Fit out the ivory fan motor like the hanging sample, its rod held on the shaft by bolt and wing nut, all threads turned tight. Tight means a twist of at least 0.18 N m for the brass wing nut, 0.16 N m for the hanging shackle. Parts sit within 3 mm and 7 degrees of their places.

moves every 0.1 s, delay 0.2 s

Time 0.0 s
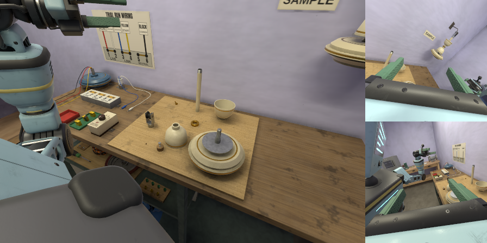C537 R576520275412507547548503588110e608576204 L466506361589507545543460419110e411579332 E546537

hold
E497490
E488465
E478436
E472416
E473418
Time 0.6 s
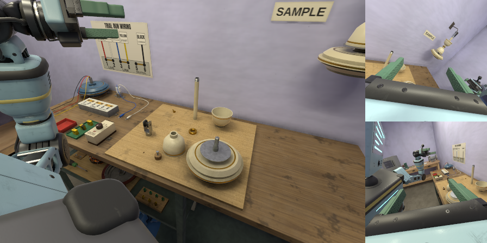C530 R574523277410507544544503590110e609579208 L461509359587507548546460421110e406582328 E543530

E481442
hold
hold
hold
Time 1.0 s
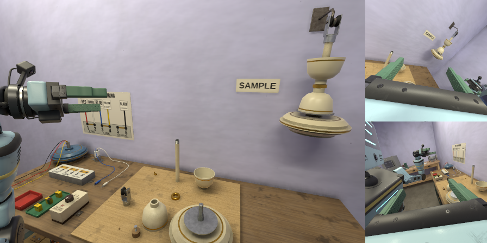C513 R569529284407507535535503594110e610585218 L449515354582506556554460426110e397589318 E538513

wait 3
E499501
E486512
E459535
E426564
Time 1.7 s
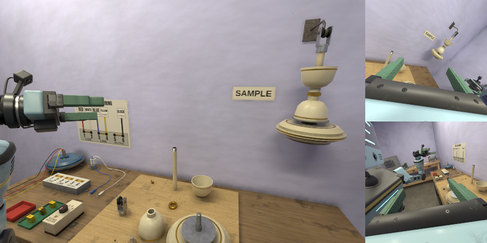C513 R568529285406507533534503594110e610585220 L447515353581506558555460427110e396589316 E537513

E399587
E388597
E396589
E422567
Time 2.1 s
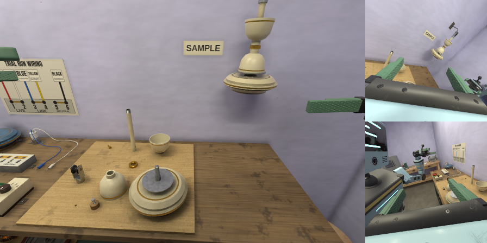C535 R537521309401507491491503600110e603577267 L399507320550507586581460457110e368580265 E512535

hold
hold
hold
hold
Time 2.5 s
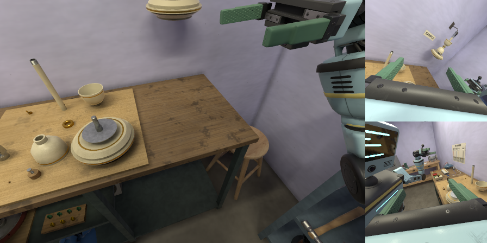C545 R520517316405507471471503596110e593573289 L382503299531506595588460474110e363576239 E500545

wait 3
B501501501
B502504505
B505509510
B508515516
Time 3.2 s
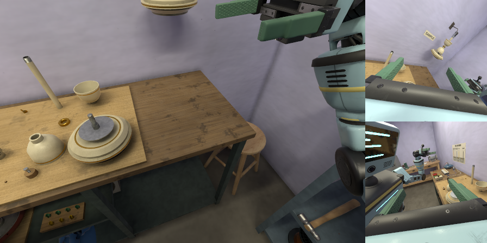C545 R519517316405507470471503595110e592573290 L382503298531507595588460474110e363576238 E500545

B511520522
B513525526
B515529530
B516532534
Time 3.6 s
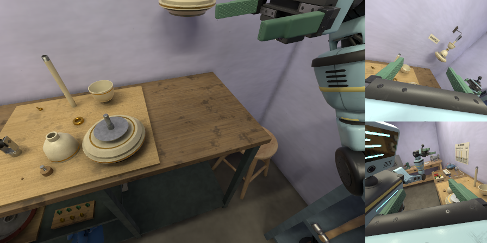C545 R519517316405507470471503595110e595573288 L382503298531507595588460474110e365576239 E500545

B517533537
B518535538
B519537540
B519537540
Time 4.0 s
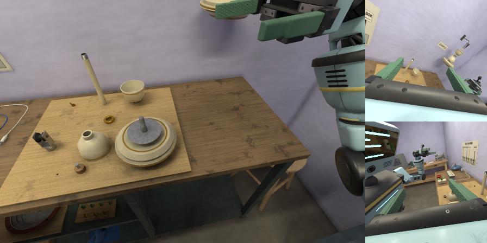C545 R519517316405507470470503595110e596573287 L382503298531507595588460474110e365576239 E500545

B518536539
B518535538
B517533536
B515530532
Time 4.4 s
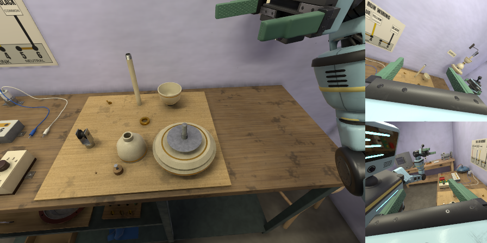C545 R519517316405507470470503595110e593573290 L382503298531506595588460474110e363576238 E500545

B514526529
B512522524
B509517519
B507513514
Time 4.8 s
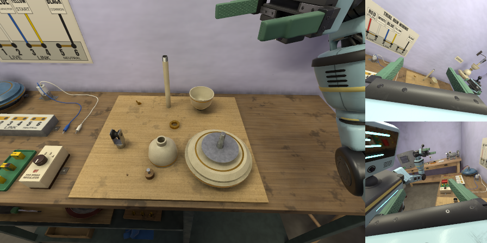C545 R519517316405507470470503595110e595573288 L382503298531507595588460474110e365576239 E500545

B504508508
hold
B500500501
B501501502
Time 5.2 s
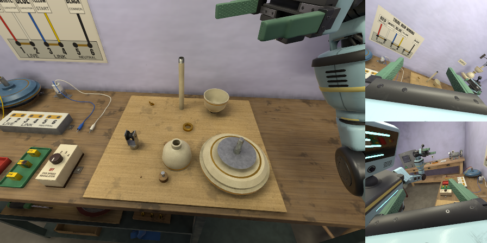C545 R519517316405507470471503595110e593573289 L382503298531506595588460474110e363576238 E500545

B502502503
B502503503
B502505504
B503506505
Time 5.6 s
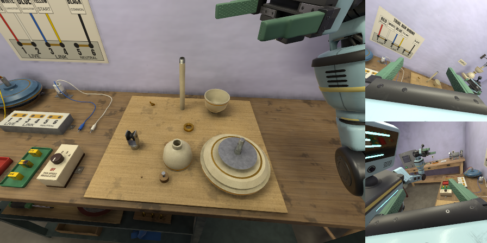C545 R519517316405507470471503596110e593573289 L382503298531507595588460474110e363576238 E500545

B503506507
B503506507
B504507508
B505508508
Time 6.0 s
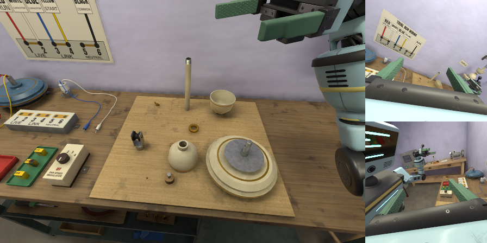C545 R519517316405507470471503596110e593573289 L382503298531507595588460474110e364576238 E500545

B505508509
B504508509
B504509510
B505509510
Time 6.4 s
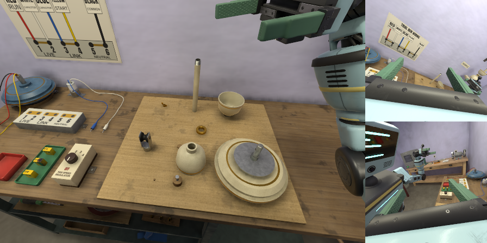C545 R519517316405507470471503596110e593573289 L382503298531507595588460474110e363576238 E500545

B505509510
B505509510
B505510510
B505509510
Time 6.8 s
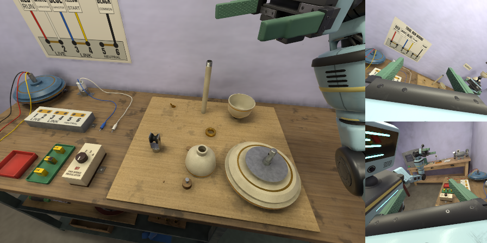C545 R519517316405507470471503595110e593573289 L382503298531507595588460474110e363576238 E500545

B505509510
B505509510
B505508509
B504508509
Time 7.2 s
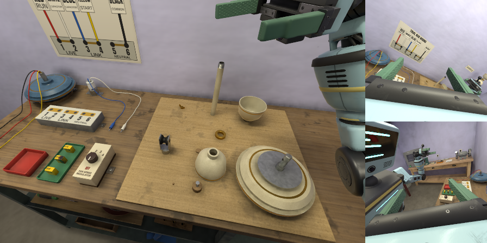C545 R519517316405507470471503595110e593573289 L382503298531507595588460474110e363576238 E500545

B504507508
B504507507
B503506507
B503505506
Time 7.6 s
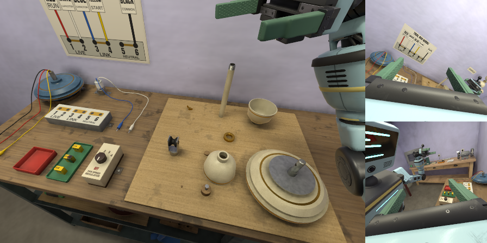C545 R519517316405507470471503596110e593573290 L382503298531506595588460474110e363576238 E500545

B503505505
B502504504
B501503503
B501502502
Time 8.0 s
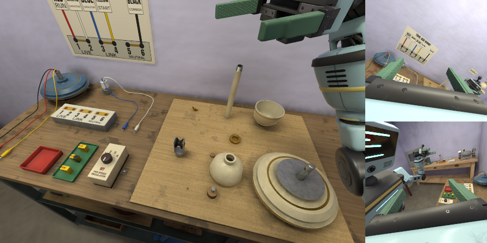C545 R519517316405507470471503596110e593573289 L382503298531507595588460474110e363576238 E500545

hold
hold
hold
B500501501
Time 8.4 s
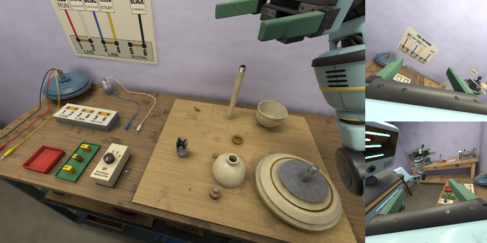C545 R519517316405507470471503596110e593573289 L382503298531507595588460474110e363576238 E500545

hold
B501501502
B501501502
B501502502
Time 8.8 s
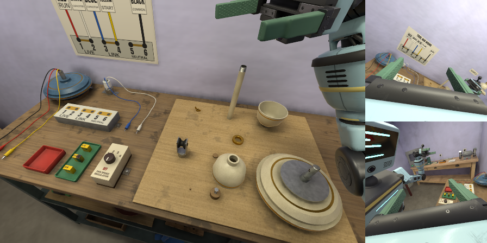C545 R519517316405507470471503596110e593573289 L382503298531506595588460474110e363576238 E500545

B502503502
B502503503
B501502503
B501503503
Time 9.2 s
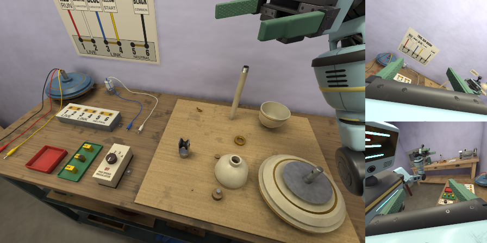C545 R519517316405507470471503596110e593573289 L382503298531507595588460474110e363576238 E500545

B502503503
B502503504
B502504504
B502504504
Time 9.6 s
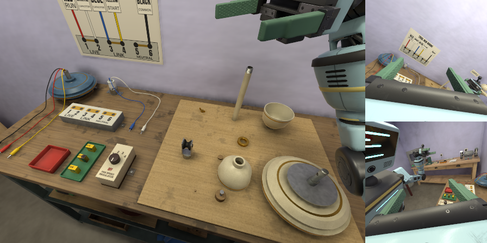C545 R519517316405507470471503596110e593573290 L382503298531506595588460474110e363576238 E500545

B502504504
B502504505
B503504505
B503504505
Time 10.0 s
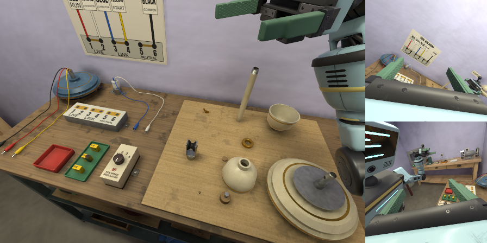C545 R519517316405507470471503596110e593573290 L382503298531506595588460474110e363576238 E500545

B502505505
B495494493
B490488485
hold
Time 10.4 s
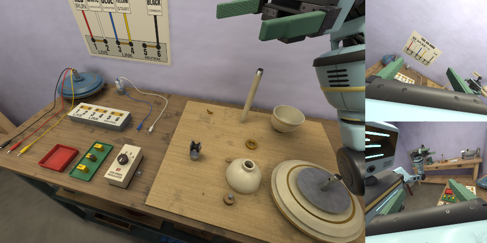C545 R519517316405508470471504595110e593573290 L382504299531507595588459474110e363576237 E500545

hold
hold
hold
hold
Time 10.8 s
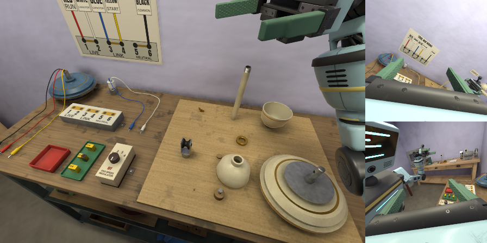C545 R519517316405508470471503596110e594573289 L382503298531507595588460474110e364576238 E500545

hold
hold
hold
hold
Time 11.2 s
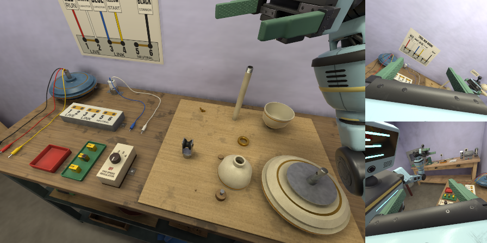C545 R519517316405507470471503595110e592573290 L382503298531506595588460474110e363576238 E500545

R501500500
hold
R500500500
hold
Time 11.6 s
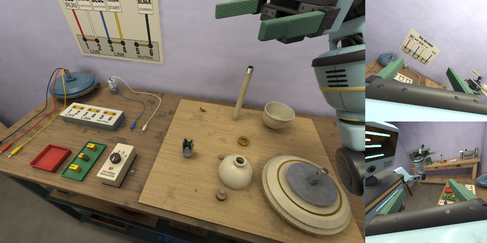C545 R519517316405507470471503596110e593573290 L382503298531506595588460474110e363576238 E500545

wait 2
R500497499 L500497499
R500490499e503489498 L500491498e498491493
R500482498501500500500e506477496 L500483498501500500500e499484490
R500475497e505470495 L500476497e499477489
R500471498501500500500e503468495 L500472498501500500500e497472489
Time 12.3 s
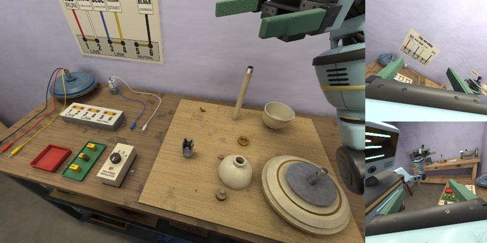C545 R519516317405508470470502595110e594571290 L382502299531506595588460474110e362576237 E500545

R500472499e502468495 L500472498e498472490
R500477499e502471493 L500477498e500477493
R500479499e501473492 L500478499e501478493
R500480500e500473491 L500480500500500500500e502480492
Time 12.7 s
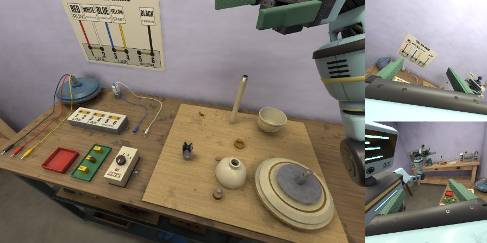C545 R519515322405508470470501595110e595569294 L382501304531505595588460474110e362575239 E500545

R500480500501500500500e499472490 L500481499e502480491
R500481501e499472489 L500481500e502479489
R500485502499501500500e498474487 L500485502e502480488
R500494504e497479485 L500493505498500500500e504486488
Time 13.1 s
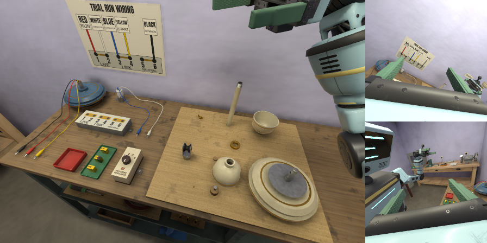C545 R519517330405508470470500595110e595567298 L382503312531504595588460473110e362577244 E500545

R500503506498500500500e498489490 L500501507e502492490
L500504505498500500500
hold
R500495498 L500496498
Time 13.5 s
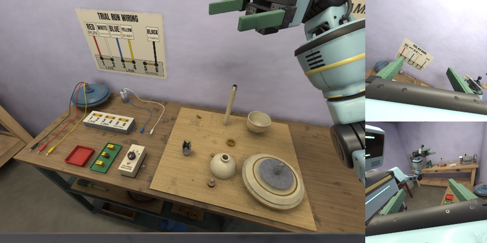C545 R519524340405507470470504595110e594569302 L382509322531507595588460474110e363579247 E500545

hold
hold
B502503505
B506509514
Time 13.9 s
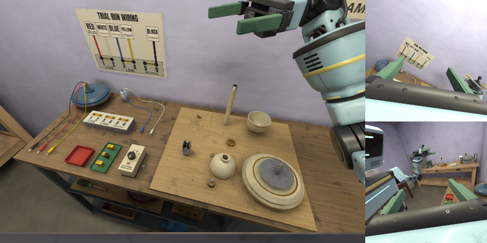C545 R520522339405507470471503596110e594568301 L382508322531507595588460474110e363578247 E500545

B510516525
B513522535
B516527543
R498499500 B518531550
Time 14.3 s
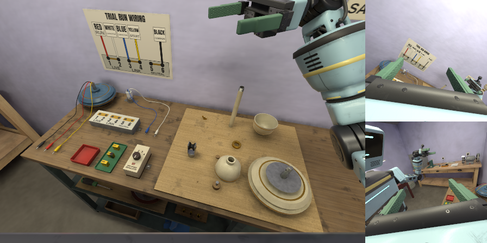C545 R519522339405507470471503596110e591568304 L382508321531507595588460474110e360578246 E500545

B520533554
B521535557
B520535556
B519534554
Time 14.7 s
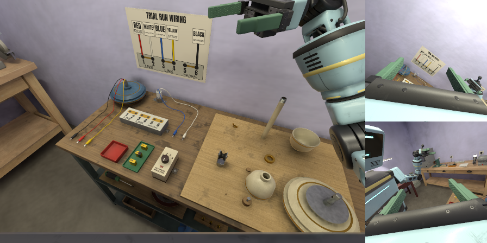C545 R519522339405507470470503596110e590568305 L382508321531507595588460474110e360578245 E500545

B518531549
B516527543
B513521535
B509515525
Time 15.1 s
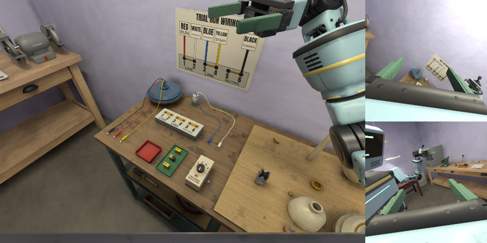C545 R519522339405507470470503595110e592568304 L382508321531507595588460474110e361578246 E500545

B505508514
R503499498500500500500 L502498498
hold
hold
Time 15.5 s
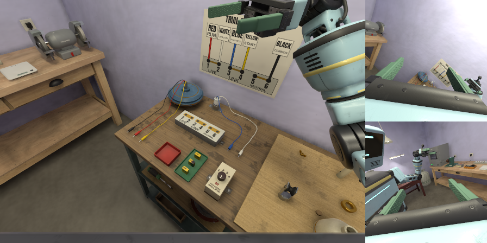C545 R520522339405507470470503595110e594568301 L382508321531507595588460474110e363578247 E500545

hold
hold
hold
hold
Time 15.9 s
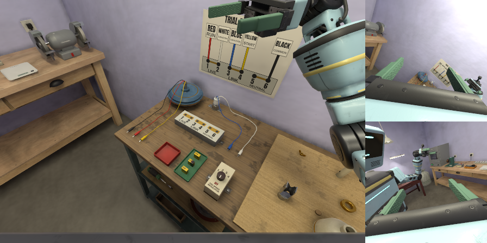C545 R520522339405507470470503595110e594568301 L382508321531507595588460474110e363578247 E500545

hold
R508509501498503497497
R516520503496506493491
R525529504495509490500
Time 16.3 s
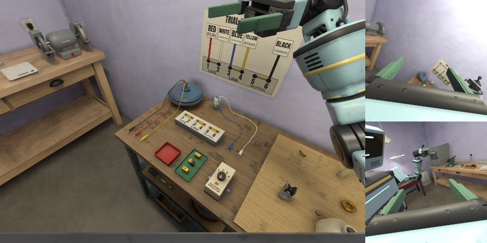C545 R521524339404509472472505596108e595568301 L382508321531507595588460474110e363578247 E500545

R530534505494510489495
R532536505493511488500
R532536505493511487495
R532536504493511487500
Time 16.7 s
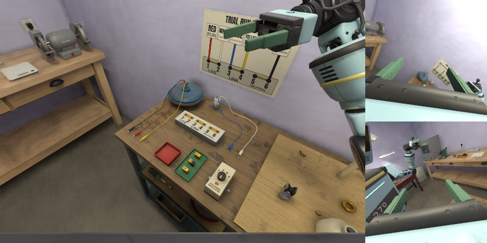C545 R533538342404522485489517598096e608572293 L382508321531507595588460474110e362578247 E500545

R532537504493511487494
R532538504493511487500
R532537504493511488495
R533537505493512487500
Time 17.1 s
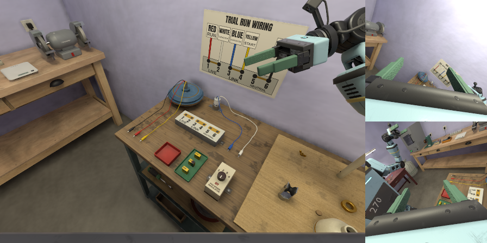C545 R547554343408540498509528596085e619573283 L382508321531507595588460474110e363578247 E500545

R534537504493512487495
R534537504493511487500
R533537504492511487494
R534537504492511487500
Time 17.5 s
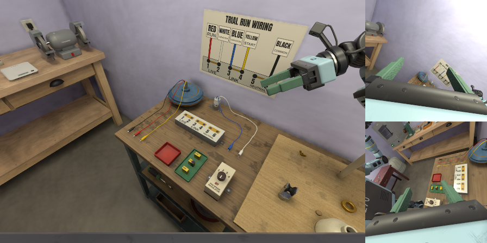C545 R561570345418557508532534589075e627572274 L382508321531507595588460474110e363578247 E500545

R534537503493511487495
R534536503493511487500
R534536503493512487495
R534537503493512487500
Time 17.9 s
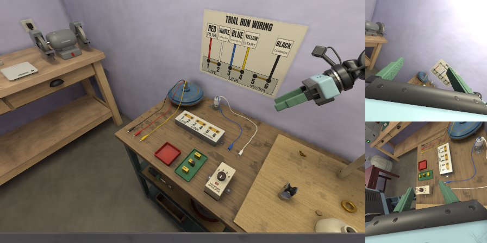C545 R576586346432572513553535577064e632570268 L382508321531507595588460474110e363578247 E500545

R535536503493511487494
R535536502493511487500
R534535502493511487495
R535536502493512487500
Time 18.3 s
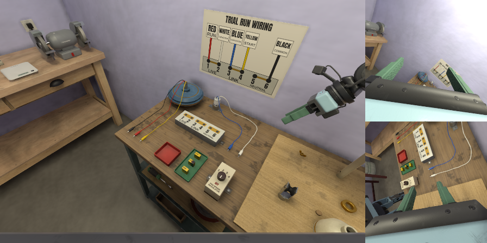C545 R589600347448584515569532565053e634570265 L382508321531507595588460474110e363578247 E500545

R534535502493512488494
R535535501493511487500
R535535501493511487495
R535535501493511487500
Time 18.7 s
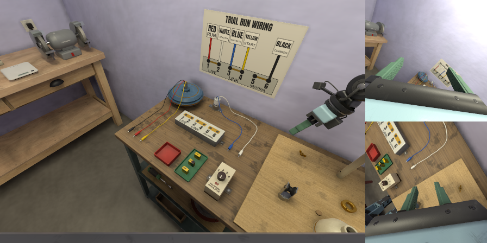C545 R606618348470595512586522546042e633571266 L382508321531507595588460474110e363578247 E500545

R534534501493511487495
R534534501493511487500
R531531501494511488500
R524523501496508491500
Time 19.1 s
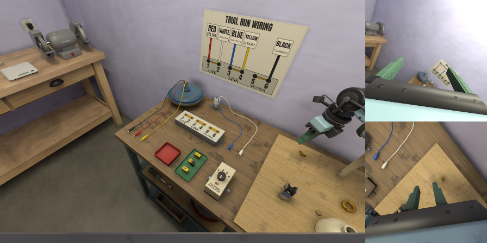C545 R622633348490599504595509529032e630574269 L382508321531507595588460474110e363578247 E500545

R516514501497505494500
R508507500
R502502500500501498497
R500500500500500499497
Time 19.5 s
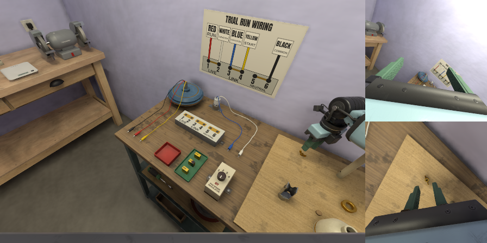C545 R629640349499600500598501520032e627575272 L382508321531507595588460474110e363578247 E500545

R499500500500500500500
hold
hold
hold
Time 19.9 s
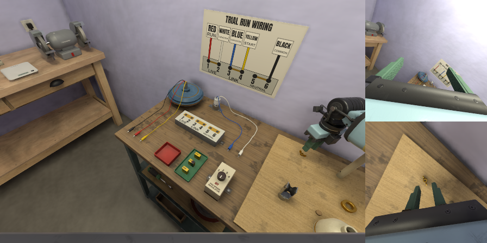C545 R629640349500600500598500520029e627575272 L382508321531507595588460474110e363578247 E500545

R499505501500494500500
R498511502499489499500
R498519502499492499500
R499523501
R500521500
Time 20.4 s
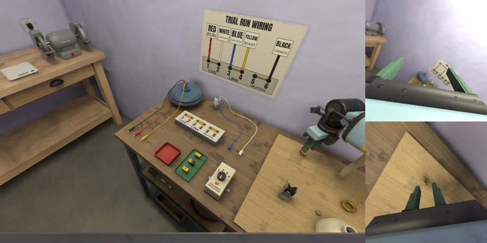C545 R629644349501600499596500530029e625577274 L382508321531507595588460474110e363578247 E500545

R501515500
R500508500
hold
hold
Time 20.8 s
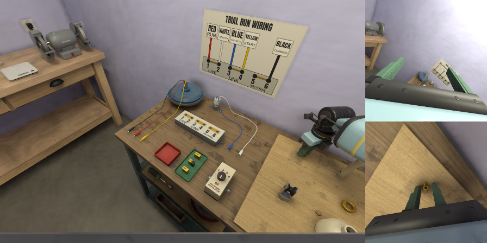C545 R629652349501600499595500530029e623580275 L382508321531507595588460474110e363578247 E500545

R500500500500500500471
hold
hold
hold
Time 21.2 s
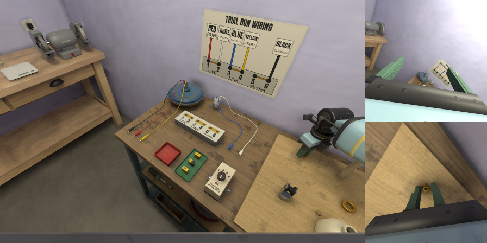C545 R629652349501600499595500530012e623580275 L382508321531507595588460474110e363578247 E500545

hold
hold
R499487500
R497476499
R491476498502498502500
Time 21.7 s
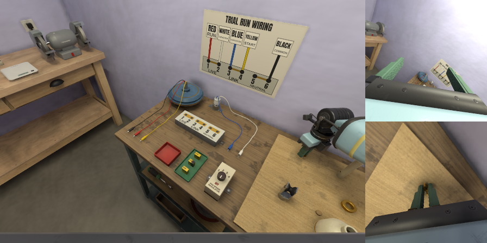C545 R628648349501600499595499530012e624579274 L382508321531507595588460474110e362578247 E500545

R483482497504495503500
R476486498507492505500
R471488498510490507500
R467488496511489508500
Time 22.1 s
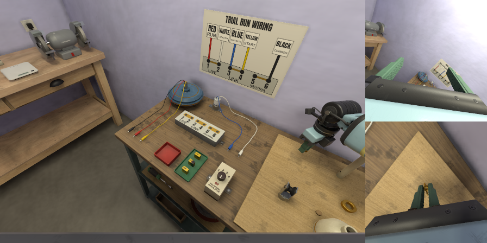C545 R620641348495600507592502539012e629576269 L382508321531507595588460474110e363578247 E500545

R463486495511488509500
R462485495511488509500
R461485495512488509500
R460484495512488509500
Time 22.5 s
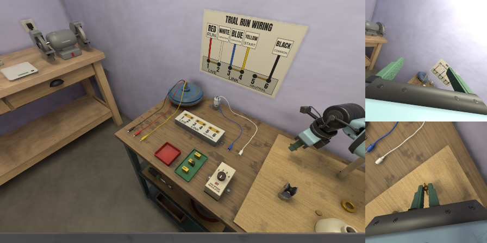C545 R606635347482596520585504553012e634575261 L382508321531507595588460474110e363578247 E500545

R461484495512488509500
R461484495512488509500
R461485494512488509500
R461484494512488508500
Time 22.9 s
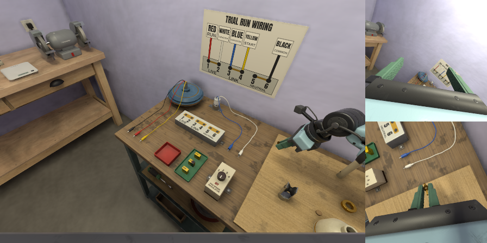C545 R589628344465588533573503568012e637574255 L382508321531507595588460474110e363578247 E500545

R461483494512487508500
R461484493511487508500
R461484493512488509500
R461484493512488509500
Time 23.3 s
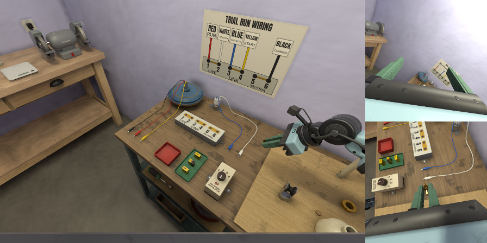C545 R572621342449576539559498581012e637575253 L382508321531507595588460474110e363578247 E500545

R461483493512488508500
R461483493512488508500
R461483492512488509500
R461483492512488509500
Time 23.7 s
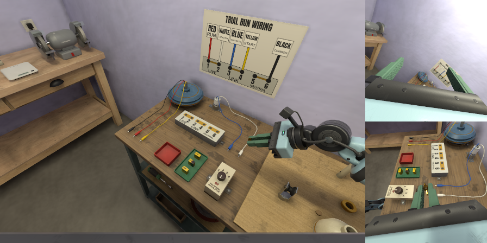C545 R554614339433561541544488589012e636579253 L382508321531507595588460474110e363578247 E500545

R461483492512488508500
R462483492511488508500
R463484492511488508500
R471487493509491506500
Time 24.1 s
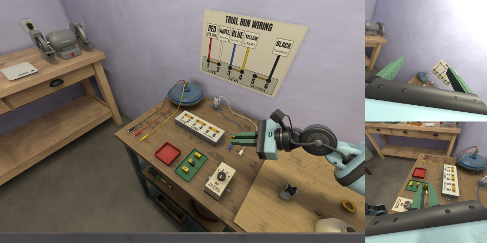C545 R535605335417543536528475593012e631586256 L382508321531507595588460474110e363578247 E500545

R480491495506494505500
R490495497503497503500
hold
hold
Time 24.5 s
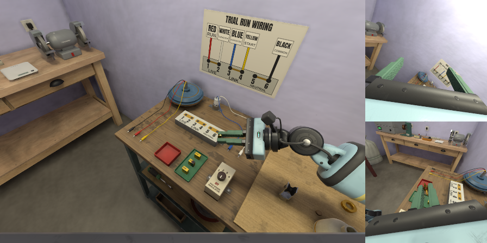C545 R528602333412535532522469593012e627591258 L382508321531507595588460474110e363578247 E500545

hold
B499499499
B498496495
B498494493
B499495496
B500498499
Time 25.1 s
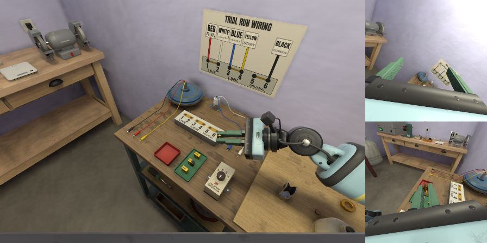C545 R528602333412535532522469593012e627591258 L382508321531507595588460474110e363578247 E500545

B500499499
B499499498
B499497497
B498496496
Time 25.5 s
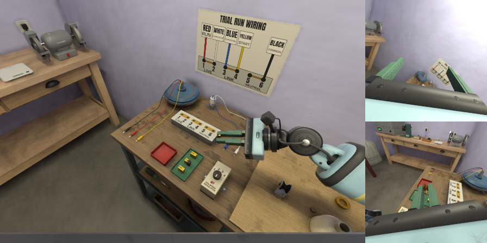C545 R528602333412535532522469593012e628591257 L382508321531507595588460474110e363578247 E500545

B498495495
B498495494
B498494493
B498493493
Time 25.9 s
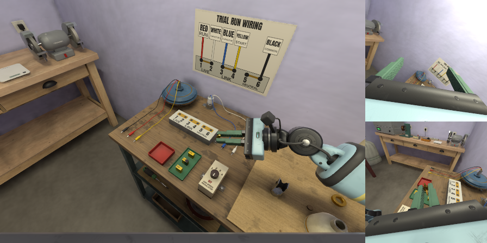C545 R528602333412535532522469593012e627591257 L382508321531507595588460474110e363578247 E500545

B497493492
B497492491
B497492491
B497491491
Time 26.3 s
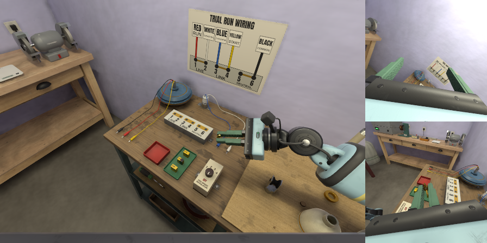C545 R528602333412535532522469593012e628591257 L382508321531507595588460474110e363578247 E500545

B496491490
B496490489
B496490489
B496490490
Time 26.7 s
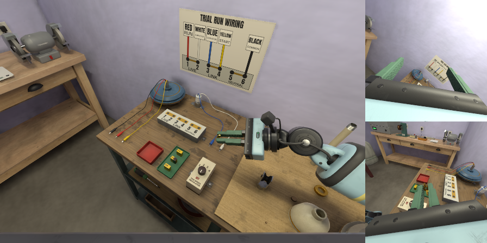C545 R528602333412535532522469593012e628591257 L382508321531507595588460474110e363578247 E500545

B496490490
B497490489
B497490489
B496490489
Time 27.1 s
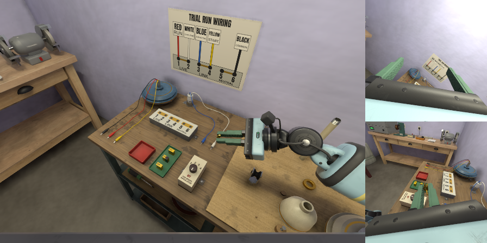C545 R528602333412535532522469593012e628591257 L382508321531507595588460474110e363578247 E500545

B496491490
B497491490
B497491491
B497491491
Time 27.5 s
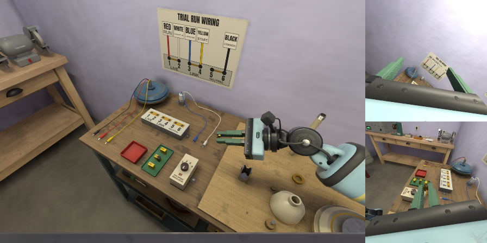C545 R528602333412535532522469593012e627591258 L382508321531507595588460474110e363578247 E500545

B497492491
B497493492
B497494493
B498494494
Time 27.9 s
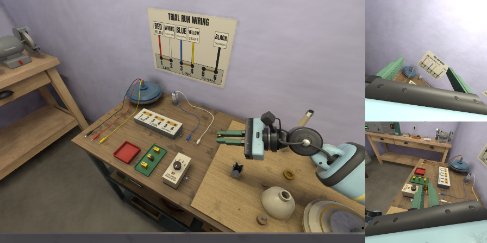C545 R528602333412535532522469593012e627591258 L382508321531507595588460474110e362578247 E500545

B498494494
B498495495
B499497496
B499497497
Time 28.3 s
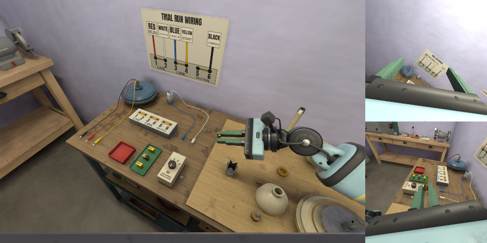C545 R528602333412535532522469593012e628591257 L382508321531507595588460474110e363578247 E500545

B499498498
hold
hold
hold
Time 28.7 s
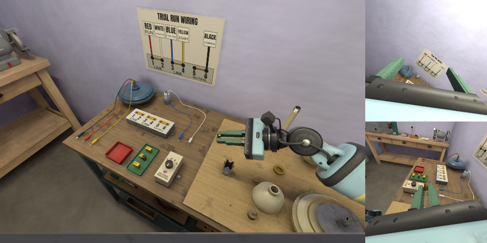C545 R528602333412535532522469593012e627591258 L382508321531507595588460474110e362578247 E500545

hold
hold
R500500500
hold
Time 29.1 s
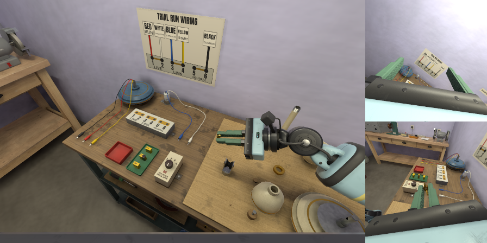C545 R528602333412535532522469593012e627591258 L382508321531507595588460474110e363578247 E500545

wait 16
B499499499
B496494493
B490487484
B484480475
B480474468
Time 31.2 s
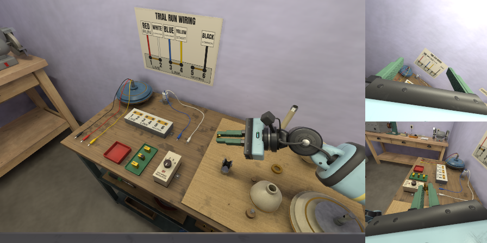C545 R528602333412535532522469593012e628591257 L382509321531507595588459474110e364578246 E500545

B476470463
B475469461
B476470461
B478472464
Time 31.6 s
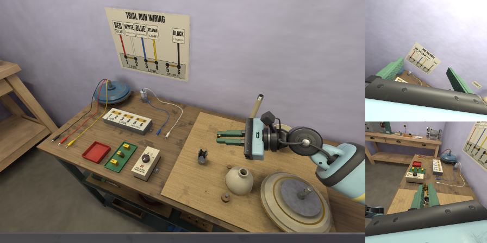C545 R528602333412535532522469593012e627591258 L382508321531507595588460474110e362578247 E500545

B481477470
B486483478
B492489486
hold
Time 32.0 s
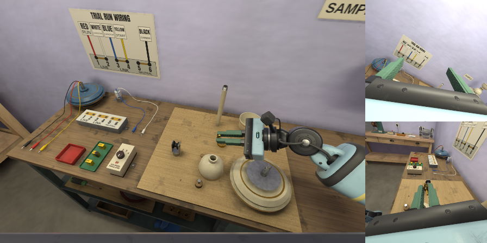C545 R528602333412535532522469593012e626591258 L382508321531507595588460474110e362578247 E500545

B500496495
B499490490
B498482482
B497476477
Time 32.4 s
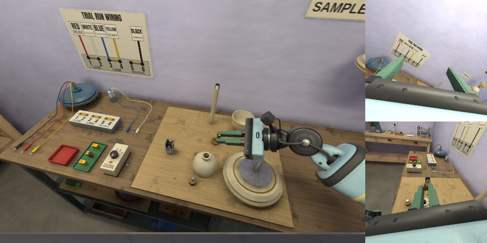C545 R528602333412535532522469593012e627591258 L382509322531507595588459474110e363578246 E500545

B497471472
B496468468
B496466466
B496466466
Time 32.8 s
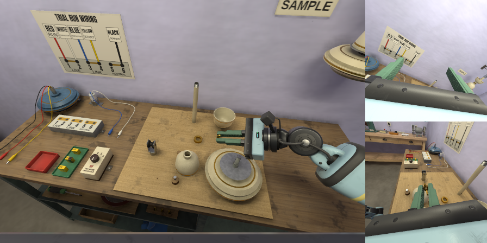C545 R528602333412535532522469593012e627591258 L382508321531507595588460474110e363578247 E500545

B496468468
B496470471
B497475475
B498480479
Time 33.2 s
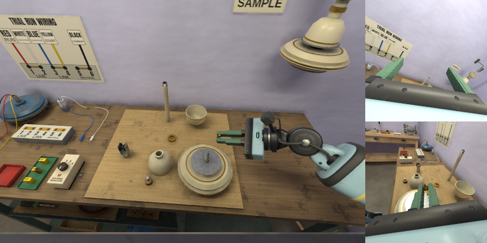C545 R528602333412535532522469593012e627591258 L382508321531507595588460474110e362578247 E500545

B499486485
B500492492
hold
hold
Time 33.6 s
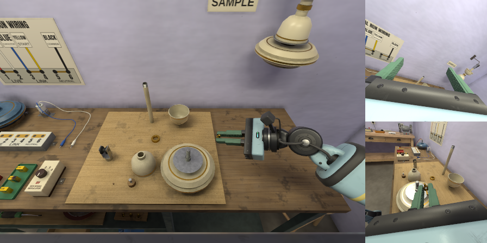C545 R528602333412535532522469593012e627591258 L382508321531507595588460474110e362578247 E500545

hold
hold
hold
R500507500504496502500 L508508507499501502497
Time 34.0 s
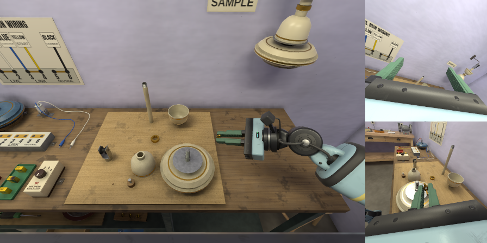C545 R528602333412535532522469593012e627591258 L382508321531507595588460474110e363578247 E500545

R499514500509492504500 L514517514497502504492
R498518501511490506500 L522526522495503505500
R499518501512490507500 L527531526495505506494
R499519500513490507500 L530534528495505507500
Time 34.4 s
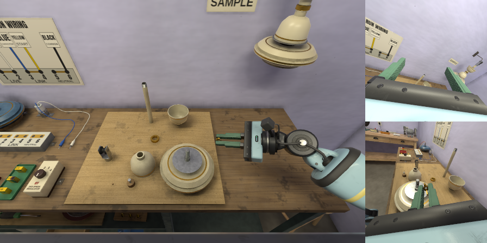C545 R527608333406525525513459590012e623597256 L389516329534514593589464473096e363579247 E500545

R499518499513490506500 L530535528494505508495
R498517499513489506500 L530535528494505508500
R498516499512489506500 L529534528494505507494
R498514499512490506500 L529535528494505507500
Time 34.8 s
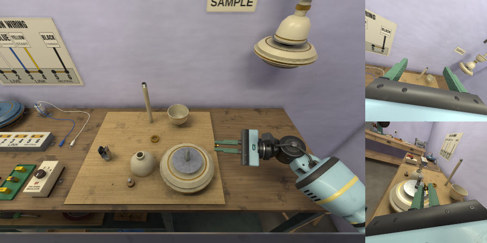C545 R527614333402512515506445583012e613608255 L401530340538524589591471469091e363579248 E500545

R498513499512490506500 L529535528495505507495e506499519
R495514499510492505500 L530535528495505508500e510503525
R491515500506495503500 L530535529494504508494
R487509501503497501500 L529533528494504507500
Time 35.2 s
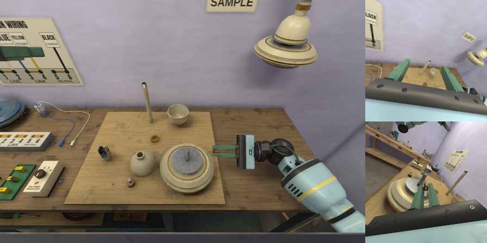C545 R526621332400502502501432573012e604613258 L414545352541536584591478465080e365578256 E500545

R486503500 L529534528494505507495
R491500500 L529535528494505508500
R497500500 L529534528495505508495
L529534528495505507500
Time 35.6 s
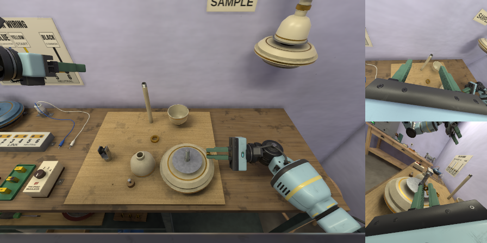C545 R521623332400501500499430571012e600614260 L427560365542549577590485460069e374581269 E500545

L530535528494504507494
L529534527494504508500
L528534527494505508495
L528534528494505508500
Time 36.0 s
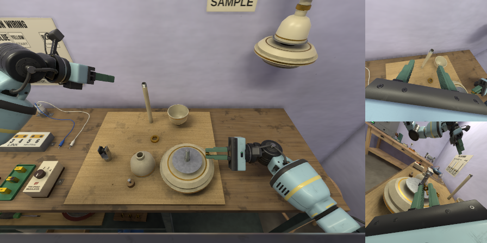C545 R521623332400501500499430571012e600614260 L441577378541561568588493454053e385583281 E500545

L529534528495504508495
L527531526495504507500
L524529524495504506500
L518522518497503505500
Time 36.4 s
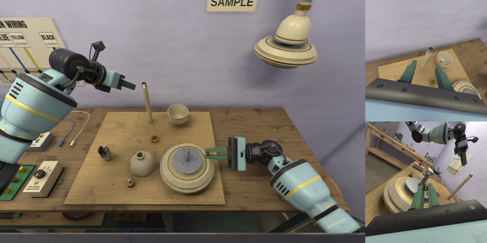C545 R521623332400501500499430571012e600614260 L453592390538571559585498448048e399582292 E500545

L511514511498501503500
L504506505499500501500
L501502502500500500497
L500500500500500500497
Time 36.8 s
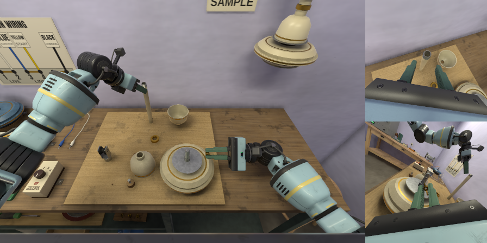C545 R521623332400501500499430571012e600614260 L458597395536574556584500446048e407580297 E500545

hold
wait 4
L499500500
hold
L499500501
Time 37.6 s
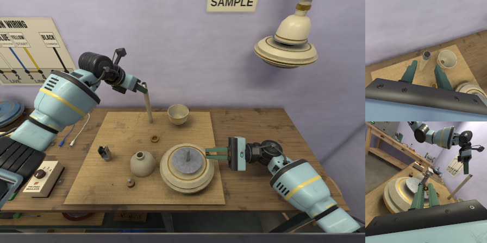C545 R521623332400501500499430571012e600614260 L458597395536574556584500446045e407580297 E500545

hold
hold
hold
L503504505
L506509511
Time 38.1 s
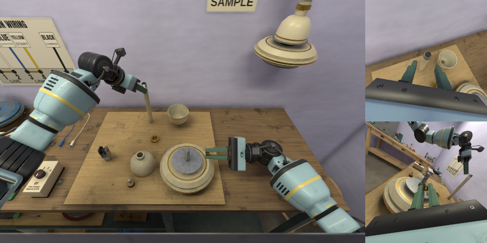C545 R521623332400501500499430571012e600614260 L457597395536574556584500446045e407580297 E500545

L508514515501500500500
L509516515
L508515513
L506512510
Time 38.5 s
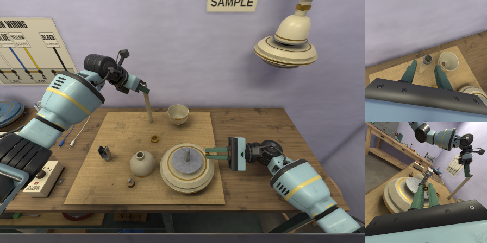C545 R521623332400501500499430571012e600614260 L461603401536574557584500446045e413580300 E500545

L504510507
L503508505500500500500
L502504503
hold
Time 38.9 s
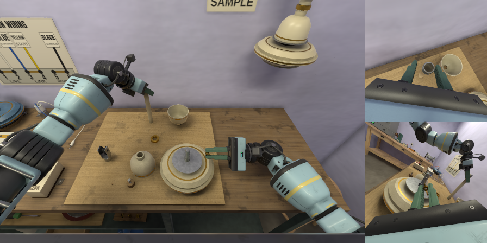C545 R521623332400501500499430571012e600614260 L463607404536574557584500446045e418579301 E500545

L500500500
L500500500500500500460
L500500500500500500460
L500500500500500500465
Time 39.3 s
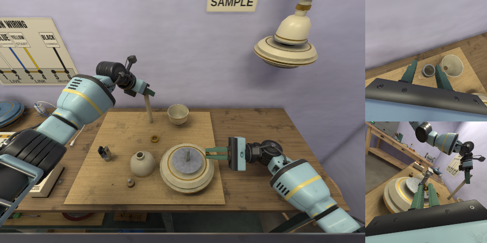C545 R521623332400501500499430571012e600614260 L463607404536574557584500446043e418579301 E500545

hold
hold
hold
L500488500
L500476500
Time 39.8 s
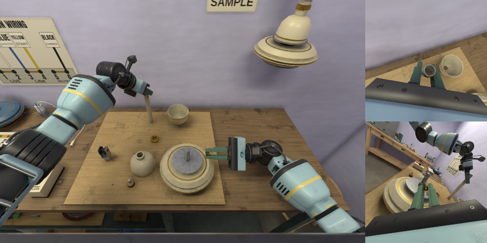C545 R521623332400501500499430571012e600614260 L463607404537574557584500446021e418579301 E500545

L503464497
L507462490
L515469478
L522477467e492509493
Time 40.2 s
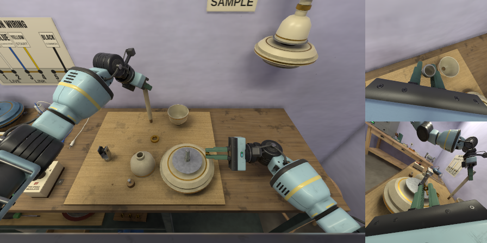C545 R521623332400501500499430571012e600614260 L464597403536574557584500446021e416575302 E500545

L526483461
L528483460
L529484459
L528484459
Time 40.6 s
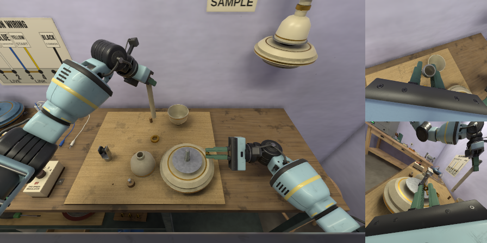C545 R521623332400501500499430571012e600614260 L473586389536574557584500446021e413579300 E500545

L528483458
L528483458
L529483459
L529483459
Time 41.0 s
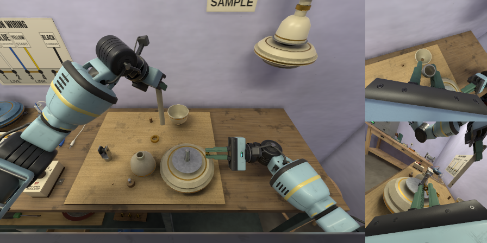C545 R521623332400501500499430571012e600614260 L487579369536574557584500446021e414580300 E500545

L529483459
L528483459
L526484462e515488508
L524486467e508480510
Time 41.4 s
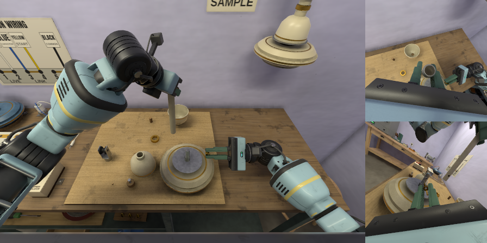C545 R521623332400501500499430571012e600614260 L499572351536574557584500446021e420578302 E500545

L520491471e504479509
L515499476e502484506
L509507486e496490502
L504512495e494498499
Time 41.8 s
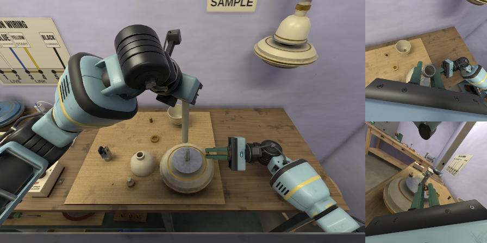C545 R521623332400501500499430571012e600614260 L507568338536574557584500446021e423570306 E500545

L500509500e496502499
hold
hold
hold
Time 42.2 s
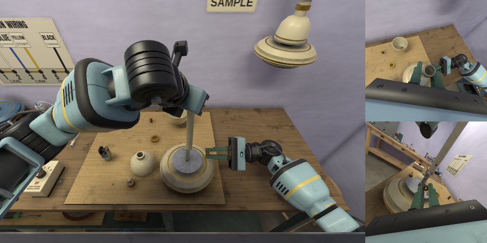C545 R521623332400501500499430571012e600614260 L508572337536574557584500446021e422570305 E500545

hold
L500500500
L499502499
L498503499
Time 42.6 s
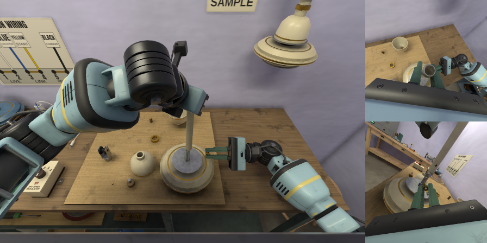C545 R521623332400501500499430571012e600614260 L508572337536574557584500446021e422570306 E500545

L497504499
L497504499
L499505499
L500505500
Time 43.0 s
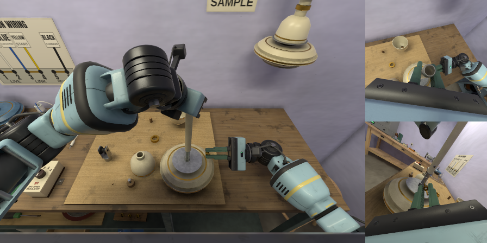C545 R521623332400501500499430571012e600614260 L507574337536574557584500446021e420571305 E500545

L500504500500500499500
L500504500
L500504500
L500505499
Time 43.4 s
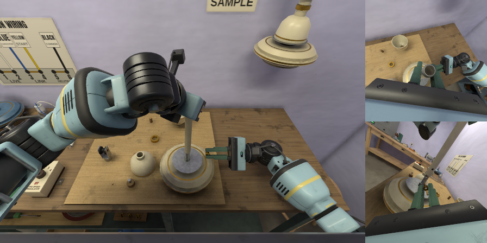C545 R521623332400501500499430571012e600614260 L507576337537574557584500446021e420573304 E500545

L500505499
L500505500
L500505500
L500505500
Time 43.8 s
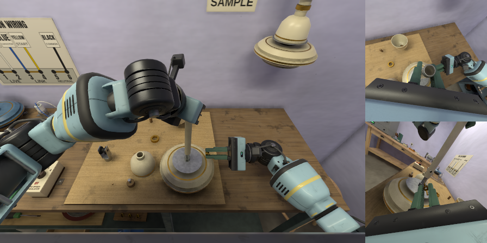C545 R521623332400501500499430571012e600614260 L507579337537574557584500446021e419574304 E500545

L500505499
L500505499
L500505500
L500504500499501500500
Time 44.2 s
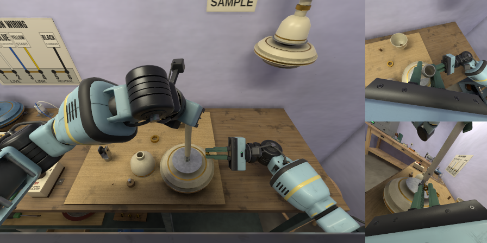C545 R521623332400501500499430571012e600614260 L507581337537574557584500446021e418576303 E500545

L500504500
L500505499
L500505499
L500504499
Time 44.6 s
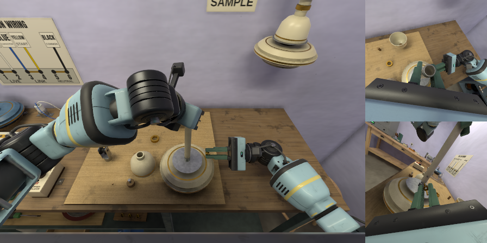C545 R521623332400501500499430571012e600614260 L507583337537574556584500445021e418577302 E500545

L500504499
L500505499
hold
hold
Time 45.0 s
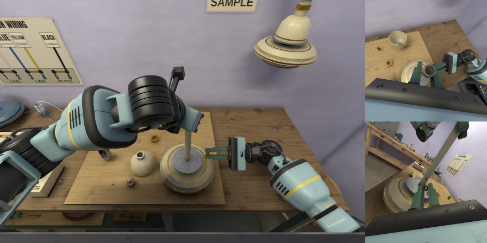C545 R521623332400501500499430571012e600614260 L507585337537574557584500445021e417578302 E500545

L500499500
hold
hold
hold
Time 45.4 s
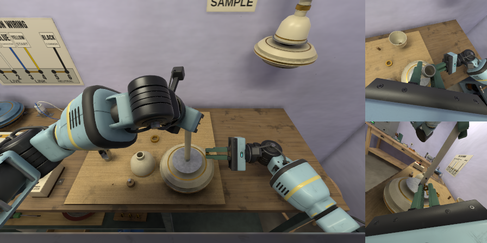C545 R521623332400501500499430571012e600614260 L507585337537574556584500445021e417578302 E500545

L500500500501500500525
hold
hold
hold
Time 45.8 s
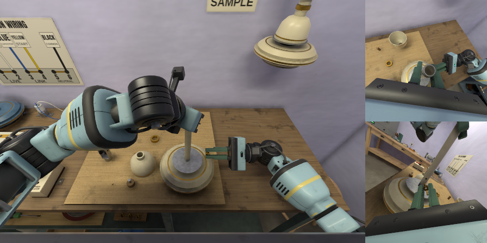C545 R521623332400501500499430571012e600614260 L507585337537573557584500445042e417578302 E500545

hold
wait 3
L501500500499500500500
hold
hold
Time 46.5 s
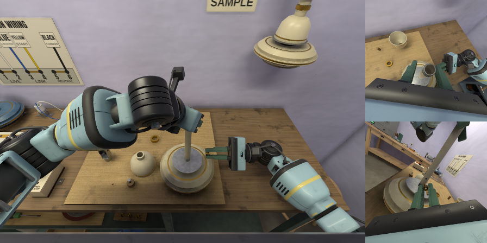C545 R521623332400501500499430571012e600614260 L507585337537574556584500445046e418578302 E500545

hold
L495493493
L490486485
L486484480
L483487478500501501500
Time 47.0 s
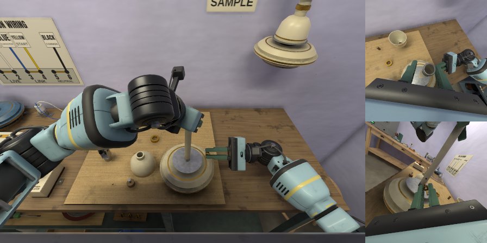C545 R521623332400501500499430571012e600614260 L506583335537574556584500445046e416577302 E500545

L486497483499506506500
L490508489497511510500
L491517492496513512500
L489522491497514513500
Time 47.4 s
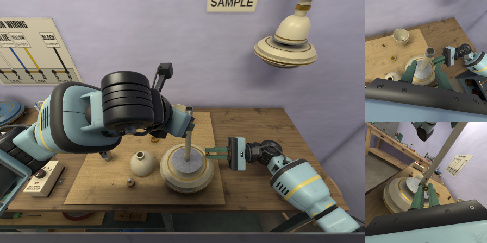C545 R521623332400501500499430571012e600614260 L499580326536578552578505438046e412575302 E500545

L488525490497514513500
L488526490497514512500
L487525491497514512500
L486524491497514512500
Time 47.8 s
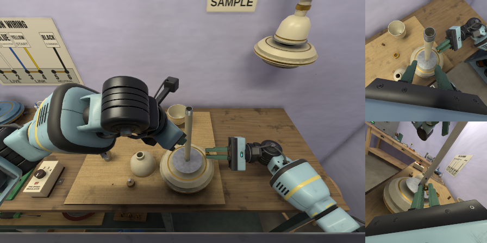C545 R521623332400501500499430571012e600614260 L495589323531585542564515424046e407575300 E500545

L485524492497514512500
L484524492497514512500
L483523494497513513500
L483521495497513513497
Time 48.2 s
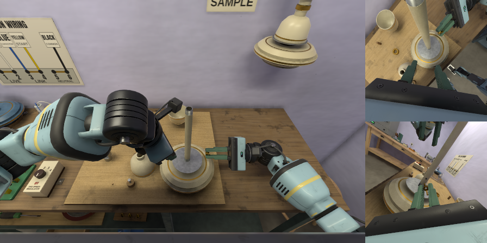C545 R521623332400501500499430571012e600614260 L489600319523592533543521412046e403575298 E500545

L483519495497514512500
L483518496497514512497
L483518497497514512500
L482517497497514512497
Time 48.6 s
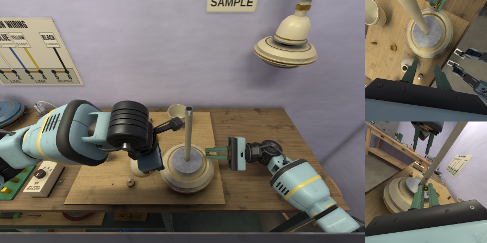C545 R521623332400501500499430571012e600614260 L481609317511596526519523405040e401574297 E500545

L481516498497513513500
L480516499497513513500
L481516499497514512500
L480515499497514512495
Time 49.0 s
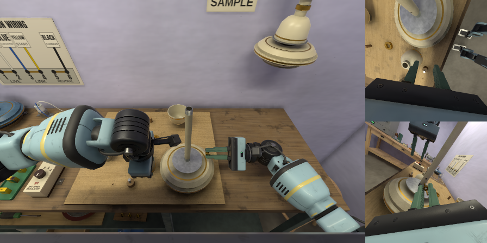C545 R521623332400501500499430571012e600614260 L472618316495598520492520402037e399573296 E500545

L480515499497513512500
L479515499497514512500
L479515500497514512500e498488503
L480514500498513512496e499485504
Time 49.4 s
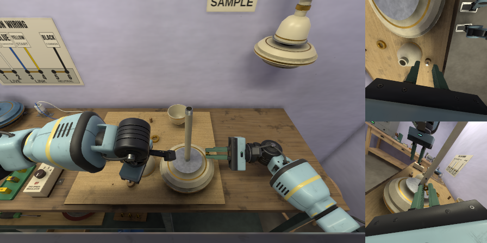C545 R521623332400501500499430571012e600614260 L465624315483597518471513405032e397572296 E500545

L483512500498511511500
L487510500498509508500
L493506500499505504500
hold
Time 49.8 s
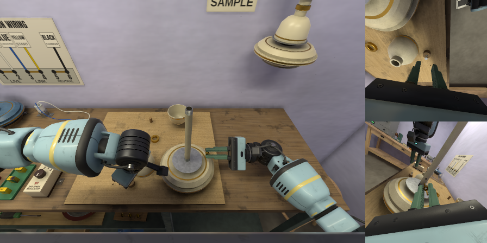C545 R521623332400501500499430571012e600614260 L456630316469593519451502413028e397569297 E500545

hold
hold
hold
L497508504499501500500
L493517508
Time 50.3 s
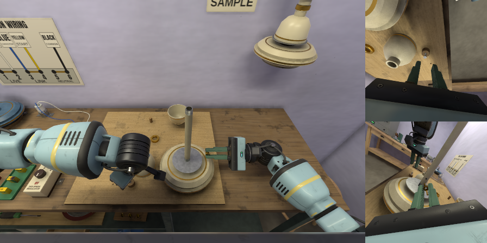C545 R521623332400501500499430571012e600614260 L455631316469593520450502413028e397568297 E500545

L491522508
L492522506
L494517504
L495512503
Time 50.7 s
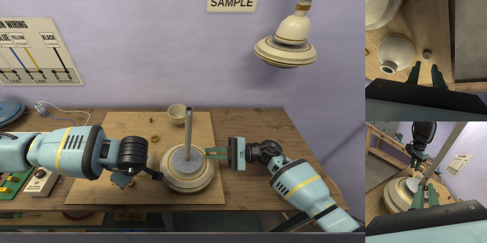C545 R521623332400501500499430571012e600614260 L452639319469593519449501414028e396571295 E500545

L498506501
hold
L500500500
L500500500500500501472
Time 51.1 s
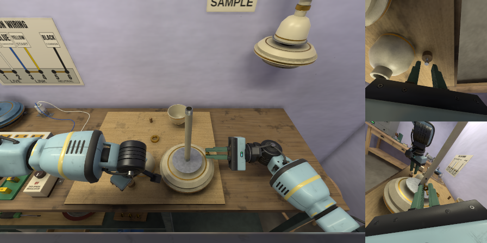C545 R521623332400501500499430571012e600614260 L451642320469593519449501414028e395573294 E500545

hold
L500500500
hold
hold
hold
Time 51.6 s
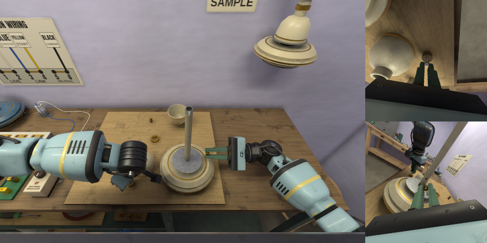C545 R521623332400501500499430571012e600614260 L451642320468593519449500414009e396573295 E500545

L500488500
L501476501500500499500
L506473503499500497500
L511477505498499496500
L512487505497497491500
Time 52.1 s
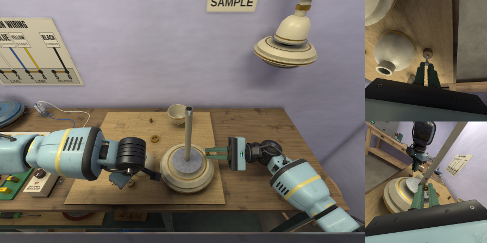C545 R521623332400501500499430571012e600614260 L452634320470593519449501414009e394569295 E500545

L511496503496495485500
L509500501496495482500
L510500502496496482500
L512500503495496482500
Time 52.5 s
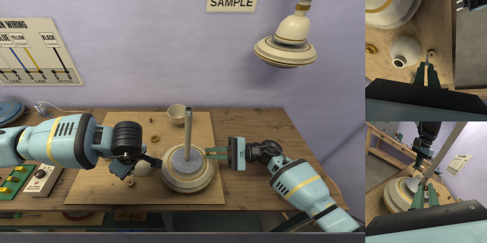C545 R521623332400501500499430571012e600614260 L456631321484598513454504411009e390568293 E500545

L514499505495495482500
L515499505495495482500
L514498505495495483500
L514498505495495483500
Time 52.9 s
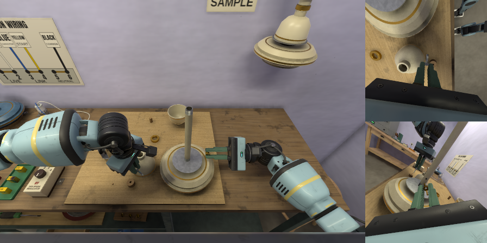C545 R521623332400501500499430571012e600614260 L463631323513599505463510407009e385571288 E500545

L515498506496495482500
L515498505496495482500
L514498505495495482500
L514497506495496482500
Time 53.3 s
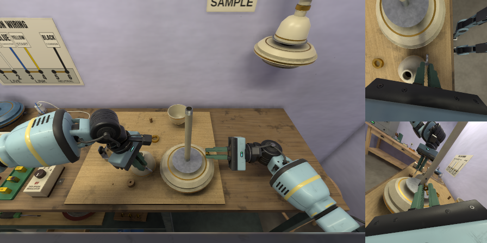C545 R521623332400501500499430571012e600614260 L468630325536593501472511405009e383574284 E500545

L514497506496495482500
L513497505496495483500
L513496505495495483500
L512496505495495482500
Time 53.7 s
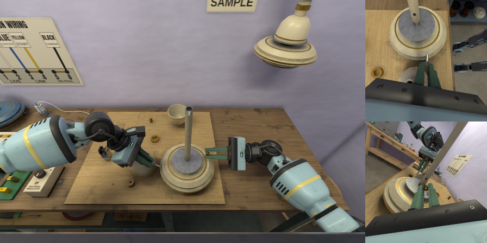C545 R521623332400501500499430571012e600614260 L475628328562579497483510402009e382579280 E500545

L511497504496495482500
L510496504496496483500
L510496504495496482500
L509496504495495482500
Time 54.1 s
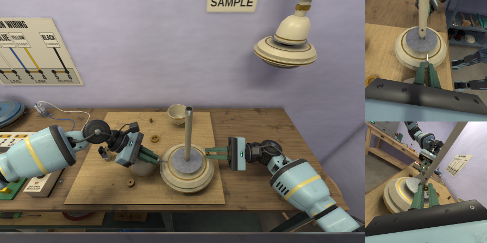C545 R521623332400501500499430571012e600614260 L480626330580559497492506401009e382586276 E500545

L510496504496495484500
L515496506497497488500e510512500
L520498506498499493500
L522499505
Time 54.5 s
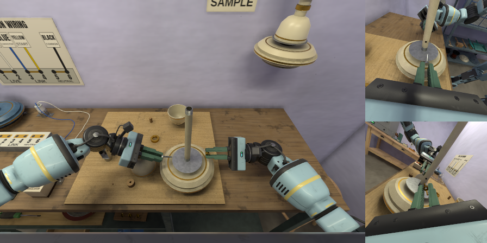C545 R521623332400501500499430571012e600614260 L485625332592539499498501400009e386593274 E500545

L519500502500499500500
L510500500
hold
hold
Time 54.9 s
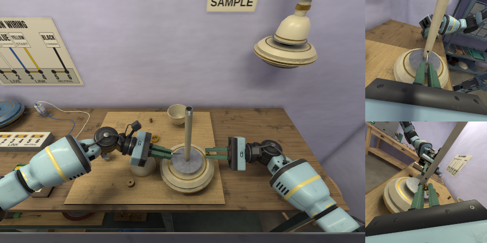C545 R521623332400501500499430571012e600614260 L492624333593537500499500400009e390594277 E500545

hold
hold
L502499501
L504498502500500501500
L505499501
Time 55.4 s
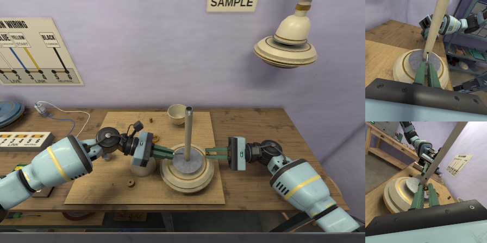C545 R521623332400501500499430571012e600614260 L493624333593537500499500400009e390594277 E500545

L505500500
L505500500
L506500501
L506500501
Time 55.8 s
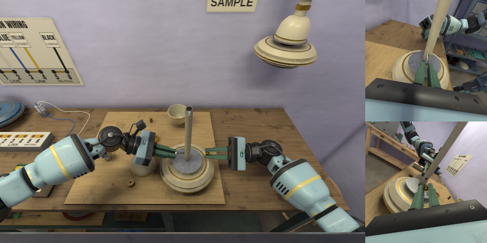C545 R521623332400501500499430571012e600614260 L495624333593538499499500400009e391594278 E500545

L506500500
L506500500
L506500500
L505500501
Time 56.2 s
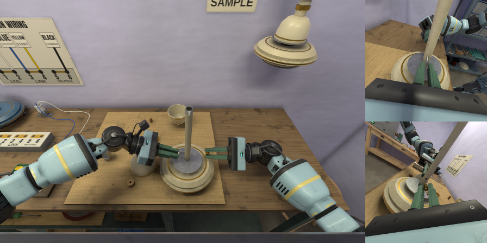C545 R521623332400501500499430571012e600614260 L498624333593538500499500400009e393595279 E500545

L505500501
L506500500
L506500500
L506500500
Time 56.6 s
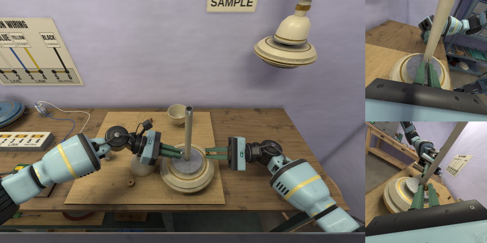C545 R521623332400501500499430571012e600614260 L500624334593538500500500400009e394595280 E500545

L506501500
hold
L500500500
hold
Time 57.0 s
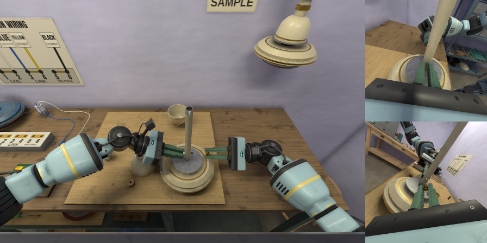C545 R521623332400501500499430571012e600614260 L502624334593538500499500400009e395595281 E500545

hold
hold
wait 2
R491500500 L500501500
R483500500
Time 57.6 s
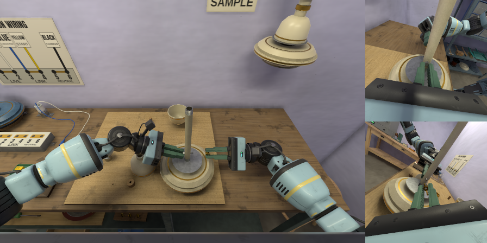C545 R521623332400501500499430571012e600614260 L501624333593538500499500400009e395595281 E500545

R481500500
R483500501
R486500500500500501500
R490500500
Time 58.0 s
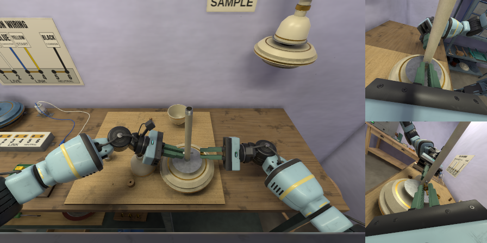C545 R513623332400500500499430571012e596615262 L501624334593537500499500400009e395595280 E500545

R495500500
hold
hold
R500500500
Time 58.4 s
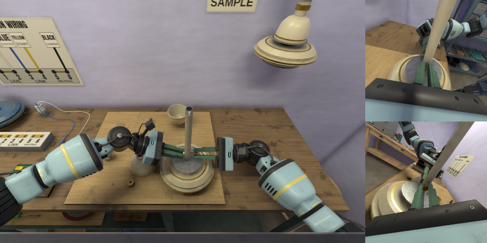C545 R511623332400500500500430571012e595616262 L501624334593537500500500400009e395595280 E500545

R498500500
R496500500
R495500500
R495500500
hold
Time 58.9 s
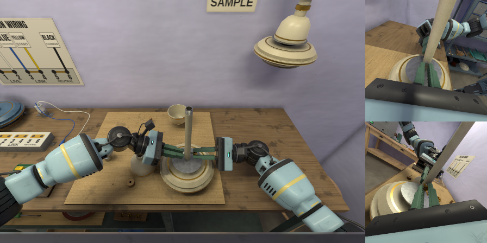C545 R510623332400500500500430571012e594616262 L501624334593538500500500400009e395595280 E500545

R497500500
R498500500
R499500500
hold
hold
hold
R498500500
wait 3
R499500499
R499499499
R498499501
hold
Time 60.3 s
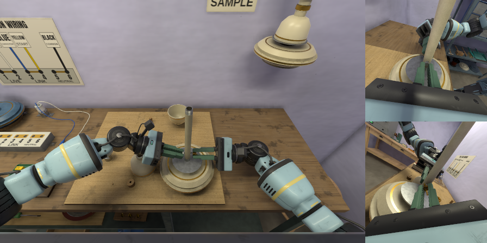C545 R510623332400500500500430571012e594616262 L501624333593538500499500400009e395595280 E500545

R499500501
R499501502
hold
R498502500
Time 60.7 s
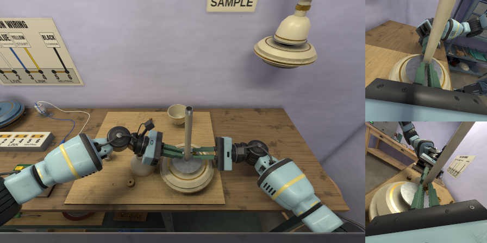C545 R510623333400500499500430571012e594616263 L501624334593538500500500400009e395595280 E500545

hold
R499502498
hold
R498501497
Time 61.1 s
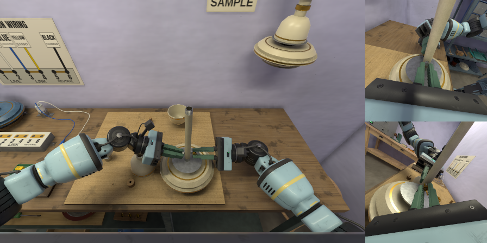C545 R510624332400500500500430571012e594616262 L501624334593538500499500400009e395595280 E500545

R499500497
R499498498
hold
R498498500
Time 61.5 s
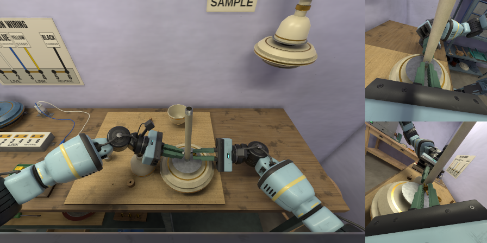C545 R510624332400500500500430571012e595616261 L501624333593538500499500400009e395595280 E500545

R498497501
R498497502
R499498502
R499499502
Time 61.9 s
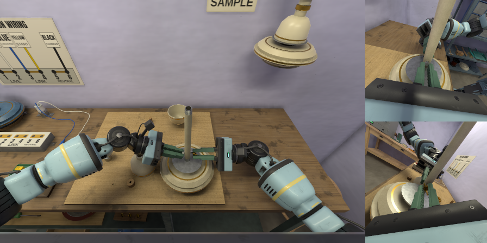C545 R510623332400500500500430571012e595616262 L501624334593538500500500400009e395595280 E500545

R499500502
R499501502
R499500500
R499500500
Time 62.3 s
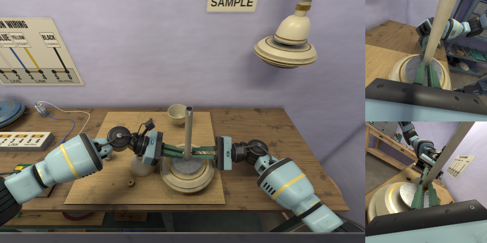C545 R509623333400500499500430571012e594616263 L501624334593538500500500400009e395595280 E500545

R499500500
R499500500
R498500500
hold
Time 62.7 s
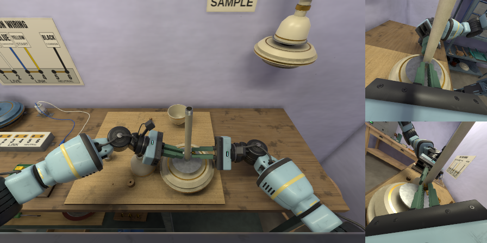C545 R509623332400500500500430571012e594616262 L501624333593538500499500400009e395595280 E500545

R498500500
R497500500500500500500
hold
R497500500
R498500500500500499500
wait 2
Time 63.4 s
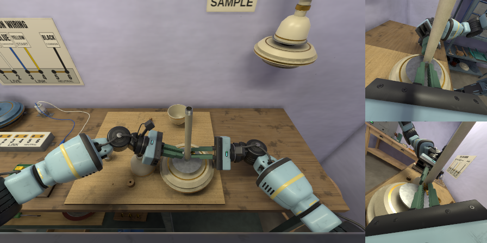C545 R508623333400501499499430571012e594616263 L501624334593538500500500400009e395595280 E500545

R500500500 L500500500
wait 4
R500500500491500500500
R499500500475500500500
R499500500464501500500
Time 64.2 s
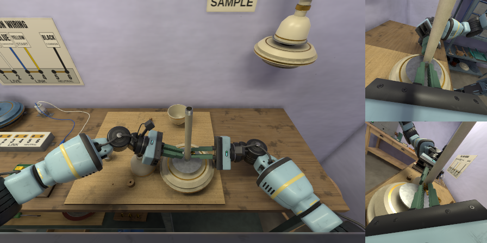C545 R508623333400501499499431572012e594615263 L501624333593538500499500400009e395595280 E500545

R499500500460501500500
R499500500460500500500
R499500500461500500500
R499500500460501500500
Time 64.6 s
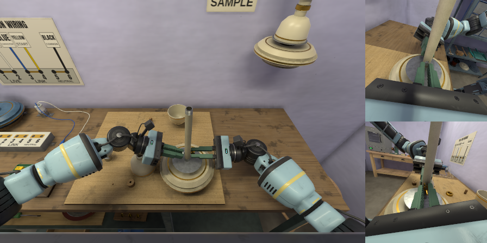C545 R508623333400501499499478597012e597613265 L501624334593538500500500400009e395595280 E500545

R499500501460501500500
R499500501461501500500
R499500501461501500500
R499500501460500500500
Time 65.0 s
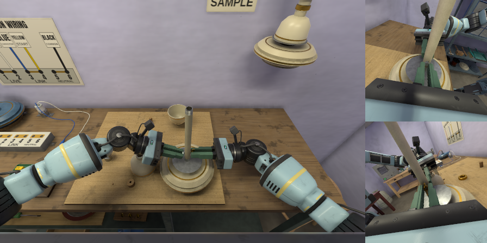C545 R508623333400501499500537593012e600610267 L501624334593538500500500400009e395595280 E500545

R499500501460500500500
R499500501460501500500
R500501501460501500500
R499501501461501500500
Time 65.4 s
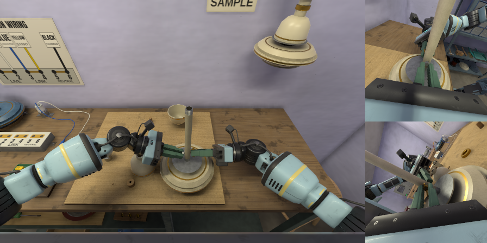C545 R508623332400501499500583556012e603607269 L501624334593538500499500400009e395595280 E500545

R499500501460501499500
R499500501460501499500
R500500501461500500500
R499501501461500500500
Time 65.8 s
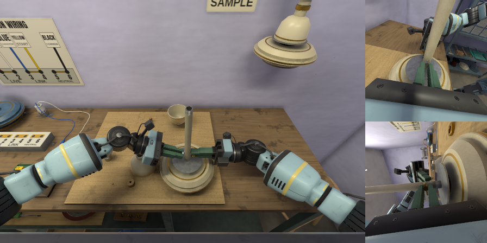C545 R508623332400501500501600498012e605604271 L501624333593538500499500400009e395595280 E500545

R499501501460501500500
R499501501460501500500
R499501501472501500500
R499501501488500499500
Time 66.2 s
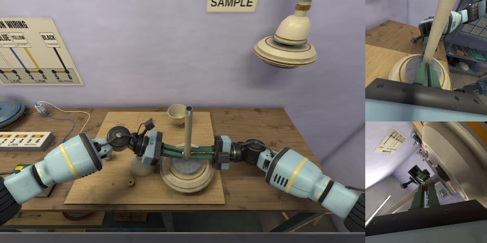C545 R508623333400500499501582442012e607600274 L501624334593538500499500400009e395595281 E500545

hold
hold
R500500500500500500500
hold
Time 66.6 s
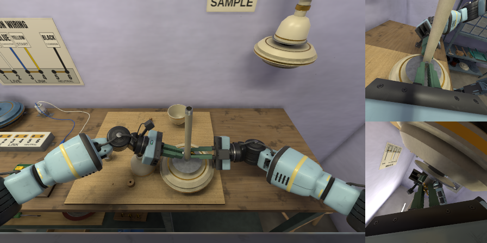C545 R508623332400501499501570428012e607599275 L501624333593538499499500400009e395595280 E500545

hold
hold
hold
R500500501500500500512
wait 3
R500500500512500500518
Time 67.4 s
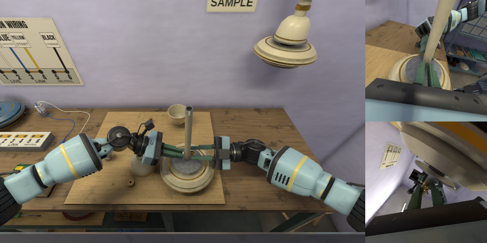C545 R508623333400501499501570428024e607599275 L501624333593538499499500400009e395595280 E500545

R499501500533500500500
R499501500547500500500
R500500500551499500500
R500500500552499500500
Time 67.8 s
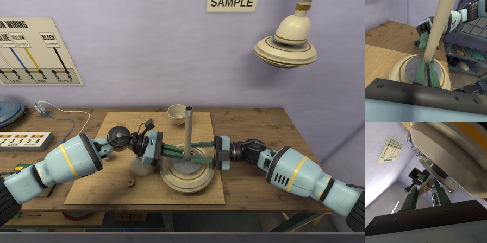C545 R508623333400501500501593463042e606602273 L501624333593538499499500400009e395595280 E500545

R500500500552499501500
R499500500552499500500
R500500500552500500500
R500500500551499501500
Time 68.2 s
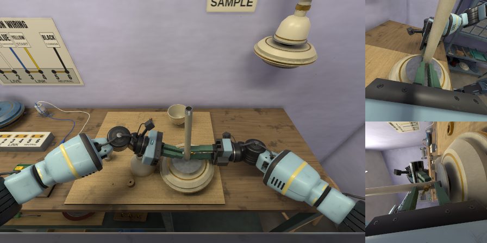C545 R508623333400501499501595531042e603607269 L501624333593538500499500400009e395595280 E500545

R500500500551499500500
R499499500552500500500
R500500500552499500500
R500500500551499500500
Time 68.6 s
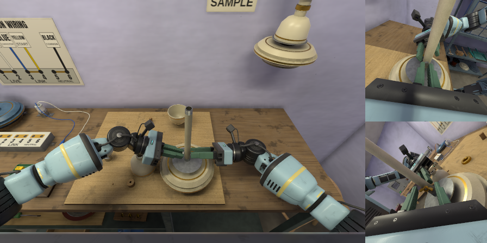C545 R508623333400501500500536593042e599612266 L501624333593538499499500400009e395595280 E500545

R500500500552499500500
R499500500552499501482
R500500500552499501500
R500500500540500500500
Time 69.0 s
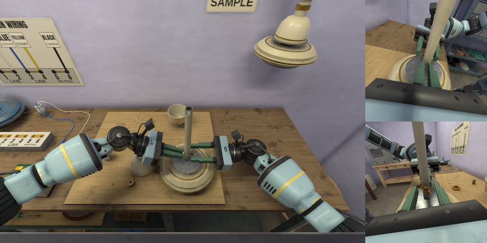C545 R508623332400501499499469595041e594615263 L501624333593538499499500400009e395595280 E500545

R500500500519500500500
hold
R500500501500500500500
R500500501500500500476
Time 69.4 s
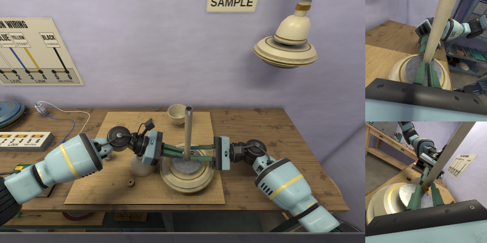C545 R508623332400501499499430571024e592617262 L501624333593538500499500400009e395595280 E500545

hold
hold
hold
R500500500488500500500
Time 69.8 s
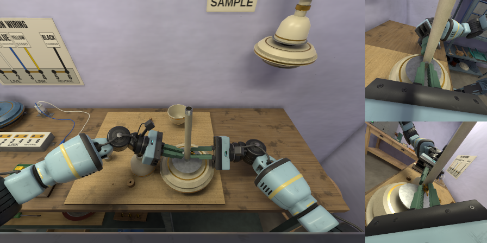C545 R508623333400501499499430571012e592617262 L501624333593538500499500400009e395595280 E500545

R500500500467501500500
R500500500453501500500e512492506
R500500500449501500500
R500500500449500500500
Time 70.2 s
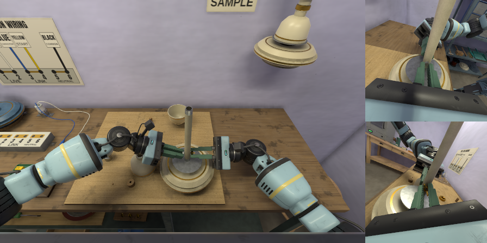C545 R508623333400501500499465594012e595615264 L501624333593538499499500400009e395595280 E500545

R500500500448500500500
R500500500448501500500
R500500500448501500500
R500500501448501500500
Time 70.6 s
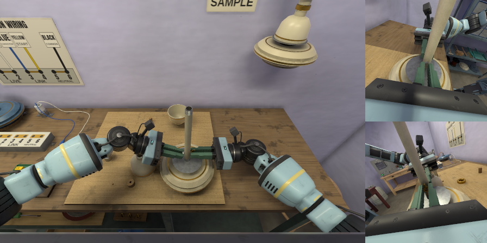C545 R508623332400501499499532595012e599611266 L501624333593538499499500400009e395595280 E500545

R500500501448500499500
R500500500448500499500
R500500500448501500500
R500500501448501500500
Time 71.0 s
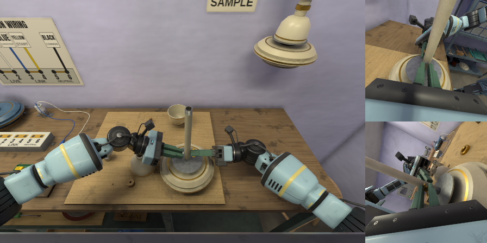C545 R507623332400501499500590544012e603607269 L501624333593538500500500400009e395595280 E500545

R500500501448501500500
R500500501448501500500
R500500500448501500500
R500500500460501499500
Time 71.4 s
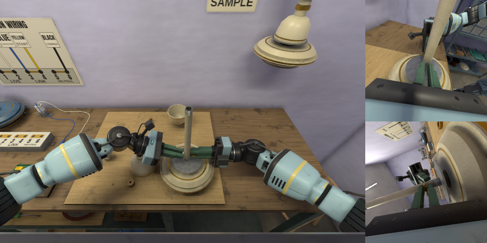C545 R507623333400501499501595468012e606602272 L501624333593538500500500400009e395595280 E500545

R501500500480500500500
hold
hold
R500500501500500500512
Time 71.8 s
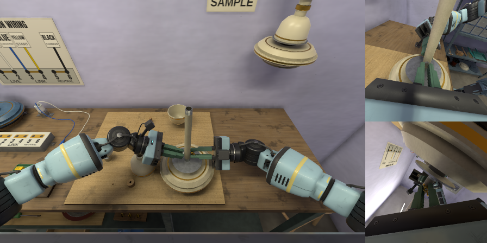C545 R507623332400501499501570428012e607600274 L501624333593538500499500400009e395595280 E500545

hold
hold
hold
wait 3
R500501499
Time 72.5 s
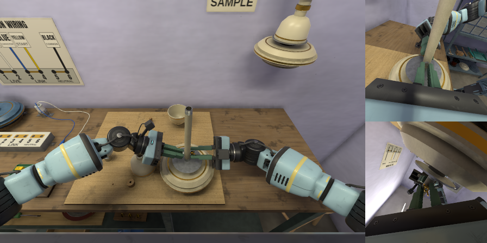C545 R508623333400501499501570428024e607600274 L501624333593538500499500400009e395595280 E500545

R500501499504500500518
R500500500522500500500
R499500500541499500500
R499499500550499500500
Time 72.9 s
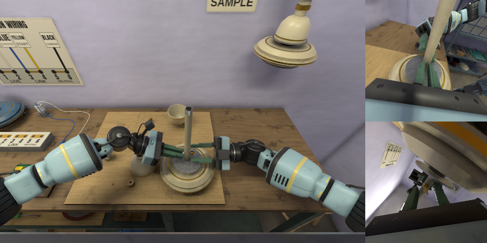C545 R508623333400501500501579439042e606601273 L501624333593538500499500400009e395595280 E500545

R500500500551500500500
R500500500552499500500
R500500500552499500500e494508494
R500500500551500500500
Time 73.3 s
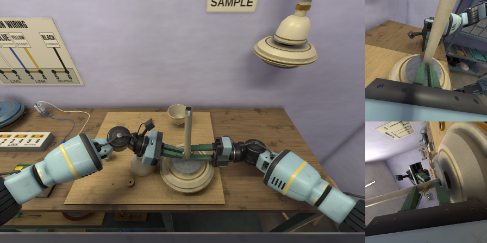C545 R507623332400501499501599512042e603606270 L501624333593538500499500400009e395595280 E500545

R500500500552499500500
R500500500552499500500
R500500500552499501500
R499500500551499501500
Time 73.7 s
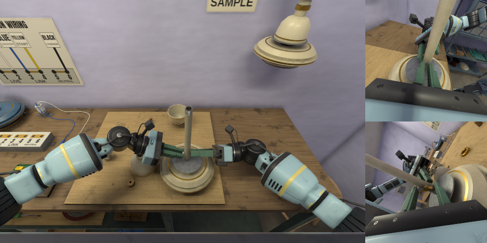C545 R508623333400501499500554584042e600610267 L501624334593538500499500400009e395595280 E500545

R499500500552500500500
R500500500552500500500
R500499500551499500482
R500500500551499500500
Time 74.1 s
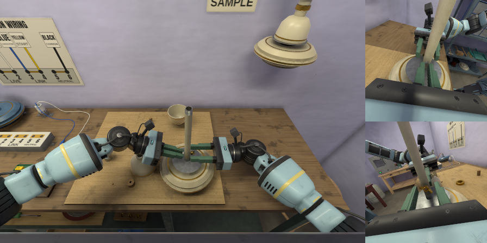C545 R508623333400501500500488599042e596614264 L501624334593538500499500400009e395595280 E500545

R500500501548499500500
R500500500530500500500
R500500500510500500500
hold
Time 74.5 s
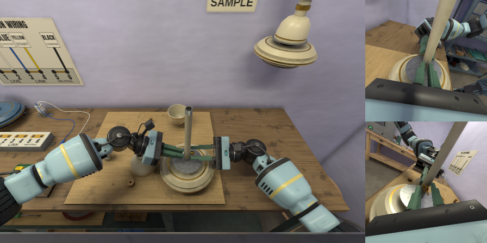C545 R508623333400501500499430572024e592617262 L501624333593538500499500400009e395595280 E500545

R500500501500500500476
hold
hold
hold
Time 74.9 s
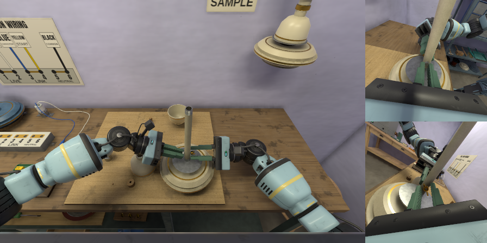C545 R508623333400501499499430571012e592617262 L501624333593538500499500400009e395595280 E500545

R500499500496500500500
R500500500478500500500
R500500500459500500500
R500500500450501500500
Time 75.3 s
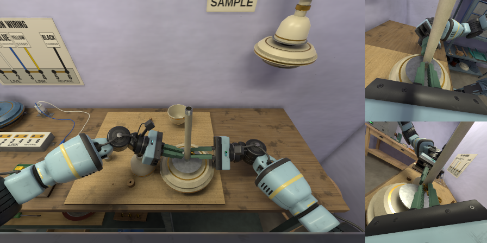C545 R508623333400501499499448585012e593616263 L501624333593538499499500400009e395595280 E500545

R500500500448501500500
R500500500448501500500
R500500500448501500500
R500500500448501500500
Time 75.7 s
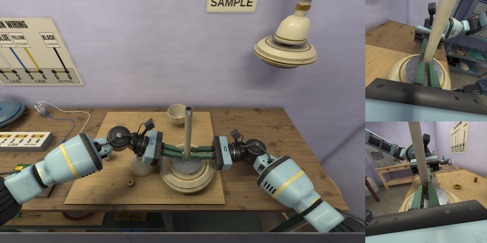C545 R508623333400501499500522597012e597613265 L501624334593538499499500400009e395595280 E500545

R500500501448501500500e511489508
R500500501448501500500
R500500501448501500500
R500500501448501500500
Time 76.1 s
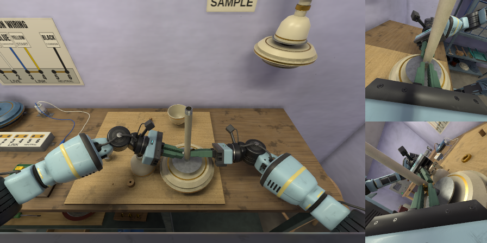C545 R507623333400501499500579561012e601609268 L501624334593538500500500400009e395595280 E500545

R500500500449501500500
R500500500448500500500
R500500500448500500500
R500500501448500499500
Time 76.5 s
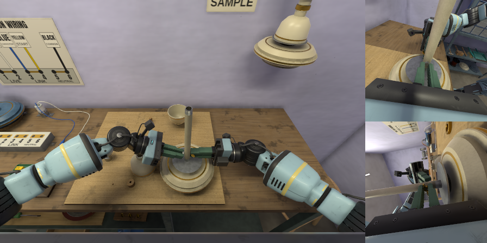C545 R507623332400500500501599487012e605604271 L501624333593538500499500400009e395595280 E500545

R500501501452501499500
R500501501470501500500
hold
hold
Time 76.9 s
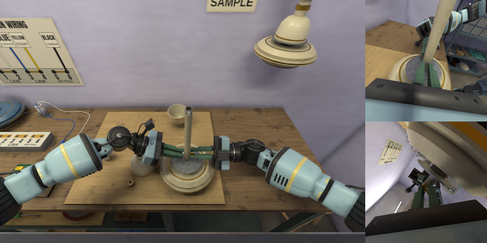C545 R507623333400501499501570429012e607600274 L501624334593538500499500400009e395595280 E500545

hold
R500500500500500500512
hold
hold
hold
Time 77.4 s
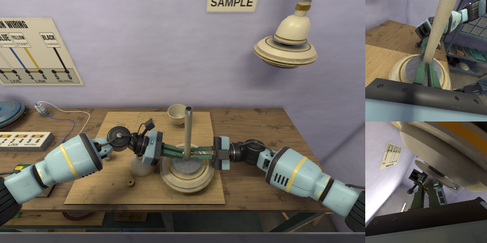C545 R507623333400501499501570428020e607600274 L501624333593538500499500400009e395595280 E500545

R500500500512500500518
R500500500533500500500
R500500500547499500500
R500500500551499500500
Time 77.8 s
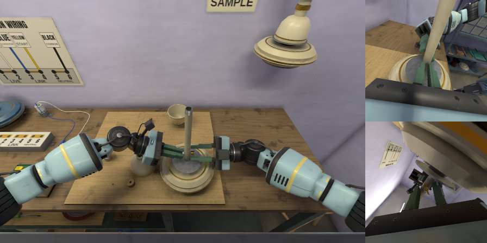C545 R507623333400501499501579439042e606602273 L501624333593538500499500400009e395595280 E500545

R500500501552500500500
R499500500552499500500
R500500500552499500500
R500500500552499500500
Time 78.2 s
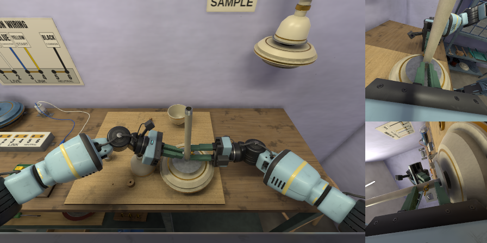C545 R508623333400501499501599511042e603607269 L501624333593538500499500400009e395595280 E500545

R500500500551500500500
R499500500552499501500e493508494
R499500500552499501500
R500500500552499500500
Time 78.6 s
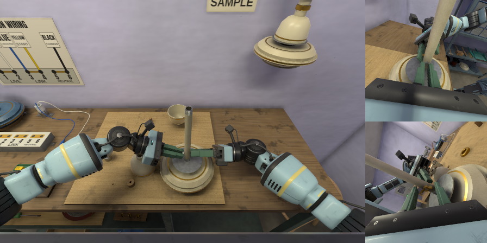C545 R508623333400501500500562578042e599611267 L501624333593538500499500400009e395595280 E500545

R500500500552500500500
R500500500552499500500
R499500500551499500482
R500500500551499500500
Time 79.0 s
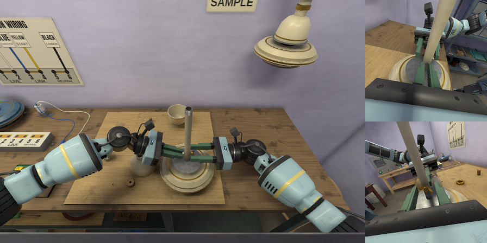C545 R507623332400501499499478598042e595614264 L501624333593538500499500400009e395595280 E500545

R500500500541500500500
R500500500519500500500
hold
hold
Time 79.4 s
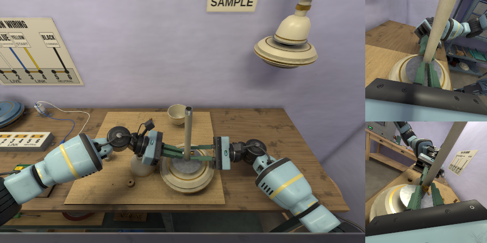C545 R508623332400501500499430572024e592617262 L501624333593538500499500400009e395595280 E500545

R500500500500500500476
hold
R500500500
hold
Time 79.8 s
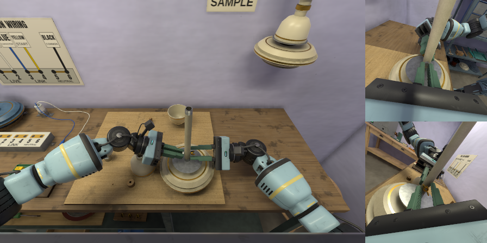C545 R508623332400501500499430571013e592617262 L501624333593538500499500400009e395595280 E500545

R500500500488500500500
R500500500467500500500
R500500500453501500500
R500500500449501500500
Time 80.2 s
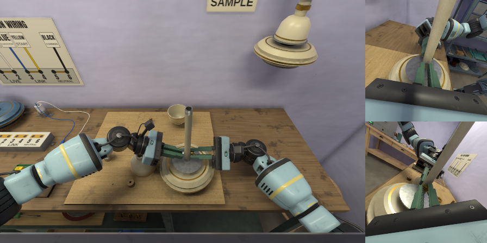C545 R508623332400501499499440580012e594616263 L501624333593538500499500400009e395595280 E500545

R500500500448501500500
R500500500448501500500
R500500500448501500500
R500500500448501500500
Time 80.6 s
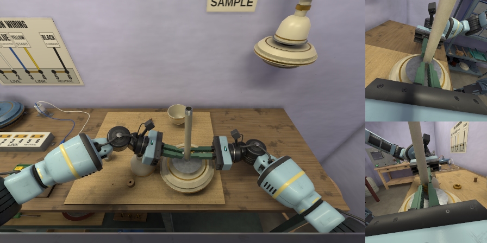C545 R507623332400501500500523597012e598613265 L501624333593538499499500400009e395595280 E500545

R500500501448501500500
R500500500448501500500
R500500500448501500500
R500500500448500500500
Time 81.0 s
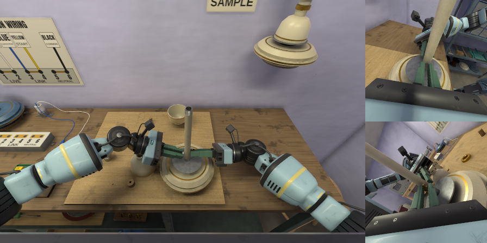C545 R507623332400501500501585553012e601609268 L501624333593538500499500400009e395595280 E500545

R500500500449500500500e508486510
R500500500449501500500
R500500501448501500500
R500501500448501500500
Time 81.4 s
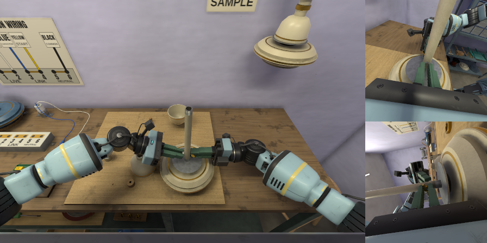C545 R507623333400501500501597478012e605604272 L501624334593538499499500400009e395595281 E500545

R500500500460500499500
R500500500480500499500
hold
hold
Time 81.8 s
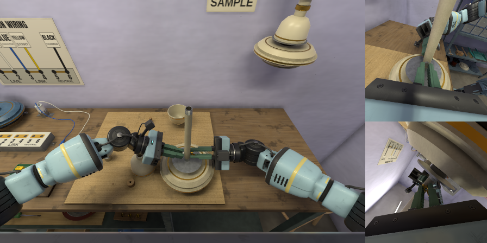C545 R507623333400501499501570429012e607600274 L501624334593538500499500400009e395595280 E500545

R500500501501500500512
hold
R500500500
hold
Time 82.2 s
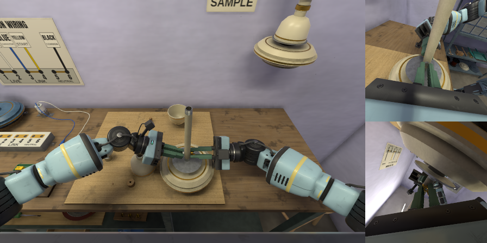C545 R507623333400501499501570429024e607600274 L501624334593538500499500400009e395595280 E500545

R500501500503500500518
R500500500521500500500
R500500500541499500500
R500500500551499500500
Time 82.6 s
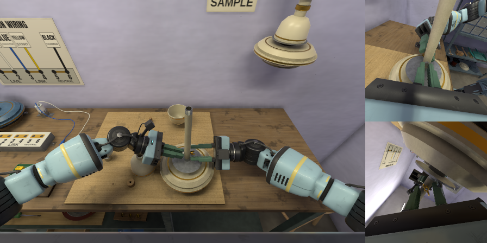C545 R507623333400501499501574433042e606601274 L501624334593538500499500400009e395595280 E500545

R500500500552499500500
R499499500552499501500
R499500500552499501500
R500501499551499500500
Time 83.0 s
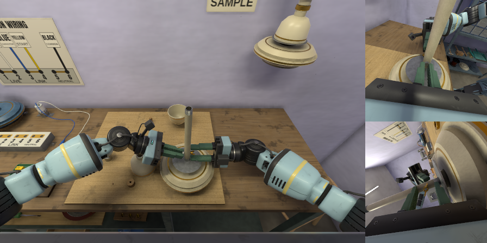C545 R507623333400501499501600502042e603606270 L501624334593538500499500400009e395595280 E500545

R500500499551500500500
R500499500552500500500
R499500500552499500500
R500500500552499500500
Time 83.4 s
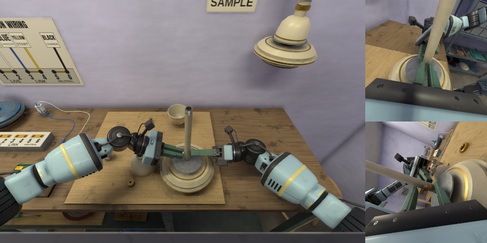C545 R508623333400501500500570572042e600611266 L501624334593538500499500400009e395595280 E500545

R500500500551499500500
R500500500551499500500
R499500500551499501482
R500500500551499501500
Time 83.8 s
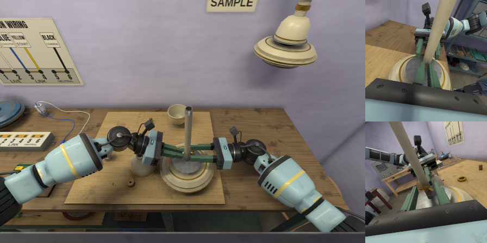C545 R508623333400501499499498600042e595614264 L501624334593538500499500400009e395595280 E500545

R500499501548500500500
R500500501531500500500
hold
R500500500
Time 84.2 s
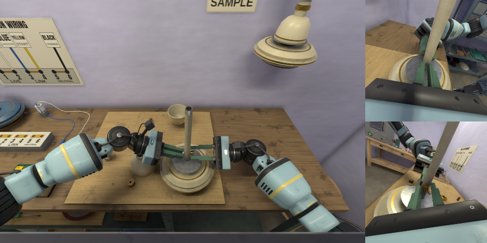C545 R508623333400501500499433574024e592617262 L501624334593538500499500400009e395595280 E500545

R500500500500500500476
R500500500
hold
hold
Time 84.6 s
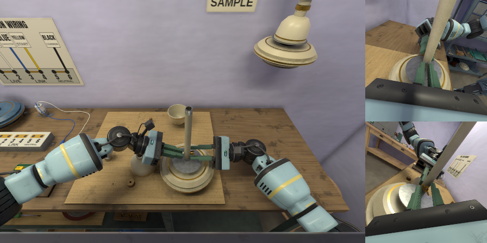C545 R508623333400501499499430571012e591617262 L501624334593538500499500400009e395595280 E500545

R500500500496500500500
R500500500478500500500
R500500500459500500500
R500500500450501500500
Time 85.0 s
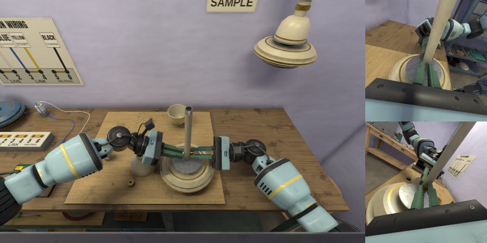C545 R508623333400501499499434575012e592617262 L501624334593538500499500400009e395595280 E500545

R500500500448501500500e513491507
R500500500447501500500
R500500500447500500500
R500500500449500500500
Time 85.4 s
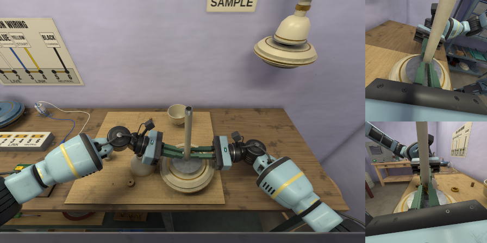C545 R508623333400501500500503600012e597613265 L501624334593538499499500400009e395595280 E500545

R500500500449501499500
R500500501448501499500
R500500501448501500500
R500500501448501500500
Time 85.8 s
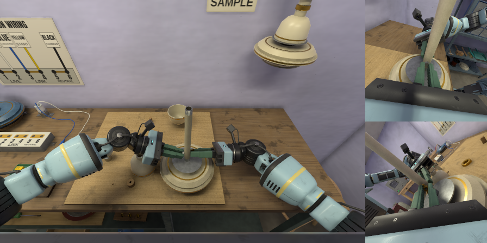C545 R507623333400501499501579561012e601609268 L501624334593538500499500400009e395595280 E500545

R500500501448501500500
R500500501448501500500
R500500500448501500500
R500500500448501500500
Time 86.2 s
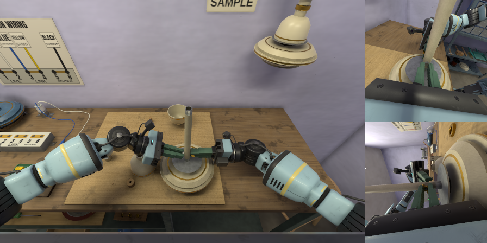C545 R507623333400501500501600497012e604605271 L501624334593538500500500400009e395595280 E500545

R500500501452500500500
R500500501470500500500
R500500501489500500500
hold
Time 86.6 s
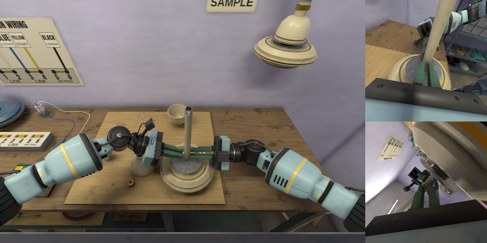C545 R507623333400501499501573432012e606601274 L501624334593538500500500400009e395595280 E500545

hold
R500500501501500500512
hold
hold
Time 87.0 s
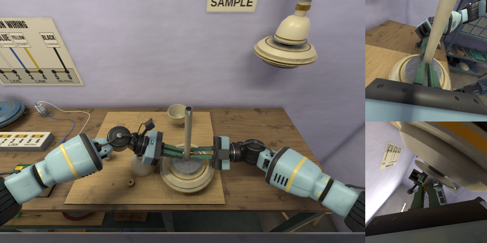C545 R507623333400501499501570428012e606600274 L501624334593538500500500400009e395595280 E500545

hold
R500500499503500500518
R500500499522500500500
R500500500541500500500
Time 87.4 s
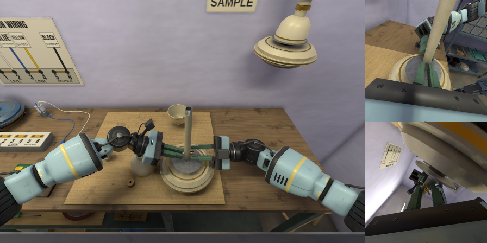C545 R507623333400501499501571429030e606601274 L501624333593538500499500400009e395595280 E500545

R500501500550499500500
R500500500552499500500
R499500500552499500500
R499500500551500500500
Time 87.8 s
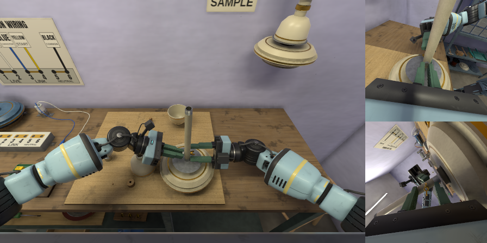C545 R508623333400501499501598482042e604605271 L501624333593538500499500400009e395595280 E500545

R500500500551499501500
R500500499552499500500
R499500500552500500500
R499500500552499500500
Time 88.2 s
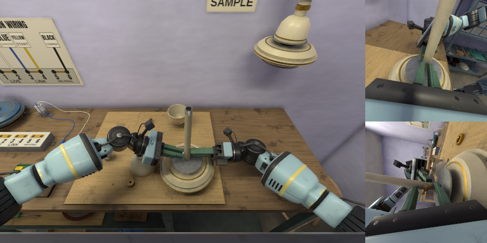C545 R508623333400501499500576565042e600610267 L501624333593538500499500400009e395595280 E500545

R500500500551499500500
R500500500552499501500
R500500500552499501500
R500500500552500500482e493506496
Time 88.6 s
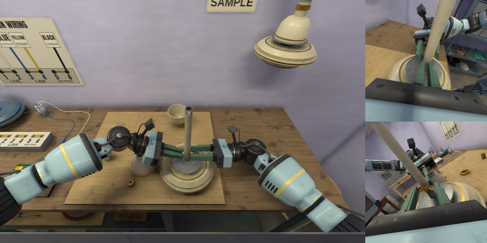C545 R507623333400501499499508600042e596614264 L501624333593538500499500400009e395595280 E500545

R500500500551500500500
R500500500548499500500
R500500500530499500500
hold
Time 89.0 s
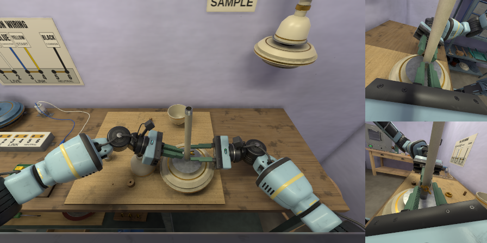C545 R508623332400501499499437578024e593617262 L501624333593538500499500400009e395595280 E500545

hold
R500500500500500500476
hold
hold
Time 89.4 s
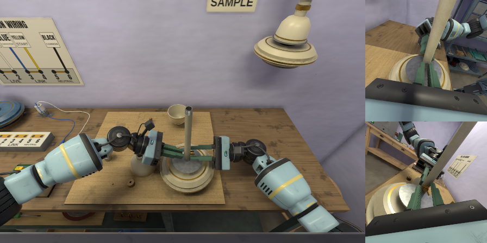C545 R508623333400501499499430571016e592617262 L501624333593538500499500400009e395595280 E500545

hold
R500500501496500500500
R500500501478501500500
R500500501459501500500
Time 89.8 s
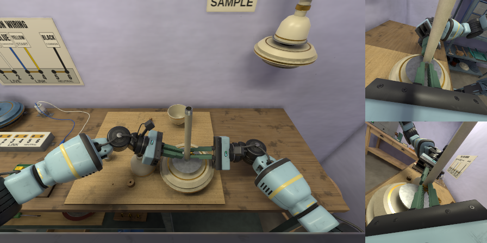C545 R508623332400501499499430572012e592617262 L501624333593538500499500400009e395595280 E500545

R500500501450501500500
R500500500448501500500
R500500500448501500500
R500500500448501500500
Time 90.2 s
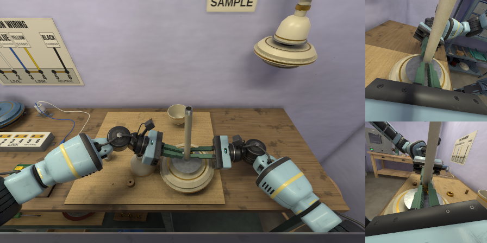C545 R508623332400501499499493600012e596614264 L501624333593538500499500400009e395595280 E500545

R500500500448501500500
R500500500448500500500
R500500500448500500500
R500500500448501500500
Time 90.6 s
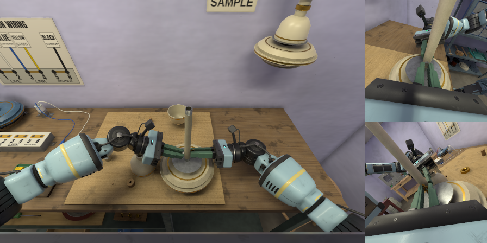C545 R507623332400501500500558581012e600611267 L501624333593538499499500400009e395595280 E500545

R500500500448501500500
R500500500449501500500
R500500500448500499500
R500500500448500500500
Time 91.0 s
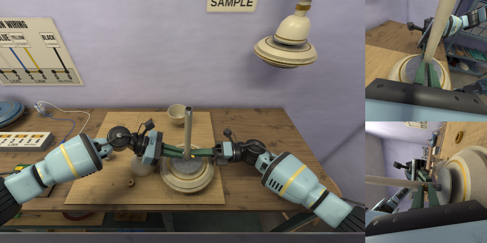C545 R507623333400501500501600507012e603606269 L501624333593538499499500400009e395595280 E500545

R500500500448501500500
R500500500452501500500
R500500500470500500500
hold
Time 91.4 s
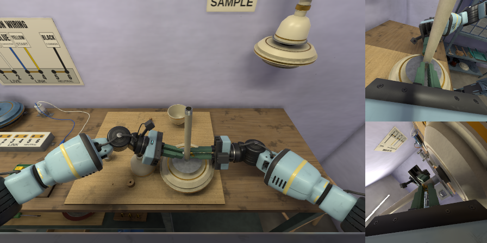C545 R507623332400501500501576436012e606602273 L501624333593538499499500400009e395595280 E500545

hold
R500500500500500500500
hold
R500500500500500500512
hold
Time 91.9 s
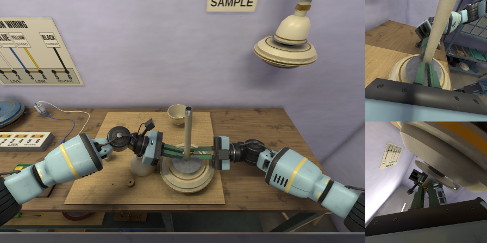C545 R507623332400501499501570429012e606601273 L501624333593538500499500400009e395595280 E500545

hold
hold
R500500500504500500518
R500500500522500500500
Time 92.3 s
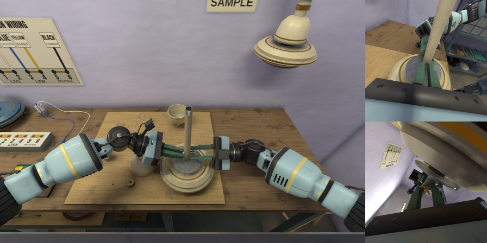C545 R507623333400501499501570429024e606601273 L501624333593538500499500400009e395595280 E500545

R500500500541499500500e496507495
R500500500550499500500
R499500501552500500500
R499501500551499500500
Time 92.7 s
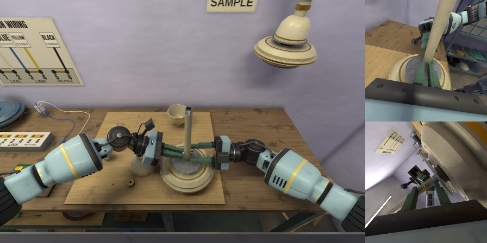C545 R508623333400501499501596473042e605604271 L501624334593538500499500400009e395595280 E500545

R499500499551499500500
R499499500552499501500
R499500499552499500500
R499500500552500500500
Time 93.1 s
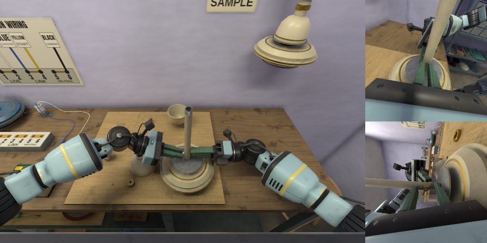C545 R507623333400501499500587549042e601609268 L501624333593538500499500400009e395595280 E500545

R500500500552500500500
R500500500551499500500
R500500500551499500500
R500500501552499500500
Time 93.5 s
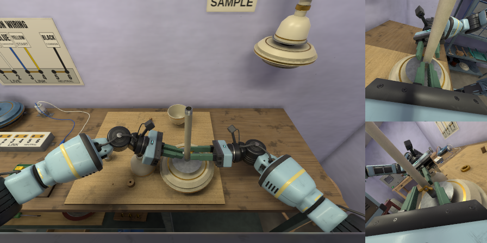C545 R507623333400501499500518598042e597613265 L501624334593538500499500400009e395595280 E500545

R499500500552499500482
R499499500552499501500
R500500500548499501500
R500500500529500500500
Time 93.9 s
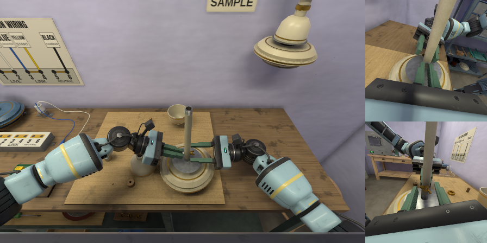C545 R507623333400501499499451587042e592616263 L501624333593538500499500400009e395595280 E500545

hold
R500500500502500500500
R500501500500500500468
hold
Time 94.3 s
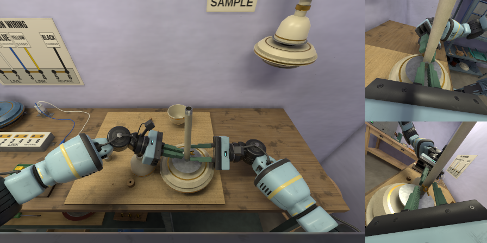C545 R507623333400501500499430571017e591617262 L501624334593538500499500400009e395595280 E500545

hold
hold
R499500501497500500500
R499500501478500500500
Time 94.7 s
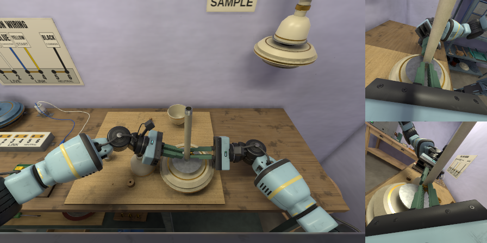C545 R507623332400501499499430571012e591617262 L501624334593538500499500400009e395595280 E500545

R499500501458501500500
R499500500450501499500
R499500500448501500500e513491507
R499500500448501500500
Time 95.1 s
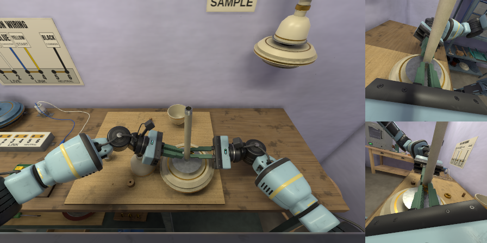C545 R507623332400501499499484599012e594615263 L501624334593538500499500400009e395595280 E500545

R499500500448500500500
R499500500449500500500
R499500500449501500500
R499500501448501499500
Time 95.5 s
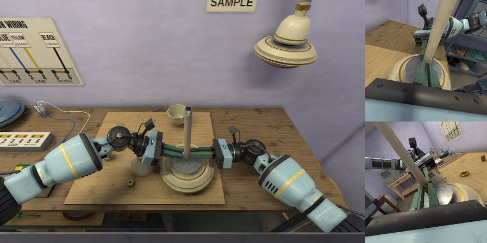C545 R507623332400500499500558581012e599611266 L501624333593538499499500400009e395595280 E500545

R499500501448500499500
R499500501448501500500
R499500500449501500500
R500500500448501499500
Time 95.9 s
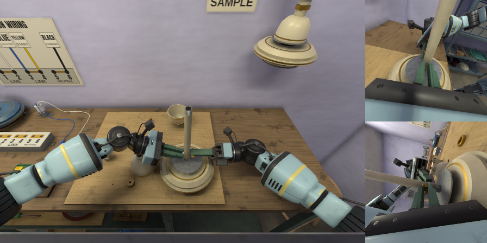C545 R507623332400500500500599516012e602607269 L501624333593538500499500400009e395595280 E500545

R500500500448501499500
R500500501449501500500
R499500501452500500500
R500500500470500500500
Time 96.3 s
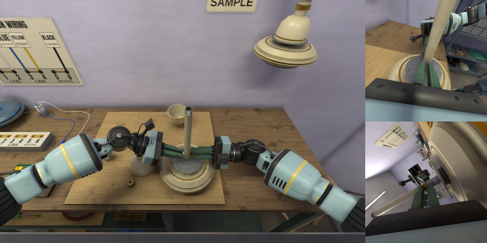C545 R507623332400501499501582442012e606603272 L501624333593538500499500400009e395595280 E500545

hold
R500500501498500500500
hold
hold
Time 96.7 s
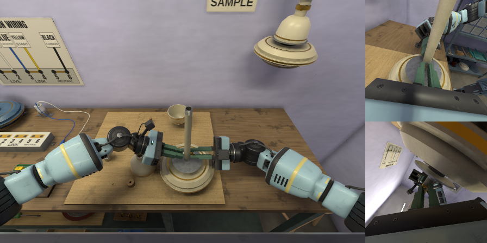C545 R507623332400501499501570429012e606601274 L501624333593538500499500400009e395595280 E500545

R500500500500501500512
hold
hold
hold
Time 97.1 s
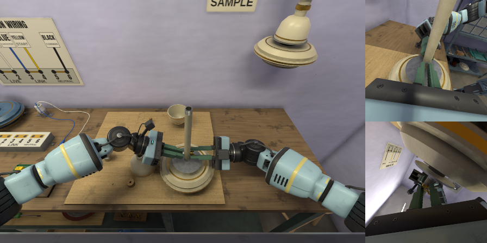C545 R507623332400501500501570429024e607601273 L501624333593538500499500400009e395595280 E500545

R499500500504500500518
R499500500522499500500
R499500500541499500500
R500500500550499500500
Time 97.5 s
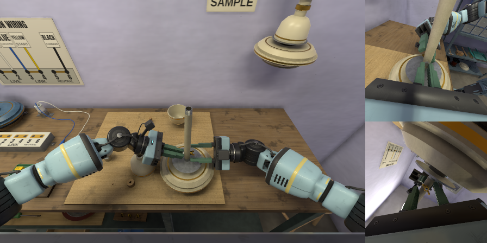C545 R507623332400501499501580439042e606602273 L501624333593538500499500400009e395595280 E500545

R499500500552500500500
R499500500552500500500
R499500499552499500500
R499500499551499500500
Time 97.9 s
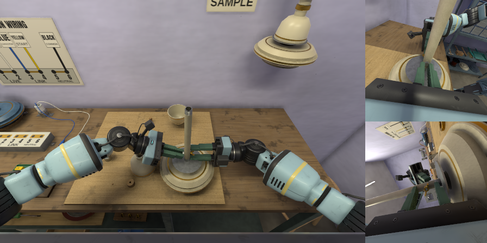C545 R507623333400501500501599512042e603607269 L501624333593538499499500400009e395595280 E500545

R499501500552499500500
R499500500552499500500
R500500500551499500500
R500500500552499500500
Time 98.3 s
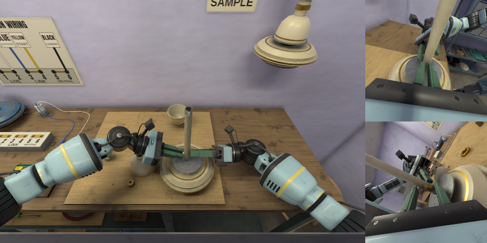C545 R507623333400501499500562578042e599611266 L501624333593538500499500400009e395595280 E500545

R500500500552500500500
R499499500551500501500
R499500500552499500482
R499500501552499500500
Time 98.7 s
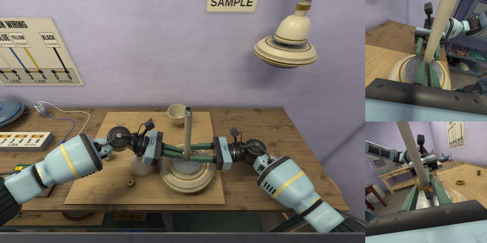C545 R507623332400501500500488599042e595615263 L501624333593538500499500400009e395595280 E500545

R500500500548499500500
R500500500530500500500
R499500500510500500500
R499500500
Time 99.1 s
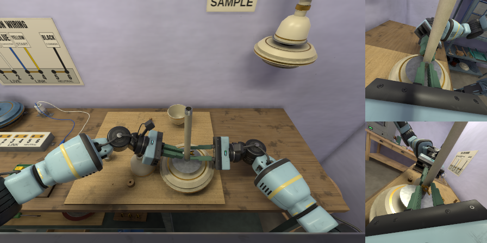C545 R507623333400501500499430571024e591617262 L501624333593538500499500400009e395595280 E500545

R499500500500500500476
hold
hold
hold
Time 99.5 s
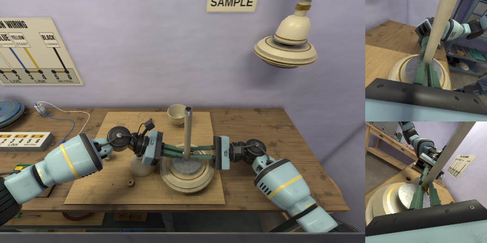C545 R507623332400501500499430571012e591617262 L501624333593538500499500400009e395595280 E500545

R499500500496500500500
R499500500478500500500
R499500500459500500500
R499500500449501500500
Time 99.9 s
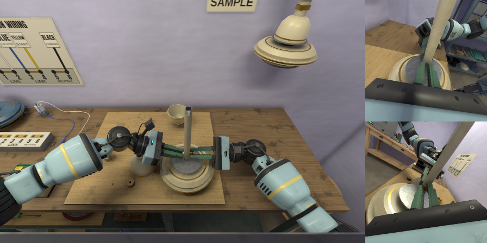C545 R507623332400501499499440580012e592617262 L501624333593538500499500400009e395595280 E500545

R499500500448501500500e512491507
R499500500448501500500
R499500501448500500500
R499500500448500500500
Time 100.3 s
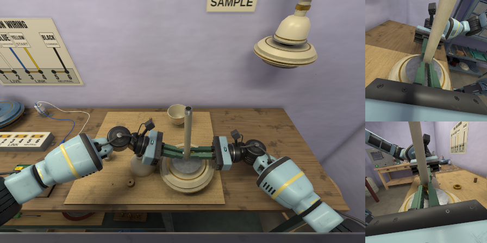C545 R507623332400501500500513599012e596613264 L501624333593538499499500400009e395595280 E500545

R499500500448501499500
R499500501448501499500
R499500501448501500500
R499500501448501500500
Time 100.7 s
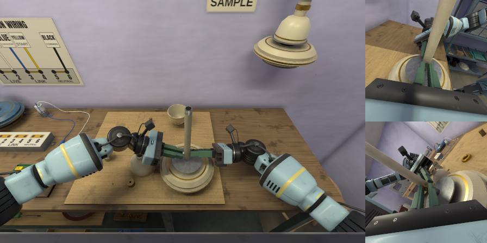C545 R507623332400501499500580561012e600610267 L501624333593538499499500400009e395595280 E500545

R499500501449501499500
R499500501448501499500
R499500501448501500500
R499500501448501500500
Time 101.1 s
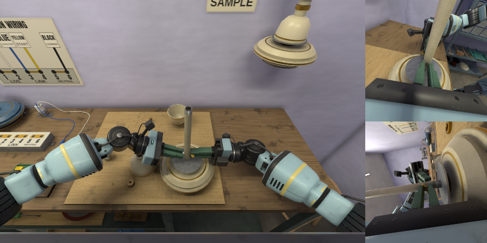C545 R507623332400501500501597478012e604605270 L501624333593538500499500400009e395595280 E500545

R499500501451500500500
R499500501470500499500
hold
hold
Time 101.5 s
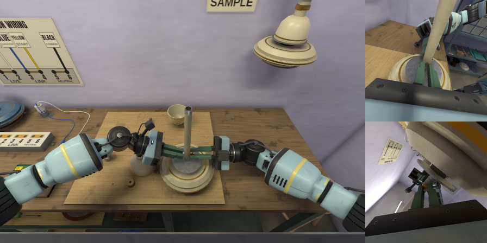C545 R507623332400501499501570429012e606601273 L501624333593538500499500400009e395595280 E500545

R499500501500501500500
hold
hold
R499500501501500500512
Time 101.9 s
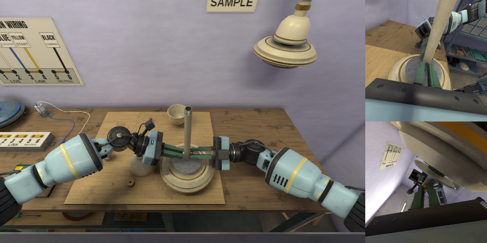C545 R507623332400500499501570428012e606601273 L501624333593538500499500400009e395595281 E500545

hold
hold
hold
hold
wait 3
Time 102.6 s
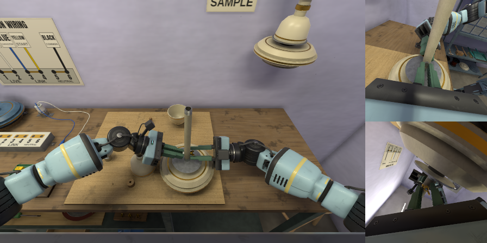C545 R507623333400501499501570429024e606601273 L501624333593538500499500400009e395595280 E500545

R500500500504500500518
R499500500522500500500
R499501500541499500500
R500501500550499500500
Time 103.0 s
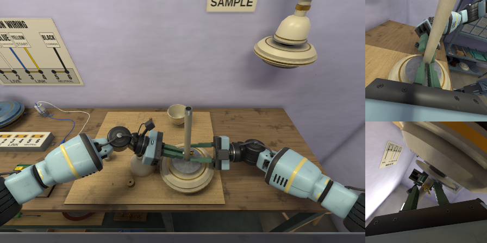C545 R507623333400501500501580439042e606602273 L501624333593538499499500400009e395595280 E500545

R499500500552500500500
R499499499551499500500
R499500499552499500500
R498500500552499500500
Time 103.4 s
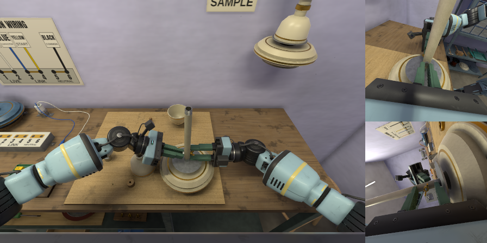C545 R507623333400501499501599511042e603607269 L501624333593538499499500400009e395595280 E500545

R498500500552499500500
R498500499552499500500
R499500499552499500500
R500499500552499500500
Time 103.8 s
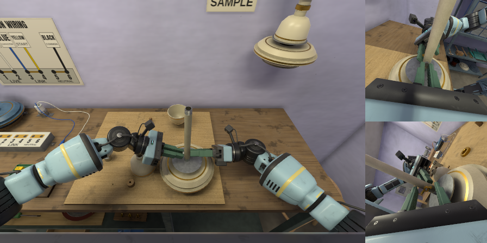C545 R507623332400501499500554584042e598612266 L501624333593538500499500400009e395595280 E500545

R500500501552500500500
R499500501552500500500
R500500500551499500482
R500500500552499500500
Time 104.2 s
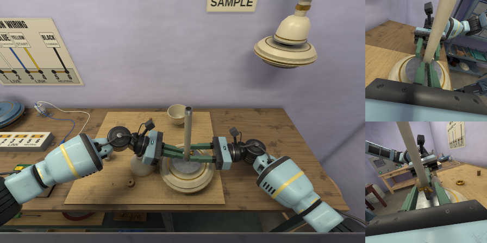C545 R507623333400501500500479598041e594615263 L501624333593538500499500400009e395595280 E500545

R500501500549499500500
R499500500530499500500
R499500500510500500500
hold
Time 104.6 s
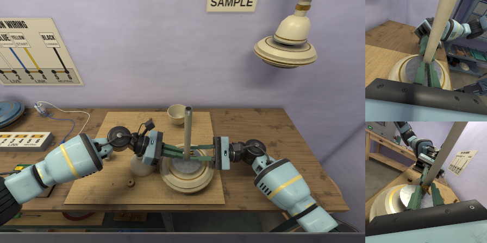C545 R507623333400501499499431572024e591617262 L501624333593538500499500400009e395595280 E500545

R499500500500500500476
hold
hold
hold
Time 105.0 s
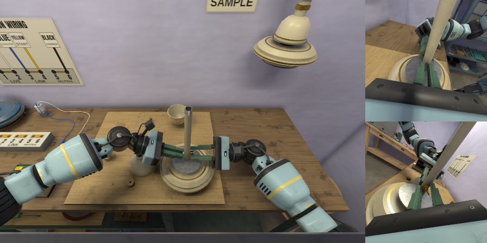C545 R507623333400501499499430571012e591617262 L501624334593538500500500400009e395595280 E500545

R498500500497500500500
R498500500480500500500
R498500500461501500500
R498500500452501500500e511492506
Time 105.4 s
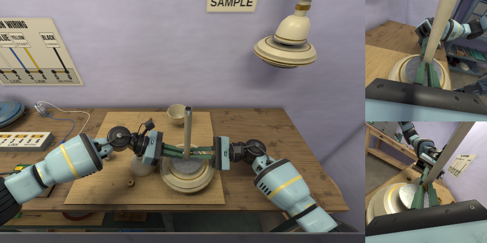C545 R507623332400501499499445584012e591617262 L501624333593538500499500400009e395595280 E500545

R498500500450500500500
R499500500451500500500
R499500500451501500500
R499500500451501500500
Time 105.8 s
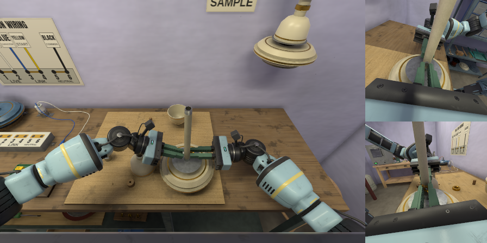C545 R507623333400501499499507600012e596614265 L501624334593538500499500400009e395595280 E500545

R499500500451501500500
R499500501451500499500
R499500501454500499500
R499500501471501499500
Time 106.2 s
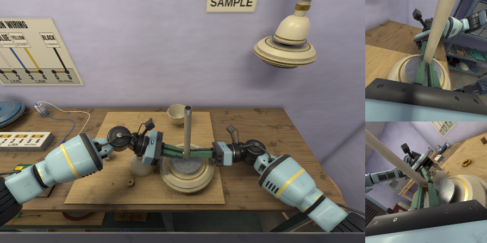C545 R507623333400501499500577564012e599611267 L501624334593538499499500400009e395595281 E500545

R499500501489501499500
hold
R499500501500500500500
hold
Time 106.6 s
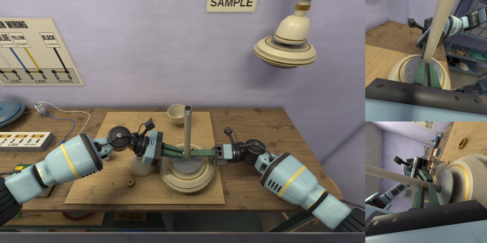C545 R507623332400501499500587549012e601609268 L501624333593538499499500400009e395595281 E500545

hold
R499500501481500500500
R499500501461501500500
R499500501455501499500
R499500502457500499500
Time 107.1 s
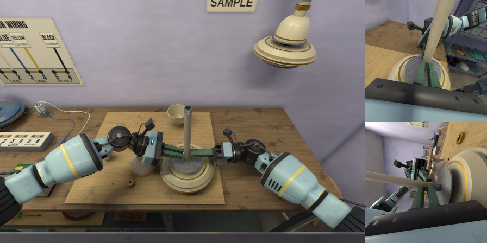C545 R507623332400500499500597523012e602608269 L501624333593538499499500400009e395595281 E500545

R499501502472500500500
R499501502
hold
hold
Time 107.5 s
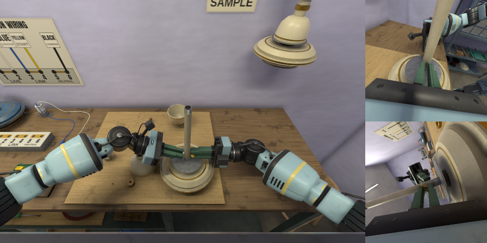C545 R507623333400500499500599483012e603605271 L501624334593538499499500400009e395595281 E500545

R499500501484501499500
R499501501470501499500
R499501501465501500500
R499501501468501500500
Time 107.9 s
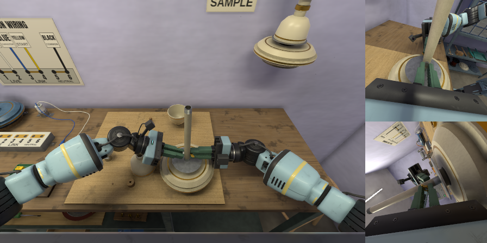C545 R507623332400500499501590456012e605604272 L501624334593538499499500400009e395595281 E500545

R499501501480500499500
hold
hold
hold
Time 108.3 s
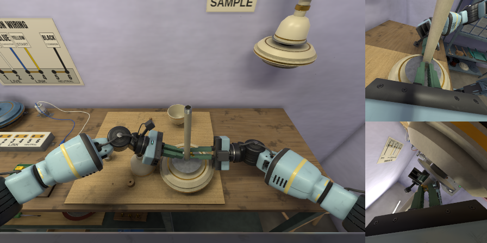C545 R507623332400501499501577437012e606602273 L501624334593538499499500400009e395595281 E500545

R500500501500500500500
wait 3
R499500501499500500524 L499500501500500500519
hold
L499500501
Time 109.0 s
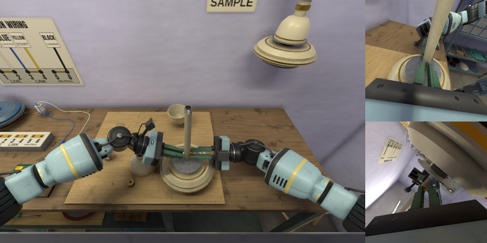C545 R507623332400501499501578437020e606602273 L501624334593538499499500400023e395595281 E500545

R500500500500500500500
hold
hold
hold
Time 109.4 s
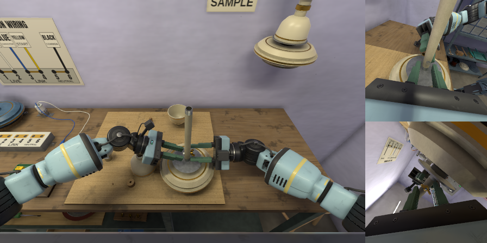C545 R507623333400501499501578437036e606602273 L501624334593538499499500400028e395595280 E500545

hold
R512500500499500500500 L490496500
R524499501 L478491499
R533494501499500500500 L467488499
R535489500501500500500 L461489499500499500505
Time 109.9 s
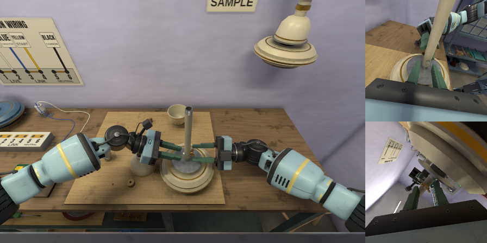C545 R512623333400501499501577436036e608601271 L496622334593538499499500400028e392594279 E500545

R524489500507500500500 L465494499500494501500
R510491500514499500500 L471499498499489502506
R502493499517499500500 L471502498499486503500
R502494500518499500500 L467504498499484504506
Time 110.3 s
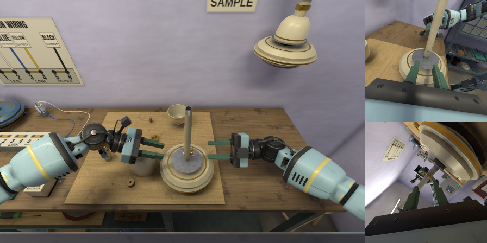C545 R523618333400501499502585448036e614598269 L480619333591540510511500401039e380589271 E500545

R502493500519499500500 L463506497499483504500
R502491500519499499500 L462506496499482504506
R502489500519499499500 L461506497499482504500
R503488500519499500503 L463505497499483503503
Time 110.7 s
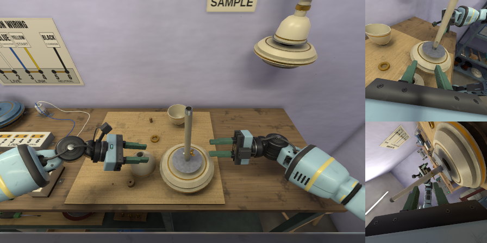C545 R524614333400502498503596474036e615598268 L464621332583546533537500407051e368581260 E500545

R503488500519499500500 L470504497499487502500
R502488500519499500500 L479502498500491502500
R502487500519499500500 L489502499500495501500
R503487500519499500500
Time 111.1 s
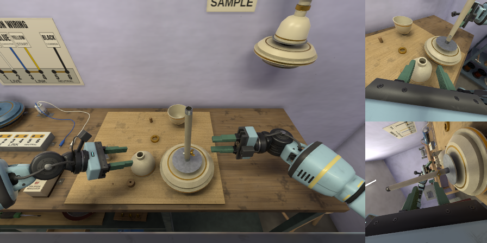C545 R525610333400503498503600499039e616597267 L453623331575548546552501414054e362573252 E500545

R503488501518500500500
R502488501518500500500
R502488500519499500500
R503487500519499500500
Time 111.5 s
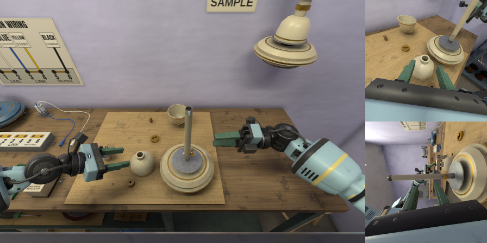C545 R526604333400504498503595531039e617597266 L452623331574548547553501415054e361572251 E500545

R503488500519499500500
R503487500519499500503
R502487500518499500500
R502487500519499499500
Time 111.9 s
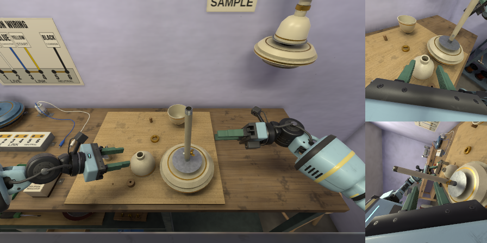C545 R527599333400505498503584554042e618597266 L452623331574548547553501415054e361572251 E500545

R503488500519499499500
R503487500519499500500
R503488500518499500500
R502488501518499500500
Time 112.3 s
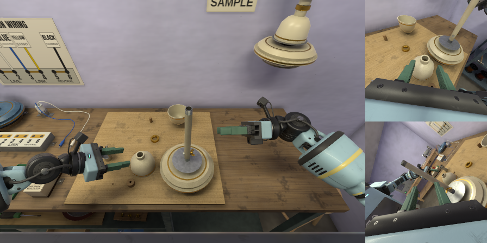C545 R529593333400506498502562578042e618596266 L452623331574548547553501415054e362572251 E500545

R502487501519500500500
R502487500519499500500
R503487500519499500500
R503488500519499500500
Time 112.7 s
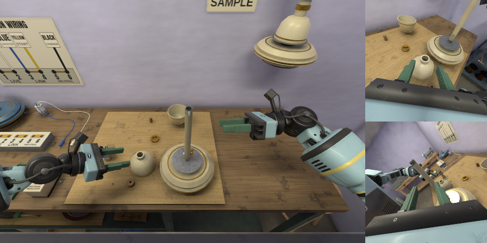C545 R529588333400507499502541591042e618596266 L452623331574548547553501415054e362572251 E500545

R503487500519499500500
R502488500518499500500
R502489501516500500500
R502492500512500500500
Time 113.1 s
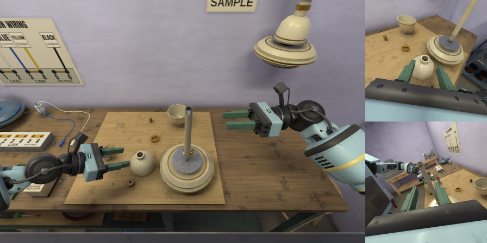C545 R531582333400507499500513599042e618596266 L452623331574548547553501415054e362572251 E500545

R501495500507500500500
hold
hold
hold
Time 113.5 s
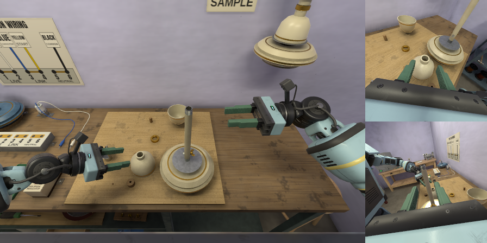C545 R531580333400507500501501600042e618596266 L452623331574548547553501415054e362572251 E500545

L505505504499500501500
L510509509
L515512512e510511517
L517513512500501501500
L515511511
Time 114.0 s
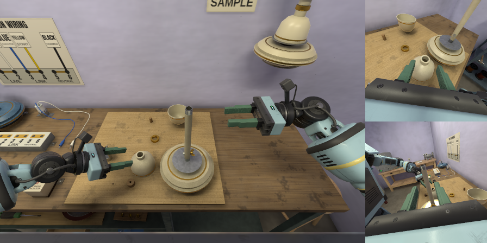C545 R531580333400507500500502600042e618596266 L455626333574549546553500415054e364576256 E500545

L513509509
L510507506
L508506505
hold
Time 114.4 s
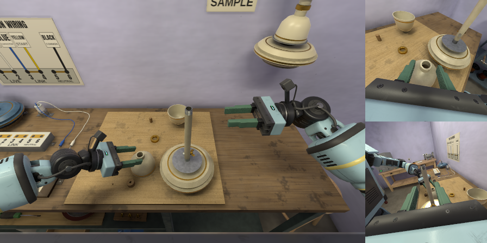C545 R531580333400507500500502600042e618596266 L461630338574550546552501415054e369580261 E500545

hold
hold
L500500500500500500460
L500500500500500500460
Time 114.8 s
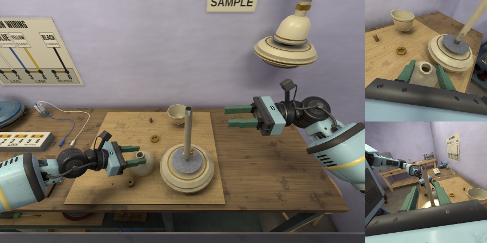C545 R531580333400507500500502600042e618596266 L463631338574550546552501415054e370581262 E500545

L500500500500500500460
L500500500500500500464
hold
hold
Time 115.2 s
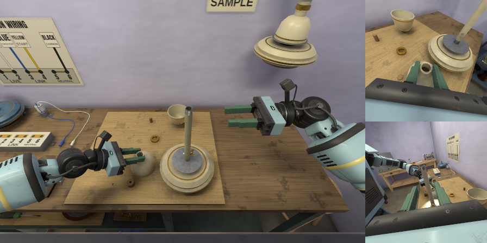C545 R531580333400507500501502600042e618596266 L463631338574550546552501415031e370581262 E500545

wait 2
L500488500
L501474500
L503462500
L505456500
L506450500500501499500
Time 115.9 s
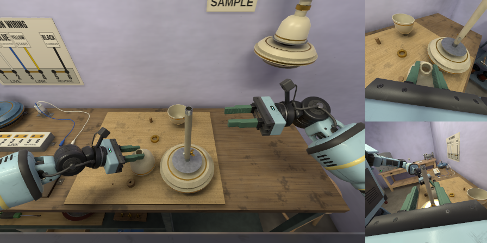C545 R531580333400507500500502600042e618596266 L463622338573550546553501415031e368578261 E500545

L507449499
L509447499500501500500e498482509
L512447500e501482513
L515449499500501500500
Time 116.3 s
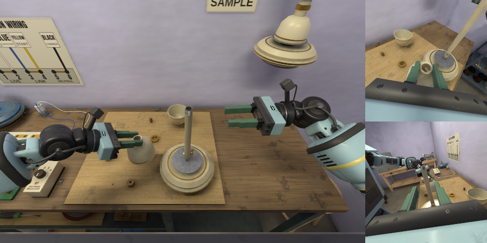C545 R531580333400507500500502600042e618596266 L466599338574550545552501414031e366571264 E500545

L517449498
L518450499500502500500
L521450499
L523452498
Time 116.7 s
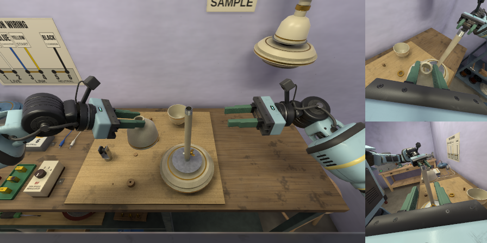C545 R531580333400507500500502600042e618596266 L472580337574550544551501414031e369565272 E500545

L524453498500501499500e517482527
L525452498501502499500e519479527
L525453498e522478527
L525453498500501500500
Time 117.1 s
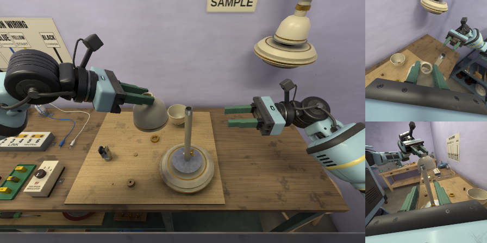C545 R531580333400507500500502600042e618596266 L482559336576550543549500413031e377558283 E500545

L526454498500501500500
L530456497
L532463497501501500500
L530492497501502500500
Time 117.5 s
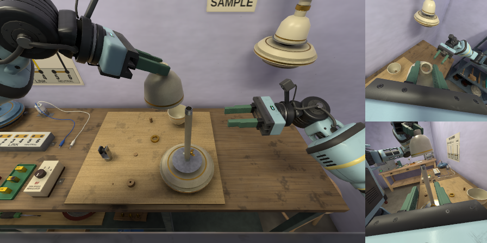C545 R531580333400507500500502600042e618596266 L494538335576549541547501412031e389547295 E500545

L524522498
L515534499500501499500
L507531499
L503526499
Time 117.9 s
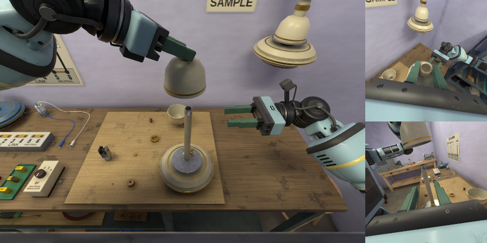C545 R531580333400507500500502600042e618596266 L506540334577549540546501411031e396549299 E500545

L501520499e496508497
L500511499
hold
hold
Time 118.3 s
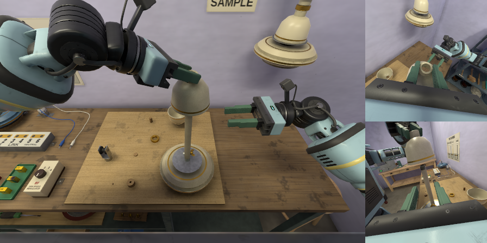C545 R531580333400507500501502600042e618596266 L507549334577549540545501411031e395553299 E500545

hold
L499511500499500501500
L499524500
L499531500
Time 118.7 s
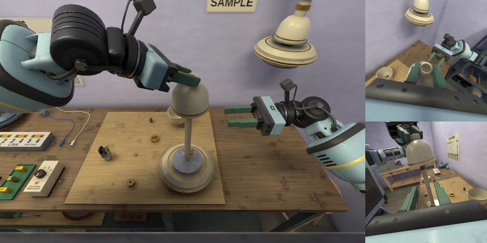C545 R531580333400507500501502600042e618596266 L506552334577550540545501411031e394554298 E500545

L499533499499500500500
L499530499
L499526499
L500521499
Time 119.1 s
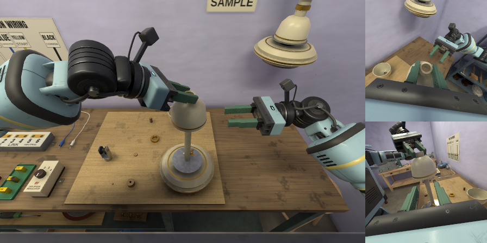C545 R531580333400507500501502600042e618596266 L506564334577550539545500411031e393562296 E500545

L500518500
L500519500
L500523500
L500531499e497514494
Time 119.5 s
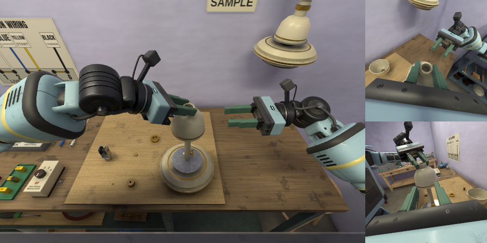C545 R531580333400507500501502600042e618596266 L506573334577550539545500411031e392567294 E500545

L500539499e497517492
L500545499
L499545499
L499544499500500501500
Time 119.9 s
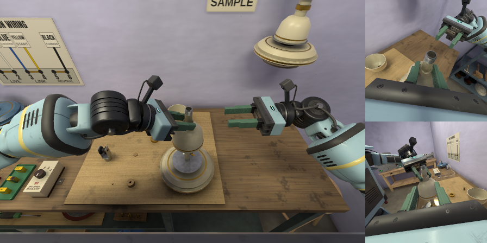C545 R531580333400507500500502600042e618596266 L506589334577550539545500411031e391575290 E500545

L500543499
L500535499
L500527499
L500518498e500504497
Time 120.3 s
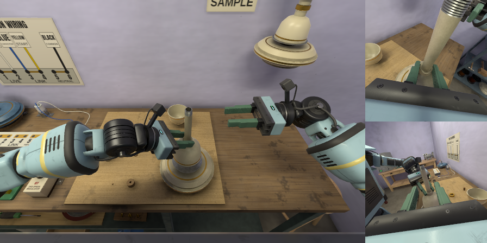C545 R531580333400507500501502600042e618596266 L506608334577551540546501411031e392585286 E500545

L500512498e499501499
L499506498499501500500e499500499
hold
hold
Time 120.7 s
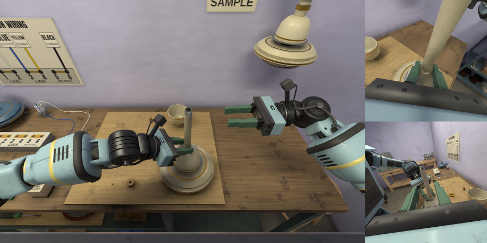C545 R531580333400507500501502600042e618596266 L506612334577550539545501411031e392587284 E500545

hold
L500500500500500500500
hold
hold
hold
L500500500
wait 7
L500500500500500500523
hold
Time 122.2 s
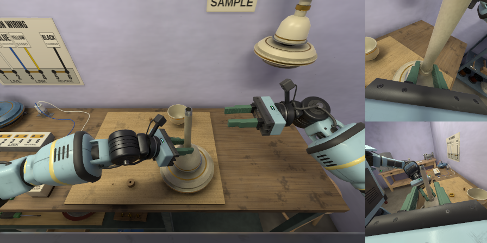C545 R531580333400507500500502600042e618596266 L506612334577550539545501411031e392587285 E500545

hold
hold
hold
hold
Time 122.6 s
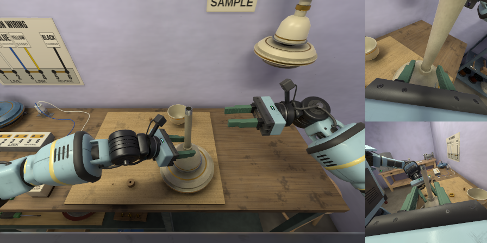C545 R531580333400507500501502600042e618596266 L506612334577550539545501411054e392587285 E500545

L499499499
L491495495
L482491492499500500500
L472488492
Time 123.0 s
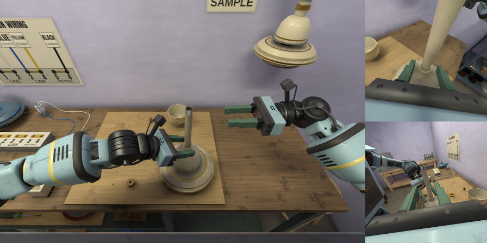C545 R531580333400507500501502600042e618596266 L505611333577550539545501411054e390586284 E500545

L466489495
L467502506499496501500
L471516518499492502500
L473525526499491502500e493501492
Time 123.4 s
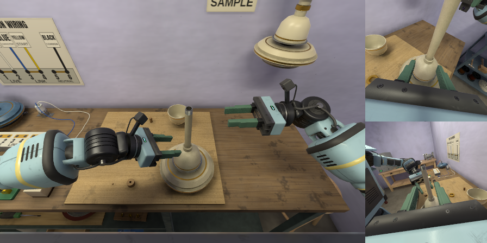C545 R531580333400507500501502600042e618596266 L492608332576551541547500412054e380580277 E500545

L471528529499491501503e495501494
L470529530499491501500e497503494
L470530529499491502500e500505496
L470530529499491502500e501505498
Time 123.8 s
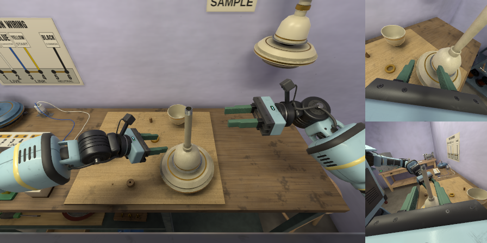C545 R531580333400507500501502600042e618596266 L477621346568554551560500420057e378581274 E500545

L471530528499491502500e503506499
L472527528499491502500
L475523525499492501500
L481519517499494501500
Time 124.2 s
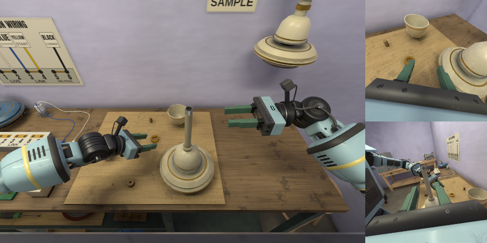C545 R531580333400507500501501600042e618596266 L466632357560556557569500428057e379583274 E500545

L488511511500496501500
L495504506
L498502502
hold
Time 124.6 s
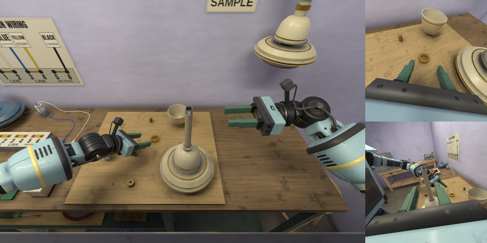C545 R531580333400507500501502600042e618596266 L461638362556557560573500432057e380585274 E500545

L500500500
L501500501
L505505506
L509510512
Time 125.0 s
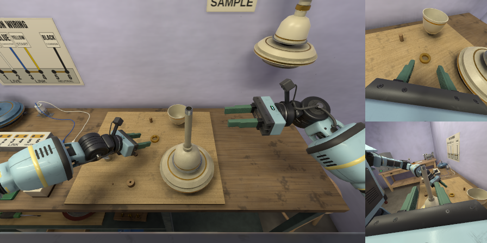C545 R531580333400507500500502600042e618596266 L461639363556557560573500432057e380585275 E500545

L512513515
L513514516
L513514515
L511512513
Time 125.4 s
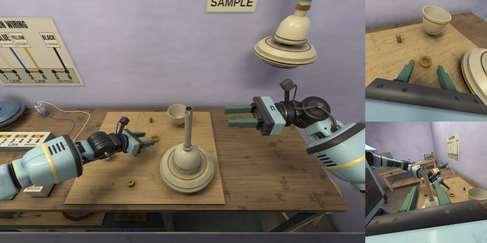C545 R531580333400507500501502600042e618596266 L465644369556557560573500432057e387588280 E500545

L509510510
L506507508
L503504504
hold
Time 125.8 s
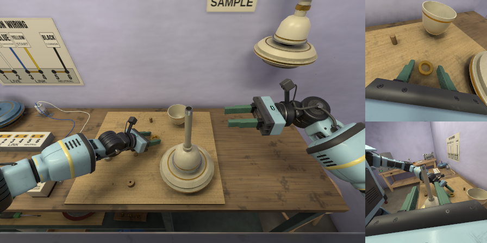C545 R531580333400507500501502600042e618596266 L470648374556557560573500432057e393589284 E500545

hold
L500500500500500500460
L500500500500500500460
L500500500500500500460
L500500500500500500460
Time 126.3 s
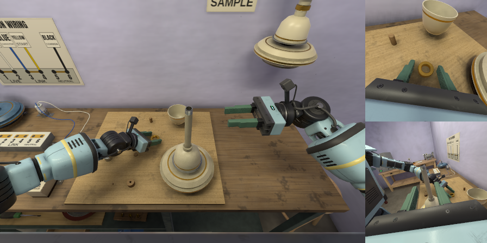C545 R531580333400507500501502600042e618596266 L470648374556557560573500432047e394589284 E500545

hold
hold
L500489500
L501476499e491490501
L503464497500502500500
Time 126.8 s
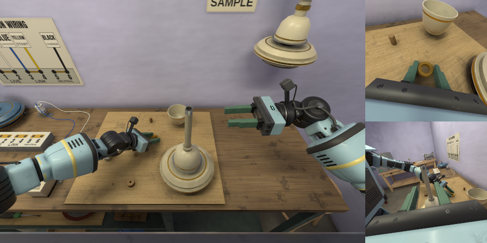C545 R531580333400507500501502600042e618596266 L470647374556557560573500432039e393589284 E500545

L506456494500504500500
L509452492500504500500
L511451490500504500500
L513451488499504500500
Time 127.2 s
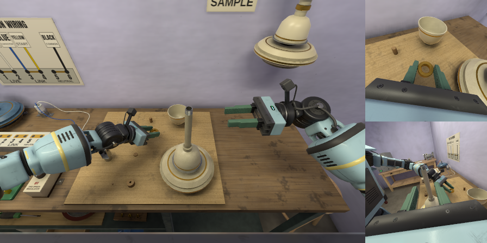C545 R531580333400507500500502600042e618596266 L472631372558557559571500430039e388581285 E500545

L514451486499504500500e493478504
L517453484500505500500e495478505
L518454482500506500500e497480506
L518456481500506500500e499482506
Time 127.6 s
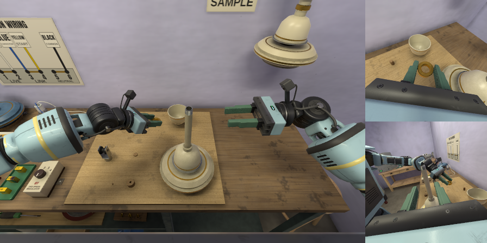C545 R531580333400507500501501600042e618596266 L478607365562557554566500425039e385572287 E500545

L519455481500506500500e501482507
L520455480500505500500e503481509
L521457480499505500500e505481510
L521457480499505500500e506481510
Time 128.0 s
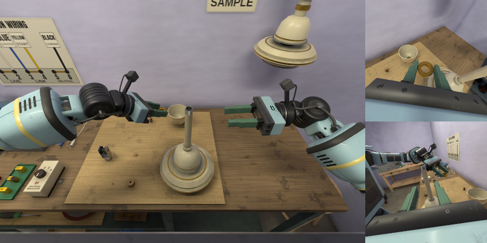C545 R531580333400507500500502600042e618596266 L485590357565557550560501420039e385564290 E500545

L521455480500506500500e508480510
L521457479500506500500e509480510
L522458477500507500500e511479510
L524463475500506500500e513480511
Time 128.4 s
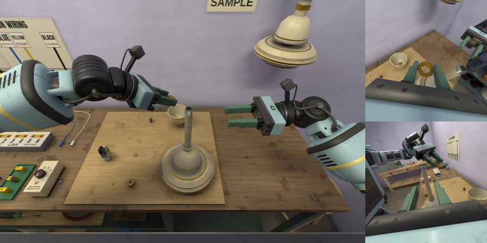C545 R531580333400507500500502600042e618596266 L494571348569557544553500415039e388555294 E500545

L525472474500504500500
L520495479500503500500
L513517486500503499500
L506524493
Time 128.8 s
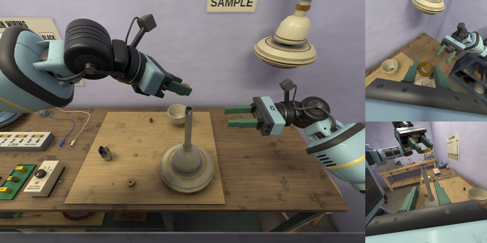C545 R531580333400507500500502600042e618596266 L505558337572558539547501411039e394549298 E500545

L502518498
L500510499
L500504500
hold
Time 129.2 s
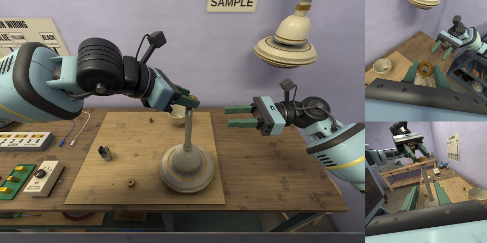C545 R531580333400507500500502600042e618596266 L507566335573557537545500411039e394555298 E500545

hold
hold
L499502499500500502500
L499504498
L499505498499500502500
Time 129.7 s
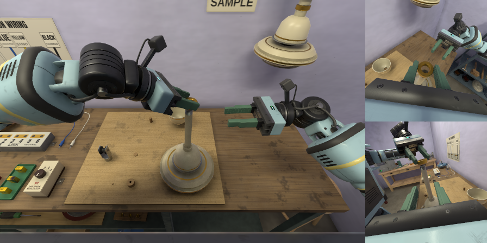C545 R531580333400507500501502600042e618596266 L507566335573558537545501411039e394554298 E500545

L499505499
L500504500
L500505500
L500505500
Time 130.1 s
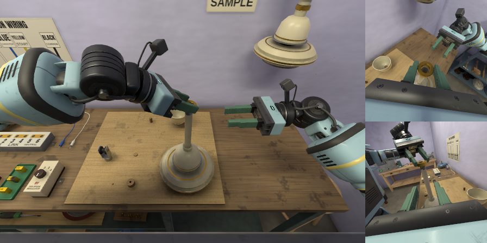C545 R531580333400507500501502600042e618596266 L507569334572559537545501411039e394555298 E500545

L500505500
hold
hold
hold
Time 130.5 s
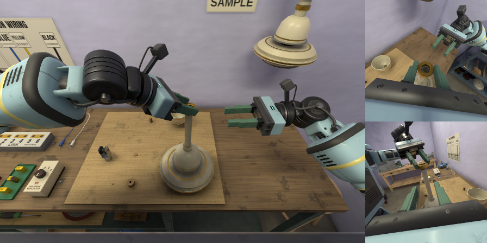C545 R531580333400507500501502600042e618596266 L507570334572559537545500411039e394556298 E500545

L500511500
L500523500
L500533499e497515496
L499538499
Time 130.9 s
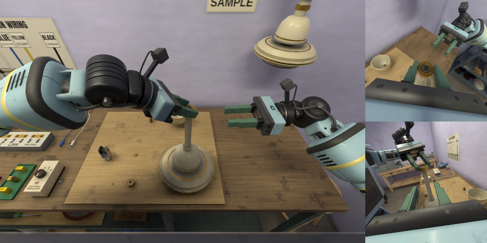C545 R531580333400507500501502600042e618596266 L507575334572559537545501411039e394559297 E500545

L499541499
L500541499
L500540499
L500538499
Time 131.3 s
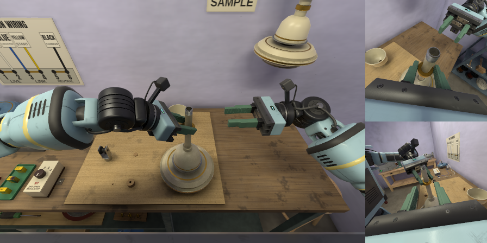C545 R531580333400507500501502600042e618596266 L506592334572559537545500411039e393568294 E500545

L500530499e501514495
L500521499
L499514500
L500511500
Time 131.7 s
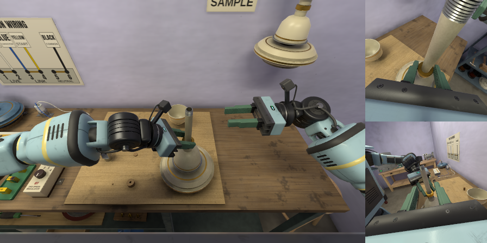C545 R531580333400507500501502600042e618596266 L506606334572559537545501411039e393575292 E500545

L500506500
hold
hold
L500502500500500501519
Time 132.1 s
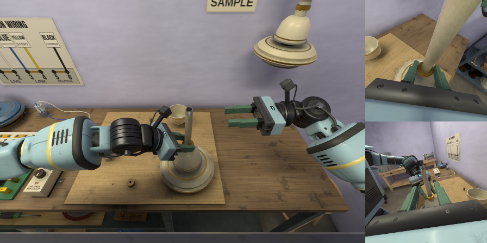C545 R531580333400507500501502600042e618596266 L507608334572559537545501411039e393577291 E500545

hold
hold
hold
hold
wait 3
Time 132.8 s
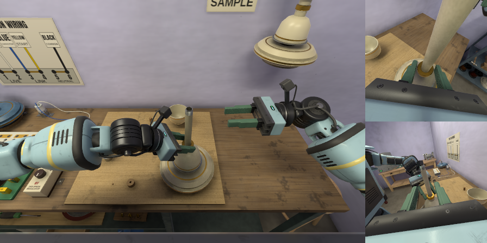C545 R531580333400507500500502600042e618596266 L507609334571560537545501411058e393577291 E500545

hold
hold
hold
hold
L491492495
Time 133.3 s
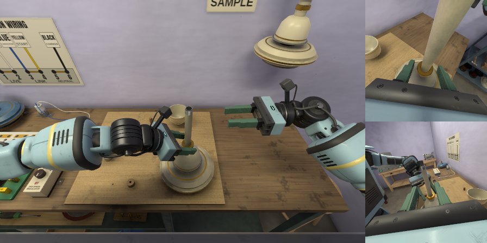C545 R531580333400507500500502600042e618596266 L507609334571560537545501411058e393577291 E500545

L482483490
L476472488
L476463489e476474490
L483454494498496501500e486470499
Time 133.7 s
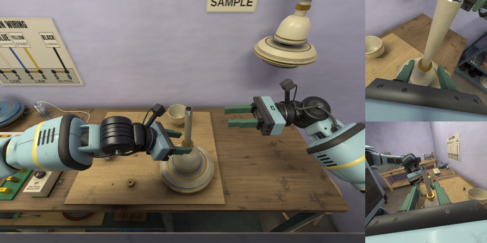C545 R531580333400507500501502600042e618596266 L499600330571560537545501411058e387573288 E500545

L493450500497492502500e500471509
L499449503497491503500e507471514
L500446504497491502500e510468514
L499446506497491502500e512466513
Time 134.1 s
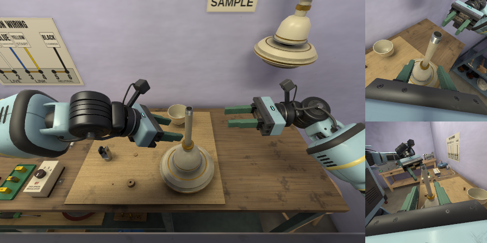C545 R531580333400507500500502600042e618596266 L495577329565563542555500416058e384560290 E500545

L498451511497491503504e514467513
L498466522497489503500e517474513
L498486533496486504515e519484513
L498510539495485504500e519496512
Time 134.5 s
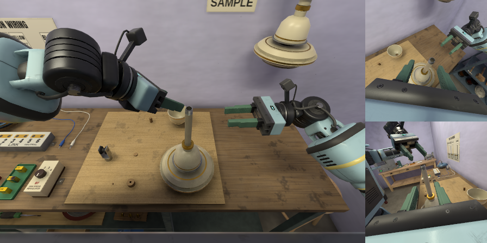C545 R531580333400507500500502600042e618596266 L494561335557567548565498424062e390546296 E500545

L498529539496486503507
L497541537497488503500
L497543535498491503507
L498544534498492502500
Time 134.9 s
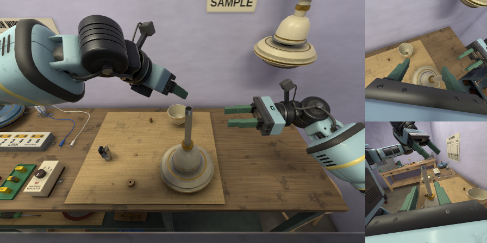C545 R531580333400507500500502600042e618596266 L494570351543573553580497440080e398548301 E500545

L499544534498492502507
L498545535498491503500
L498544534498492502507
L498544533498492502500e521515506
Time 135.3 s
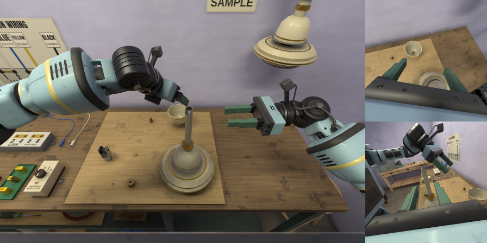C545 R531580333400507500501502600042e618596266 L493591368532577555588498452101e405557304 E500545

L498544534498492502506e524514506
L499541532499492502500
L498539529499493502500
L499529522499495501500
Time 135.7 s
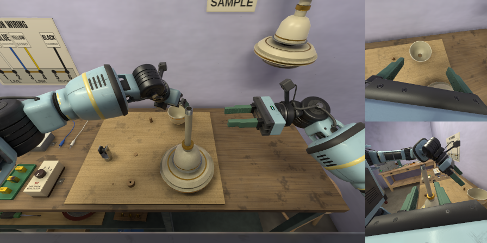C545 R531580333400507500501502600042e618596266 L492607381524579556592499462108e416563306 E500545

L499520515500497501500
L499510507500498501500
hold
hold
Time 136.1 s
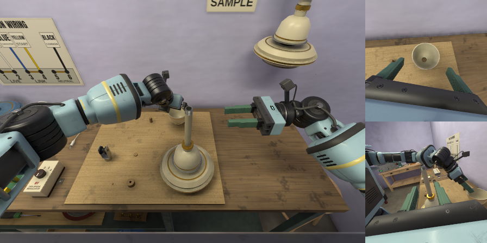C545 R531580333400507500501502600042e618596266 L492616388520581556594500467108e423567307 E500545

L502509506
L505518513
L507523516
L507522517
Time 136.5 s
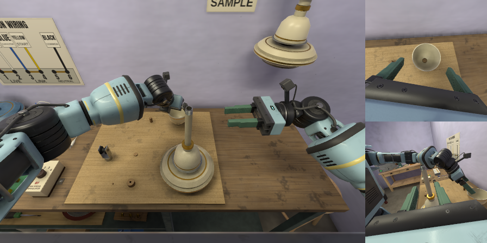C545 R531580333400507500501502600042e618596266 L493620391520581556594500467108e427568307 E500545

L506524517
L505522516
L504517512
L503512508
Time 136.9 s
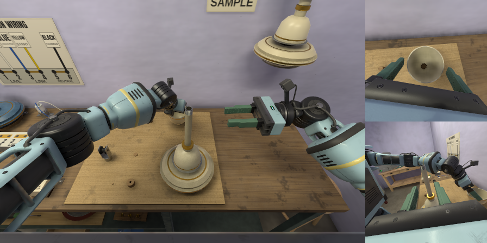C545 R531580333400507500501502600042e618596266 L496630398520581556594500467108e440572307 E500545

L501506505
hold
hold
L500500500500500500460
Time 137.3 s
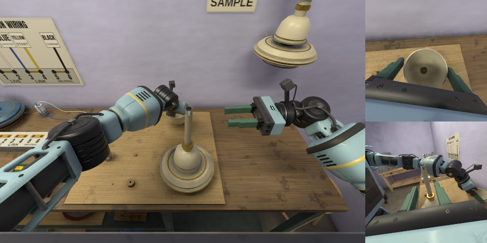C545 R531580333400507500500502600042e618596266 L496634401520581556594500467108e446573306 E500545

L500500500500500500460
L501500500500500500460
L500500500500500500490
L500500500500500500490
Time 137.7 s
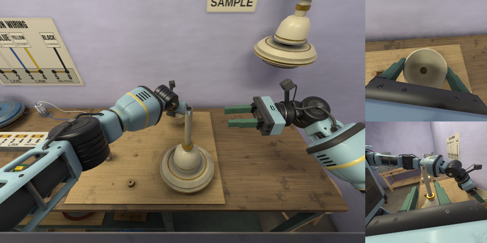C545 R531580333400507500501502600042e618596266 L496634401520581556594500467099e446573306 E500545

L500500500500499500490
hold
L500500500500500500500
hold
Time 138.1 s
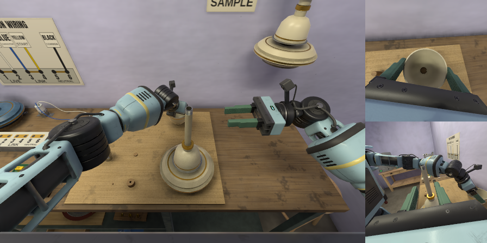C545 R531580333400507500500502600042e618596266 L496634400519581556595500467099e446573306 E500545

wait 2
L500488500
L500475499
L500466495
L501466488500501500500
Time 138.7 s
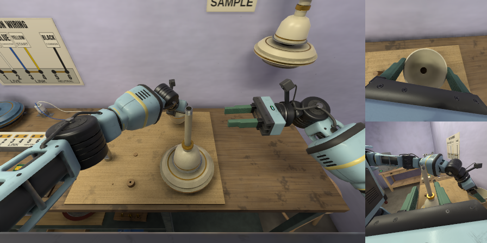C545 R531580333400507500500502600042e618596266 L496627400519581556595500468099e443571307 E500545

L503466483500504500500
L504468478499507500500
L505464473499508500500
L506460470499508500500
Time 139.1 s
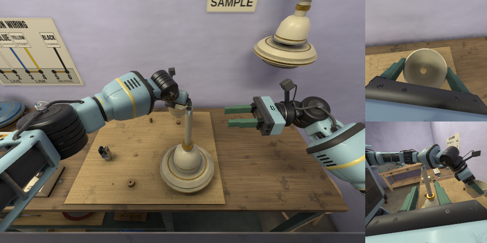C545 R531580333400507500500502600042e618596266 L497613393522580555593500462099e431565308 E500545

L506458468499508500500
L507457467499508499500
L507457468499507500500
L506458468499507500500e486477499
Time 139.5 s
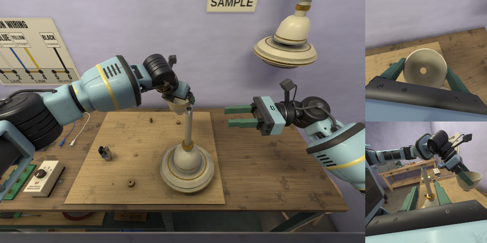C545 R531580333400507500500502600042e618596266 L500593378529580552587500451099e420557308 E500545

L506457468500508500500
L506457468500508500500
L507457468499508500500
L506457468499509500500
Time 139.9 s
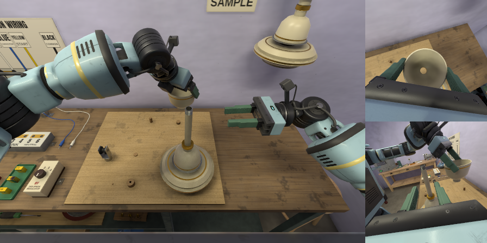C545 R531580333400507500500502600042e618596266 L503574363535580548581500441099e415548307 E500545

L506458468499510500500
L507458467499511500500
L507458465499509500500
L507462465500506500500
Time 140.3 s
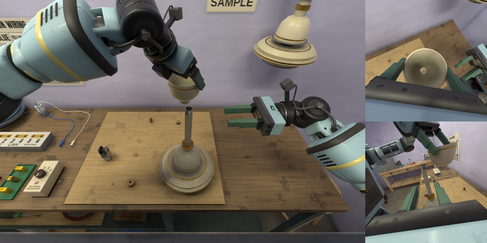C545 R531580333400507500500502600042e618596266 L505556349541581542571500430099e413539306 E500545

L506476466500504500500
L505493470499503500500
L503507482
L501513494500501500500
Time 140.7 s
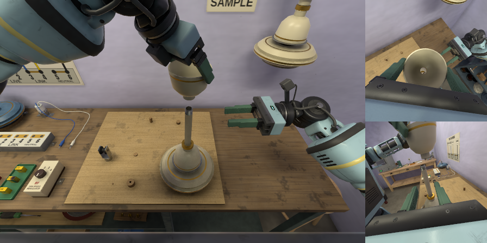C545 R531580333400507500500502600042e618596266 L507548336543581540568500426099e412533306 E500545

L500511500
L500504500
hold
hold
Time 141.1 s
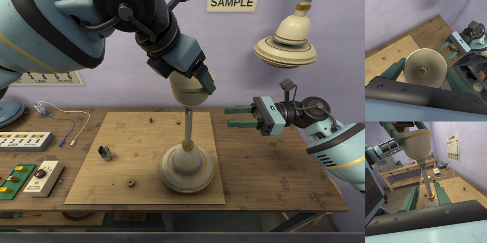C545 R531580333400507500500502600042e618596266 L507551335544581539567500426099e412535306 E500545

hold
L499501500501500499500
L498503500
L498504500501500500500
L499504500501500500500
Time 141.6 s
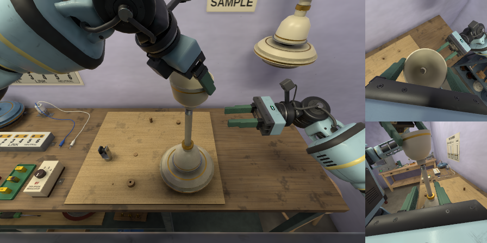C545 R531580333400507500501502600042e618596266 L507552335544580540567500426099e411536305 E500545

L500504500
L500505499
L500505500
L500504500
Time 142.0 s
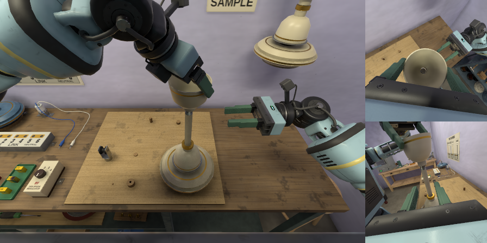C545 R531580333400507500501502600042e618596266 L507554335544580541567501426099e410537305 E500545

L500502500
hold
hold
L500510500
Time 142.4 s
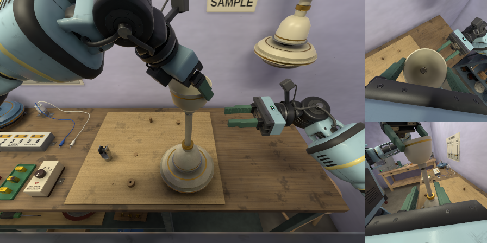C545 R531580333400507500500502600042e618596266 L507555334544580541567501426099e410538305 E500545

L500521500
L500531500e494515499
L500536500e494517499
L500539499
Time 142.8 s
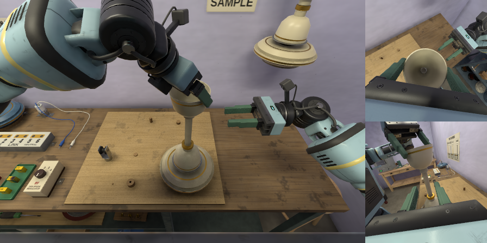C545 R531580333400507500501502600042e618596266 L507565335544580541567501426099e409542305 E500545

L500540499
L500536499
L500533499
L499527500
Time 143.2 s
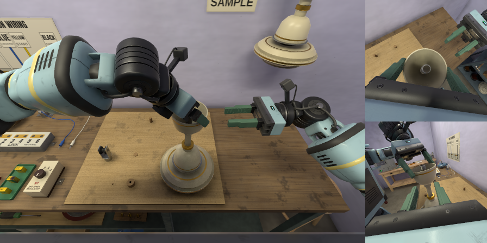C545 R531580333400507500500502600042e618596266 L507580334544580541567501426099e407551305 E500545

L500519500
L500513499
L500510499
hold
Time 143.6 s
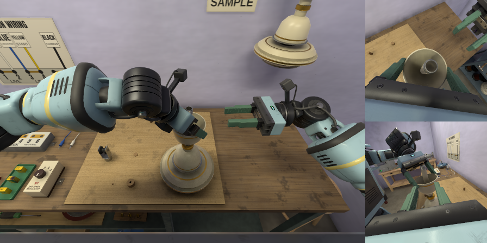C545 R531580333400507500501502600042e618596266 L507590334544580541567501426099e406557304 E500545

hold
L500501500
hold
L500501500500500500511
hold
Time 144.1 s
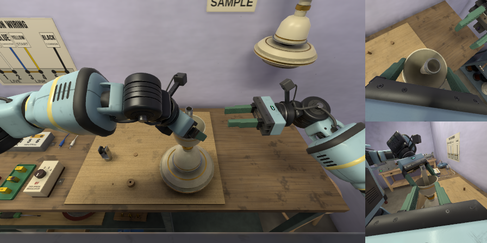C545 R531580333400507500501502600042e618596266 L507590334544580541567501426100e406558304 E500545

hold
hold
hold
hold
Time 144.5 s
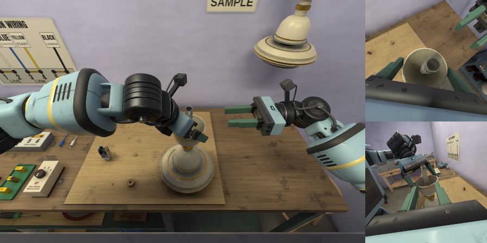C545 R531580333400507500500502600042e618596266 L507590334544580541567501426110e406558304 E500545

L495490495
L488479490
L478470488498499501500e482479494
L470470490497497501500e477477490
L461484499496495501500
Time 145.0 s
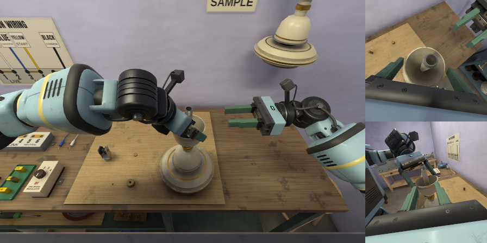C545 R531580333400507500500502600042e618596266 L503584331544580541567501426110e402553302 E500545

L456503507495494502495
L460515510494492503500
L467517508493490504487
L469520507491488504500
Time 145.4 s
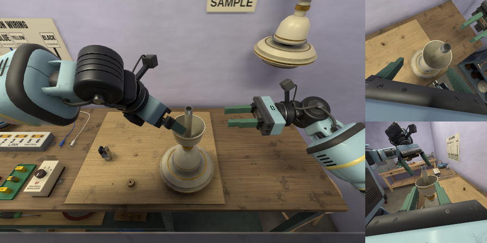C545 R531580333400507500501502600042e618596266 L486581332539583539573498432105e389551295 E500545

L467523507489486505493
L463526507489486505500
L461528508490486505492
L458530509490487505500
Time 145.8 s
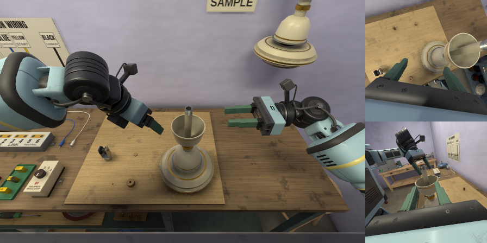C545 R531580333400507500501502600042e618596266 L469591335525591532586494450090e384553291 E500545

L457531509490487504493e487505488
L456532508490487504500e489505488
L455532509490486505492e491506490
L456531509490486505500
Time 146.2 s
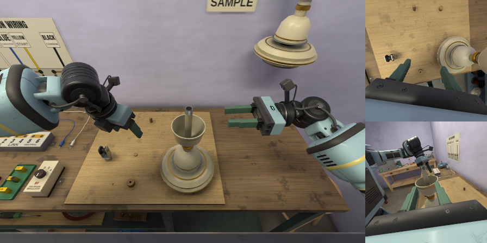C545 R531580333400507500501502600042e618596266 L451605339514597521595493469075e379556286 E500545

L457533508490487505494
L459529508491488504500
L462528507491488504497
L471521505494491503500
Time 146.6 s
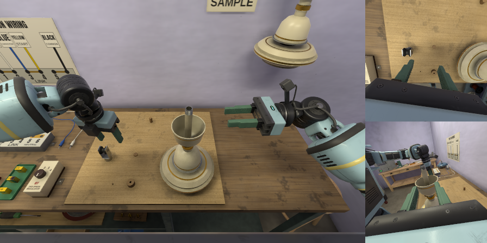C545 R531580333400507500501502600042e618596266 L432619343504600507599496489061e377560283 E500545

L481513504496494503500
L491505502
hold
hold
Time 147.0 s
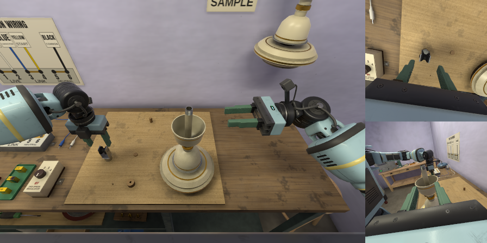C545 R531580333400507500501502600042e618596266 L423625345501600500600499499058e377562283 E500545

hold
L500508502
L500516503
L501522502500499500500
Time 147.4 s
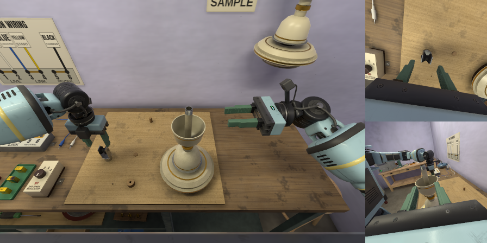C545 R531580333400507500501502600042e618596266 L423625345500600501600500499058e377562283 E500545

L501523502
L500522501
L500518500
L500513500
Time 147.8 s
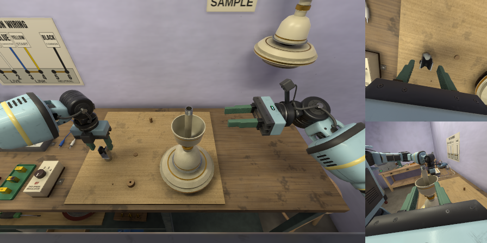C545 R531580333400507500501502600042e618596266 L423636346500600501600500500058e379566284 E500545

L500510500
L500505500
hold
hold
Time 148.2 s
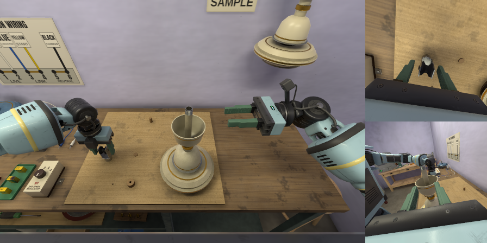C545 R531580333400507500500502600042e618596266 L423640346500600501600500500058e380568284 E500545

L500500500500500500460
L500500500500500500460
L500500500500500500460
L500500500500500500462
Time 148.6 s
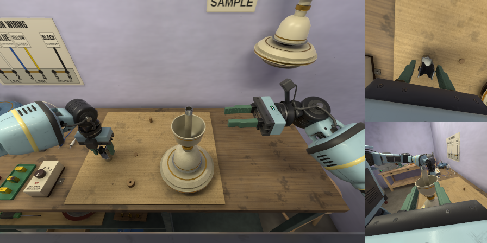C545 R531580333400507500501502600042e618596266 L423640346500600501600500500038e380568284 E500545

hold
hold
R489501499 L500488500
R477502499 L501476500
R466502498 L506466500e497483502
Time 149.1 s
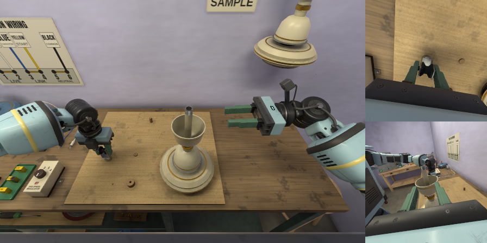C545 R528580333400507500500502600042e617597266 L423637346500600501600500500035e379567284 E500545

R461503498500500500497 L513462498
R463503498 L524460497
R468502499500500500493 L532463496
R471502500 L536463496
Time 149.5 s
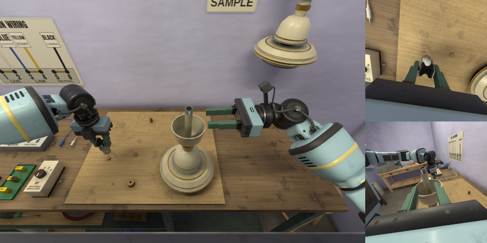C545 R514582333400507500500502600039e610599272 L429623345500600501600500500035e380561286 E500545

R472502500 L537462495
R477502500 L537462495
R483502500500500500491 L536462495
R491501500 L536462495
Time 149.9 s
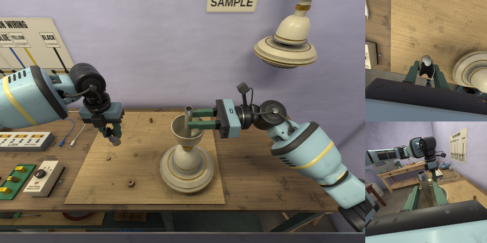C545 R502582332400507500500502600034e604601276 L444607343500600501600500500035e386556292 E500545

R497500500500500500475 L536462495
L537462495499501500500
L537463495
L536463495500500500500e527471513
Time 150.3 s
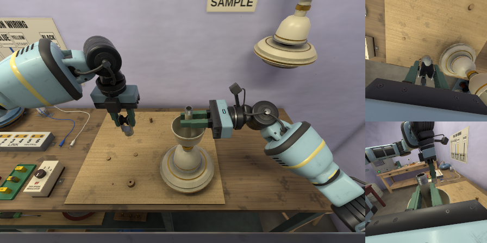C545 R499583333400507500500501600020e602601277 L460590341500600501600500499035e396549300 E500545

L536462495e527465510
L536462495e529463508
L536463495e530465506
L536463495e532469504
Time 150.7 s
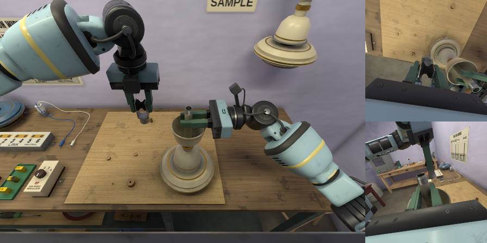C545 R499583333400507500500501600020e602601277 L476574338500600500600500499035e409535305 E500545

L537464495e534467501
L539466495e537469499
L540470495e539478499
L537484494e535488500
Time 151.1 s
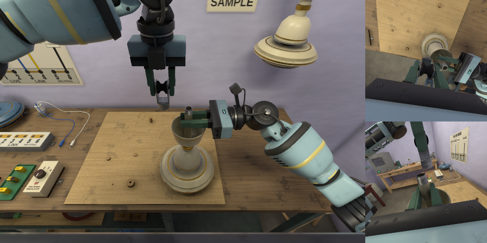C545 R499582332400507500500501600020e602601277 L495556335500600500600500499035e424521305 E500545

L531500495
L518511498
L506514500
L500510500
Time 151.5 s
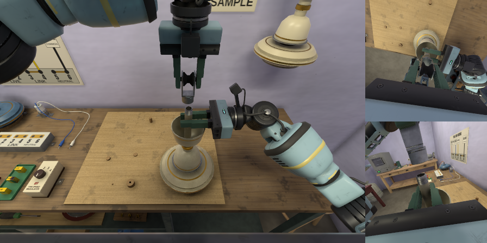C545 R499582332400507500500501600020e602601277 L506557333500600500600500499035e436518305 E500545

hold
hold
hold
hold
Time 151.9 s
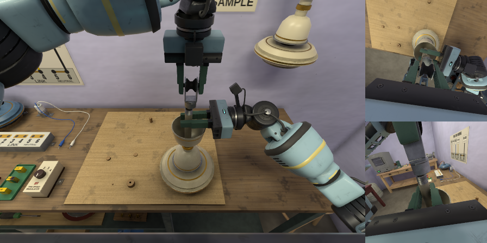C545 R499582332400507500500501600020e602601277 L506558333500600500600500499035e436520306 E500545

L498501498
L497501497
L497502497
L498502498
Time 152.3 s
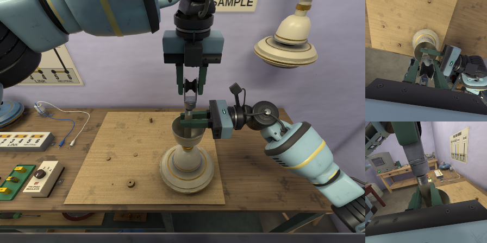C545 R499582332400507500500501600020e602601277 L505559333500600500600500499035e435520306 E500545

L499503499
L500504499
L500505499
L500505500
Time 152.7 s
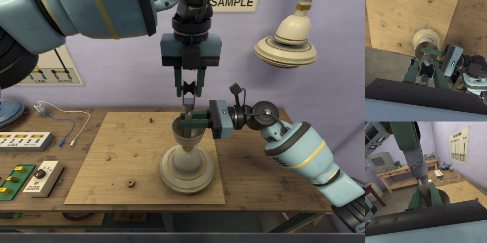C545 R499582332400507500500501600020e602601277 L505560332500600500600500499035e434520306 E500545

L500505500
L500504500
hold
hold
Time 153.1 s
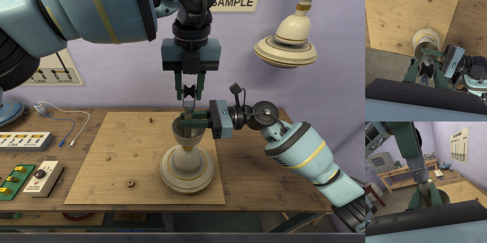C545 R499582332400507500500501600020e602601277 L505562332500600500600500499035e433521306 E500545

L500501500500509500500
L500500500500525500500
L500500499500537500500
L500500499500540500500
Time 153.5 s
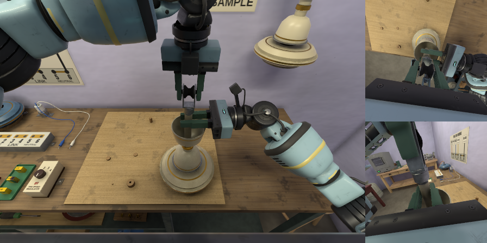C545 R499582332400507500500501600020e602601277 L505562332500600500598500482035e433522307 E500545

L500500499500540500500
L500500500500540500500
L500500500500541500500
L500500499499540500500
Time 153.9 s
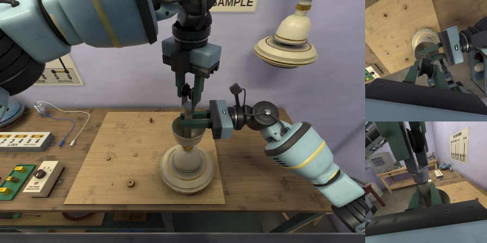C545 R499582332400507500500501600020e602601277 L505562332500600501571500429035e433525307 E500545

L500500499500540500500
L500501499500540500500
L500501499500540500500
L500500499499539500500
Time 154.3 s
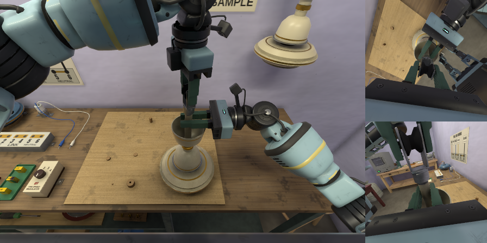C545 R499582332400507500500501600020e602601277 L505562332500600501518501402035e434527308 E500545

L500500499499540500500
L501501499499540500500
L501501499500540500500
L500500499500540500500
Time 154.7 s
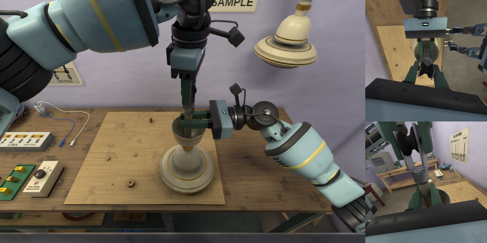C545 R499582332400507500500501600020e602601277 L505562333501600501452501412035e434529308 E500545

L500501499499540500500
L500501499499540501500
L500501498500540501500
L500501498500541501500
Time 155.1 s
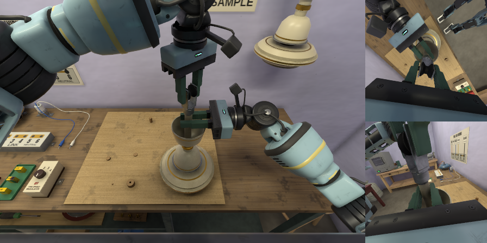C545 R499582332400507500500501600020e602601277 L505562333501600501411501455035e434530309 E500545

L500501499499540501500
L500501499499527501500
L500501499500512501500
hold
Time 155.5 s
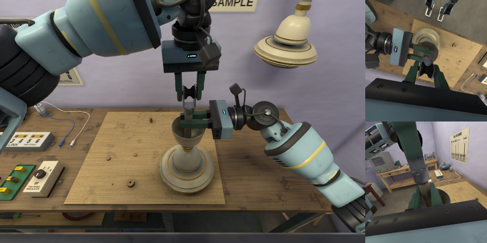C545 R499582332400507500500501600020e602601277 L505562333501600501400501499035e435531309 E500545

hold
L500500500500500500500
hold
hold
hold
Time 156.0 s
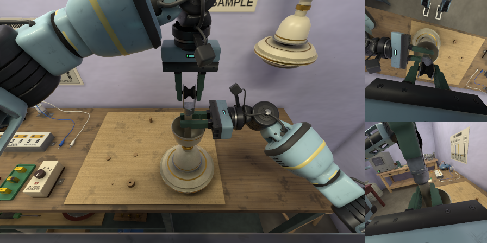C545 R499582332400507500500501600020e602601277 L505562333501600501400501502035e435531309 E500545

L500500500500500500500
hold
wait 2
L500500499500500500512
hold
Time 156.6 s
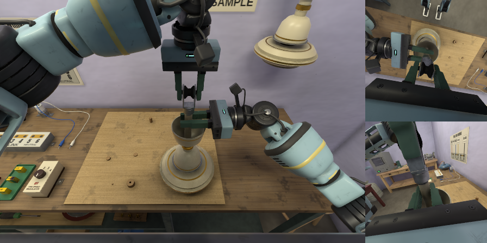C545 R499582332400507500500501600020e602601277 L505562333501600501400501502035e435531309 E500545

hold
R500500499
L500500500500498500509
L500501500500481500500e497484497
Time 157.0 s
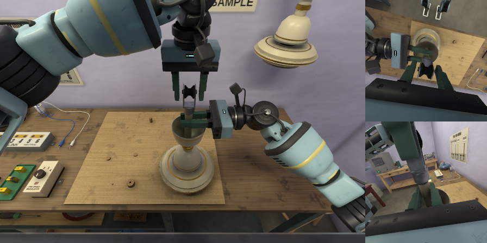C545 R499582332400507500500501600020e602601277 L505562333501600500400501502054e435531309 E500545

L500501499500461500500e495473494
L499500499500450500500
L499500499500448500500
L500500500500448500500
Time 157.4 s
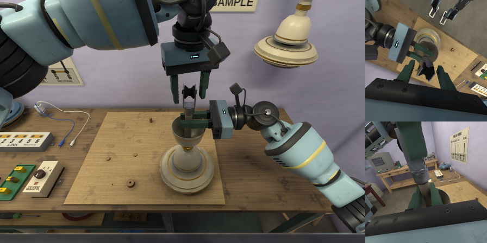C545 R499582332400507500500501600020e602601277 L505563332500600501410501456056e433524307 E500545

L500499500500448500500
L500500500500448500500e499491497
L500500500500449500500
L500500500500448499500
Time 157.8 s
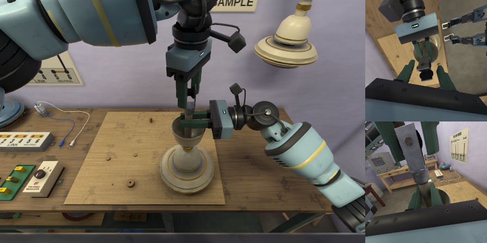C545 R499582332400507500500501600020e602601276 L505563332500600500468500405056e433521306 E500545

L500500500500448499500
L500499500500447500500
L500499500500448500500
L500500500500448500500e500489495
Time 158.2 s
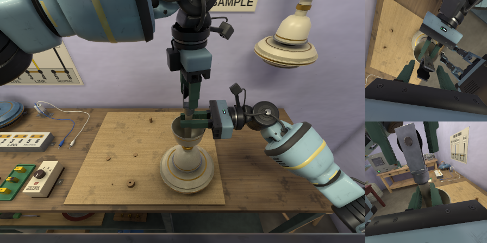C545 R499582332400507500500501600020e602601276 L505563332500600500553500415056e433518305 E500545

L500500500500448500491
L500500500500448500500
L500501500500450500500
L500500500500465500500
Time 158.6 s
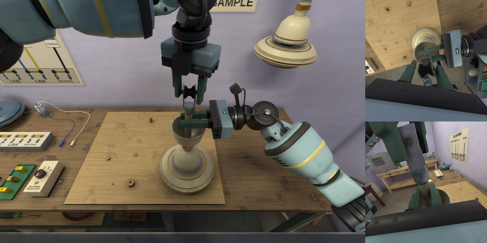C545 R499583332400507500500501600020e602601277 L505563333500600500597500478047e433514304 E500545

hold
L500500500500498500500
L499500500500500500460
L499500500500500500460
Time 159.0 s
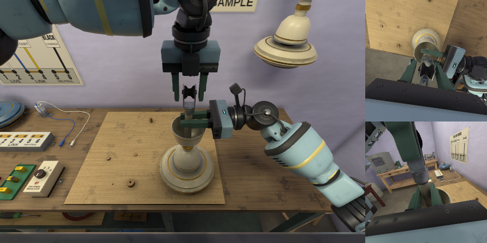C545 R499582332400507500500501600020e602601277 L505563332500600500600500499047e433512303 E500545

L500500500500500500460
L500500500500500500490
L500500500500502500490
L500500500500518500490
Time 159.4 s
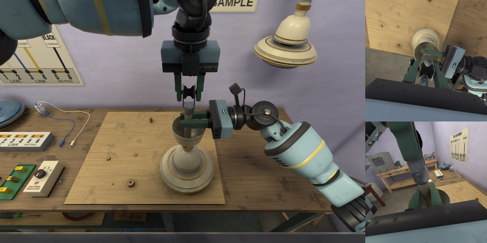C545 R499582332400507500500501600020e602601277 L505563332501600500600499499036e433513303 E500545

L500500499500538500500
L500500499500549500500
L500500500500552500500e499507503
L500500500500552500500
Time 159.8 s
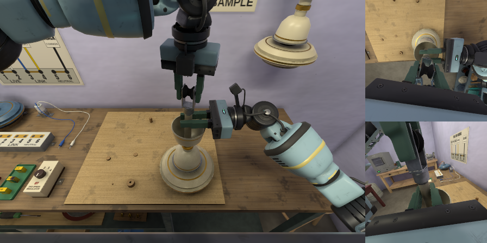C545 R499582332400507500500501600020e602601277 L505563332501600501588500453035e433515304 E500545

L500500499500551500500
L500500499500552500500
L500500500500552501500
L500500499500552501500
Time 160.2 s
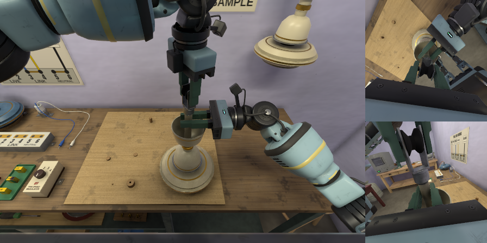C545 R499582332400507500500501600020e602601276 L505563332501600501529500404035e433519305 E500545

L500500499500552500500
L500500499500552500500
L500500499499551500500
L500500499499552500500e501504501
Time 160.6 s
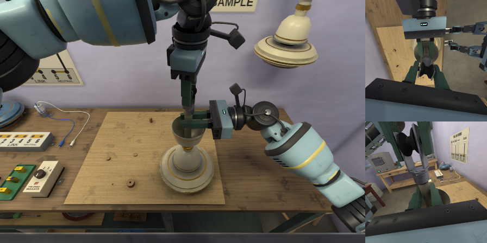C545 R499582332400507500500501600020e602601276 L505563332500600501445501417035e433523307 E500545

L500500499500552500500
L500500499500552501500
L500500499500551501500
L500500499499534501500
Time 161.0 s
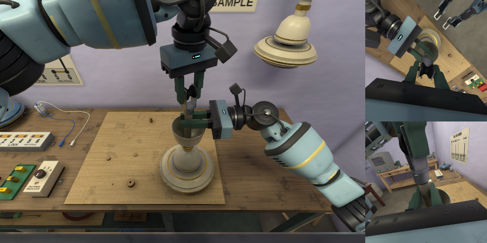C545 R499582332400507500500501600020e602601277 L505563333501600501402501480036e433525307 E500545

L499500499499514500500
hold
hold
R501500500499500500500 L500500499500500501512
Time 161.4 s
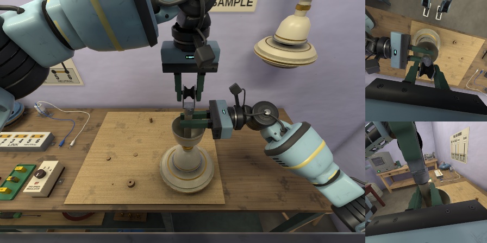C545 R499582332400507500500501600020e602601277 L505563333501600500400501502036e433526308 E500545

hold
hold
hold
L500500500500498500508
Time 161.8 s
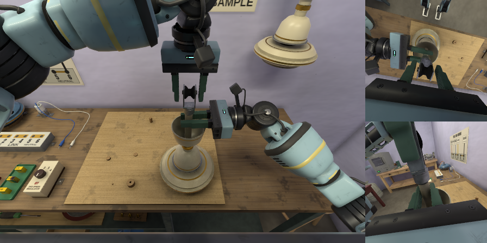C545 R499582332400507500500501600020e602601277 L505563332500600500400500502048e433526308 E500545

L500500500500482500500
L500500500500462500500
L500500500500450500500
L500500500500448500500
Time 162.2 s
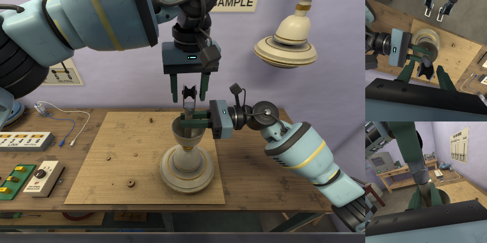C545 R499582332400507500500501600020e602601277 L505563332500600500403500474056e433525308 E500545

L500500500500448500500
L500499500500447500500e498490497
L500499500500448500500
L500500500500449500500
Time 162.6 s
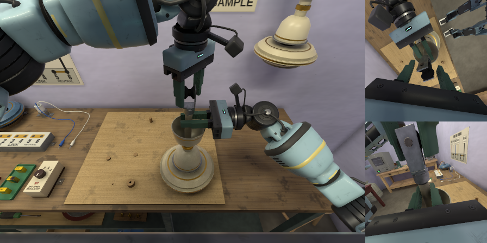C545 R499582332400507500500501600020e602601276 L505563332500600500460500409056e433522306 E500545

L500500500500448499500
L500500500500448500500
L500500499500448500500
L500499499500448500500
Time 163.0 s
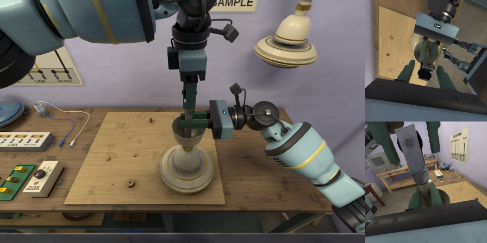C545 R499582332400507500500501600020e602601276 L505563332500600500526500404056e433519305 E500545

L499500500500448500500e500488495
L500500500500448500492
L500500500500448500500
L500500500500449500500
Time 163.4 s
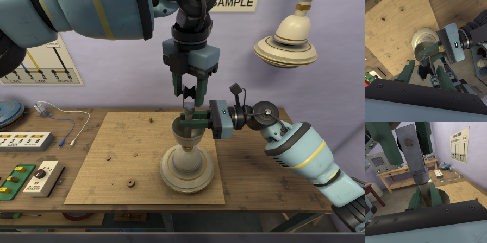C545 R499583332400507500500501600020e602601277 L505563332500600500587500450052e433515304 E500545

L500499500500465500500
L500500500500486500500
hold
L500500500500500500460
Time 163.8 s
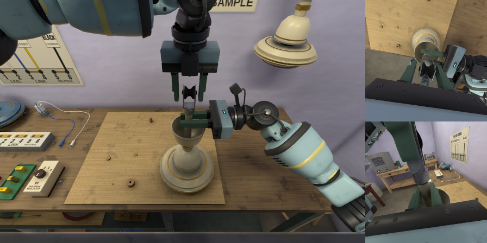C545 R499583332400507500500501600020e602601277 L505563333501600500600499499048e433513303 E500545

L500500500500501500460
L500500500500501500460
hold
L499500500500501500500
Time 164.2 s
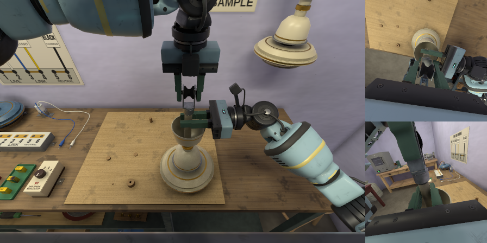C545 R499583332400507500500501600020e602601277 L505563333501600500600499499036e433513303 E500545

L500500500500517500500
L500500500500538501500
L500500500500549501500
L499500500500552500500
L499500500500552500500
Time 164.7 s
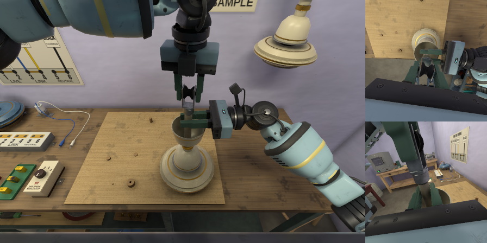C545 R499583332400507500500501600020e602601277 L505563333500600500593500462036e433516304 E500545

L500500499500552500500
L500500499500551500500
L500500499500552500500e500505502
L500500500500552500500
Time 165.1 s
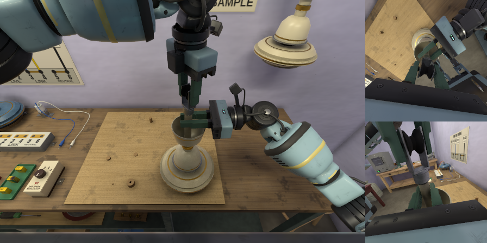C545 R499583332400507500500501600020e602601277 L505563333500600500529500404036e433520306 E500545

L500500500500552500500
L500500499500552500500
L500500499500551500500
L500500499500552500500
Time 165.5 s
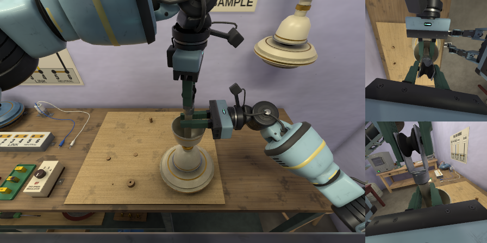C545 R499582332400507500500501600020e602601277 L505563332500600501453501412036e433522307 E500545

L500500499499552500500
L500500499499552501500
L500500499500550501500
L500500499500534500500
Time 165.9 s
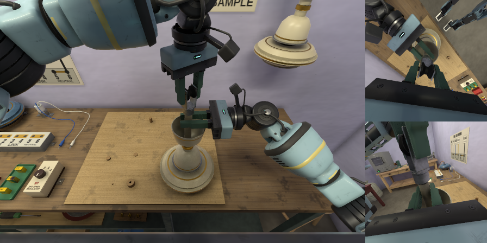C545 R499582332400507500500501600020e602601277 L505563332501600501404501471036e433526308 E500545

L500500499500514500500
hold
L500500500
L500500500500500501512
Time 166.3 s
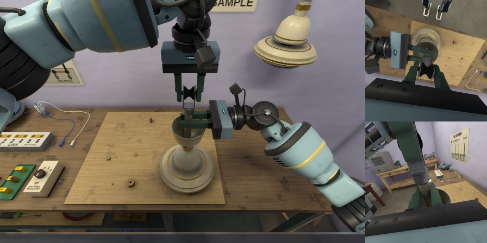C545 R499582332400507500500501600020e602601277 L505563332501600501400501501036e433527308 E500545

hold
L500500499500500500500
hold
L500500500500498500508
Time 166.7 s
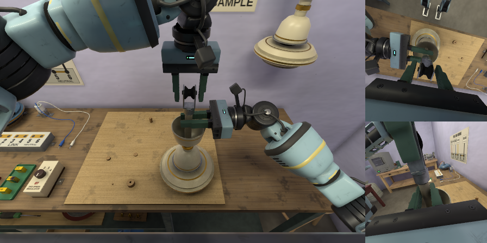C545 R499582332400507500500501600020e602601277 L505563332500600501400500501048e434527308 E500545

L500500500500482500500
L500500500500462500500e499492498
L500500500500451500500
L500499500500448500500
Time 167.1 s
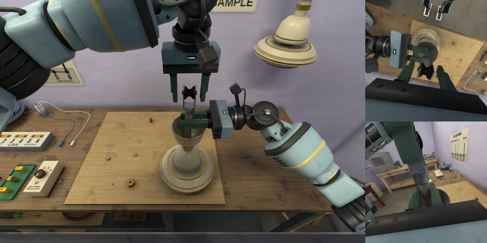C545 R499582332400507500500501600020e602601277 L505563332500600500402500483056e433525308 E500545

L500500500500448500500
L500500500500448499500
L500500500500449499500
L500499500500449500500
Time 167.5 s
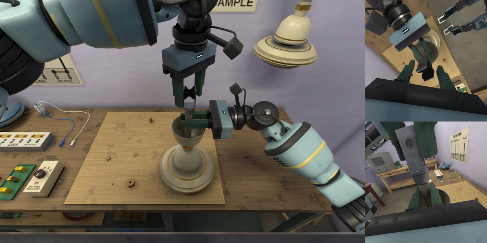C545 R499582332400507500500501600020e602601277 L505563332500600500451500413056e433523307 E500545

L500499500500448500500
L500500500500448500500e498489496
L499500500500448500500
L500500500500448500500
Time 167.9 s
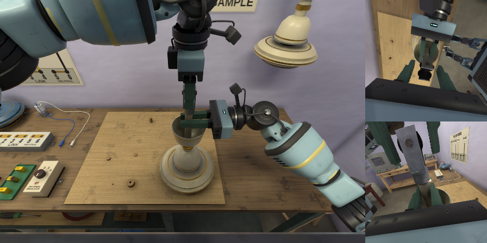C545 R499582332400507500500501600020e602601277 L505563332500600500517500401056e433519306 E500545

L500500500500448500500
L500500500500448500492
L500500500500448500500
L500499500500449500500
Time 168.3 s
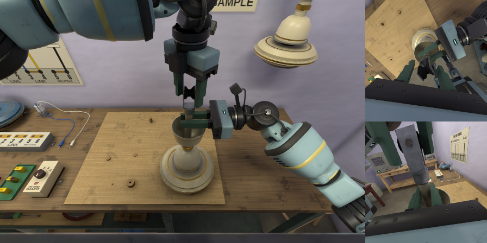C545 R499582332400507500500501600020e602601277 L505563332500600500582500442056e433516304 E500545

L500499500500465500500
L500500500500487500500
hold
L500500500500500500460
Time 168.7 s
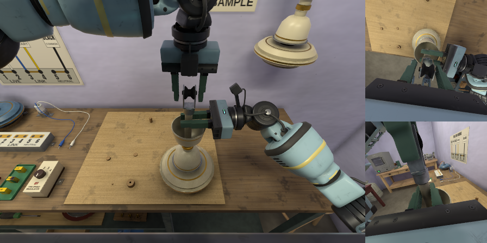C545 R499582332400507500500501600020e602601277 L505563332500600500600500499048e433513303 E500545

L500500499500500500460
L500500499500500500460
hold
L500500500500502500500
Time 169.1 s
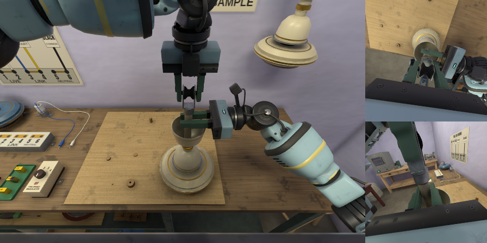C545 R499582332400507500500501600020e602601277 L505563332500600500600500499036e433513303 E500545

L500500500500518500500
L500500500500538500500e499504502
L500500500500549500500
L500500500500552500500
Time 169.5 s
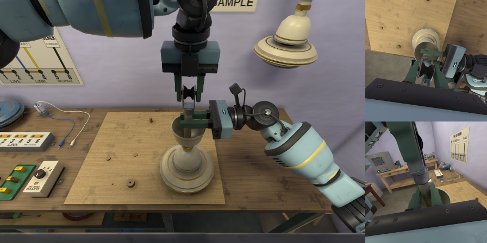C545 R499582332400507500500501600020e602601276 L505563332500600500596500471035e433514303 E500545

L499500499500552500500
L499500499500552500500
L500500500500552500500
L500500500500552500500
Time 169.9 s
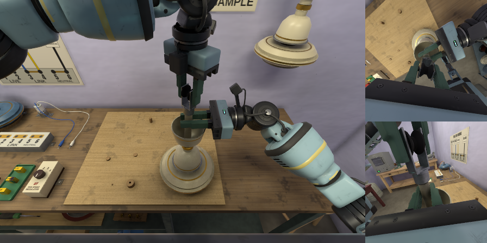C545 R499582332400507500500501600020e602601276 L505563332500600501547500412035e433518305 E500545

L500500500500552500500
L500500499500551500500
L500500499500552500500e501504501
L500500499500552501500
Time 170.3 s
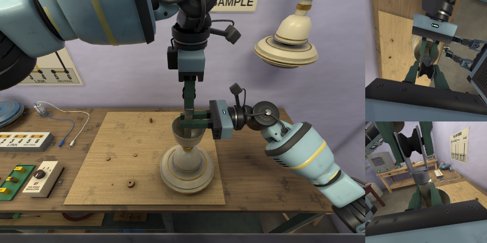C545 R499582332400507500500501600020e602601276 L505563332501600501471501404035e433522306 E500545

L500500499499552501500
L500501499499552501500
L499500499499552501500
L499500499499550501500
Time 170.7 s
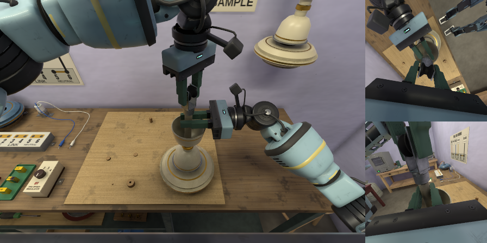C545 R499582332400507500500501600020e602601277 L505563332501600501412501453035e433525307 E500545

L499500499500534501500
L500500499500514501500
hold
hold
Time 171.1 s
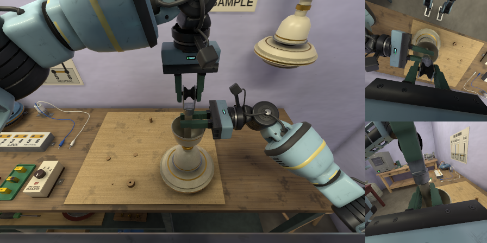C545 R499582332400507500500501600020e602601277 L505563332501600501400501501035e433527308 E500545

L499500500500499500512
hold
hold
L501500500500500501500
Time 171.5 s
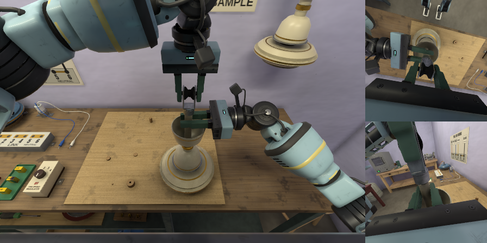C545 R499582332400507500500501600020e602601277 L505563332501600501400501501047e433527308 E500545

L501500500500499501508
L500500500500482500500
L499500499500461500500
L500500500500451500500
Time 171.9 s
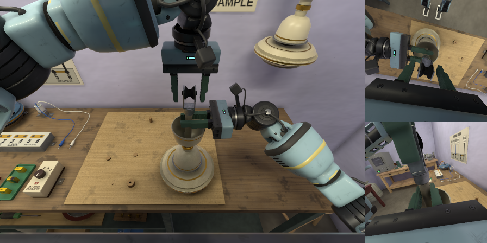C545 R499582332400507500500501600020e602601277 L505563332500600501400500497055e433526308 E500545

L500500500500449500500e499491498
L500500500500448500500
L500499500500448499500
L500499500500448499500
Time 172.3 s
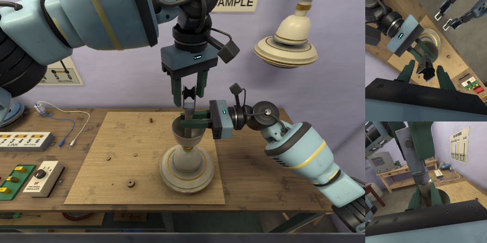C545 R499582332400507500500501600020e602601276 L505563332500600501435500424055e433523307 E500545

L500500500500448500500
L500500500500448500500
L500500500500448500500
L499500500500448500500e499490496
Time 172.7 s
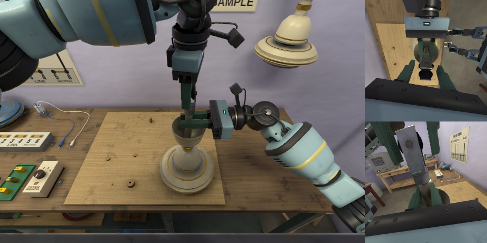C545 R499582332400507500500501600020e602601276 L505563332500600500508500400055e433520306 E500545

L500500500500449500500
L500499500500448500500
L500500499500448499492
L500500500500448500500
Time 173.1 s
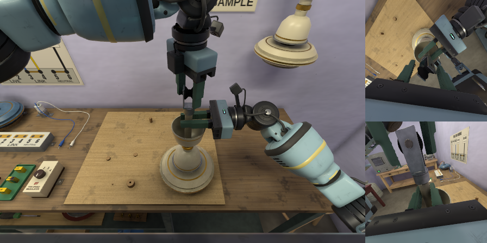C545 R499582332400507500500501600020e602601277 L505563332500600500576500435055e433517305 E500545

L500500500500449500500
L500500500500466500500
L500500500500487500500
hold
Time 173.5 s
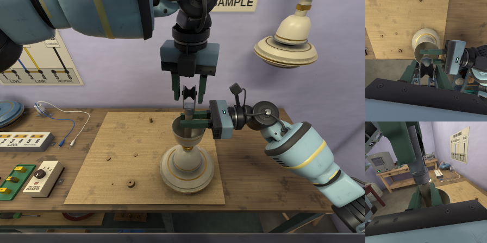C545 R499582332400507500500501600020e602601277 L505563332500600500600500497047e433514303 E500545

L500499500500500500460
L500500499500500500460
L500500499500500500460
L499500500500501500490
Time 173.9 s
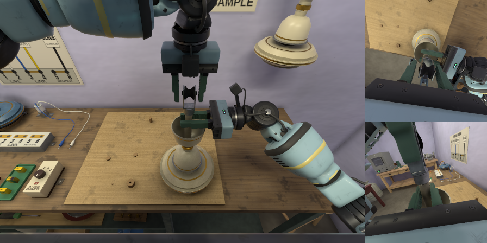C545 R499582332400507500500501600020e602601277 L505563332500600500600500499037e433513303 E500545

L499500500500502500490
L500500500500518500490
L500500500500538500500e500504502
L500500500500549500500
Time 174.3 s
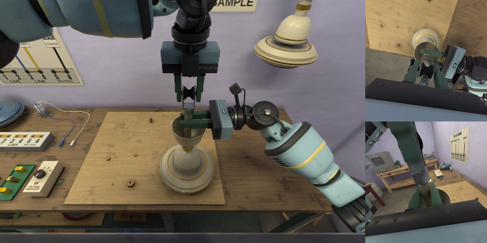C545 R499582332400507500500501600020e602601277 L505563332501600500599499488035e433514304 E500545

L500500500500552500500
L500500500500552500500
L500500499500552500500
L500500499500552500500
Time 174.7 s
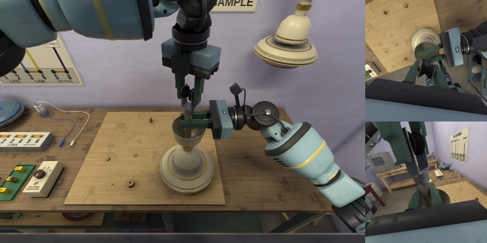C545 R499582332400507500500501600020e602601276 L505563332501600500571500429035e433518305 E500545

L500500499500552500500
L500500500500552500500
L500500500500552500500
L500500499500552500500e501504501
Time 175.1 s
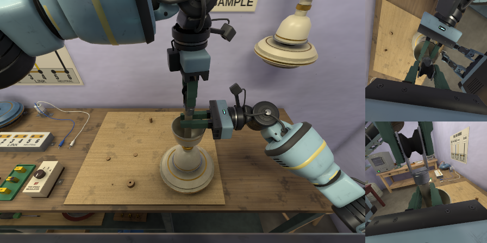C545 R499582332400507500500501600020e602601276 L505563332501600501501501400035e433522306 E500545

L500500499500552500500
L500500499500552500500
L500501500500552501500
L500500500500552501500
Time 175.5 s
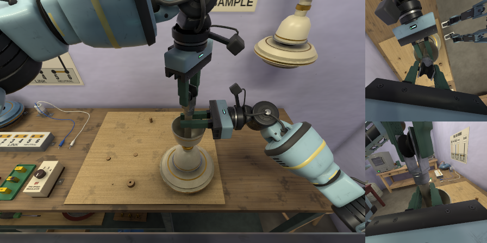C545 R499582332400507500500501600020e602601277 L505564332501600501429501429035e433524307 E500545

L500500499500551500500
L499500499500534500500
L499500499499514500500
hold
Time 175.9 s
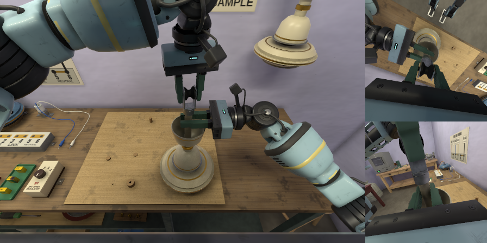C545 R499582332400507500500501600020e602601277 L505564332501600501400501499035e433527308 E500545

hold
L500500499500500501512
hold
hold
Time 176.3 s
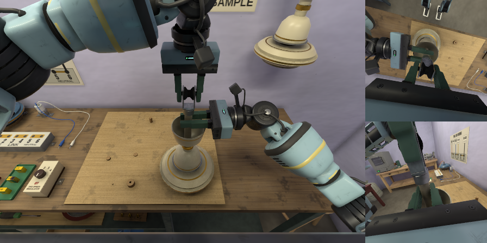C545 R499582332400507500500501600020e602601277 L505564332501600500400501502035e433527308 E500545

hold
L500500500500498500509
L500500500500482500500
L500500500500461500500
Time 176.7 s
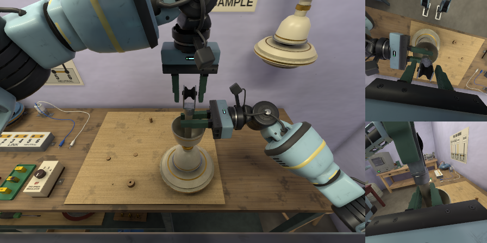C545 R499582332400507500500501600020e602601277 L505564332500600500400500501054e433527308 E500545

L500500501500450500500
L500500501500449500500e499491498
L500500500500448500500
L500500499500448500500
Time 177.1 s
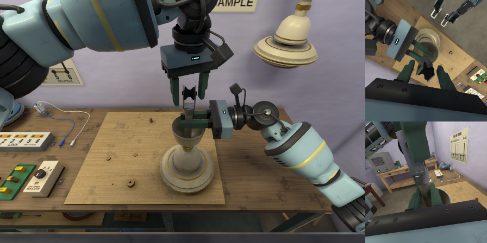C545 R499582332400507500500501600020e602601277 L505564332500600500416500447056e433524307 E500545

L500499499500448500500
L500500500500448500500
L500500501500448500500
L500500500500448500500
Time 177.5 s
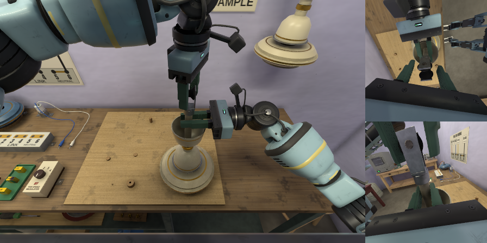C545 R499582332400507500500501600020e602601276 L505563332500600500488500401056e433521306 E500545

L500499500501448500500
L500499500501448500500e499489496
L500500500500449499500
L500500500500448499491
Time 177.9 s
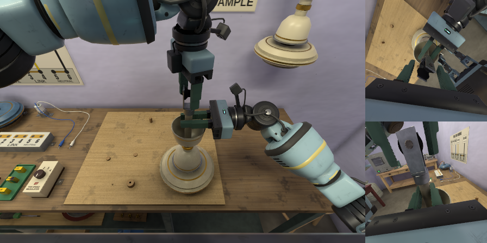C545 R499582332400507500500501600020e602601276 L505563332500600501561500421056e433518305 E500545

L499500500500447500500
L500500500500449500500
L500500500500466500500
L500500500500487500500
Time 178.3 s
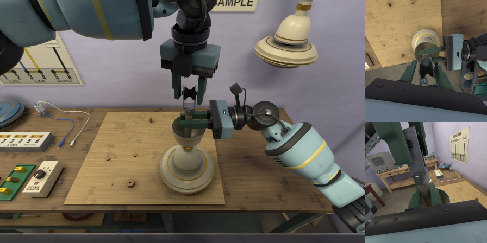C545 R499582332400507500500501600020e602601276 L505563332500600501599500487047e433514303 E500545

hold
L500500500500500500460
L500499499500500500460
L500499499500501500460
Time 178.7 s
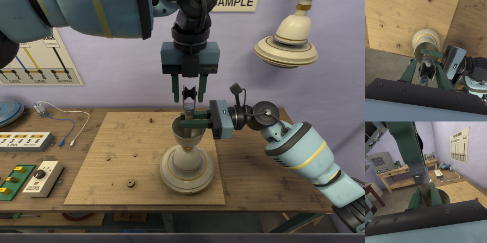C545 R499582332400507500500501600020e602601276 L505563332500600501600500499047e433514303 E500545

L500500500500501500490
L500500500500501500490
L500500500500517500490
L500500500500539500500e500504501
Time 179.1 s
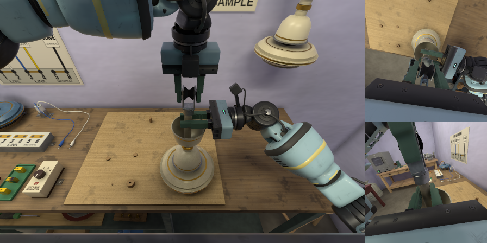C545 R499582332400507500500501600020e602601276 L505563332501600501600499498036e433514303 E500545

L500500500500550500500
L500500499500552500500
L499500499500552500500
L499500500500552500500
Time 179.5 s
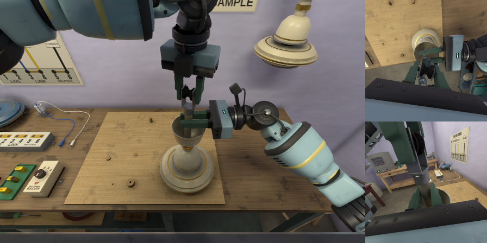C545 R499583332400507500500501600020e602601277 L505564333501600501583500445036e433517305 E500545

L500500500500552500500
L500500500500552501500
L500500499500552501500
L500500499500552500500
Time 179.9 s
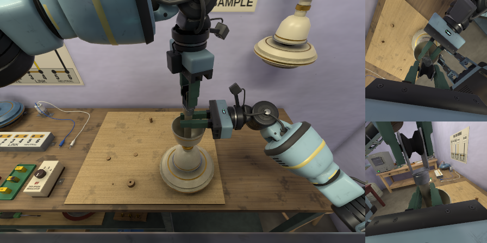C545 R499583332400507500500501600020e602601277 L505564333501600501520500402036e433521306 E500545

L500500499500552500500
L500500500499552500500
L500500499499552500500
L500500499500552500500
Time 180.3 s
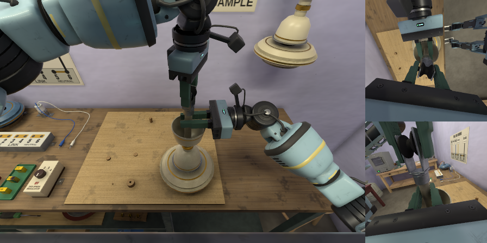C545 R499583332400507500500501600020e602601277 L505564333501600501436501423036e433525307 E500545

L500500499500552500500e500502501
L500500499500550501500
L500500500500534501500
L500500500500513500500
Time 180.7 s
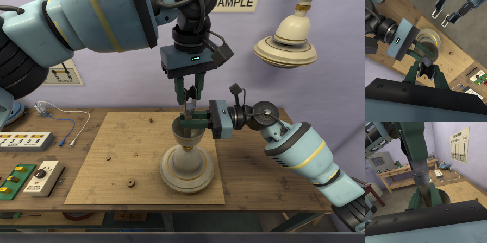C545 R499582332400507500500501600020e602601277 L505564332501600501402501480036e433526308 E500545

hold
L499500499
hold
L500500500500500500512
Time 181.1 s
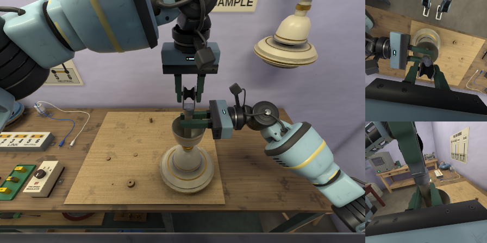C545 R499582332400507500500501600020e602601277 L505564332501600501400501501036e433527308 E500545

L500500500
hold
hold
L500500500500499500508
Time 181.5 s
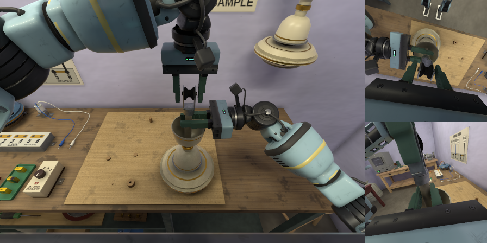C545 R500582332400507500500501600020e602601277 L505564332501600501400501501048e433527308 E500545

L500500500500483500500
L500500500500462500500
L500499500500450500500
L500499500499448500500
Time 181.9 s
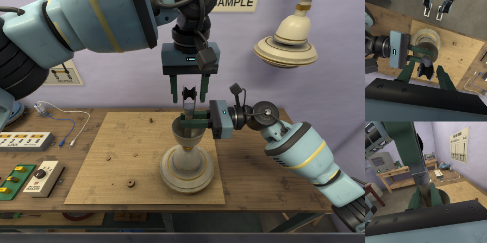C545 R499582332400507500500501600020e602601277 L505564332501600501402501482056e433526308 E500545

L500500500499448500500
L500500500500449500500
L500500500500449500500
L500500499500449500500e499490497
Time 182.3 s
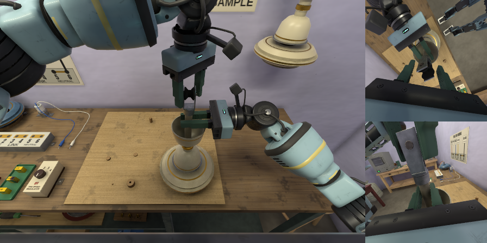C545 R499582332400507500500501600020e602601277 L505564332500600500451500413056e433524307 E500545

L500500500500448500500
L500500500500448500500
L499500500500448500500
L500499500500448500500
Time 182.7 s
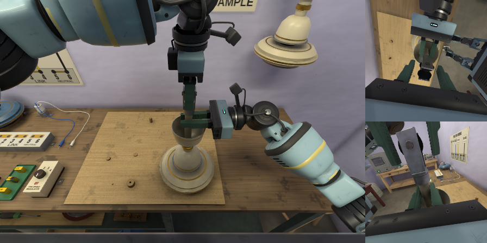C545 R499582332400507500500501600020e602601277 L505564332500600500517500401056e433520306 E500545

L500500500500448500500
L500500500500449500492
L500500500500448500500
L500500500500450500500e501488495
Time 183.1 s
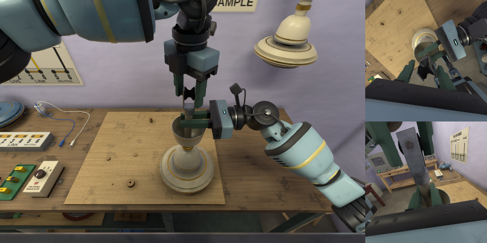C545 R499582332400507500500501600020e602601277 L505564332500600500582500442053e433517305 E500545

L500500500500466500500
L500499500500486500500
hold
L500500500500500500460
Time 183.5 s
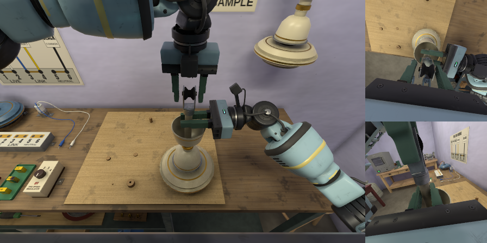C545 R499582332400507500500501600020e602601277 L505564332500600500600500499048e433513303 E500545

L500500500500501500460
L500500499500501500460
L499500500500500500490
L499500500500501500490
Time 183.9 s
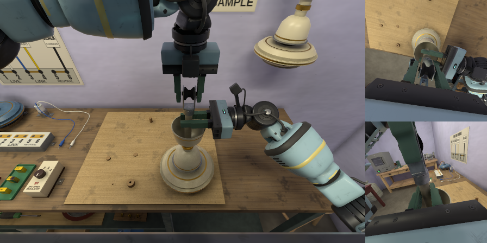C545 R499582332400507500500501600020e602601277 L505564332501600500600499499036e433514303 E500545

L500500500500518500490
L500500500501539500500
L500500500501549500500
L500500500500551500500
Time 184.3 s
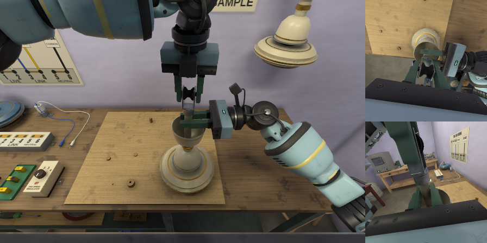C545 R499582332400507500500501600020e602601277 L505564332501600500596500471036e433515304 E500545

L500500500500551500500
L500500499500552500500
L499500499500553500500
L499500499500553501500
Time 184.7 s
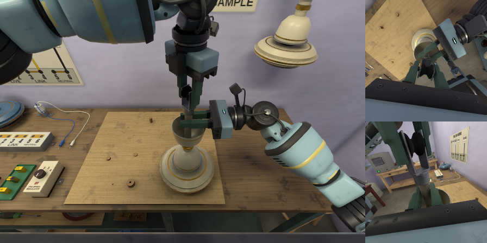C545 R499582332400507500500501600020e602601277 L505564332501600501548500412036e433520306 E500545

L500500500500552501500
L500500500500552500500
L500500499500552500500e500504501
L500500499500552500500
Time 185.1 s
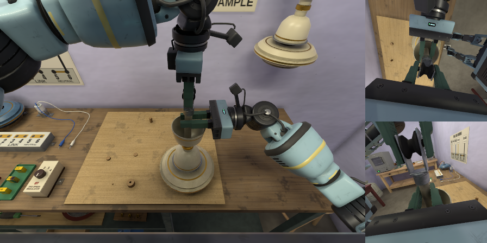C545 R499582332400507500500501600020e602601277 L505564332500600501462501407036e433523307 E500545

L500500499500552500500
L500500500499552500500
L500500500499552501500
L500500499500551501500
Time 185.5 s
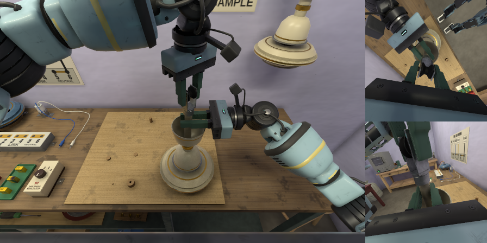C545 R499583332400507500500501600020e602601277 L505564333501600500408501461036e433526308 E500545

L500500499500534500500
L499500499500514500500
hold
hold
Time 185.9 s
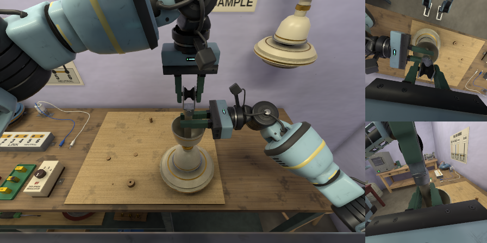C545 R499583332400507500500501600020e602601277 L505564333501600501400501501036e433528308 E500545

L500500500500500501512
hold
hold
hold
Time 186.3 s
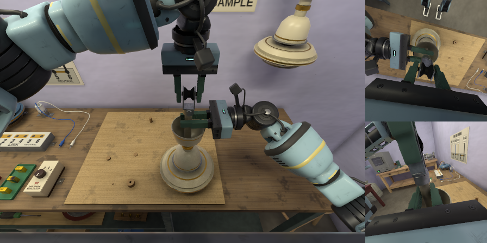C545 R499583332400507500500501600020e602601277 L505564333500600501400500501048e433528308 E500545

L500500499500498500508
L500500499500482500500
L500500500500462500500
L500500501500451500500
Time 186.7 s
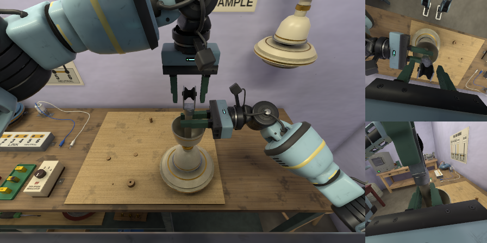C545 R499583332400507500500501600020e602601277 L505564332500600501400500491056e433527308 E500545

L500500500500448499500e499491498
L500499500500448499500
L500499500500448500500
L500500500500449500500
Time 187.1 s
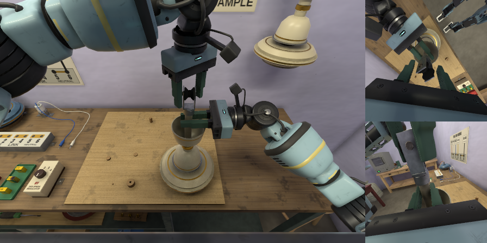C545 R499583332400507500500501600020e602601277 L505564333501600501443501418056e433524307 E500545

L500500500500449500500
L500500500500448500500
L500500500500448500500
L500499500500448499500
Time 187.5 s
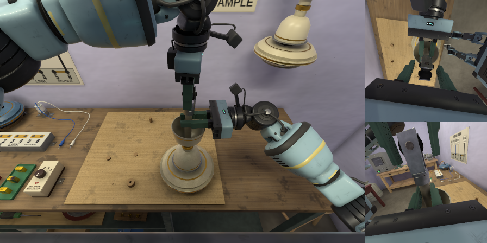C545 R499583332400507500500501600020e602601277 L505564333500600500516500401056e433522306 E500545

L500500500500447499500e499489497
L500500500500448500500
L500500500500448500492
L500499500500449500500
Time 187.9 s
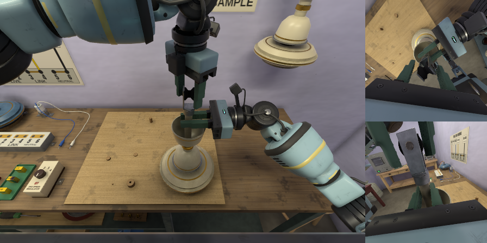C545 R499582332400507500500501600020e602601277 L505564332500600500576500435056e433517305 E500545

L499500500500450500500
L500500500500466500500
L500500500500487500500
hold
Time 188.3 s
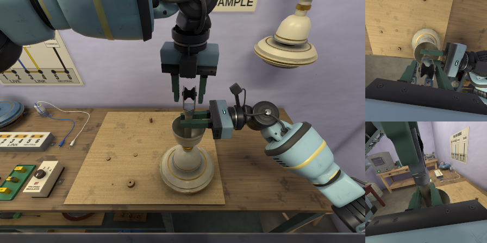C545 R499582332400507500500501600020e602601277 L505564332500600501600500496048e433514304 E500545

L500500500500500500460
L500500500500500500460
L500500499500500500460
hold
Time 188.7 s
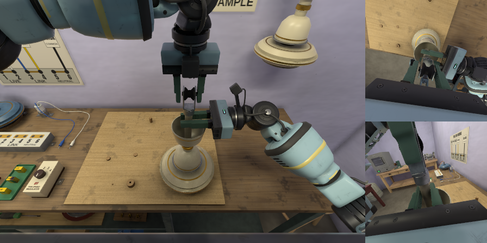C545 R499582332400507500500501600020e602601277 L505564332500600501600500499036e433514304 E500545

L500500500500502500500
L500500500500518500500
L500500500500538500500
L500500500500549500500
L499500500500552500500
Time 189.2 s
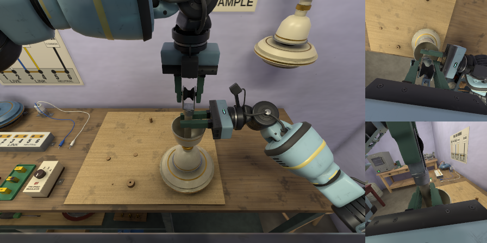C545 R499582332400507500500501600020e602601277 L505564332501600501598500480036e433516304 E500545

L499500499500552500500
L500500499500552500500e500505502
L500500500500552501500
L500500499500552501500
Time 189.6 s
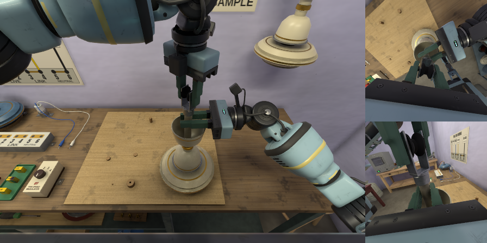C545 R499582332400507500500501600020e602601277 L505564332501600501547500412035e432519306 E500545

L500500500500552500500
L500500500500552500500
L500500499500552500500
L500500499500552500500
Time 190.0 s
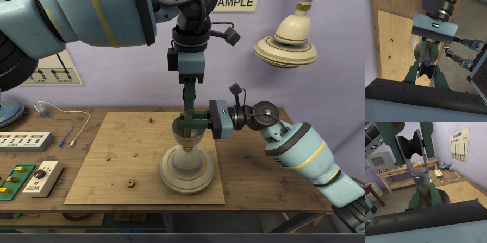C545 R499582332400507500500501600020e602601276 L505564332500600501472501404036e433523307 E500545

L500500499500552500500
L500500499500552500500
L500500499499552501500
L500500499499551501500
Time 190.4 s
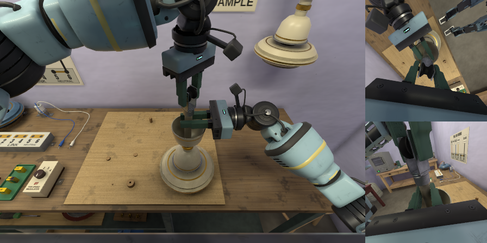C545 R499582332400507500500501600020e602601276 L505564332501600501417501444035e433526308 E500545

L500500499500535500500
L500500499500514500500
hold
hold
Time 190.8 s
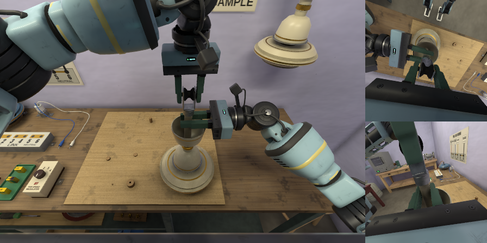C545 R499582332400508500500501600021e603601276 L505564332501600501400501500036e433528308 E500545

L500500500500509500500e500497499
L500500499500516500500e499493498
L500500499500512500500
hold
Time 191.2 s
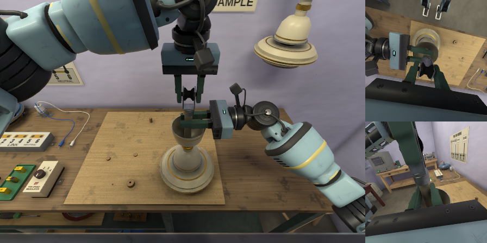C545 R499582332400508500500500600021e602601277 L505564332501600501401501513036e433527308 E500545

hold
L500500500500506500500
L500500500500511500500
L500500499500509500500
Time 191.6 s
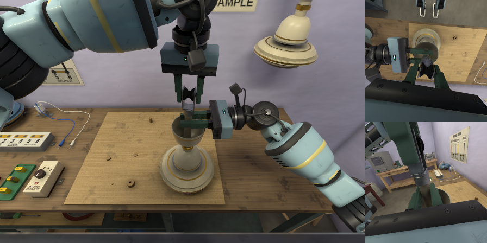C545 R499582332400508500500501600020e602601277 L505564332501600501402501520036e433526308 E500545

hold
hold
hold
L499500500500506500500
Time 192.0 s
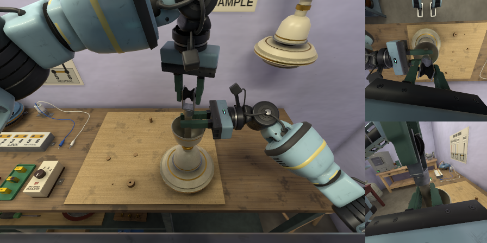C545 R499582332400508500500501600020e602601277 L505564332501600501404501527036e433527308 E500545

L499500500500511500500
L500500500500509500500
hold
hold
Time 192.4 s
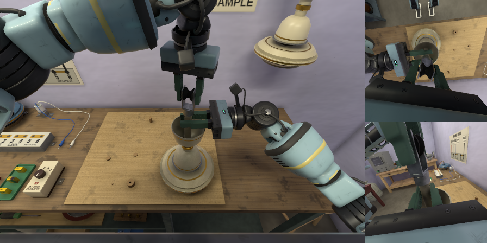C545 R499582332400508500500501600020e602601277 L505564332501600500407501536036e433527308 E500545

L500500499500507500500
L499500499500512500500
L499500500500509500500
hold
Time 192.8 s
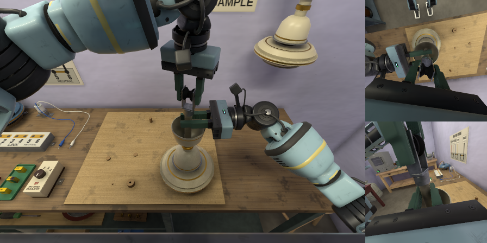C545 R499582332400507500500501600020e602601277 L505564332501600500410501544036e433527308 E500545

L500500500
hold
R500500500499500500524
L500500500500500501500
hold
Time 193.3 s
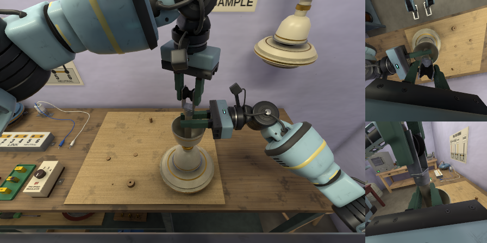C545 R499582332400508500501502600031e602601277 L505564332501600500411501545036e433527308 E500545

L500500500500500500500
R502499500 L499500500500498500500
R511499500 L499500500500491500500
R519499500 L500500500500485500500
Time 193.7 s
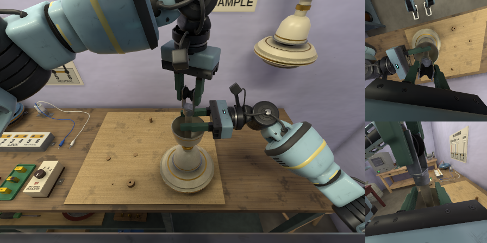C545 R500582332400508500500502600044e603601277 L505564332501600500410501543036e433527308 E500545

R514499500 L500500500500488501500
hold
hold
hold
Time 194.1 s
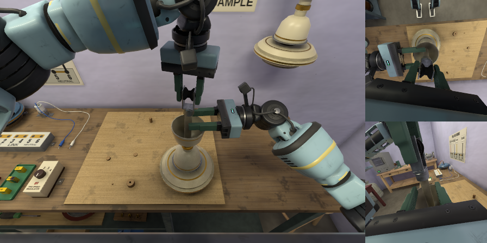C545 R505582332400508500500502600044e606600275 L505564332500600500404500529036e433527308 E500545

hold
R500500500501499501500 L500500500500500500516
R502500500 L500498500500500500518
R511500500 L500489500
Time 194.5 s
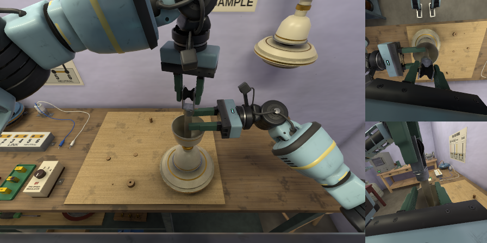C545 R505582332400507499499501600044e605601275 L505564332501600500404501529050e433527308 E500545

R522498500500501499500 L500478500501500500504e503480495
R535497500 L499467497e501465489
R544497500499500500500 L496463491e498466488
R545497500 L487474478
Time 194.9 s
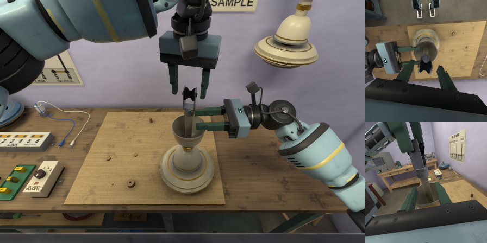C545 R514581332400508500500501600044e611599271 L504555332501600501404500529058e434519305 E500545

R540498500 L478491467
R529498501 L474497463
R519498501 L476499465499500500500
R509499500 L484500474
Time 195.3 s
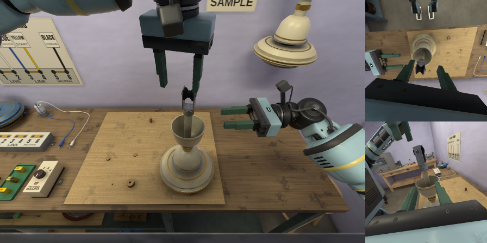C545 R532580332400507500500502600044e619596265 L495548317501600501404500529058e423514302 E500545

L490501483
L495500492
hold
R500500500
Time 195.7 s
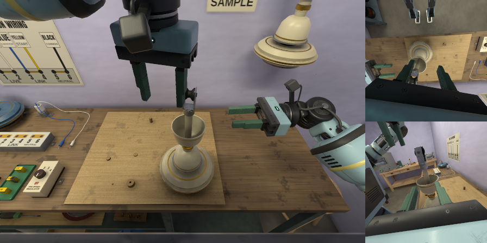C545 R534580332400507500500502600044e619596265 L491548311501600501404501529058e417513301 E500545

hold
hold
hold
hold
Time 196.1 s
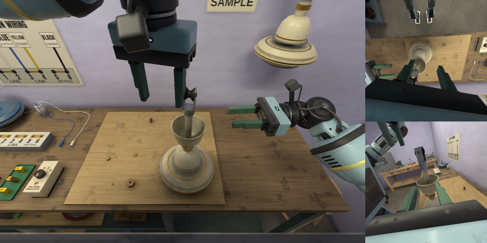C545 R534580332400507500500502600044e619596265 L491548311501600500404501529058e417513301 E500545

hold
hold
hold
hold
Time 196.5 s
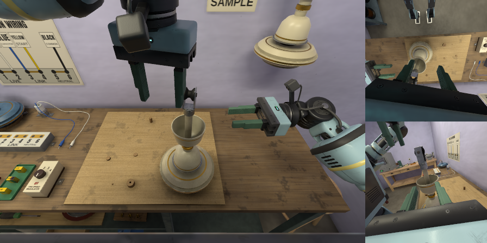C545 R534580332400507500500502600044e619596265 L491548311501600500404501529058e417514301 E500545

done
